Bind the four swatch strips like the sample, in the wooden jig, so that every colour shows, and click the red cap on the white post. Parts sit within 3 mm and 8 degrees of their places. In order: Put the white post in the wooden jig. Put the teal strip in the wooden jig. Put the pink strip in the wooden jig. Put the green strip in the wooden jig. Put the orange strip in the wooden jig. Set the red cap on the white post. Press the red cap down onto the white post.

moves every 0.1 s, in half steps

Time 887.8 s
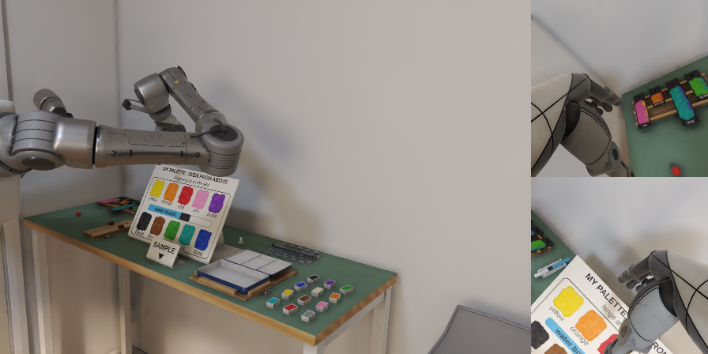C512 R433570618500600500538500592104t509490633i525612635m507613635r489613631e479548535 L340584679500600500462500408104t509510633i525388635m506387635r489387631e287602624

R497498499 L499498498
R500490504500506500500
R502480515500516500500
R503470524500526500500e488472538
R505462530501532497500e484442543
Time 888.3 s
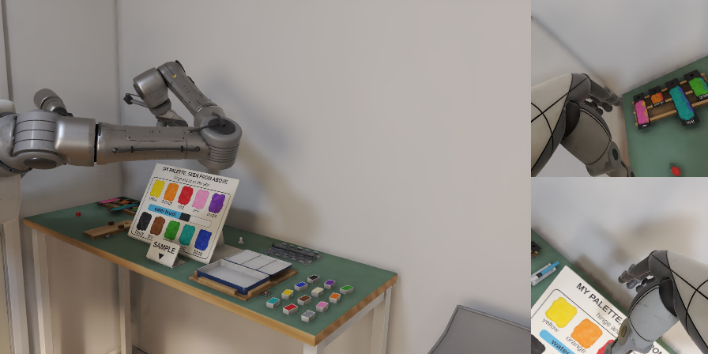C512 R434565622499600500551501586104t509490633i525612635m507613635r489613631e478545540 L340584679500600500462500408104t509510633i525388635m506387635r489387631e287602624

R503466524501548497500e481420542
R501482509500566500500e475414544 L496498498
R498494501500582500500e467410549
R496498498500594500500e452408560
R496498498499600498500e444408561
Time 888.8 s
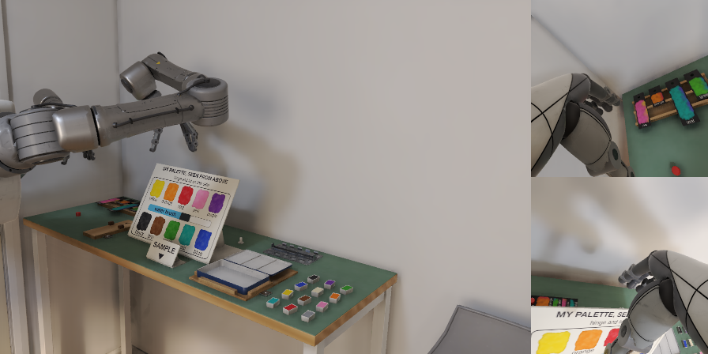C512 R434562625499600500595501530104t509490633i525612635m506613635r489613631e470522552 L340584679500600500462500408104t509510633i525388635m506387635r489387631e287602624

R499496498499600498500e434404557
R499496498499590498500e435414547
R499496498499574498500e444440539
R499496498499546498500e465470527
R499498498500518500500
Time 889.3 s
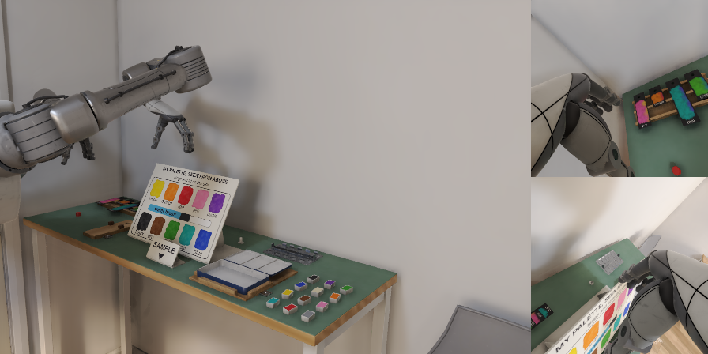C512 R434562625500600500594500465104t509490633i525612635m506613635r489613631e456503562 L339584679500600500462500408104t509510633i525388635m506387635r489387631e287602624

hold
hold
hold
hold
R498498497
R497498495
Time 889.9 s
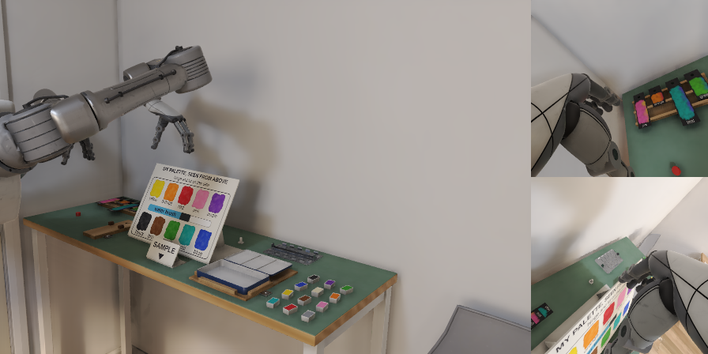C512 R434562625500600500594500465104t509490633i525612635m506613635r489613631e456503562 L340584679500600500462500408104t509510633i525388635m506387635r489387631e287602624

hold
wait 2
Ri499500500m500498500
Ri497500500m499479498r499489501
Ri494500500m498453484r499455493
Ri493500500m500441458r500437468
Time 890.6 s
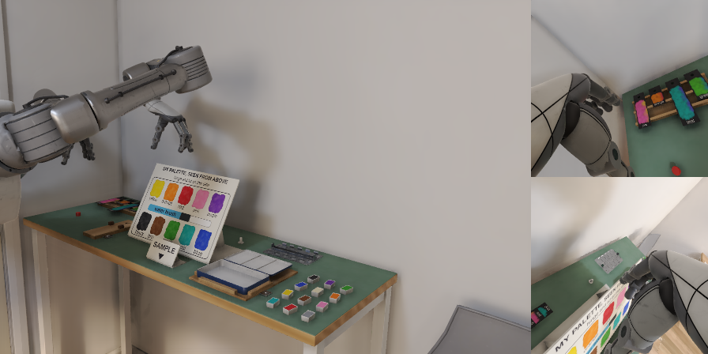C512 R434562625500600500594500465088t509490633i520612635m505577627r487583630e456503562 L340584679500600500462500408104t509510633i525388635m506387635r489387631e287602624

Rm501458454r501446443
Rm502482467r502475449
Rm501496487
Rm500499493
Rm500500495r500500498
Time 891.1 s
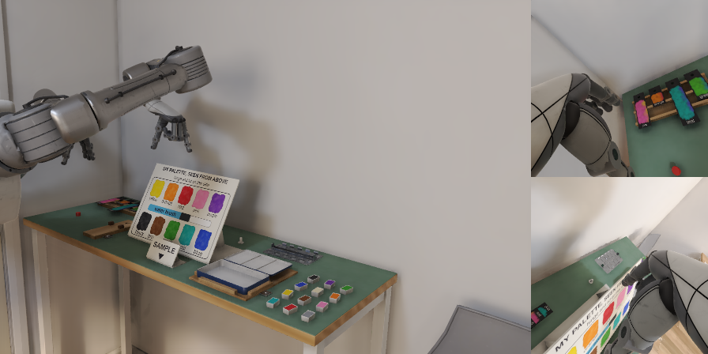C512 R434562625500600500594500465073t509490633i517611635m507547583r489543572e456503562 L340584679500600500462500408104t509510633i525388635m506387635r489387631e287602624

Rm500500496 Li499500500m500502500
Li497500500m499521498r500511501
Li494500500m498547484r499545493
Li493500500m500558458r499563468
Lm501542454r500554443
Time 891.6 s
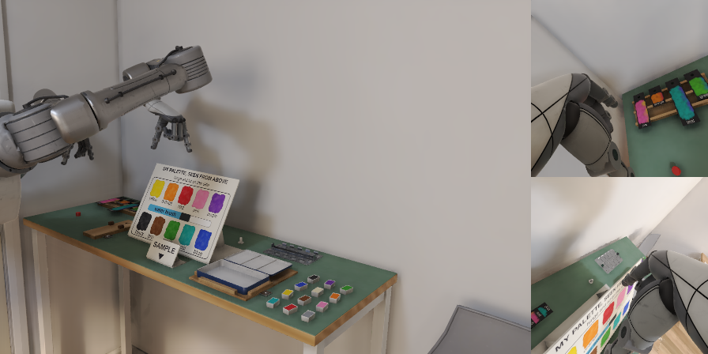C512 R434562625500600500594500465073t509490633i517611635m507547580r489543572e456503562 L340584679500600500462500408078t509510633i518387634m505444607r488444612e287602624

Li497500500m502518467r501525449
Lr501506476
Lm500501493r501501493
Rt500502501i499500500 Lt500498501i500503501m500500495r501500497
R499498498500518500500t501506501i499496501e484488512 L498502497t501494501i500507501m500500496
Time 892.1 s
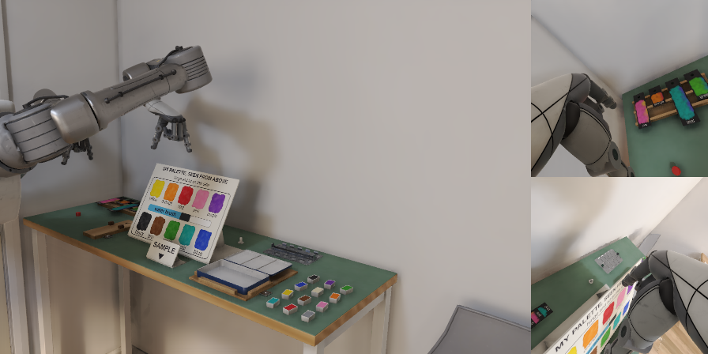C512 R434562624500600500593500464072t509491633i516610635m507547580r489543572e456503562 L340584679500600500462500408072t509509633i516389635m506453581r489457572e287602624

R499498498500546500500t501509501i499493501e467476523 L495508496t501491501i500510501r500499498
R496498498500572500500t502510500i500490500e456476532 L492514495t502490500i500510500
R496498498500590500500t501507500i500490500e454480533 L491520494t501493500i500510500
R499496498500602500500i500491500e461490531 L492526491i500510500
R501496497500606500500t500502499i500491500e476504526 L491528489t501498499i500511500
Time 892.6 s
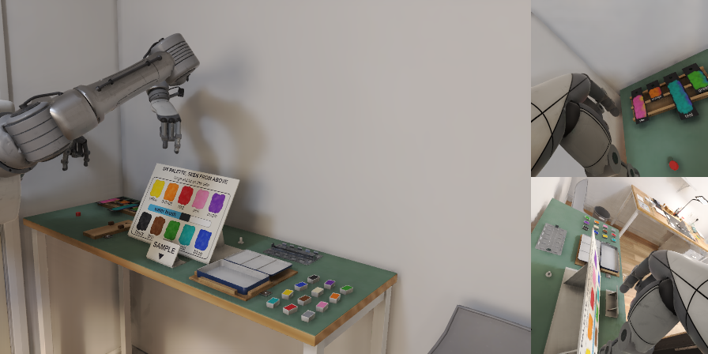C512 R434562625501600500540500408053t511502634i516595636m507547580r489543572e446496568 L338590678500600500462500408052t511498634i516407636m507453580r489457571e284605621

R501498497500606500500t501506500i500490500e491512515 L491528489t501494500i500511500
R501500497501608502500t501509500i500491500e503514505 L491528489t502491500i500511500
R501500497501608502500t501510500i500491500 L489530490t502490500i500511500
R502498496501608502500t501510500i500490500 L489528490t502490500i500511500
R501500494502606503500t501510500i500489500 L491528489t502490500i500505500
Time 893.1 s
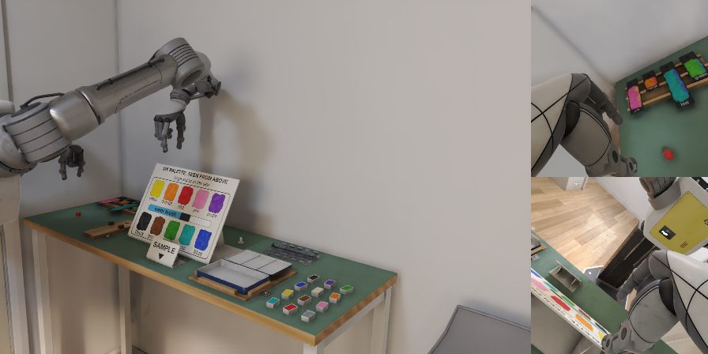C512 R434562625502600500443501418033t513514634i516580636m507547580r489543572e450499566 L335598676500600500462500408031t513485634i517424636m507453580r489457571e280611616

R500500496502604503500t501509500i500493500 L491526489t502491500i500505500
R500498496502594503500t501508500i500493500 L490528487t501492500
R500498496502580503500t501508500 L489530490t501491500
R512498493501560502500t501509500 L489530490t500497500i500506499
R533500489501538502500t500509498i501488497m500500499r500500499 L488528491t501485496i502517495m500500497r500500498
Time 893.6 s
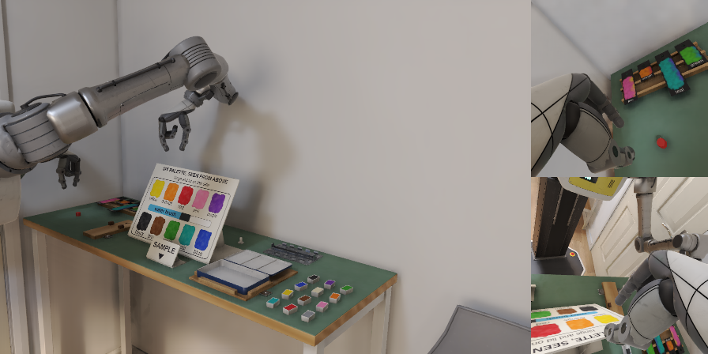C512 R436562624501600499403501477016t515528634i516572636m507547580r489543572e462499551 L333606673500600500462500408017t515474634i517429635m507453580r489457571e276617610

R556500484501528502500t500500499i500499500m500501500r501500500 L490526492t500499500i499500500m500499500r500500501
R576500479501532502500t500501500i500501500e527508460 L493522493t500497500i500499500m500500501r500500501
R589498476503536501500m500500501e526506455 L494516494t499504502i498490503r500500501
R594498473503536501500e525510456 L494510494
R596500473500536500500r499500500
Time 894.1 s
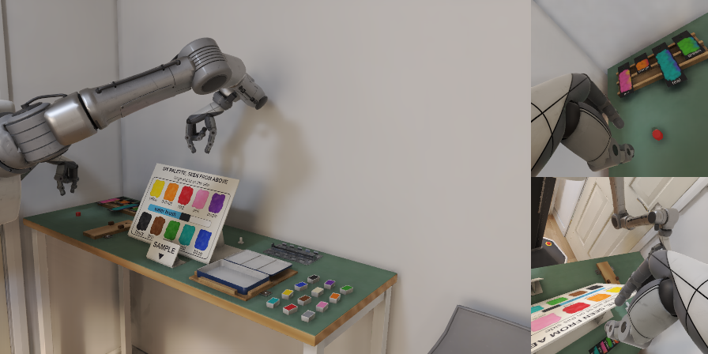C512 R459562618500600500400500509013t515530634i517570635m507547581r490543571e470501538 L331611672500600500462500408015t515471634i516428636m507453581r489457571e273620606

R597500475499536498500 Li500499500
R596502476501536497500
R595504474502536499500
R590518475500536500500
R582538477499534498500e520544483
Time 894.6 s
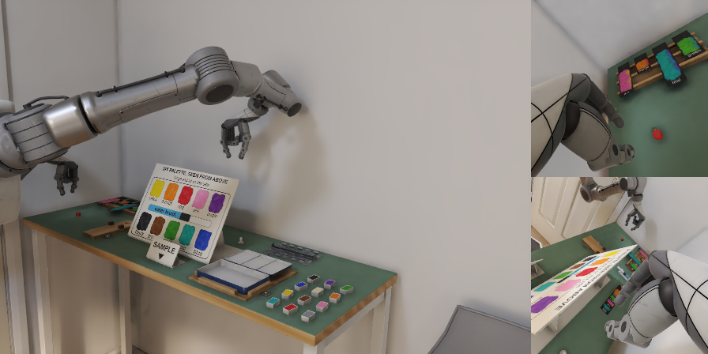C512 R486565612499600500409499542013t515530634i517570635m507547581r489543571e475506529 L331611672500600500462500408015t515471634i517428636m507453581r489457571e273620606

R563562484501524497500
R540582489501512497500
R517592494 L497500499
R503598498
R497600499
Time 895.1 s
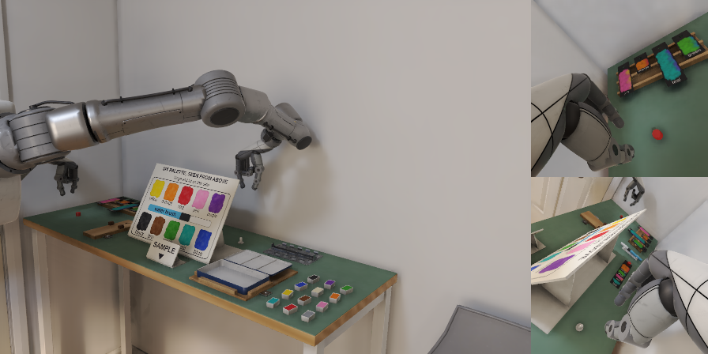C512 R494590610500600499413500550013t515530634i517570635m507547581r489543571e479519528 L331612672500600500462500408015t515471634i517428636m507453581r489457571e273620606

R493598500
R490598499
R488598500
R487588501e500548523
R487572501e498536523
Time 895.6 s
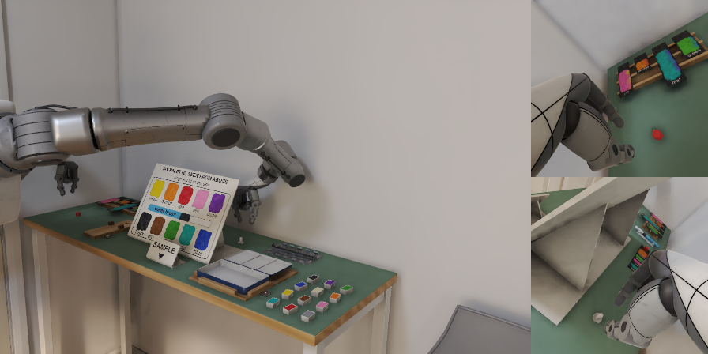C512 R492616611500600499413500549013t515530634i517570635m507547581r489543571e480532531 L331611672500600500462500408015t515471634i517428636m507453581r489457571e273620606

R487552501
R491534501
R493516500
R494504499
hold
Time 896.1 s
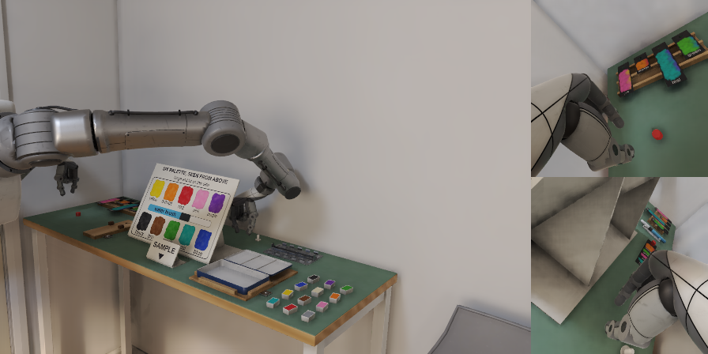C512 R491623611500600500413500549013t515530634i517570635m507547581r489543571e480536533 L331612672500600500462500408015t515471634i517428636m507453581r489457571e273620606

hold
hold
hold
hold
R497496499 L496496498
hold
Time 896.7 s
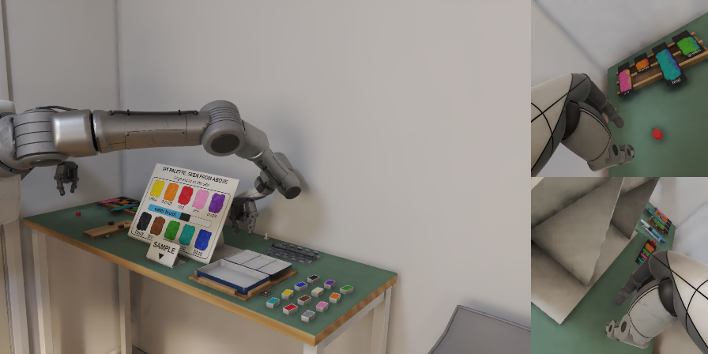C512 R491623611500600500413500550013t515530634i517570635m507547581r489543571e480536533 L331611672500600500462500408015t515471634i517428636m507453581r489457571e273620606

R497496499
hold
L497500499
R500496500502500499500
R510492505509500495500
R525488510515502491500
R542488519522504486500
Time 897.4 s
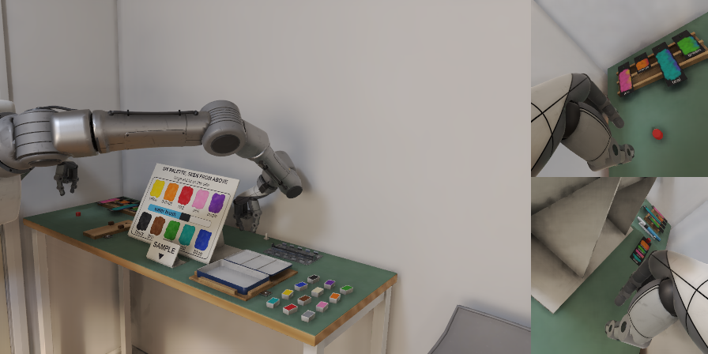C512 R495622614505600508414500550013t515530634i517570635m507547581r489543571e480536532 L331611672500600500462500408015t515471634i517428636m507453581r489457571e273620606

R554490526527504483500
R555498527531504481500
R548508524531504481500
R534508517526504484500
R520506509519502488500
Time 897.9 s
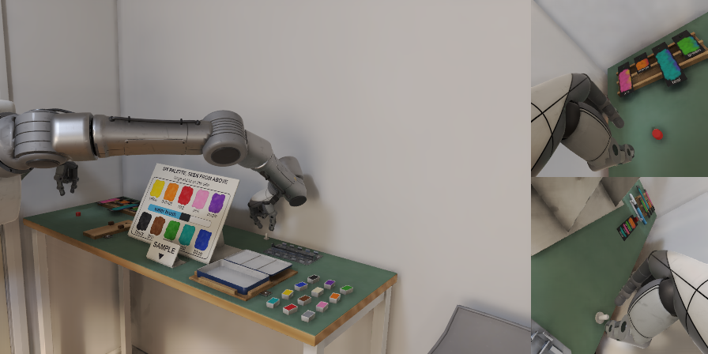C512 R509623621520593531415500553013t515530634i517570635m507547581r489543571e482541527 L331611672500600500462500408015t515471634i517428636m507453581r489457571e273620606

R508500505512502493500
hold
hold
hold
R497508502
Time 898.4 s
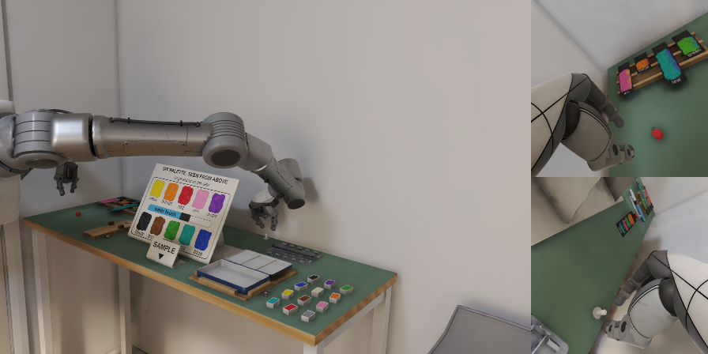C512 R510623622522591534416500554013t515530634i517570635m507547581r489543571e482542525 L331611672500600500462500408015t515471634i517428636m507453581r489457571e273620606

R493520504
R493524504 L497498499
R496520500
R497514499
R499508498
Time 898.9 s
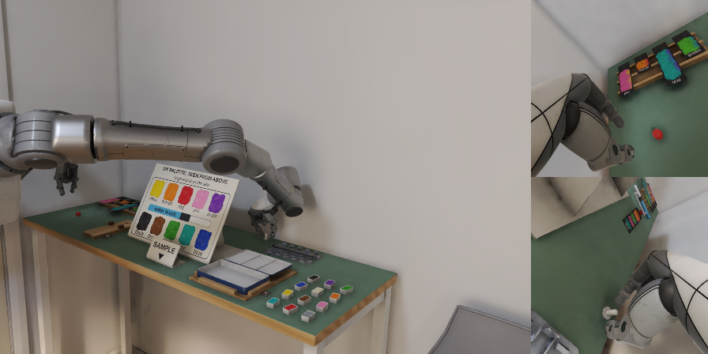C512 R509629623522591534416500554013t515530634i517570635m507547581r489543571e482546527 L331611672500600500462500408015t515471634i517428636m507453581r489457571e273620606

R496502498
hold
hold
Rt500501500i500498500
Rt501505500i500495500
Ri500495500
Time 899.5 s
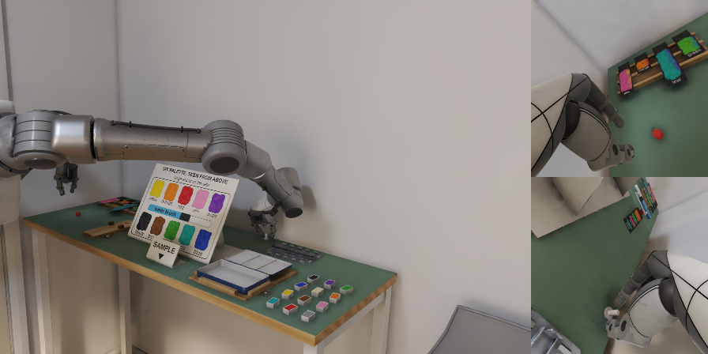C512 R509630623522591534416500554009t516532634i517567636m507547581r489543571e482546527 L331611672500600500462500408015t515471634i517428636m507453581r489457571e273620606

Ri500495500
Rt501504500i501495500
Ri501495500
Rt501504500i501494500
Rt500504500i500495500
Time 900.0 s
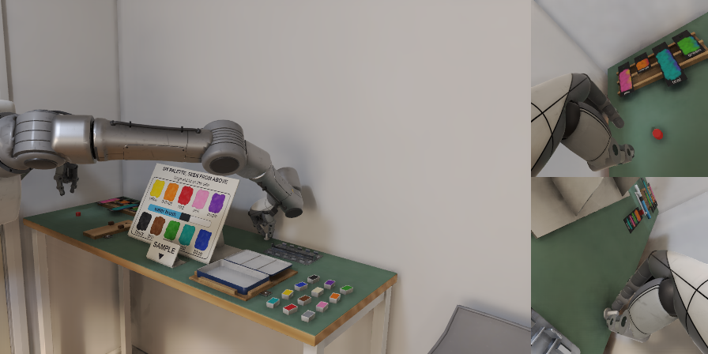C512 R509630623522591534416500554000t516538634i518560636m507547581r489543571e482546527 L331611672500600500462500408015t515471634i517428636m507453581r489457571e273620606

Ri500494500
Rt500500499i500498499m500500499r500500499
hold
R499490498m500500498
R497484499t500501500r500500499
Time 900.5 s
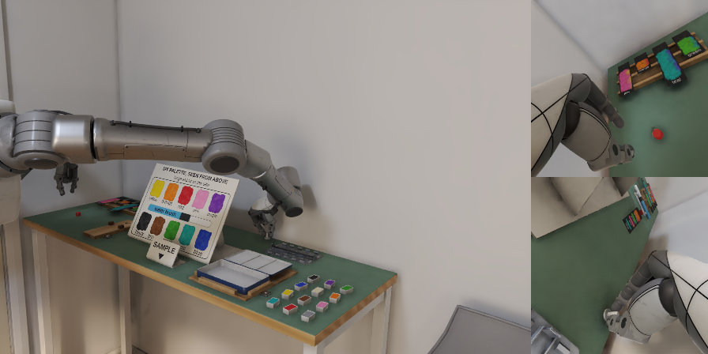C512 R509628623522591534416500554000t516537634i518559636m507547579r489543571e482546527 L331611672500600500462500408015t515471634i517428636m507453581r489457571e273620606

R497486499
hold
hold
hold
R495480496
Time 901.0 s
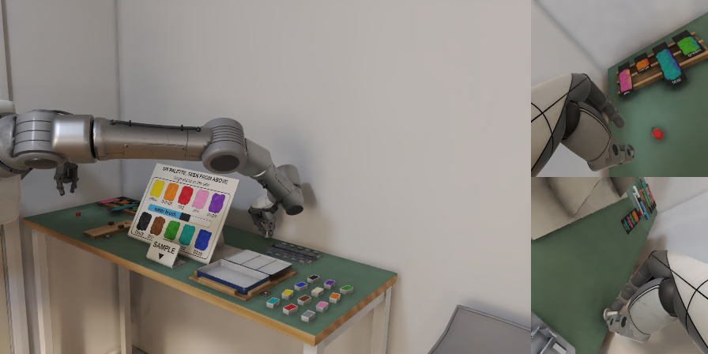C512 R509627623522591534416500554000t516537634i518559636m507547579r489543570e482545527 L331611672500600500462500408015t515471634i517428636m507453581r489457571e273620606

R491458494
R484438493
R477426493
R468416494497500502500t500502500
R461414494495498503500e496440490
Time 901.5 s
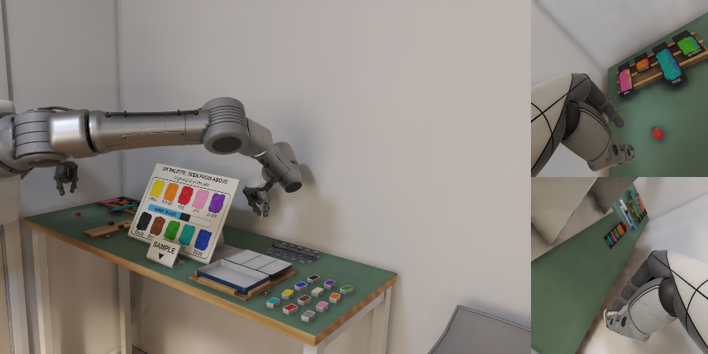C512 R504609621522592533416501554000t516537634i517559636m507547579r489543570e483533521 L331611672500600500462500408015t515471634i517428636m507453581r489457571e273620606

R456412494494498506500
R456412494494500506500i500499500
R456412494493500504500
R456412494493500504500
R457412496493500504500
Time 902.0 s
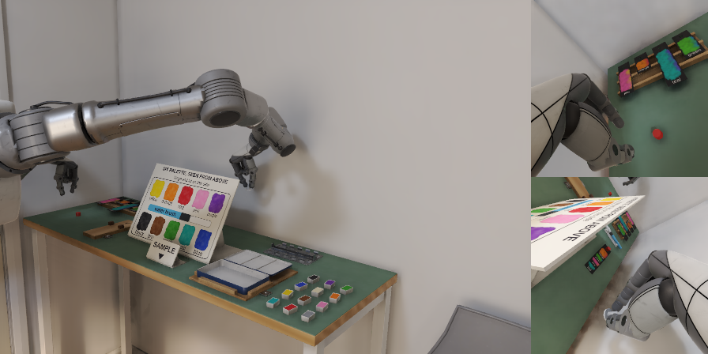C512 R492586619519594528416500554000t516538634i517560636m507547578r489543570e481518515 L331611672500600500462500408015t515471634i517428636m507453581r489457571e273620606

R455414495493500504500
R449418494494500506500
R440424495494498506500e488460500
R429438495493498504500
R418454497493500504500
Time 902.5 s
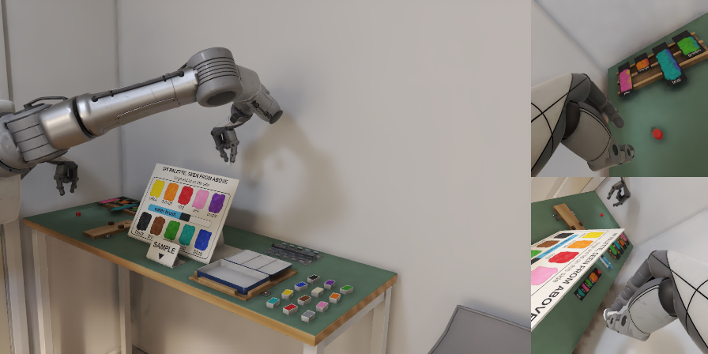C512 R476567618515596523416500554000t516538634i517560636m507547578r489543570e478507512 L331611672500600500462500408015t515471634i517428636m507453581r489457571e273620606

R410474499493500504500
R406486500493500504500
R403494499494500506500
R403496499494500506500
R405498498
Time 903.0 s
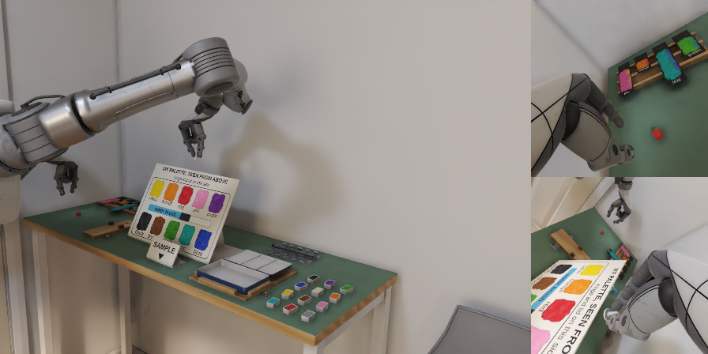C512 R451565618512598517416501554000t516538634i517560636m507547578r489543570e476502514 L331611672500600500462500408015t515471634i517428636m507453581r489457571e273620606

R403500499e488478522
R405508502
R405514507
R410522514
R414530520
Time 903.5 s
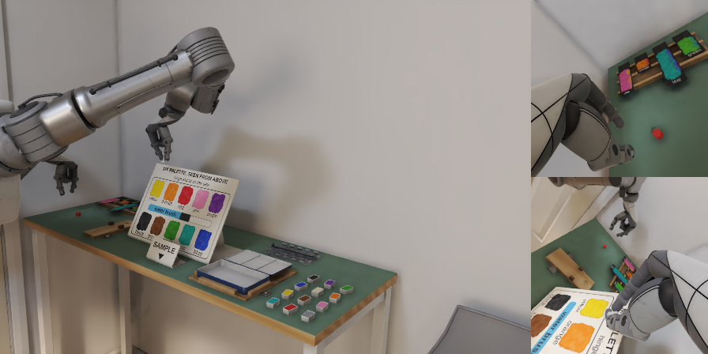C512 R426569620512598517416501554000t516538634i517560636m507547578r489543570e472496522 L331611672500600500462500408015t515471634i517428636m507453581r489457571e273620606

R419538524
R420544526
R424546529
R424546529
R425548530501514502500
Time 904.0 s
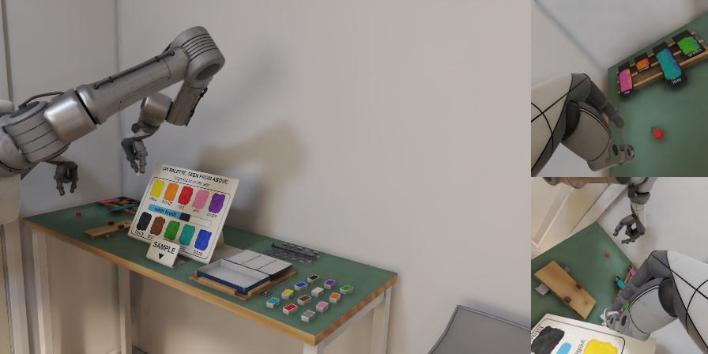C512 R405582628512598517417501555000t516538634i517560636m507547578r489543570e465494542 L331611672500600500462500408015t515471634i517428636m507453581r489457571e273620606

R426550532500528500500
R432556535502536499500
R445560536502538499500
R468552532503530498500
R488542526503522498500
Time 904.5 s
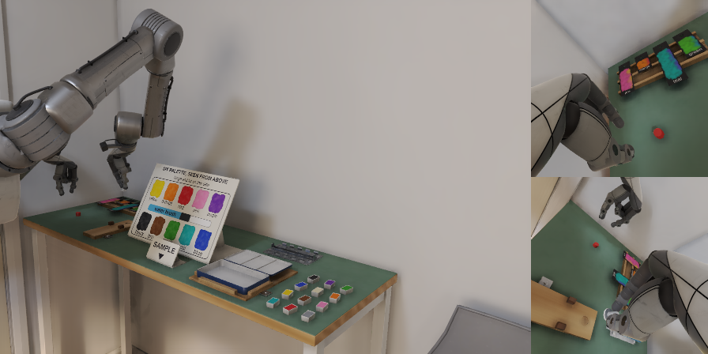C512 R391597637516598512436501577000t516538634i517560636m507547578r489543570e437482566 L330611672500600500462500408015t515471634i517428636m507453581r489457571e273620606

R497538521503520501500e455512545
R497542521503522501500e479530539
R501560525502528499500e482548547
R508578528502534499500e475562555
R505576523503538498500e473560552
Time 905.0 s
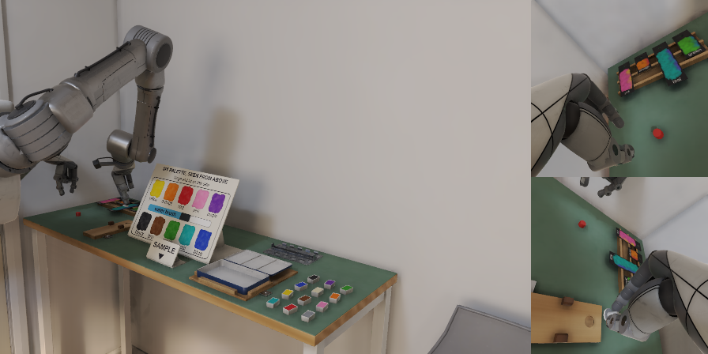C512 R391613644518598507458501591000t516538634i517560636m507547578r489543570e428490578 L331611672500600500462500408015t515471634i517428636m507453581r489457571e273620606

R502564511503538498500e475554544
R501544502503532498500e484542531
R501528497502526499500e491532520
R502514496e497520511
R502504499502504499500e500510504
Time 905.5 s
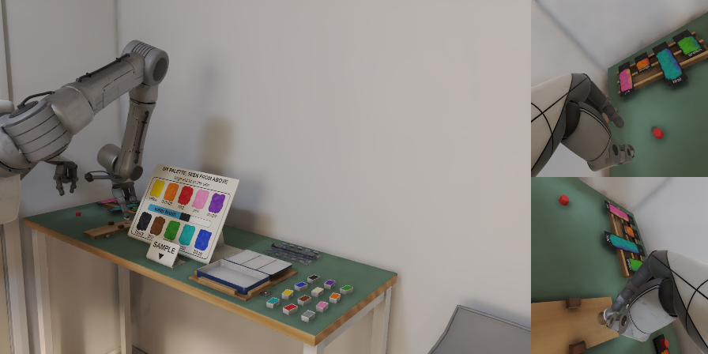C512 R391622645520598504480500598000t516538634i517560636m507547578r489543570e424499585 L331611672500600500462500408015t515471634i517428636m507453581r489457571e273620606

R502498499e499506503
Re501504502
hold
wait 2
R503500498
hold
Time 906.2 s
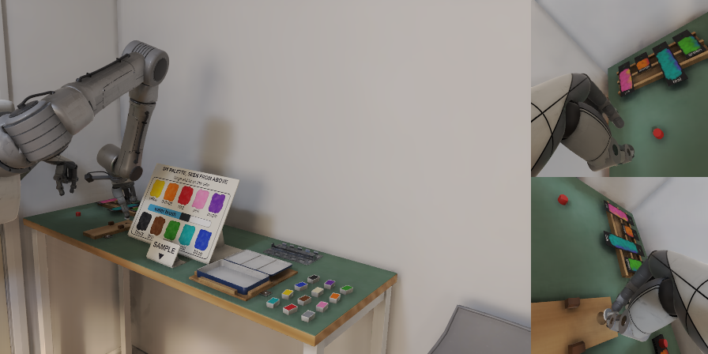C512 R391622645520598504480500598000t516538634i517560636m507547578r489543570e424500585 L331611672500600500462500408015t515471634i517428636m507453581r489457571e273620606

hold
hold
R499510498e512522504
R499522498e522538505
R502520499e524538504
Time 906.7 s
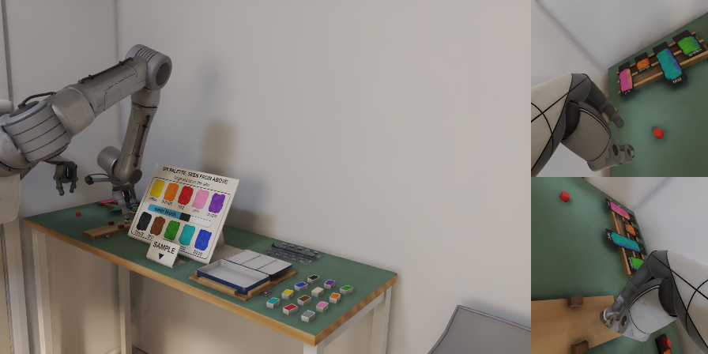C512 R391625645521598504480500598000t516538634i517560636m507547578r489543570e426503585 L331611672500600500462500408015t515471634i517428636m507453581r489457571e273620606

R501512497e518528503
R501504497e516520499
R503500498e517516497
R506500499e517514497
R506500499e515514498
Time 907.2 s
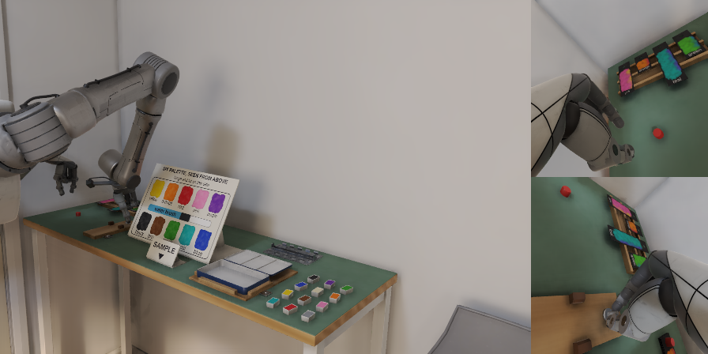C512 R392627645520598504480500598000t516538634i517559636m507547578r489543570e431508585 L331611672500600500462500408015t515471634i517428636m507453581r489457571e273620606

Rt500501500i500499500e509512499
Rt500499500i500501500
hold
Rt500499500i500501500
Rt500498500i500502500
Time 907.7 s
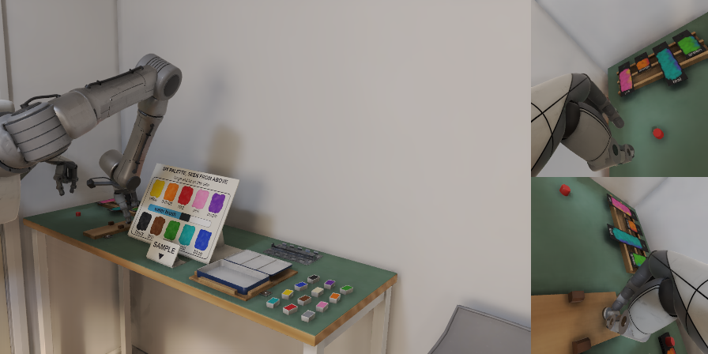C512 R393627645520598504480500598001t516537635i517560636m507547578r489543570e432508584 L331611672500600500462500408015t515471634i517428636m507453581r489457571e273620606

Rt499497500i499504500
Rt499494500i499508500m500500501r500500501
hold
Rt500498500m500500501
Rm500500501
Rt500501500
hold
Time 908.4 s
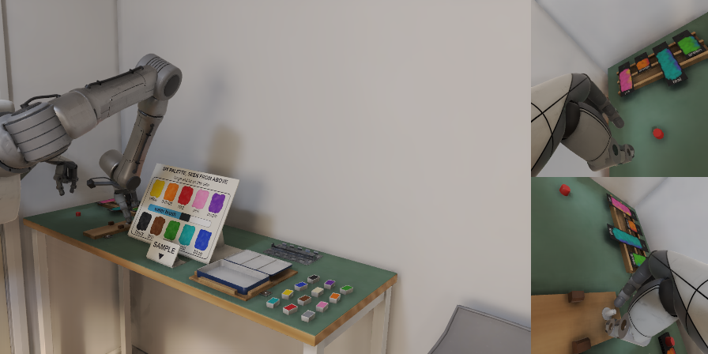C512 R393627645520598504480500598010t515532635i517568636m507547580r489543571e432508584 L331611672500600500462500408015t515471634i517428636m507453581r489457571e273620606

R499490498e503500498
R501482497e510500494
R500478493t500497500i500504500e511494491
R497476488t499494500i500508500e513494490
R496476486t499491500i500511500e513494490
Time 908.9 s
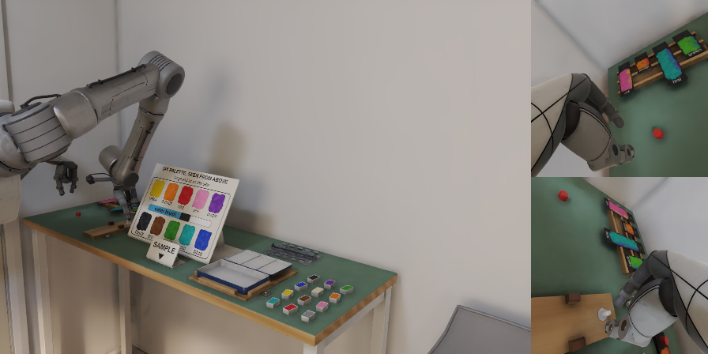C512 R392623644520598504480500598014t515529635i517572636m507547580r489543571e435507582 L331611672500600500462500408015t515471634i517428636m507453581r489457571e273620606

R497478488t499492500e511494491
R497486492
R500494496
hold
hold
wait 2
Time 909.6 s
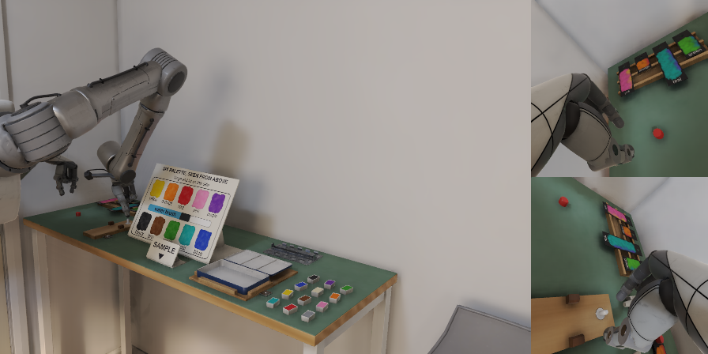C512 R392620643520598504480500598026t514522635i517580636m507547580r489543571e436505581 L331611672500600500462500408015t515471634i517428636m507453581r489457571e273620606

Re531532493
Re558562483
Re565580479
Re562588475
Re557594474
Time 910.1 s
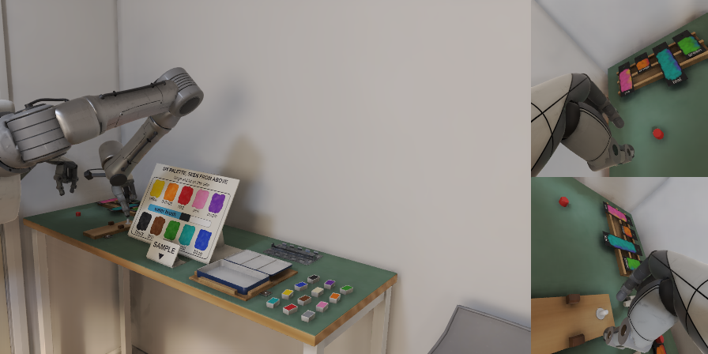C512 R392620643520598504480500598026t514522635i517580636m507547580r489543571e449520576 L331611672500600500462500408015t515471634i517428636m507453581r489457571e273620606

Re547602473
Re541606472
Re529608475
Re521610473
Re511618472
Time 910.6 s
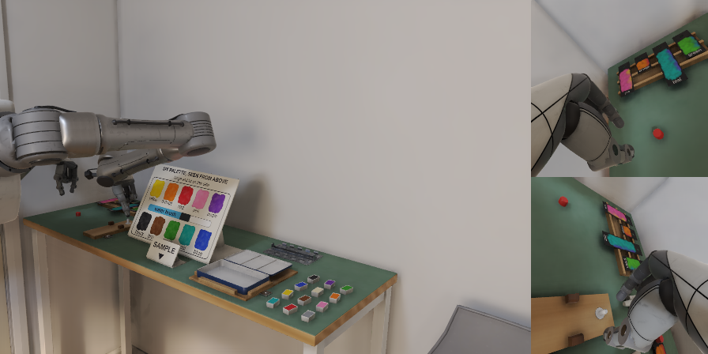C512 R392620643520598504480501598026t514522635i517580636m507547580r489543571e460548568 L331611672500600500462500408015t515471634i517428636m507453581r489457571e273620606

Re499622472
Re489618474
Re477620474
Re464620475
Re461602479
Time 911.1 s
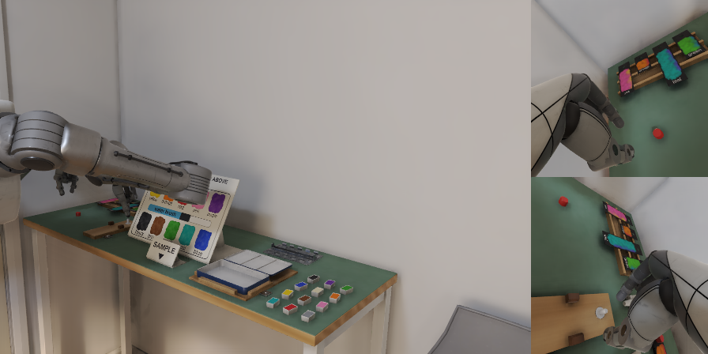C512 R392620643520598504480500598026t514522635i517580636m507547580r489543571e456579560 L331611672500600500462500408015t515471634i517428636m507453581r489457571e273620606

hold
hold
hold
hold
R499498498
R503498498 L503498498 B500500501
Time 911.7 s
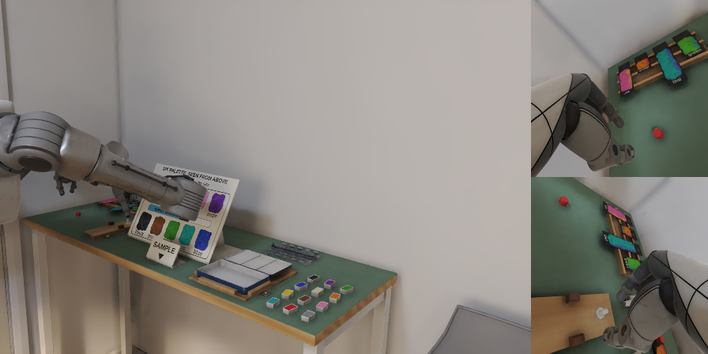C512 R392620643520598504480500598026t514522635i517580636m507547580r489543571e454586559 L331611672500600500462500408015t515471634i517428636m507453581r489457571e273620606

R510498494500502500500 L512498497 B499501503
R518498491 L521498496500502500500 B499503506
R526498489500504500500 L530498496502504499500 B499504509
R532498487500506500500 L537498496502506499500 B498505512
R539500484500506500500 L545498497500506500500 B497506515
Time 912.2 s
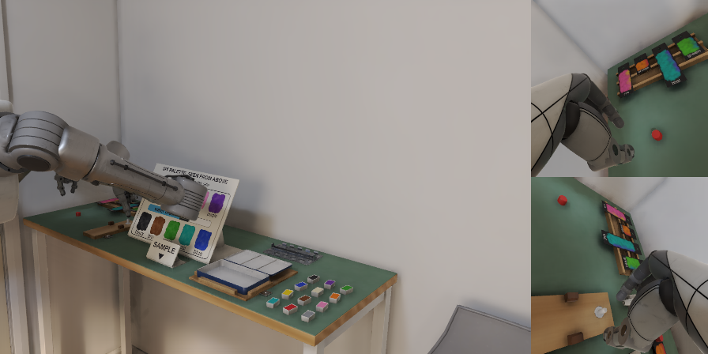C512 R393620643520598504480500598026t514522635i517580636m507547580r489543571e454585559 L331611672500600500462500408015t515471634i517428636m507453581r489457571e273619606

R544498481499506498500 L551498496500506500500 B497507517
R548498480500508500500 L559498494500508500500 B497508518
R555498479500508500500 L564498497500508500500 B497508520
R560498477500508500500 L568498496501508497500 B497508521
R562498475500510500500 L571498493501510497500 B496509522
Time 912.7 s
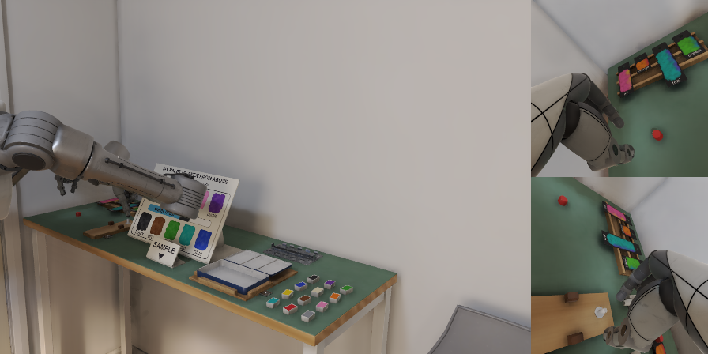C512 R393620643520598504480500598026t514522635i517580636m507547580r489543571e454584558 L332611672500600500462500408015t515471634i517428636m507453581r489457571e271617605

R561500475499510498500 L570498493500510500500 B496510523
R559498475499510498500 L570498494502510499500 B496509523
R558498478500508500500 L568498496502508499500 B496509522
R560500477500508500500 L567498495500508500500 B496509521
R556498477500508500500 L564498493499508498500 B497509520
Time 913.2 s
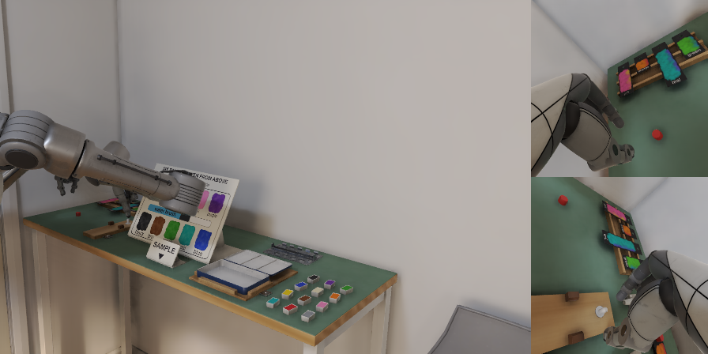C512 R393620642520598504480500598026t514522635i517580636m507547580r489543571e453582556 L332611672499600500461499408015t515471634i517428636m507453581r489457571e269613603

R550498479499508498500 L558498495501508497500 B497508519
R545496483499508498500 L552498496502508499500 B497507518
R539498484500506500500 L544498497502506499500 B497506515
R532498487500504500500e518484477 L537498496499504498500 B498505512
R526498489500504500500 L530498496499504498500 B499504510
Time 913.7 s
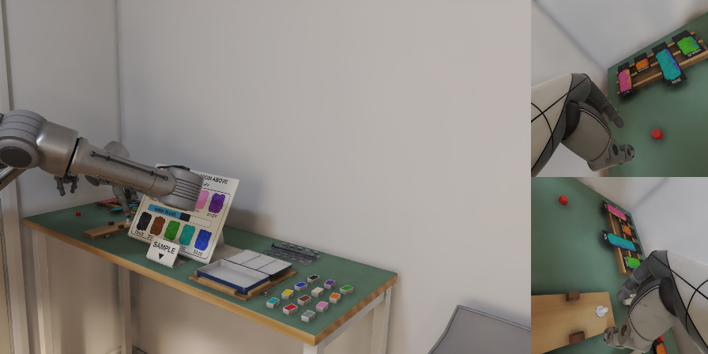C512 R393620642520598504480500598026t514522635i517580636m507547580r489543571e453578555 L331611672500600500462500408015t515471634i517428636m507453581r489457571e267610601

R517498493 L520498498 B499503507
R509498495 L510498497502502499500 B499502504
hold
L499498498
hold
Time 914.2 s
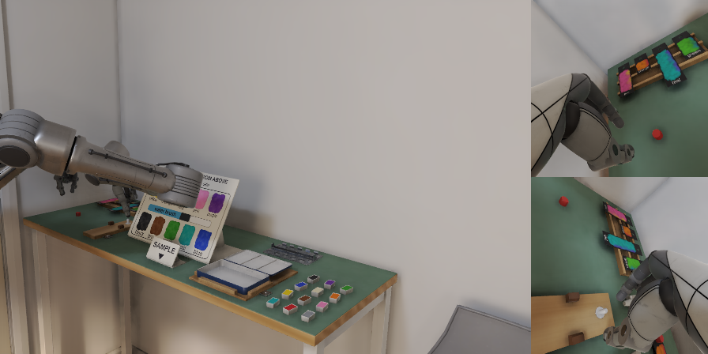C512 R392620642520598504480500598026t514522635i517580636m507547580r489543571e452577555 L331611672500600500461500408015t515471634i517428636m507453581r489457571e267610600

hold
hold
R493492512502492499500
R486488529501482498500
R480490552501472498500
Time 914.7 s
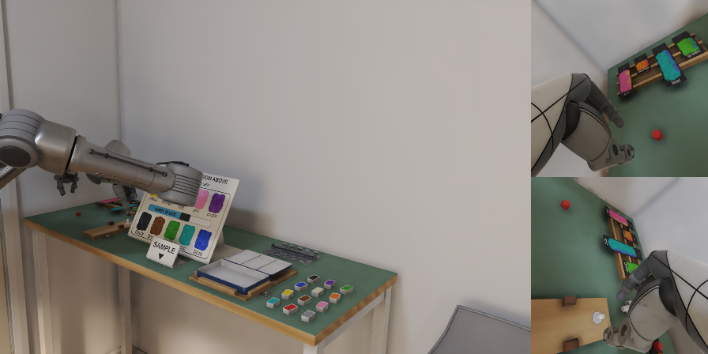C512 R391619646521598506473500596026t514522635i517580636m507547580r489543571e452576557 L331611672500600500461500408015t515471634i517428636m507453581r489457571e267610600

R473494569501466498500
R471496582503464497500
R468496587503464497500
R468496589504466499500
R467496590504466499500
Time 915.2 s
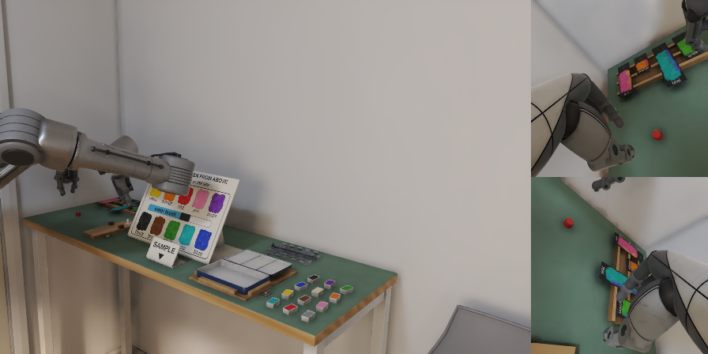C512 R384619668520597513444500583026t514522635i517580636m507547580r489543571e444572573 L331611672500600500461500408015t515471634i517428636m507453581r489457571e267610601

R467496590505464496500
R468496587505464496500
R474504573504470499500
R480512552504476499500
R489516526504486499500
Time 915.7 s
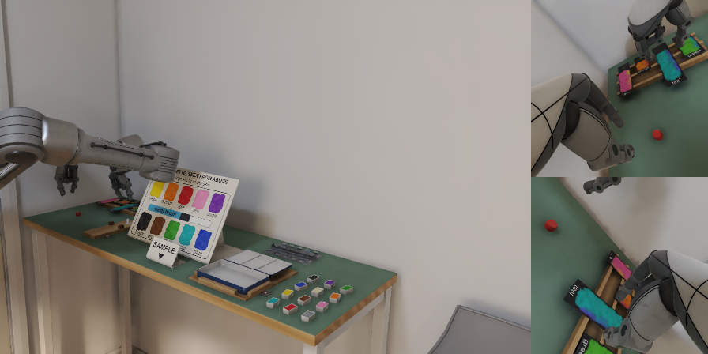C512 R377621690518596521422501563026t514522635i517580636m507547580r489543571e431568588 L331611672500600500461500408015t515471634i517428636m507453581r489457571e267610600

R495516506
R499510498
hold
hold
hold
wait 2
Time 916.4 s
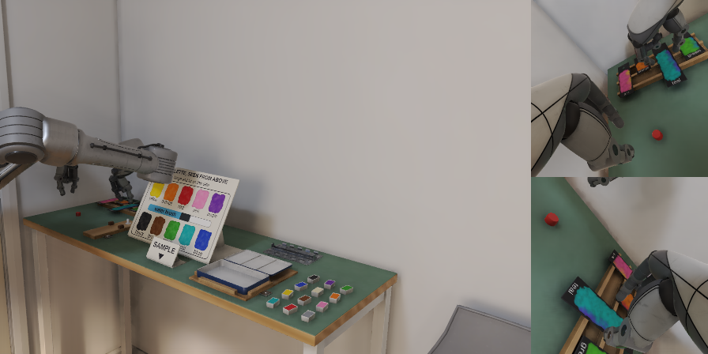C512 R376623691517596522421500561026t514522635i517580636m507547580r489543571e430569589 L331611672500600500461500408015t515471634i517428636m507453581r489457571e267610600

R497496497
R495496497
hold
hold
hold
R499512498
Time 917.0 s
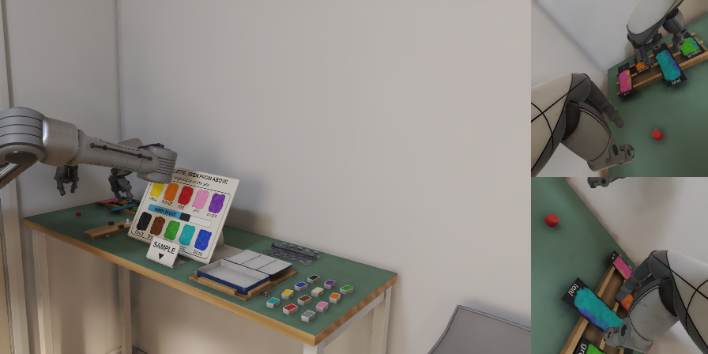C512 R376623691517596522421500561026t514522635i517580636m507547580r489543571e430569589 L331611672500600500461500408015t515471634i517428636m507453581r489457571e267610600

R501524496
R501526496498500501500
R499518498
R498512499
R497508497
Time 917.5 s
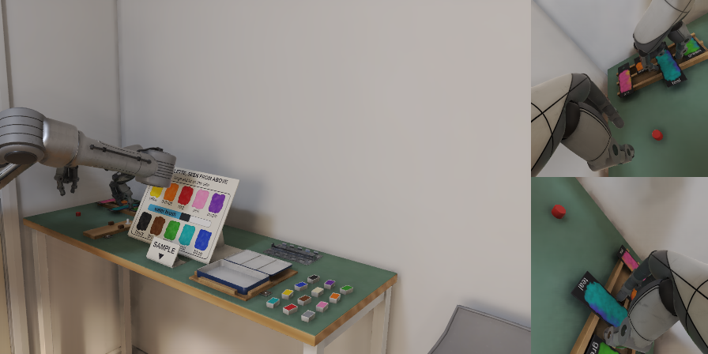C512 R376629691517596521421500561026t514522635i517580636m507547580r489543571e429572588 L331611672500600500461500408015t515471634i517428636m507453581r489457571e267610600

R497506497
Ri500501499
R499504498
hold
Ri500501500
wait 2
R499498498i500501501
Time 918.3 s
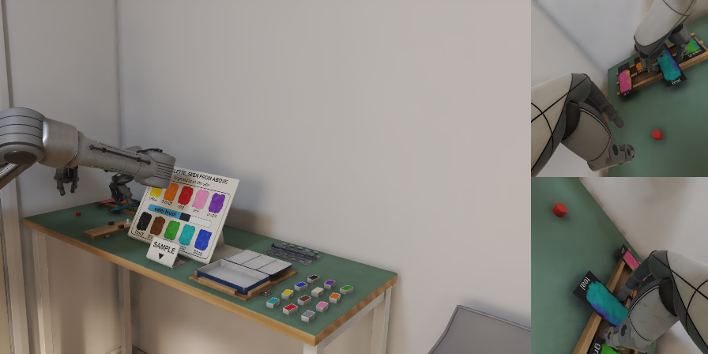C512 R376630691517596522421500561026t514521634i516580635m507547580r489543571e429573588 L331611672500600500461500408015t515471634i517428636m507453581r489457571e267610600

R499496498t501503500
Rt501506500i500497501
Rt501506500i500495500
Rt501505500i500494500
Rt500502499i500496499
Rt500503499i500496499m500500498r500500499
Rm500500497r500501498
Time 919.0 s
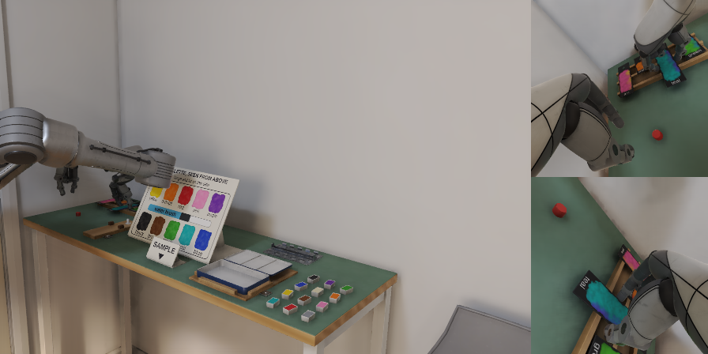C512 R376629691517596521421500561021t514525634i516578636m507547580r489543571e429572588 L331611672500600500461500408015t515471634i517428636m507453581r489457571e267610600

R497492497m500500497r500501497
R497486497m500500498
R498476499e500484506
R498464494e506478505
R499454477e519478492
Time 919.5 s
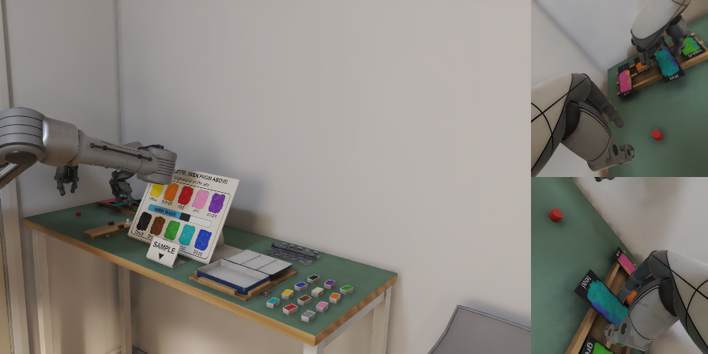C512 R376625690517596521421500561021t514525634i516578635m507547577r489544568e430569588 L331611672500600500461500408015t515471634i517428636m507453581r489457571e267610601

R501452454
R504468424
R505488400500500500500
R506498389 L499498498
R507500387
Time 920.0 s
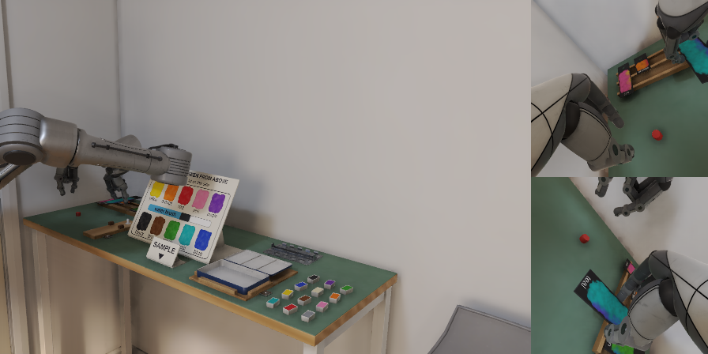C512 R378618669517596523421500561021t514525634i516578635m507547577r489544568e444568575 L332611672500600500461500408015t515471634i517428636m507453581r489457571e267610600

R508500387
R506500388
R505500386
R506502389498498501500
R504508409
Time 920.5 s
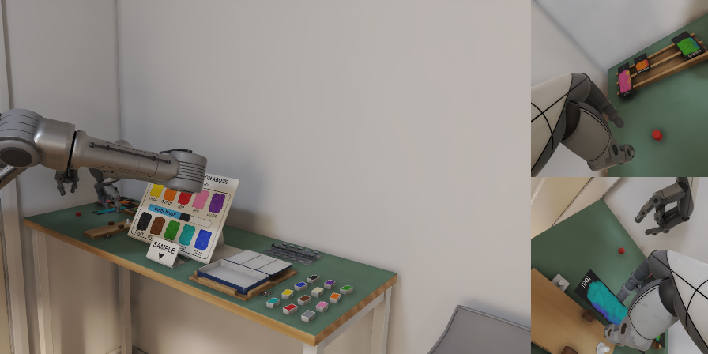C512 R380618639517596523421499561021t514525634i516578635m507547577r489544568e456567553 L332611672500600500461500408015t515471634i517428636m507453581r489457571e267610601

R502516432
R500520465
R498520488
hold
hold
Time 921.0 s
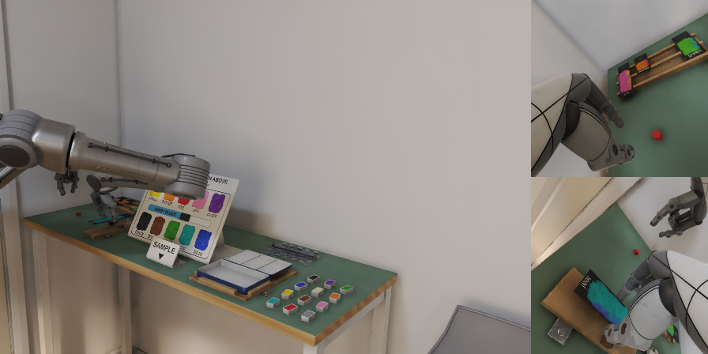C512 R381623631516596522420500561021t514525634i516578635m507547577r489544568e458569547 L331611672500600500461500408015t515471634i517428636m507453581r489457571e267610601

hold
R503504497
R506510498499498498500t499503499m500500499
R503512497t499503499
R499510498500500500500t499503499
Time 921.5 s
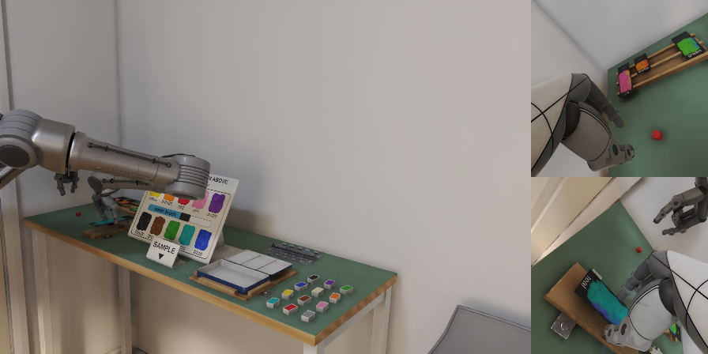C512 R382625630517596522420501560021t514525634i516578635m507547576r489544568e459569546 L332611672500600500461500408015t515471634i517428636m507453581r489457571e267610601

R498510499t499504500
R498508499t499504500
R498508499t499504500
R498508499t499504499
R498506499t499503499
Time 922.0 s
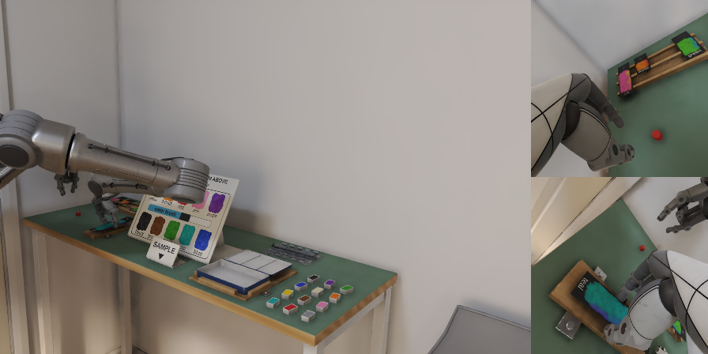C512 R382628630517596522420500560021t514525635i516578635m507547576r489544568e458571546 L332611672500600500461500408015t515471634i517428636m507453581r489457571e267610601

Rt499503499
Rt499504499
Rt499504500i501497500
Rt499503500i500498500
Rt500501500i500499500
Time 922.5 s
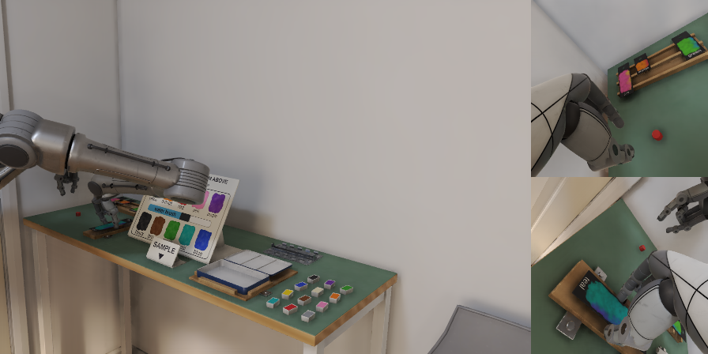C512 R382628630516596522420500560022t514525635i516578635m507547576r489544568e458571546 L332611672500600500461500408015t515471634i517428636m507453581r489457571e267610601

Rt500500499i500501500
Rt500499500
Rt500499500i500502500
Rt500499500
Rt500497500i500505500
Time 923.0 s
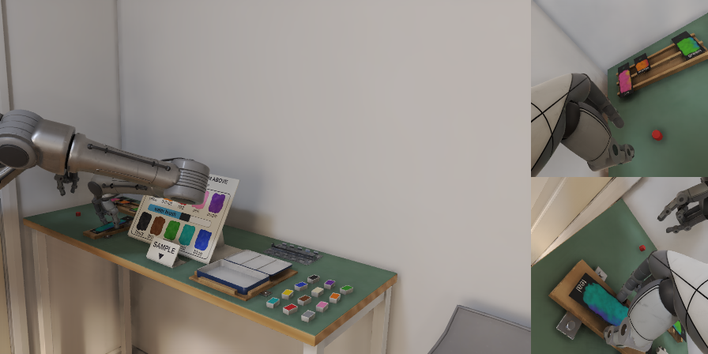C512 R382628630516596522420500560024t514523634i516578635m507547576r489544568e458571546 L332611672500600500461500408015t515471634i517428636m507453581r489457571e267610601

Rt499496500i500507500
Ri500508500
hold
R498498499i500505501
R498488499i500499500m500500502r500500502
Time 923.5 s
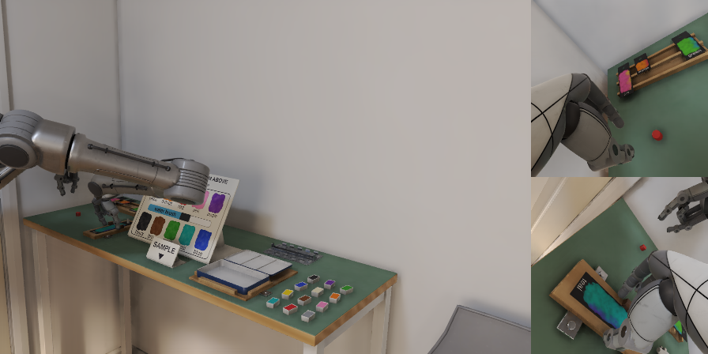C512 R382628630517596522420500560032t513519634i516587635m507547576r489544568e458572546 L332611672500600500461500408015t515471634i517428636m507453581r489457571e267610601

R498478499i500497500m500500503r500499503
R498464501m500500504
R495456510i500498500
R487466540e490482543
R478480573r500500501
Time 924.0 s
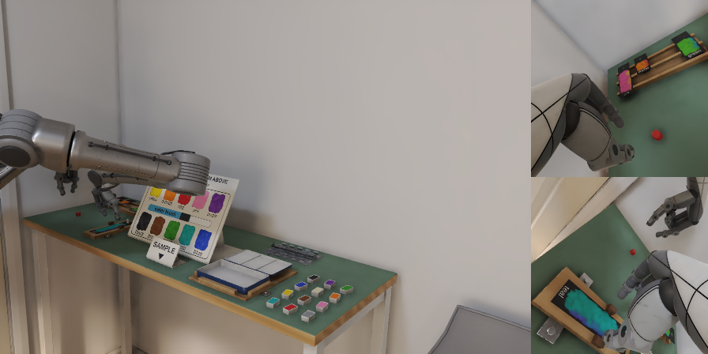C512 R381620634517596522420500560030t513519634i516583635m507547580r489543571e458567550 L332611672500600500461500408015t515471634i517428636m507453581r489457571e267610601

R474490594503500497500
R472494600505500496500
R470496601505502496500
R470496601507502496500
R470498601507500496500
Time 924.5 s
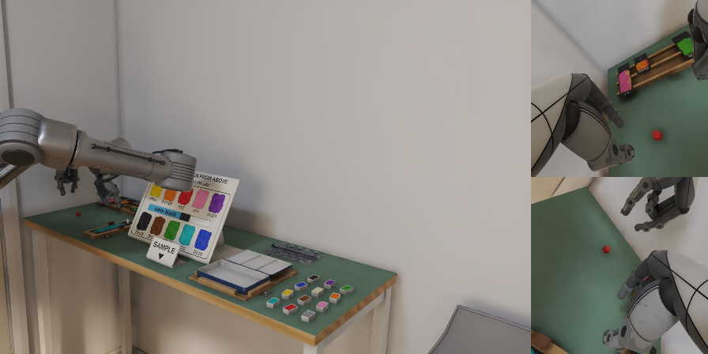C512 R374619662520595524421501561030t513519634i516583635m507547580r489543571e445570572 L332611672500600500461500408015t515471634i517428636m507453581r489457571e267610601

R470498601507500496500
R471498603507502496500
R471498603507502496500t500502499i500498500
R470498601509500495500t500503499r500500499
R468498602509500495500t500503500i500497500m500500498r500500498
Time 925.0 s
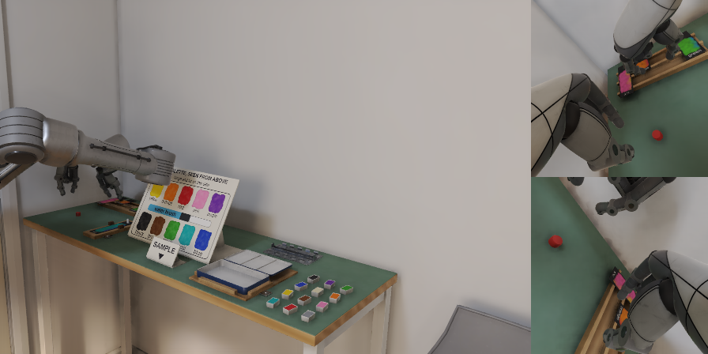C512 R366619691523593528421501561028t514520634i516582635m507547580r489543571e426570591 L331611672500600500461500408015t515471634i517428636m507453581r489457571e267610601

R471498603507502496500t500499500i501500500m500500501r501500500
R472498600508502498500t500502500i501497500m500500499r500500499
R475504583508500498500t500499500i500499500m500500501r500500501
R481510562
R491516532t500499500
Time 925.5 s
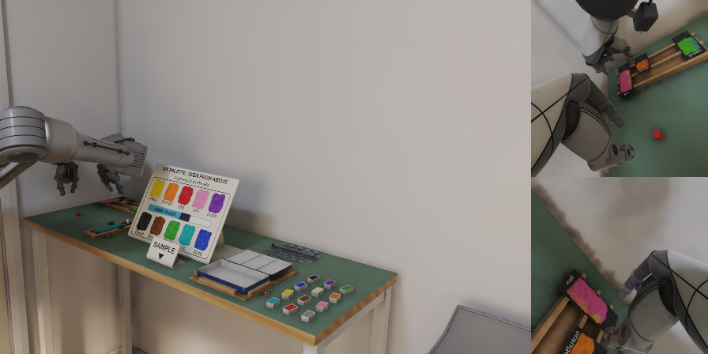C512 R359620715525592531421500562026t514521634i516580635m507547580r489543571e403567605 L331611672500600500461500408015t515471634i517428636m507453581r489457571e267610601

R498518509i500501500
R502512499
hold
hold
hold
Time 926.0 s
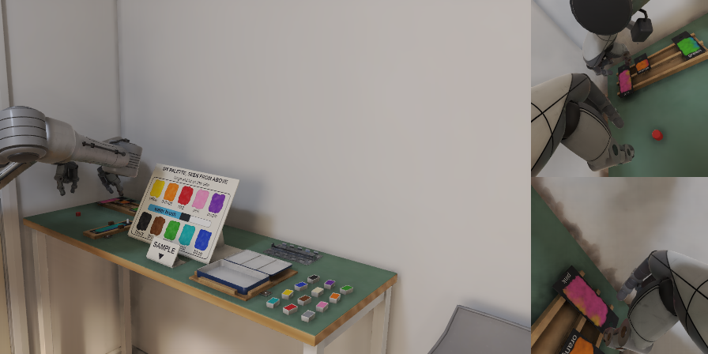C512 R359623717525591532421500562027t514521634i516581635m507547580r489543571e400569606 L331611672500600500461500408015t515471634i517428636m507453581r489457571e267610600

R501508496
R502518493e493502504
R501520496e489502503
R501516496e487506504
R499514496e486510502
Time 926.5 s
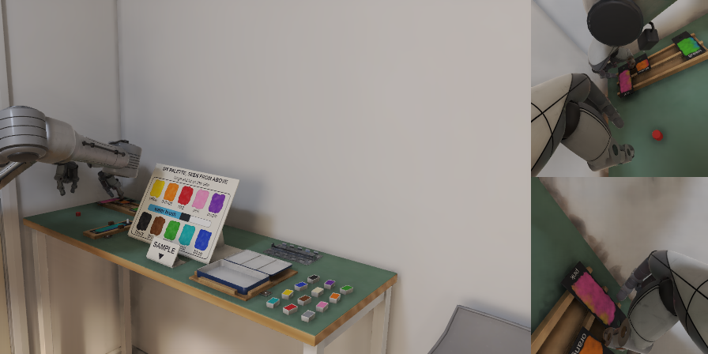C512 R360627717525591532421500562027t514521634i516581635m507547580r489543571e400570605 L331611672500600500461500408015t515471634i517428636m507453581r489457571e267610600

R499510496
R499504496
R499502496
hold
Rt501503500i500497500
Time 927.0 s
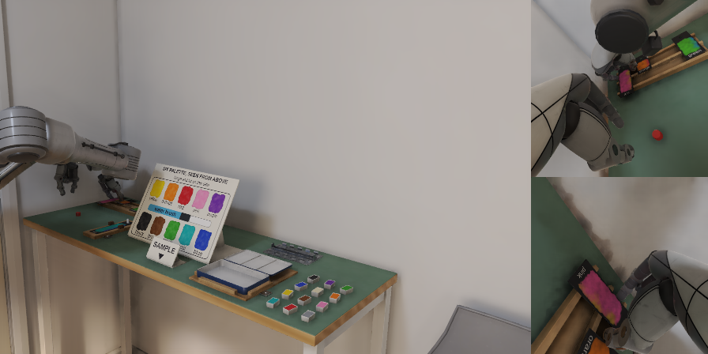C512 R360630717525591532421500562027t514521634i516581635m507547580r489543571e400571605 L331611672500600500461500408015t515471634i517428636m507453581r489457571e267610601

Rt501505500i500495500
hold
Rt501504500i500495500
Rt500501500i500497500
Rm500500498r500500498
R499494498m500500497
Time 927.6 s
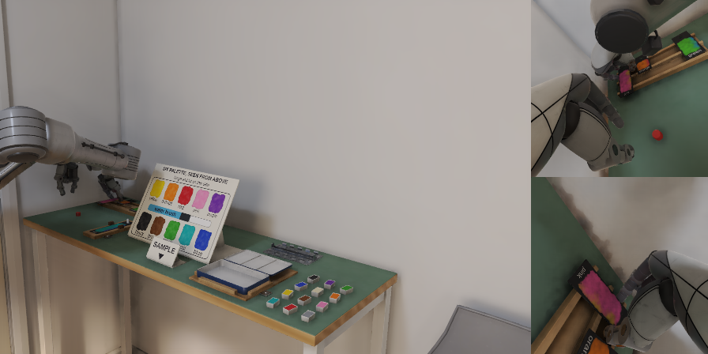C512 R360629717525591532421500562022t514524634i516577636m507547579r489543570e400571605 L331611672500600500461500408015t515471634i517428636m507453581r489457571e267610600

R499490498r500501497
R499482496t500504499i500496499m500500498
R499470496
R502458487
R507450469
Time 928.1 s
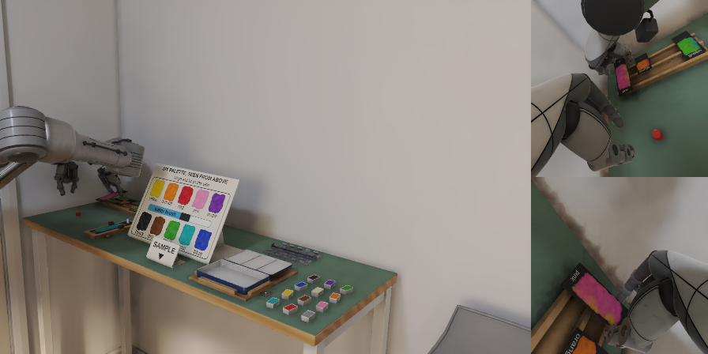C512 R360622715525591533421500562022t514524634i516576635m507547576r489544568e403568605 L331611672500600500461500408015t515471634i517428636m507453581r489457571e267610601

R520460442
R529480416
R534496400498498501500
R536500393
R536502393
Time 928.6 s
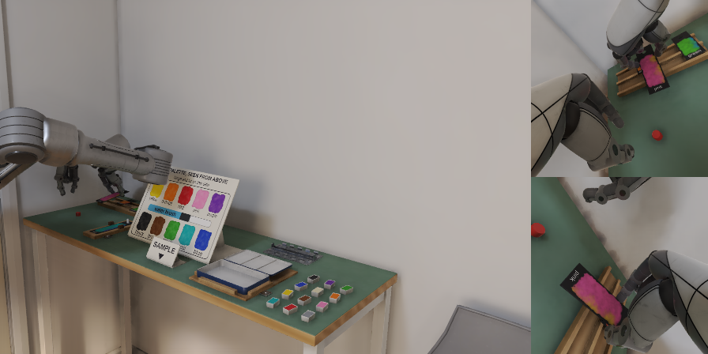C512 R369618691525591533421499561022t514524634i516576635m507547576r489544568e426571591 L332611672500600500461500408015t515471634i517428636m507453581r489457571e267610601

R535502395
R533500396e568498434
R535500395
R535502393
R535502393
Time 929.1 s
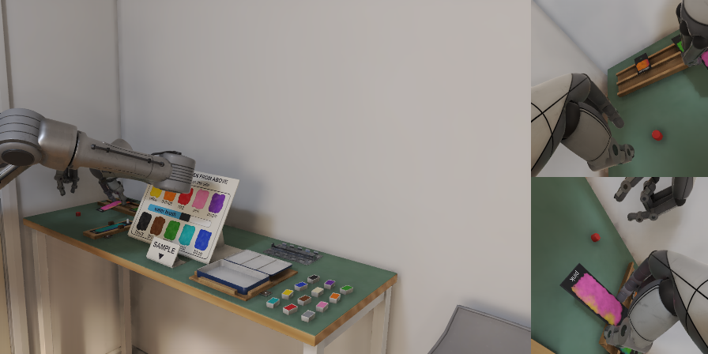C512 R379618663525591533421499561022t514524634i516576635m507547576r489544568e445571571 L332611672500600500461500408015t515471634i517428636m507453581r489457571e267610601

R535500395
R535500395
R528508408
R522518428
R514524456
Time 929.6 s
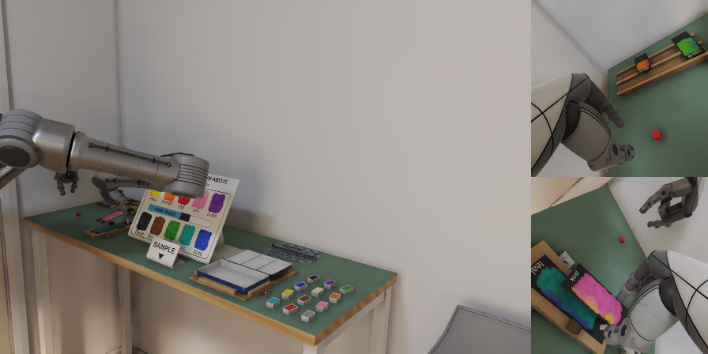C512 R387621640525591533421499561022t514524634i516576635m507547576r489544568e457569549 L332611672500600500461500408015t515471634i517428636m507453581r489457571e267610601

R505524482t500503500
R499516496
hold
R497500497t500504500
Rt499504500
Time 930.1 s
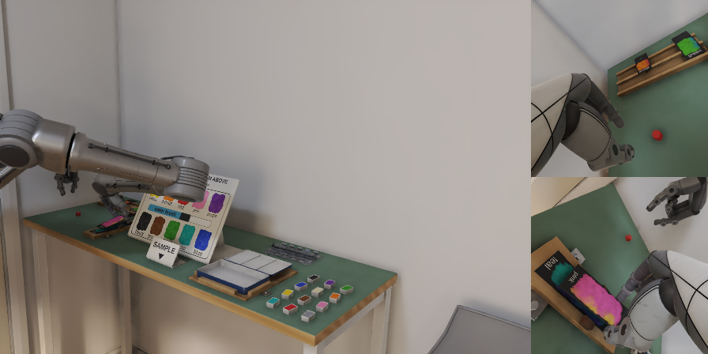C512 R387624639525591532421500561022t514524634i516576635m507547576r489544568e458570547 L331611672500600500461500408015t515471634i517428636m507453581r489457571e267610601

Rt499504500
R498500499498498501500t499504499
R498506499495500504500t499504499
R500508500493500504500t499504499
R500508500493500504500t499503499
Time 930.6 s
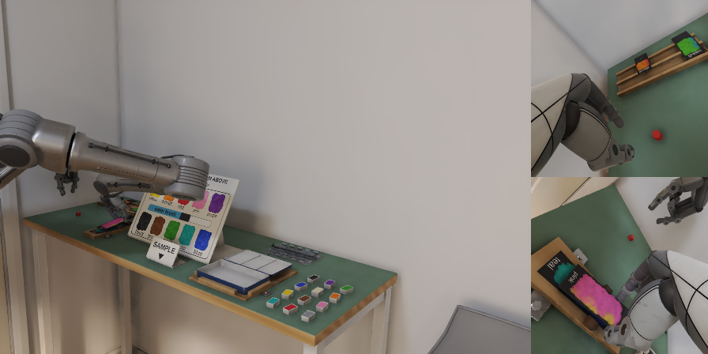C512 R387626639522593529421500561022t514524634i516576635m507547576r489544568e458570548 L332611672500600500461500408015t515471634i517428636m507453581r489457571e267610601

R500506500494500506500t499503499
R498504499494500506500t499504499
R498504499493500504500t499504500
R500504500493500504500t499504500
R500504500495500504500t499504500
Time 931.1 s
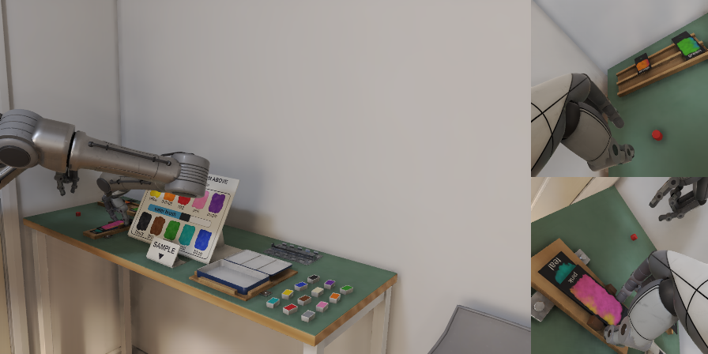C512 R387628639518596523421500561022t514524635i516576635m507547576r489544568e458568549 L332611672500600500461500408015t515471634i517428636m507453581r489457571e267610601

Rt499504499
Rt499504499i501497500
Rt499504499
Rt499504499
Rt499502500i500498500
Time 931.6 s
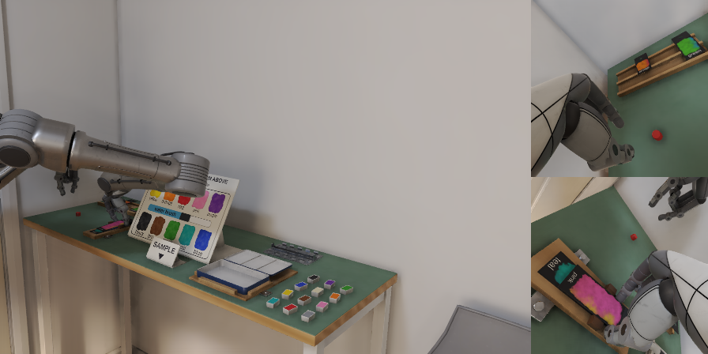C512 R387628639517596522421500561022t514524634i516576636m507547576r489544568e458568549 L332611672500600500461500408015t515471634i517428636m507453581r489457571e267610601

Rt500500501i499500500
Rt500499500i500501500
hold
Rt500499499i500502500
Rt500499500i500502500
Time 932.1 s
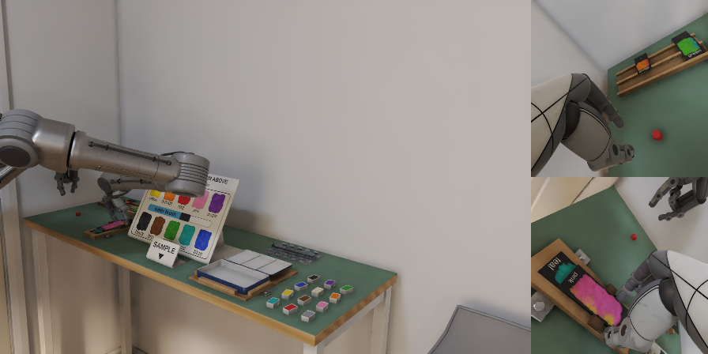C512 R387628639517596522421500561024t514522634i516577635m507547576r489544568e458568549 L332611672500600500461500408015t515471634i517428636m507453581r489457571e267610601

Rt499495500i500507500
Rt499496500i500508500m500500502r500500502
Ri500508500m500500503r500499503
Ri500503500
R498492499i500499500m500500502
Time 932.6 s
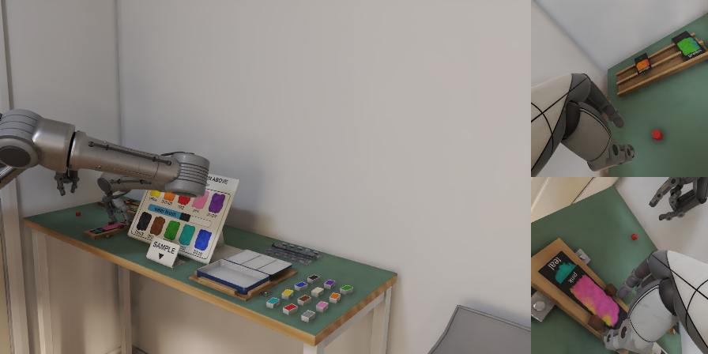C512 R387628639517596522421500561032t513518634i516585635m507547579r489543571e458568549 L332611672500600500461500408015t515471634i517428636m507453581r489457571e267610601

R498482499
R498472501t500501500i500498500
R499460504
R497462524
R497474557502500499500
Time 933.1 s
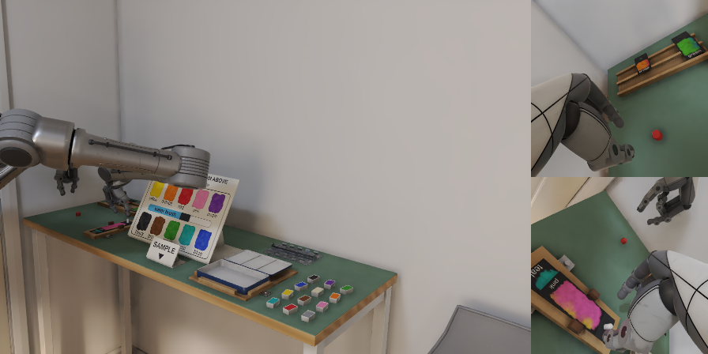C512 R387620643517596522421500561030t513519634i516583635m507547580r489543571e458564551 L331611672500600500461500408015t515471634i517428636m507453581r489457571e267610601

R496486585505500496500
R496494597506500494500e465506569
R497496601506502494500
R498496603509502495500t500503500i500497500m500500499r500500499
R504498601511500495500t500501500i500499500m500500501r500500501
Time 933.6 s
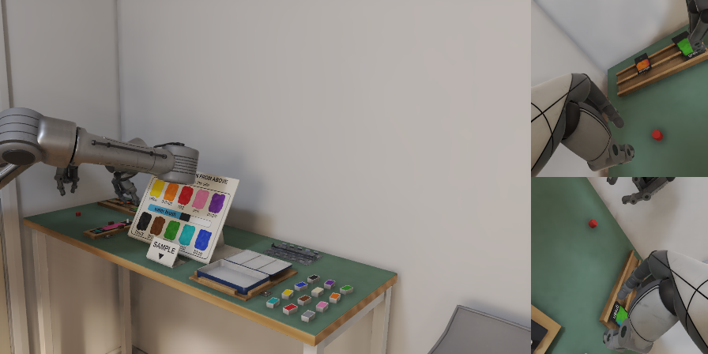C512 R387619671521594527421500561028t514520634i516582635m507547579r489543570e448565569 L332611672500600500461500408015t515471634i517428636m507453581r489457571e267610600

R517498597510500493500t500502500i500498500m499500500
R524500587508502493500t500503500i500497500m500500499r500500499
R525506570507502496500t500502500i500498500m499500500r500501500
R519514542t500500499i500499500m500500501r501500500
R510516518t500499500i500501500r500500501
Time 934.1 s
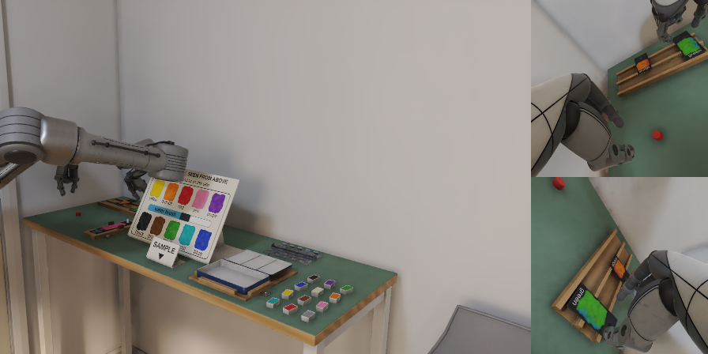C512 R393622690525592531421500562025t514522634i516580635m507547580r490544571e439566581 L332611672500600500461500408015t515471634i517428636m507453581r489457571e267610600

R502514501
hold
hold
hold
R500508500501496498500
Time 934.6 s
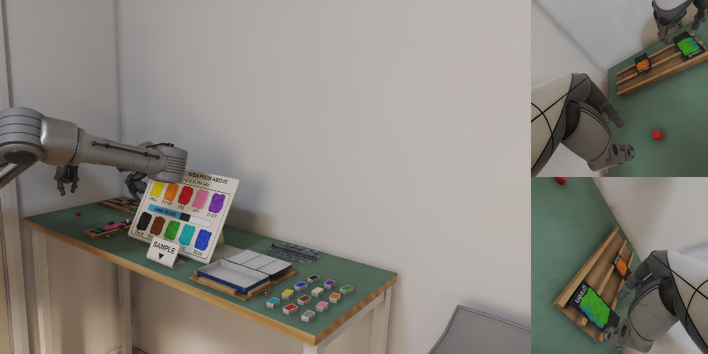C512 R393623690525591532421500561026t514521634i516581635m507547580r489543571e439567580 L331611672500600500461500408015t515471634i517428636m507453581r489457571e267610600

R502516499501494498500
R500520500
R498518499
R497514497
R499510496
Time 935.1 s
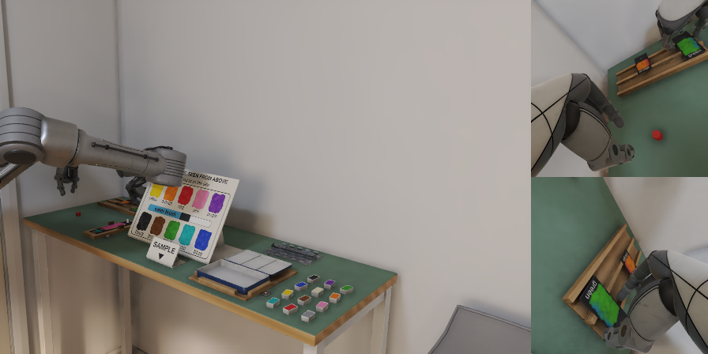C512 R394628690525591533420500560026t514521634i516581635m507547580r489543571e438570581 L332611672500600500461500408015t515471634i517428636m507453581r489457571e267610600

R499506498
R499502498
hold
Rt500502500i500498500
Rt501506500i500495500
hold
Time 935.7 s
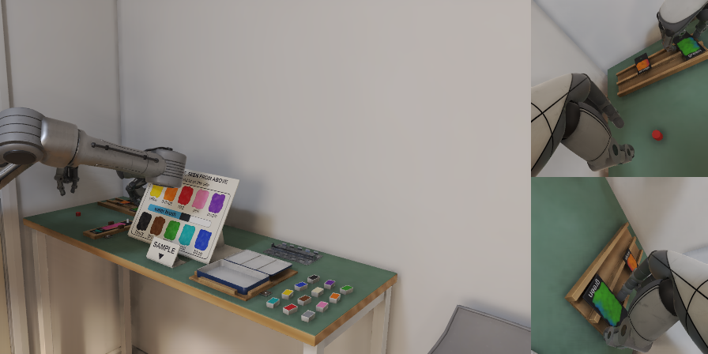C512 R394629690525591533420500560024t514523634i516579635m507547580r489543571e438570580 L332611672500600500461500408015t515471634i517428636m507453581r489457571e267610600

Rt501505500i500495500
Rt500502499i500497499m500500499
Rm500500498r500500498
Rt500502499m500500497r500500497
R498492499m500500497
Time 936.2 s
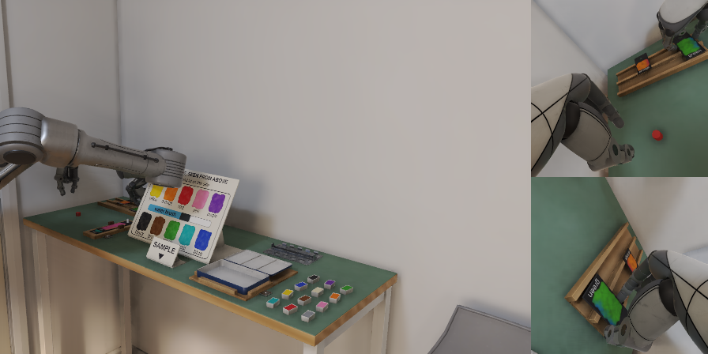C512 R394629690525591533420500560022t514524634i516577635m507547578r489544570e438570580 L332611672500600500461500408015t515471634i517428636m507453581r489457571e267610600

R498486499
R497476497
R496468495
R488456483
R477452467
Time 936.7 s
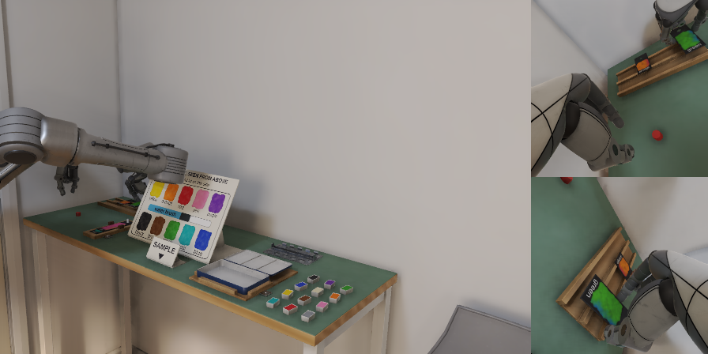C512 R393623689525591533420500560022t514524634i516578635m507547576r489543568e440567580 L332611672500600500461500408015t515471634i517428636m507453581r489457571e267610600

R462466443
R449486421
R456498409e526514461
R468500403e530508455
R490500399498502501500e537504443
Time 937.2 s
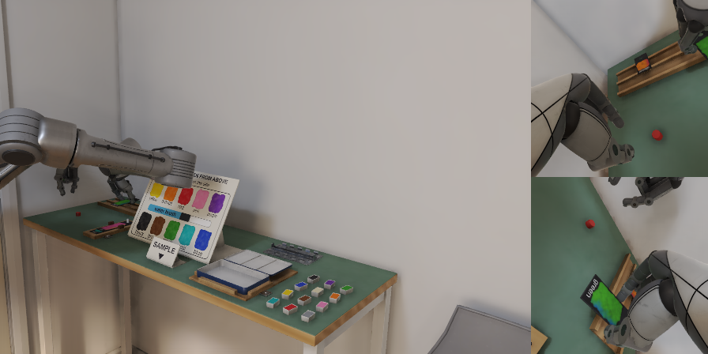C512 R383618668525591533420500560022t514524634i516578635m507547576r489543568e447568570 L331611672500600500461500408015t515471634i517428636m507453581r489457571e267610601

R507500398e540498433
R515500397
R515504399498500501500
R511514419
R507522446
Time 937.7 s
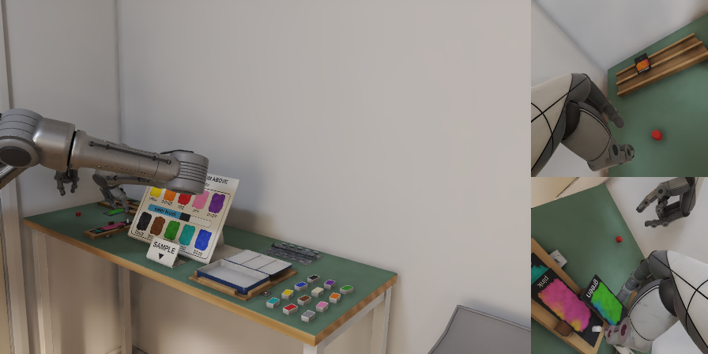C512 R387619642525591533420500561022t514524634i516578635m507547576r489543568e457567551 L332611672500600500461500408015t515471634i517428636m507453581r489457571e267610600

R504524472
R501520489
hold
R498502499
hold
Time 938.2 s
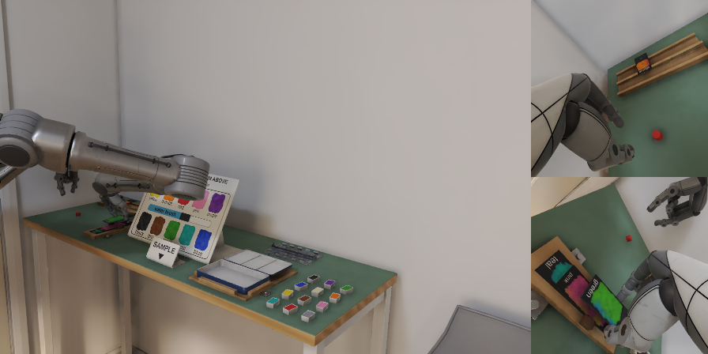C512 R387624639525591532420500561022t514524634i516578635m507547576r489543568e458569547 L332611672500600500461500408015t515471634i517428636m507453581r489457571e267610600

hold
R500502500498502501500
R502506499
R502510499499502502500
R499510498
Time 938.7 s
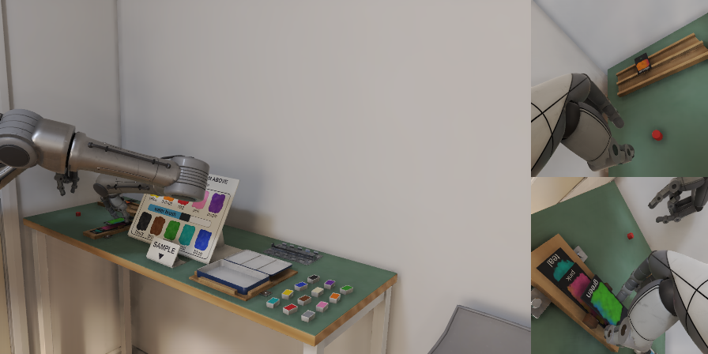C512 R388626639524592531421500562022t514524634i516578635m507547576r489543568e458570547 L332611672500600500461500408015t515471634i517428636m507453581r489457571e267610600

R498510499498500501500
R498510499496500501500
hold
R498500499
hold
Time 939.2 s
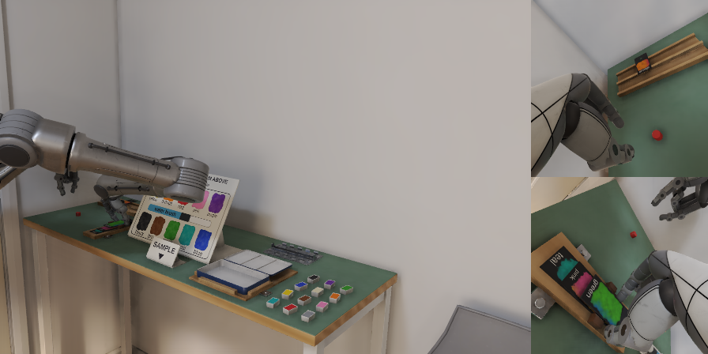C512 R388628639523593529421500562022t514524634i516578635m507547576r489543568e457571548 L332611672500600500461500408015t515471634i517428636m507453581r489457571e267610600

Rt499503500m500500499r500501499
Rt499502500 L499498498
Rt500501500i500499500m500501500r500499500 L511500497e497492509
Rt500500499i500501500m500500501r500499501 L524506495e491486517
Rt500499500 L529520493e488488516
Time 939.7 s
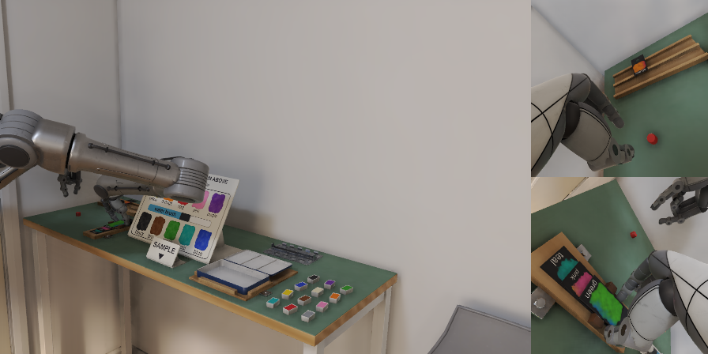C512 R388628639523593529421500562023t514524634i516578635m507547576r489543568e457571548 L335613671500600500461500408015t515471634i517428636m507453581r489457571e266608602

Rt500499500i500501500 L529532493e488490510
Rt500498500i500501500 L519540494e480494508
Rt500497500i500503500 L507540496e473496508
Rt499496500i500503500m500500501r500500501 L498532499e477496507
Ri500503500 L498500499500500500500
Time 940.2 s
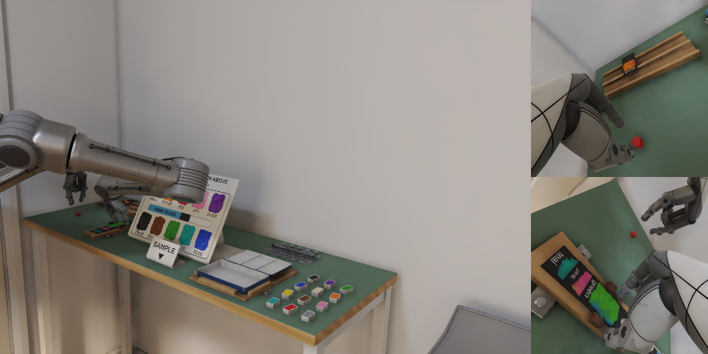C512 R388628639523593529421500562028t514520634i516581635m507547577r489543569e457571548 L339619671500600500461500408015t515471634i517428636m507453581r489457571e262607604

Rm500500502r500500502
Rr500500501
Rm500500502r500500501
Rr500500501
R498496499
R498488499
R498478499
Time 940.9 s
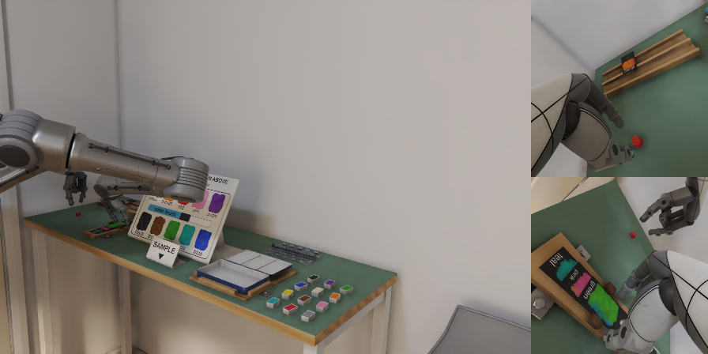C512 R388627639523593529421500562030t513519634i516583635m507547580r489543571e458571548 L339620671499600500461500408015t515471634i517428636m507453581r489457571e262607604

R496468501
R495460510
R490468536
R482480566
R477490584
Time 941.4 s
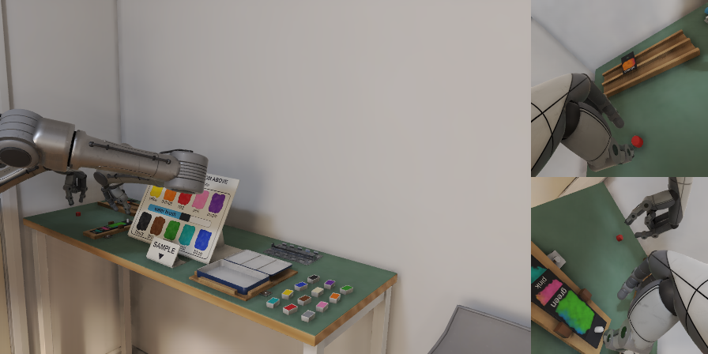C512 R386620647523593529421501562030t513519634i516583635m507547580r489543571e455567555 L339620670499600500461500408015t515471634i517428636m507453581r489457571e262607604

R475494591502500499500
R474496594504500499500
R474496594
R474496594
R474498594504500499500t500502500i500499500
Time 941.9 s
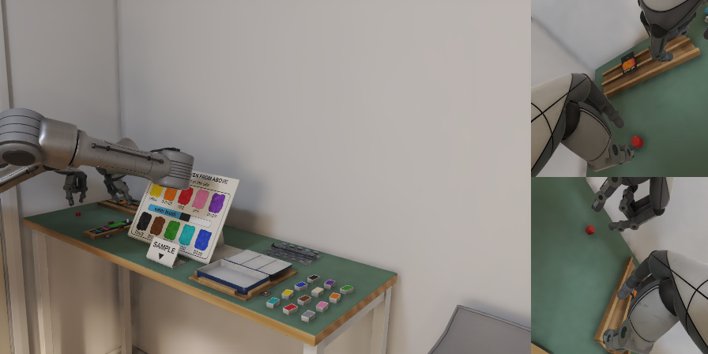C512 R380619673524593530421501562030t513519634i516583635m507547580r489543571e443569575 L339620671499600500461500408015t515471634i517428636m507453581r489457571e262607604

R475498595t500503500i500498500
R477498595504500499500m500500498r500500498
R474496594503498497500t500501500m500500501r500500501
R475498591t500502500i500498500m500501500r500500499
R479504575504500499500t500499500i500500501m500500502r500500501
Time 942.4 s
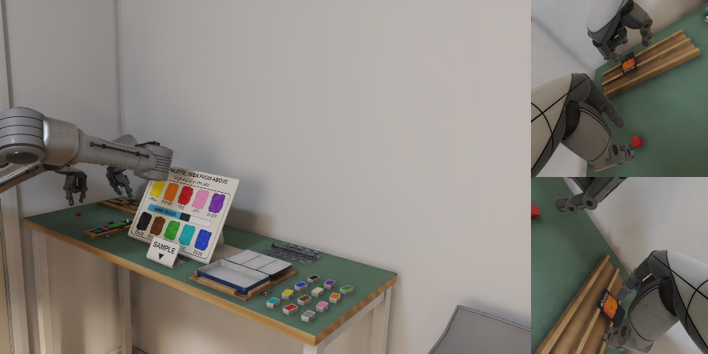C512 R373619699524592531421501561026t514521634i516581635m507547580r489543571e424568593 L339620671499600500461500408015t515471634i517428636m507453581r489457571e262607604

R484512557
R490516530t500499500
R497516509i500499500
R500512500
hold
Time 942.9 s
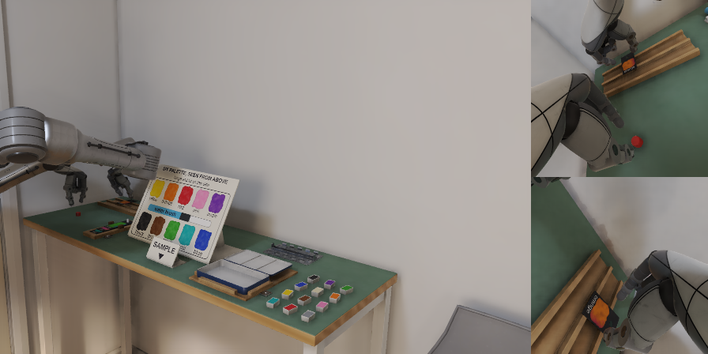C512 R371623708525592532421500561027t514521634i516581636m507547581r489543571e416569598 L339620671499600500461500408015t515471634i517428636m507453581r489457571e263607604

hold
hold
hold
R495498497 L496496499
R491498498 L492498500 B500498500
R489498499 L488498502 B500496500
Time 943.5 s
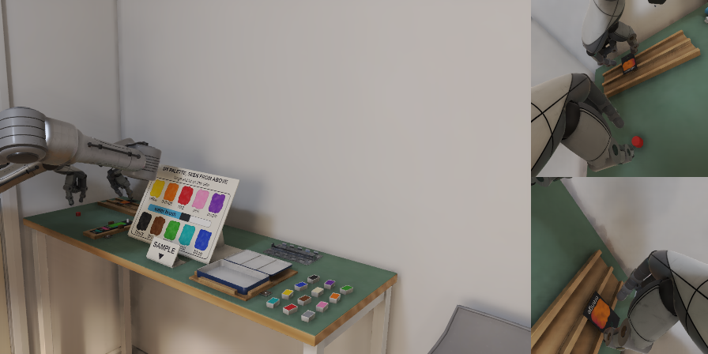C512 R371623708525591532421500561027t514521634i516580636m507547581r489543571e416569598 L339620671499600500461500408015t515471634i517428636m507453581r489457571e263607604

R487496500 L486498502 B500494500
R484496501 L485498500 B499493500
R482498501 L483498499 B499491500
R479498500e481496512 L479498500 B499490500
R477498501 L476498503 B500489500
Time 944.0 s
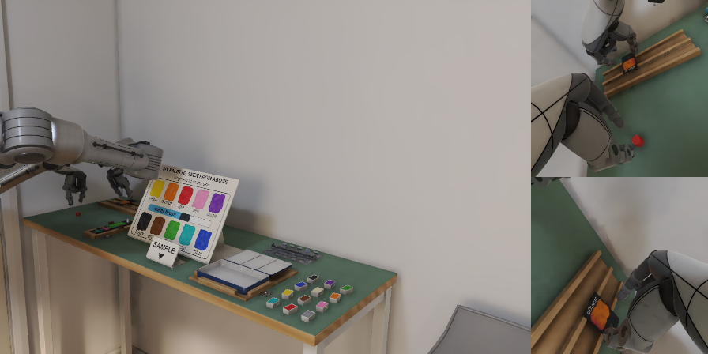C512 R371623708525591532421500561027t514521634i516580636m507547581r489543571e418569599 L339620671499600500462500408015t515471634i517428636m507453581r489457571e263608603

R475498501 L474498504 B500488500
R472498504 L474498504 B499486500
R470496503 L472498504 B499485500
R471496500502500499500 L470498503 B499485500
R470498503 L470498503 B499485500
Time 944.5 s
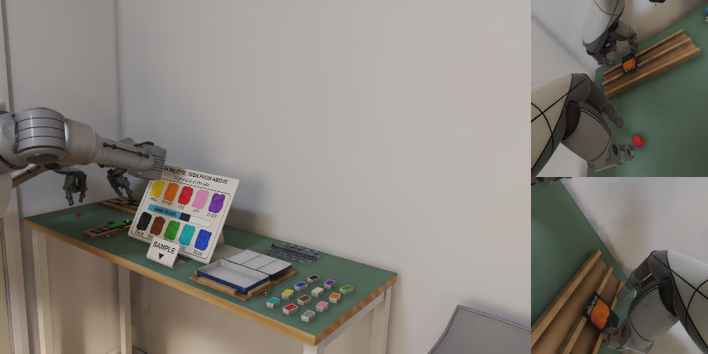C512 R371623708525591532421500561027t514521634i516580636m507547581r489543571e420569600 L339620671499600500461500408015t515471634i517428636m507453581r489457571e266609601

R466498504 L468498504 B499484500
R466496504 L466498506 B499484500
R468498504 L468498505 B499484500
R468498504 L466498504 B499484500
R466498504 L466498504 B499484500
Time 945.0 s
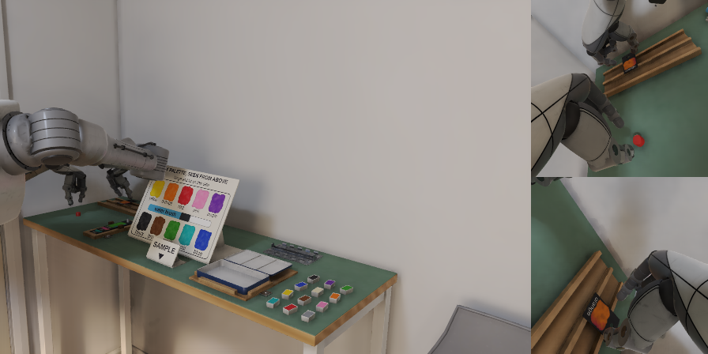C512 R371623708525591532421500561027t514521634i516580636m507547581r489543571e422570601 L338620671499600500461500408015t515471634i517428636m507453581r489457571e268610598

R470496503 L468498504 B499484500
R470496503 L470498503 B499484500
R471498502 L472498504 B499485500
R473498502 L474498504 B500486500
R473498502 L474498504 B500487500
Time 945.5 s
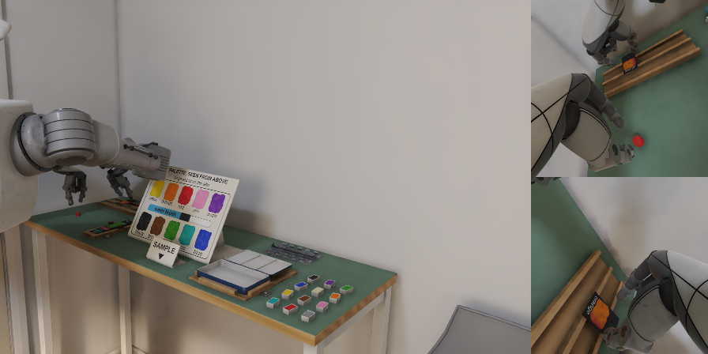C512 R371623708525591532421500561027t514521634i516580636m507547581r489543571e423570602 L339620671499600500461500408015t515471634i517428636m507453581r489457571e270610596

R475498501 L476498503 B499488500
R479498500 L480498502 B499490500
R483496499 L483496499 B499491500
R484498501 L484498501e486494502 B500492500
R487498500 L488498502 B500494500
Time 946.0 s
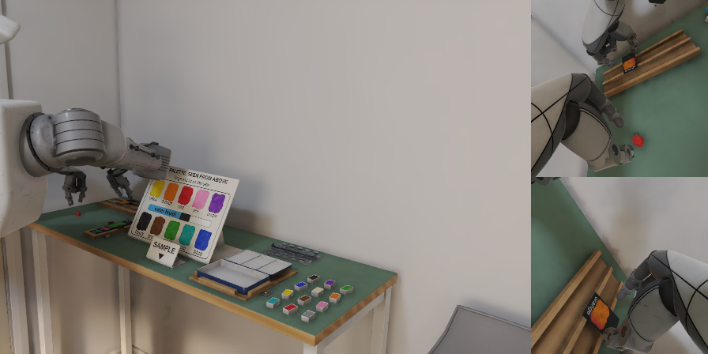C512 R371623708525591532421500561027t514521634i516580636m507547581r489543571e423570602 L339620671499600500462500408015t515471634i517428636m507453581r489457571e272610594

R491498498 L492498500 B500495500
R493498498 L493498498 B500496500
hold
L499498498
hold
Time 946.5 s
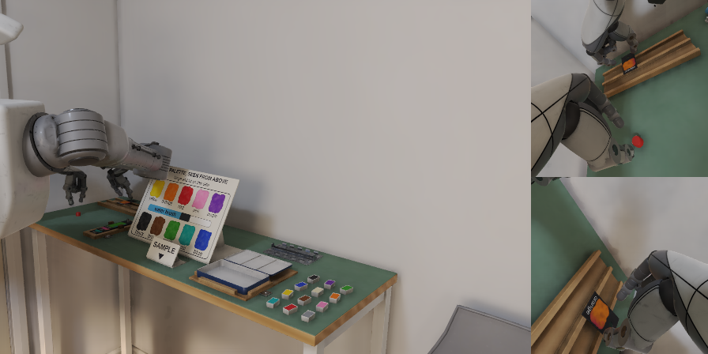C512 R371623708525591532421500561027t514521634i516580636m507547581r489543571e424570602 L339620671499600500461500408015t515471634i517428636m507453581r489457571e272609594

hold
hold
hold
R505506494
R506516494
R505520496
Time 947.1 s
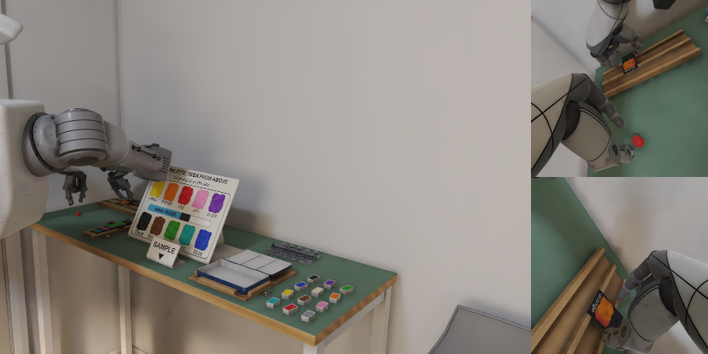C512 R372626707525591532421500561027t514521634i516580636m507547581r489543571e424571601 L339620671499600500461500408015t515471634i517428636m507453581r489457571e272609594

R501518498
R499514496
R501510496 L499502498
R501504498 L502524501
R501502498t500502500i500496500 L504546505
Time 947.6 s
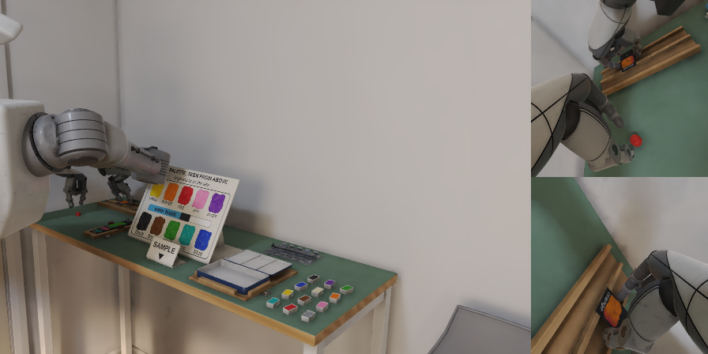C512 R371629708525591532421500561027t514521634i516580636m507547581r489543571e423573601 L339623671499600500461500408015t515471634i517428636m507453581r489457571e272610593

Rt501505500i500493499 L501544504
L502530499
Rt501504500i500494500 L501518498
Rt500502499i500497499m500500499r500500499 L501510498
Rm500500497r500500498 L499506498
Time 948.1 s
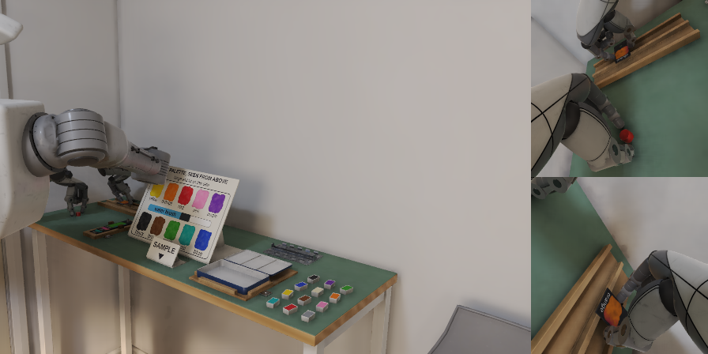C512 R372629708525591532421500561022t514523634i516576635m507547580r489543571e423573601 L339630672499600500461500408015t515471634i517428636m507453581r489457571e272613590

Rr500501497
Rt500503500i500498500m500500497
L501500498t501497500i500503500
Lt501494500i500506500
hold
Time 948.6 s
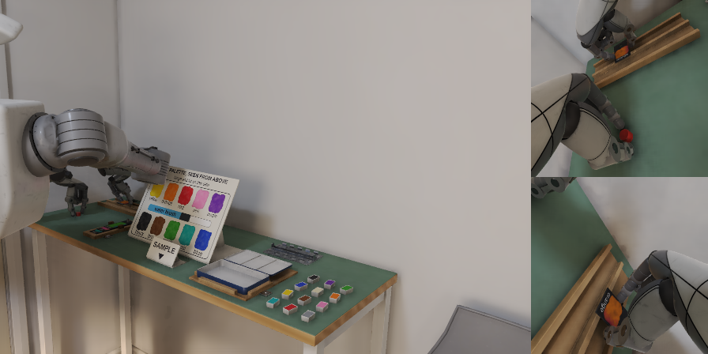C512 R372629708525591532421500561022t514523634i516576635m507547577r489544568e423573601 L339631672499600501462500408010t516468634i516430636m507453580r489457571e272613590

Lt501495500i501507500
Lt501495500i501507500
Li501508499
Lt500499500i500506499
Lt500497499i500506498m500500498r500500499
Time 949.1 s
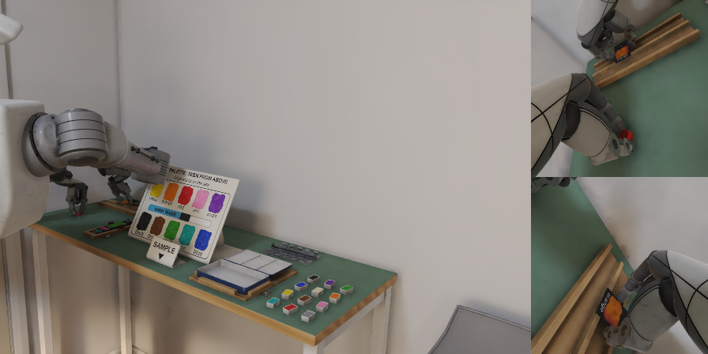C512 R372629708525591532421500561022t514523634i516576635m507547577r489544568e423573601 L339630672500600501462500408005t516465635i517435637m507453580r489457571e272613590

Li501505498m500500497r500500498
Lm500500497r500500497
Lm500500497
R501492498
R501486498
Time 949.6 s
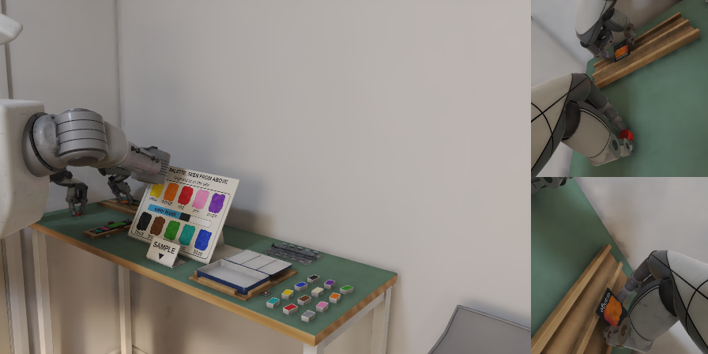C512 R372629708525591532421500561022t514523634i516576635m507547577r489544568e423573601 L339631672499600500462500408005t516465635i517436636m507453576r489457568e272613590

R501476496
R500466494
R504456478
R509452455 L499498498
R519468425 L501492498
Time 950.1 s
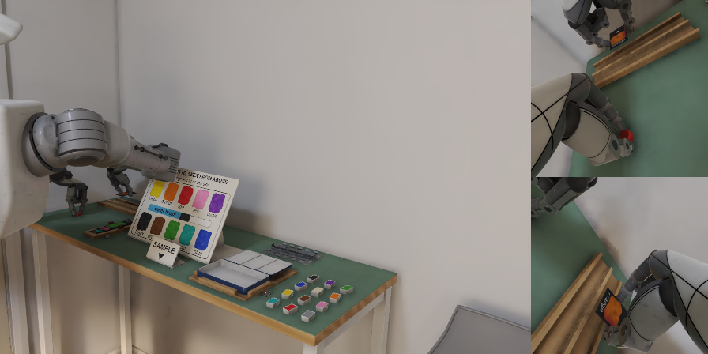C512 R373619701525591533421500561022t514523634i516576636m507547576r489544568e431570600 L339630672500600500462500408005t516465635i517436636m507453576r489457568e272613590

R525490403 L501484498
R526500392e585522456 L501472498
R525500390 L505466496
R525500390 L519464488500506500500
R524502392 L536464481500510500500
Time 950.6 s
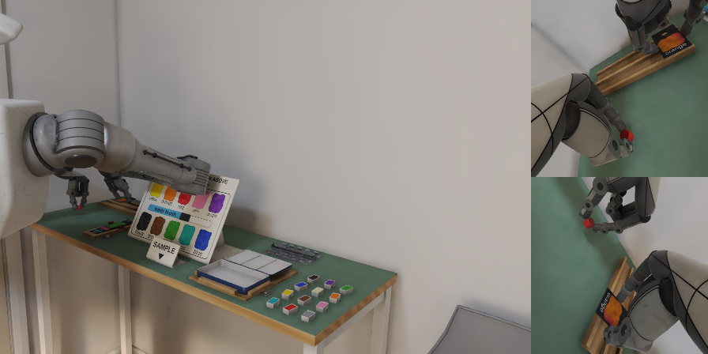C512 R380618672525591534421499561022t514523634i516576636m507547576r489544568e454577587 L342623670500600500459500409005t516465635i517436636m507453576r489457568e273611592

R524502392 L546470478500512500500
R526502392 L544478478498512501500
R526502392 L532484482499510498500
R523502395t499503499m500500499r500500499 L521490487499508498500
R518512415t499503499 L510496493
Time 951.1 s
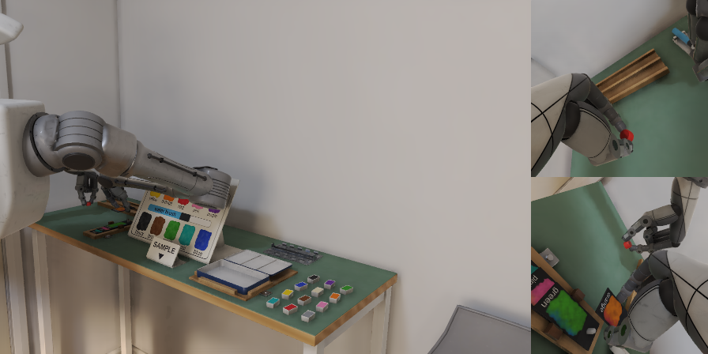C512 R387619644525591534421499561022t514523634i516576636m507547576r489544568e470582572 L351619666500600500451500413005t516465635i517436636m507453576r489457568e278609595

R513522440t499502499
R505526469t499502500
R501522489t499502500e503504495
Rt499503500i501497500
R498502499t499504500
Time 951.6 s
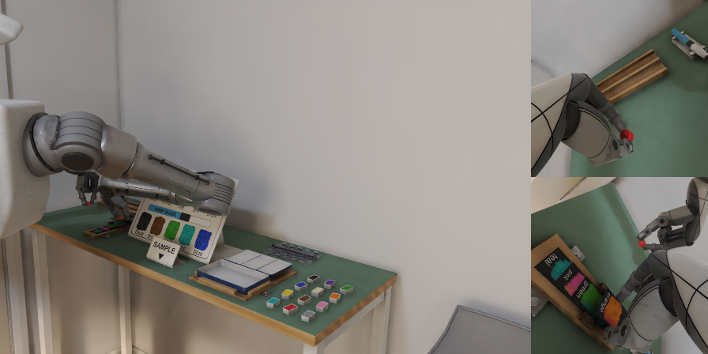C512 R388624639525591533421500561022t514523634i516576636m507547576r489544567e473584566 L352619666500600500451500413005t516465635i517436636m507453576r489457568e278609595

Rt499504499
Rt499503499i500496499
Rt499503499
R496502499t499503500
R494506500500502500500t499504500i500497500
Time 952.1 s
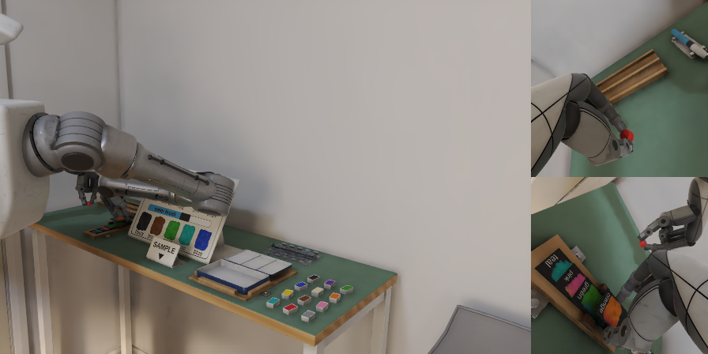C512 R388624639525591532421500561022t514522634i516575635m507547576r489544567e472585566 L352619666500600500451500413005t516465635i517436636m507453576r489457568e278609595

R495510497t499504500
R497510497t499504499
R499510498t499503499
R499510498t499503499
R499508498t499503500
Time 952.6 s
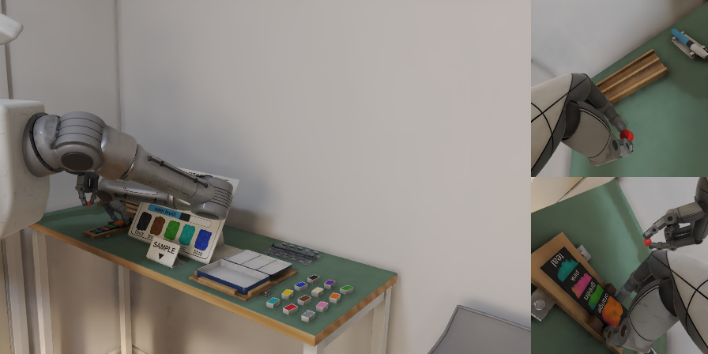C512 R387628639525591532421500562022t514523634i516576636m507547575r489544567e471587566 L352619666500600500451500413005t516465635i517436636m507453576r489457568e278609595

Rt499503500
Rt499504500
Rt499504499
Rt499503499i500498499
Rt500501500i500499500
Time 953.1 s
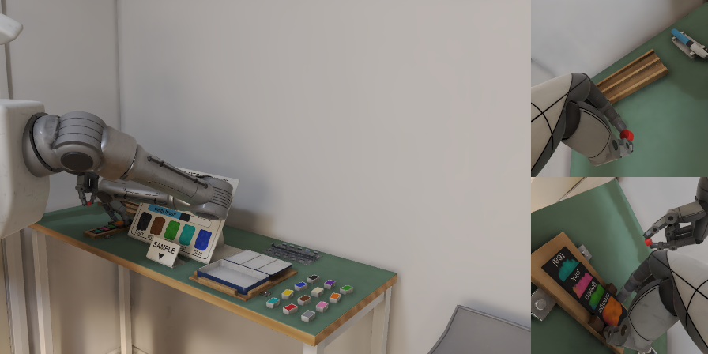C512 R387628639525591532421500562022t514523634i516576636m507547575r489544567e471587566 L352619666500600500451500413005t516465635i517436636m507453576r489457568e278609595

Rt500499500i500501500
Rt500499500
Rt500499500i500501500
Rt500498500i500502500
Rt499497500i500504500
Rt499494500i500510500m500500501r500500501
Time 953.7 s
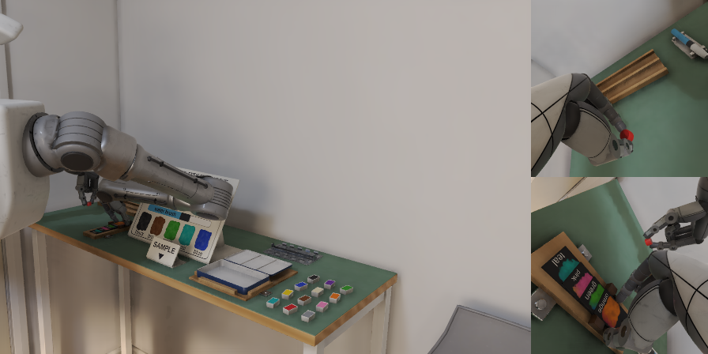C512 R387628639525591532421500562026t514520634i516578636m507547575r489544567e471587566 L352619666500600500451500413005t516465635i517436636m507453576r489457568e278609595

Rt499497500i500510500m500500502r500499503
Rt500499500m500500504
R499496498t500501500i500500499r500500503
R499488498i500497500
R499478498r500500501
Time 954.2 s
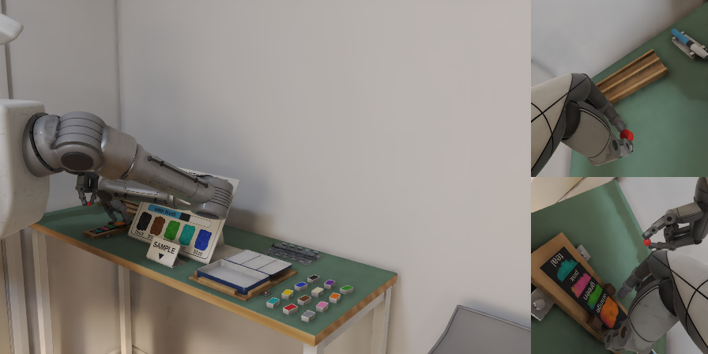C512 R387626639525591532421500562031t513518634i516584635m507547579r489544571e472587566 L352619666500600500451500413005t516465635i517436636m507453576r489457568e278609595

R499470496
R499462490i500499500
R500452479
R503442468498500501500m500500501 L501498496
R511436459490500507500 L515498489500502500500
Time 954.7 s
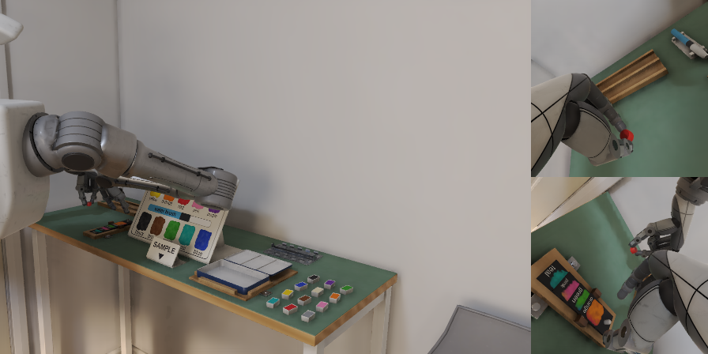C512 R388614634524592531421500562031t513518634i516583636m507547580r489543571e474581567 L352619666500600500451500413005t516465635i517436636m507453576r489457568e278609595

R522436456479500515500 L535498479500506500500
R539440457475500520500 L555498469502514499500
R552446457473500521500 L571496460502522499500
R557450460471498521500 L582496454500526500500
R557450462469498522500 L587498451500528500500
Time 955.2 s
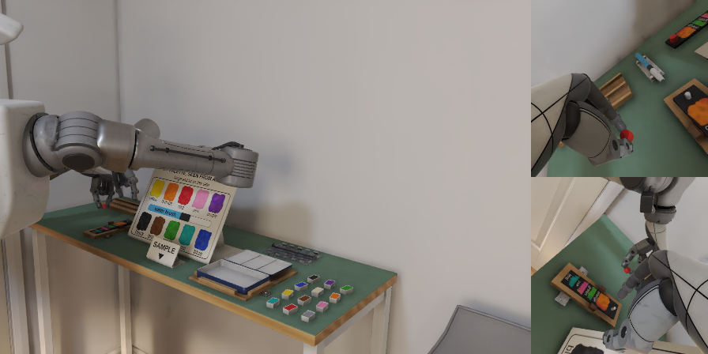C512 R400600622507599508421500561031t513518634i516583635m507547580r489543571e488563556 L370619656500600500436500423005t516465635i517436636m507453576r489457568e287609596

R555452462470500524500 L587500451500526500500e541488511
R552456465472500523500 L586498451499526498500e528472525
R544464472476500518500 L571498460499524498500e522472523
R531470478481500514500 L555498469499522498500e517474522
R515482489488500508500 L537498476e508476519
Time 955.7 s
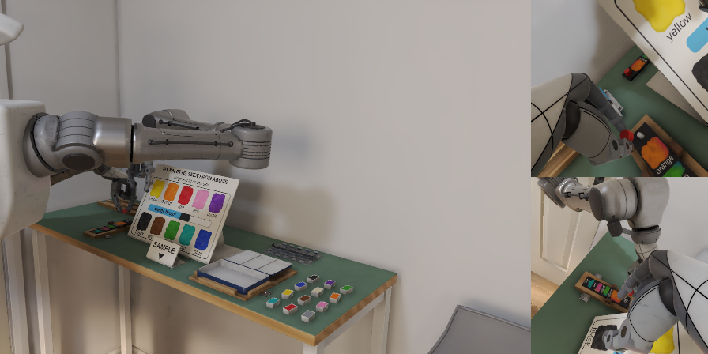C512 R411591613490599488421499561031t513518634i516583635m507547580r489543571e497547542 L390619645499600500421500439005t516465635i517436636m507453576r489457568e295603601

L519498486e502482514
L506498494499500498500
hold
hold
L498504501
L497510503
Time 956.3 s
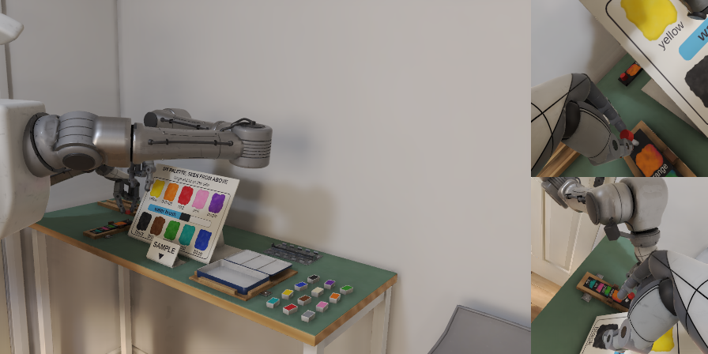C512 R411590613490599486421500561031t513518634i516583635m507547580r489543571e497546542 L392619645500600500421500439005t516465635i517436636m507453576r489457568e295601602

L496516501
L498518499
L499514498
L498510499
L498508499
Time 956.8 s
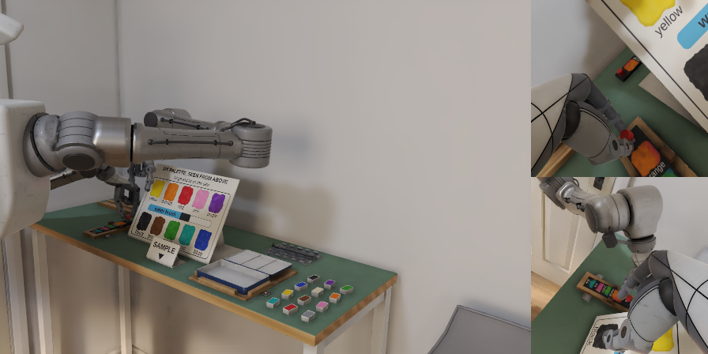C512 R411590613490599486421500561031t513518634i516583635m507547580r489543571e497546542 L392624645500600500421500439005t516465635i517436636m507453576r489457568e294603601

L498508499
L498506499
L498504499
L499502498
hold
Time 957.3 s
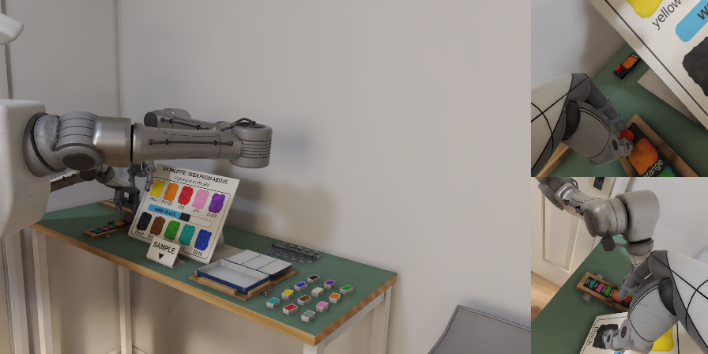C512 R411590613490599486421500561031t513518634i516583635m507547580r489543571e497546542 L392626645500600500421500439005t516465635i517436636m507453576r489457568e294604600

hold
hold
Lt500498500i500502500
Lt500501500i500501500
Li500499500
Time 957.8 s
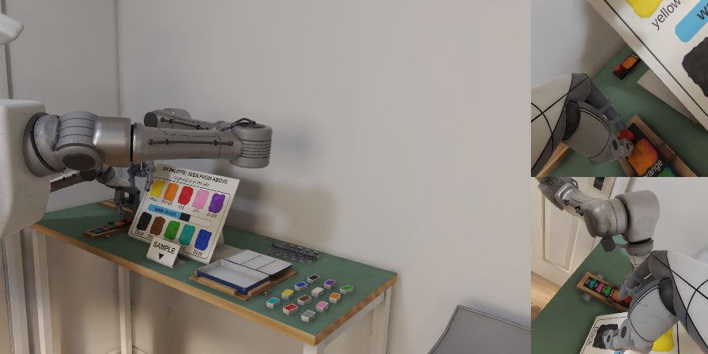C512 R411590613490599486421500561031t513518634i516583635m507547580r489543571e497546542 L392626645500600500421500439006t516466635i517435636m507453576r489457568e294604600

hold
Lt500501500i500498500
hold
Lt499504500i499496500
Lt499503500i499496500m500500501r500500501
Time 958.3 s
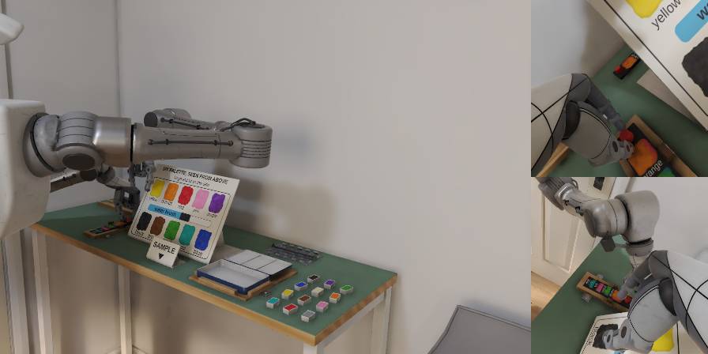C512 R411590613490599486421500561031t513518634i516583635m507547580r489543571e497546542 L392626645500600500421500439010t515469635i517433636m507453576r489457568e294604600

Lt500501499m500500502r500500502
Lm500500502
Lm500500502r500500502
Lm500500502
L497492497t500497500i500506499m500500502r500500501
L496480495t501496500i501507499
L496476495i501507500
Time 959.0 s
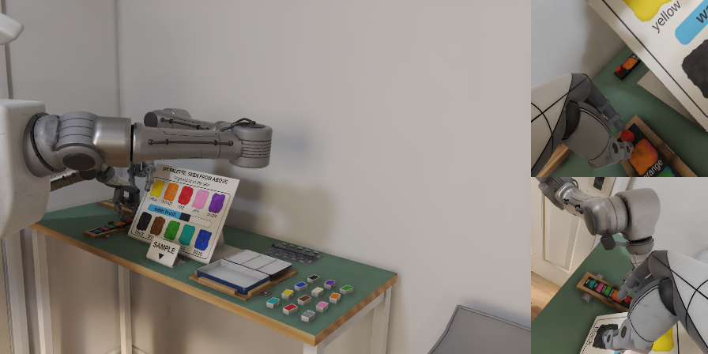C512 R411590613490599486421500561031t513518634i516583635m507547580r489543571e497546542 L392624645500600500421500439007t516467634i517435635m507453580r489457571e294604601

Lt501497500i501504500
Lt500497500i500504500
Li500505500
L498500499t500497500i500505500
L498506499t501497501i501505500
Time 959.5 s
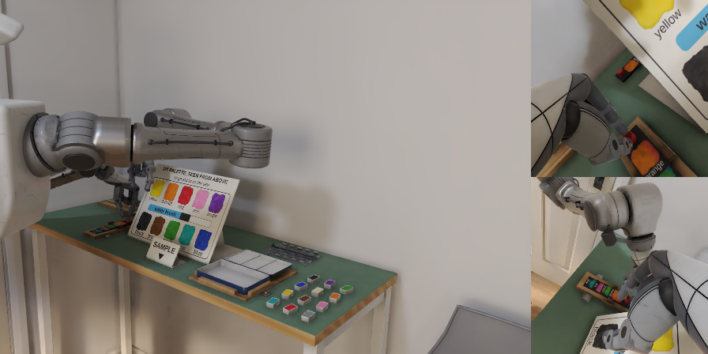C512 R411590613490599486421500561031t513518634i516583635m507547580r489543571e497546542 L392622644500600500421500439000t516462634i518442636m507453580r489457571e294603601

L498510499t501496501
L499508498t501496500i500501500
L499510496t501494500
L497510497t501495498i501505498
L498510499t501492497i502509497m500500498r500500498
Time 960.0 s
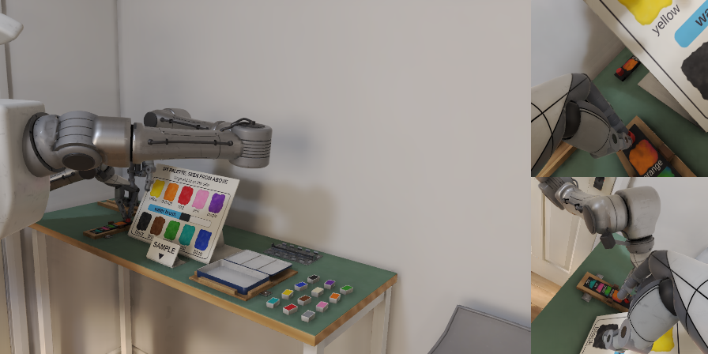C512 R411590613490599486421500561031t513518634i516583635m507547580r489543571e497546542 L392624644500600501421501439000t517458635i518443636m507453580r489457571e294604600

Lt501493497m500500496r500500497
L497506497r500500497
L496500495t501493498m500500497r500499497
L496496495t500495499i500506498r500499499
L497492497t499503500i499497500m500500501r500500501
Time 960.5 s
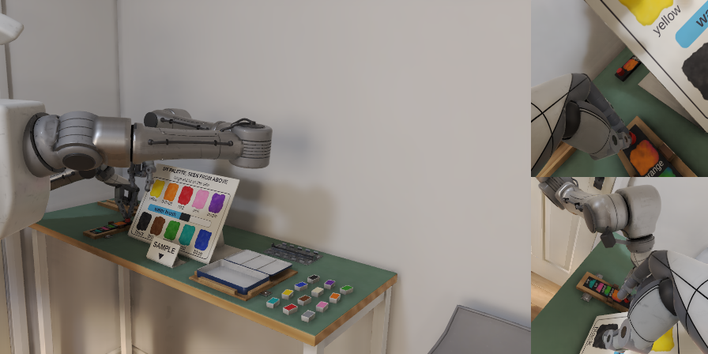C512 R411591613490599486421500561031t513518634i516583635m507547580r489543571e497546542 L392623645500600500421500439000t517457634i518445636m507453576r489456567e294604601

L499490496t498511500i497484501m500500504r500501504
Lt498513500i498481501m500500505r500501504
L498496499i499488499m500500503
Li500496499
L498500499
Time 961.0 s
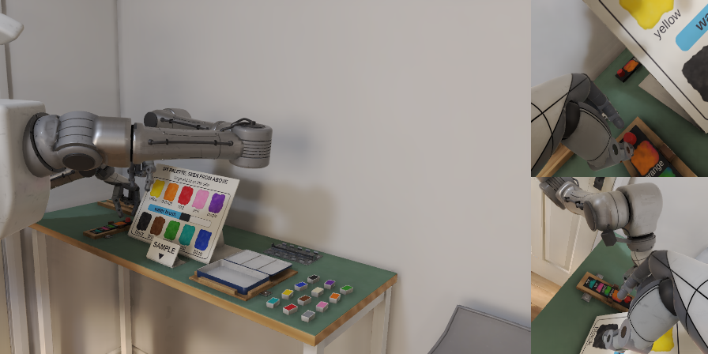C512 R411590613490599486421500561031t513518634i516583635m507547580r489543571e497546542 L392622644500600500421500439013t515470634i516429635m507453580r489457571e294603601

L499506498
L499508498
hold
hold
hold
L498506499
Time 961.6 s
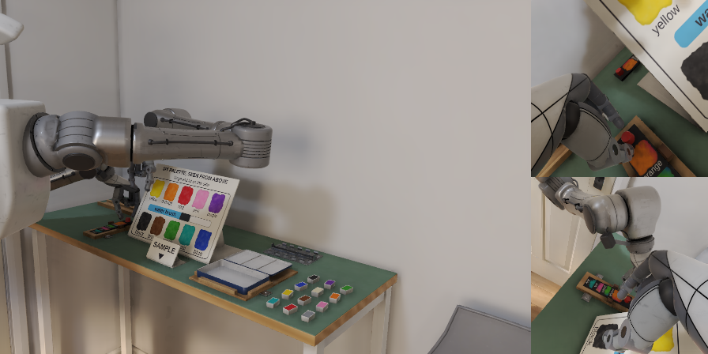C512 R411590613490599486421500561031t513518634i516583635m507547580r489543571e497546542 L392624644500600500421500439014t515471634i516429635m507453580r489457571e294604601

L498514499t500498500i500502500
L498510499t501495500i500505500
Lt501495500
Lt501495500i500505500
Lt501496500i501505500
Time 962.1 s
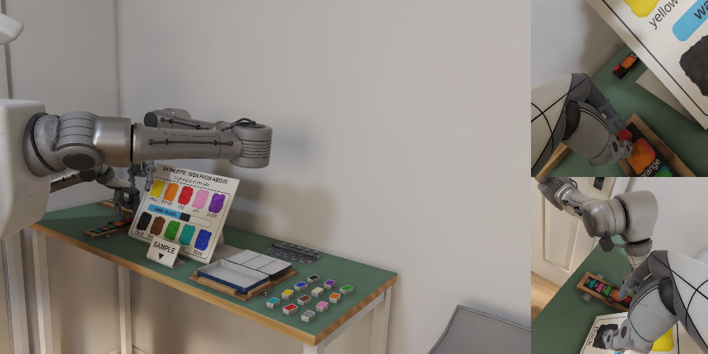C512 R411590613490599486421500561031t513518634i516583635m507547580r489543571e497546542 L392626644500600500421500439006t516465634i517433636m507453580r489457571e294605600

Lt501496500i501505500
Lt500499499i500503499
Lt500498499i500504498m500500498r500500498
Lm500500497
L498496499i500502499m500500497r500500497
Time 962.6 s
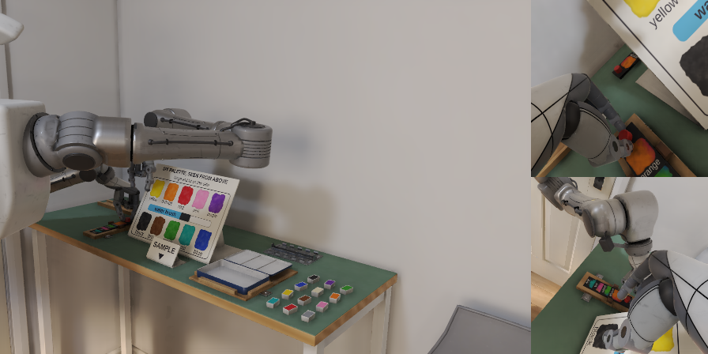C512 R411590613490599486421500561031t513518634i516583635m507547580r489543571e497546542 L392626644500600500421500439005t516465634i517435635m507453579r489457570e294605600

L498494499m500500498r500499498
L498492499
L498492499
L499494498
L499496498
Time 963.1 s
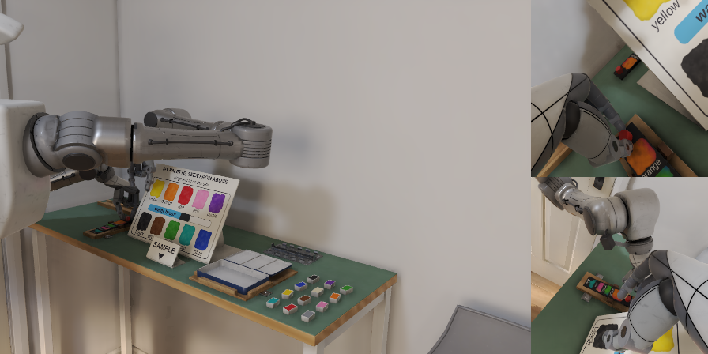C512 R411590613490599486421500561031t513518634i516583635m507547580r489543571e497546542 L392625645500600500421500439005t516465634i517435635m507452577r489456568e294604600

hold
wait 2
L498500499
L498502499
L499504498
L499504498
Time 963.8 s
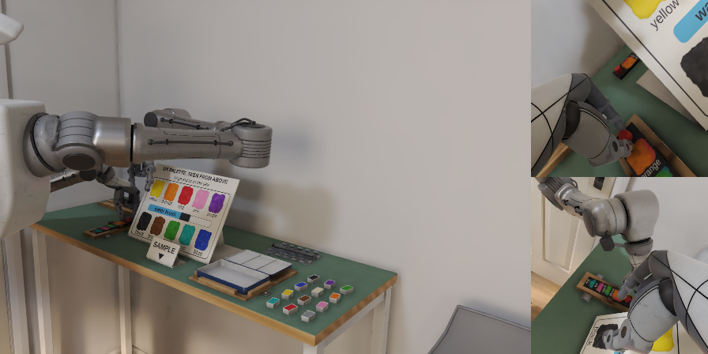C512 R411590613490599486421500561031t513518634i516583635m507547580r489543571e497546542 L392626645500600500421500439005t516465634i517435635m507452577r489456568e294604600

Lm500500499
L498500499t500499500i500501500
Lt500501500i500499500m500500501
Lm500500501
Lt500501500i500499500
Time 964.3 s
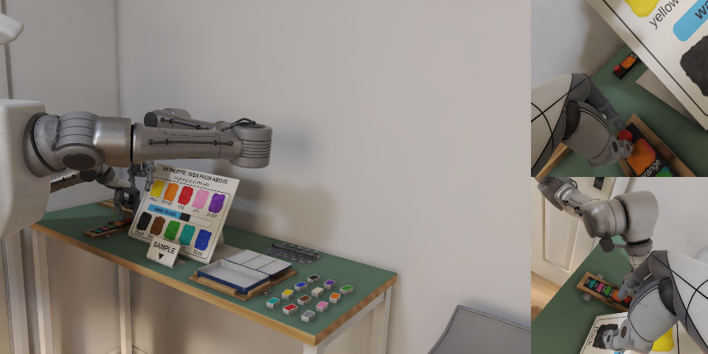C512 R411590613490599486421500561031t513518634i516583635m507547580r489543571e497546542 L392626645500600500421500439007t516466634i517434635m507452577r489456568e294605600

Lt500501500i500498500
Lt499503500i499497500
Li499496500
Lm500500501r500500502
Lt500501500m500500502r500501503
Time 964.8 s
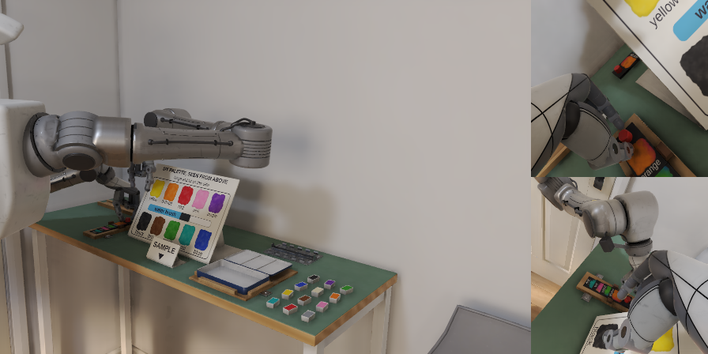C512 R411590613490599486421500561031t513518634i516583635m507547580r489543571e497546542 L392626645500600500421500439012t515469634i516430635m507452578r489456569e294605600

Lt500501500
Li500499500
Lm499501501
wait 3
L497488497
L497478497t500502500i500498500
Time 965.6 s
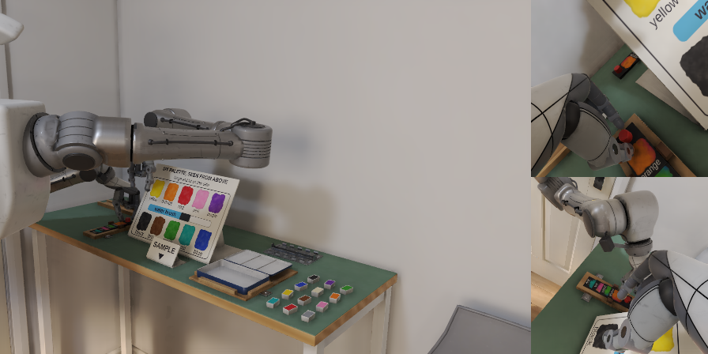C512 R411590613490599486421500561031t513518634i516583635m507547580r489543571e497546542 L392625644500600500421500439012t515470634i516429635m506453580r489457571e294604600

L498468499t499505500i500494500
L499458498t499508500i500491500
L499446498t498510500i499489500
L499434498t498511500i499489500
L499424498t498511500i499489500
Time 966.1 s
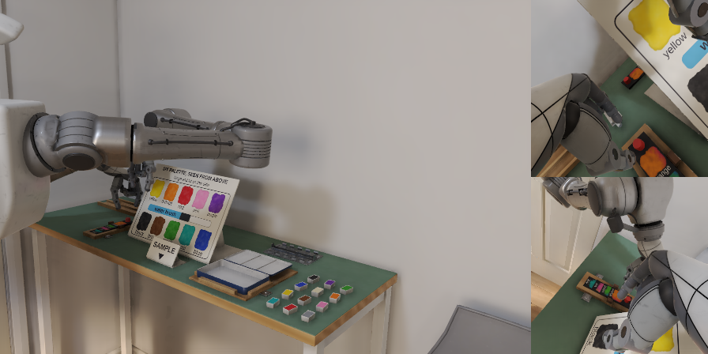C512 R411590613490599486421500561031t513518634i516583635m507547580r489543571e497546542 L392613644500600500421500439029t513481634i516417635m506453580r489457571e296599604

L499424498i500493500
L498434499
L498448499
L498470499
hold
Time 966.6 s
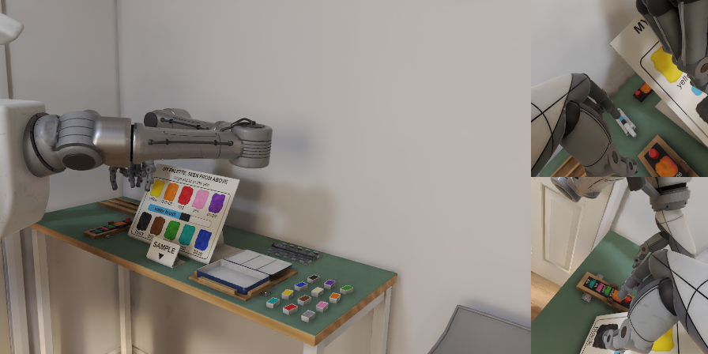C512 R411590613490599486421500561031t513518634i516583635m507547580r489543571e497546542 L392598644500600500421500439040t512488634i516410635m506453580r489457571e298592609

hold
hold
hold
hold
hold
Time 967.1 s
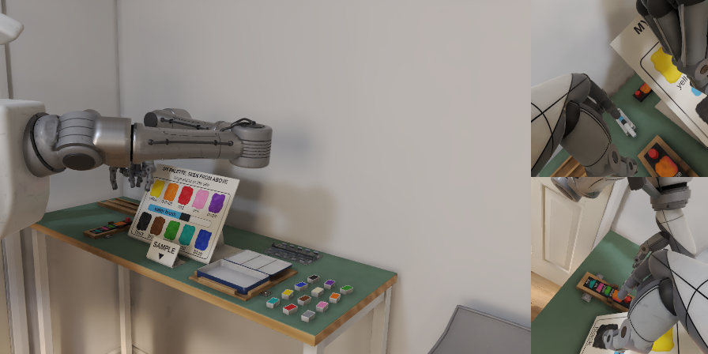C512 R411590613490599486421500561031t513518634i516583635m507547580r489543571e497546542 L392598644500600500421500439040t512488634i516410635m506453580r489457571e298592609

hold
hold
hold
hold
hold
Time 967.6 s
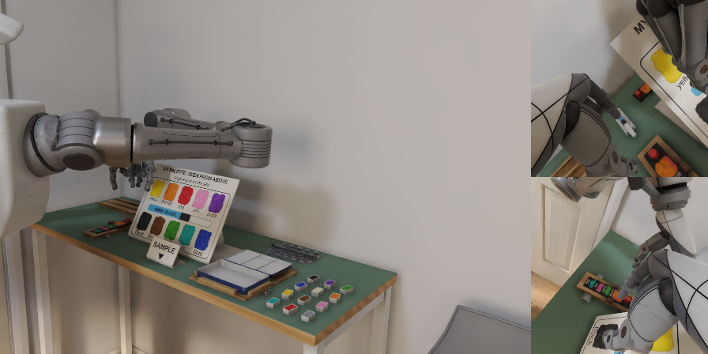C512 R411590613490599486421500561031t513518634i516583635m507547580r489543571e497546542 L392598644500600500421500439040t512488634i516410635m506453580r489457571e298592609

done
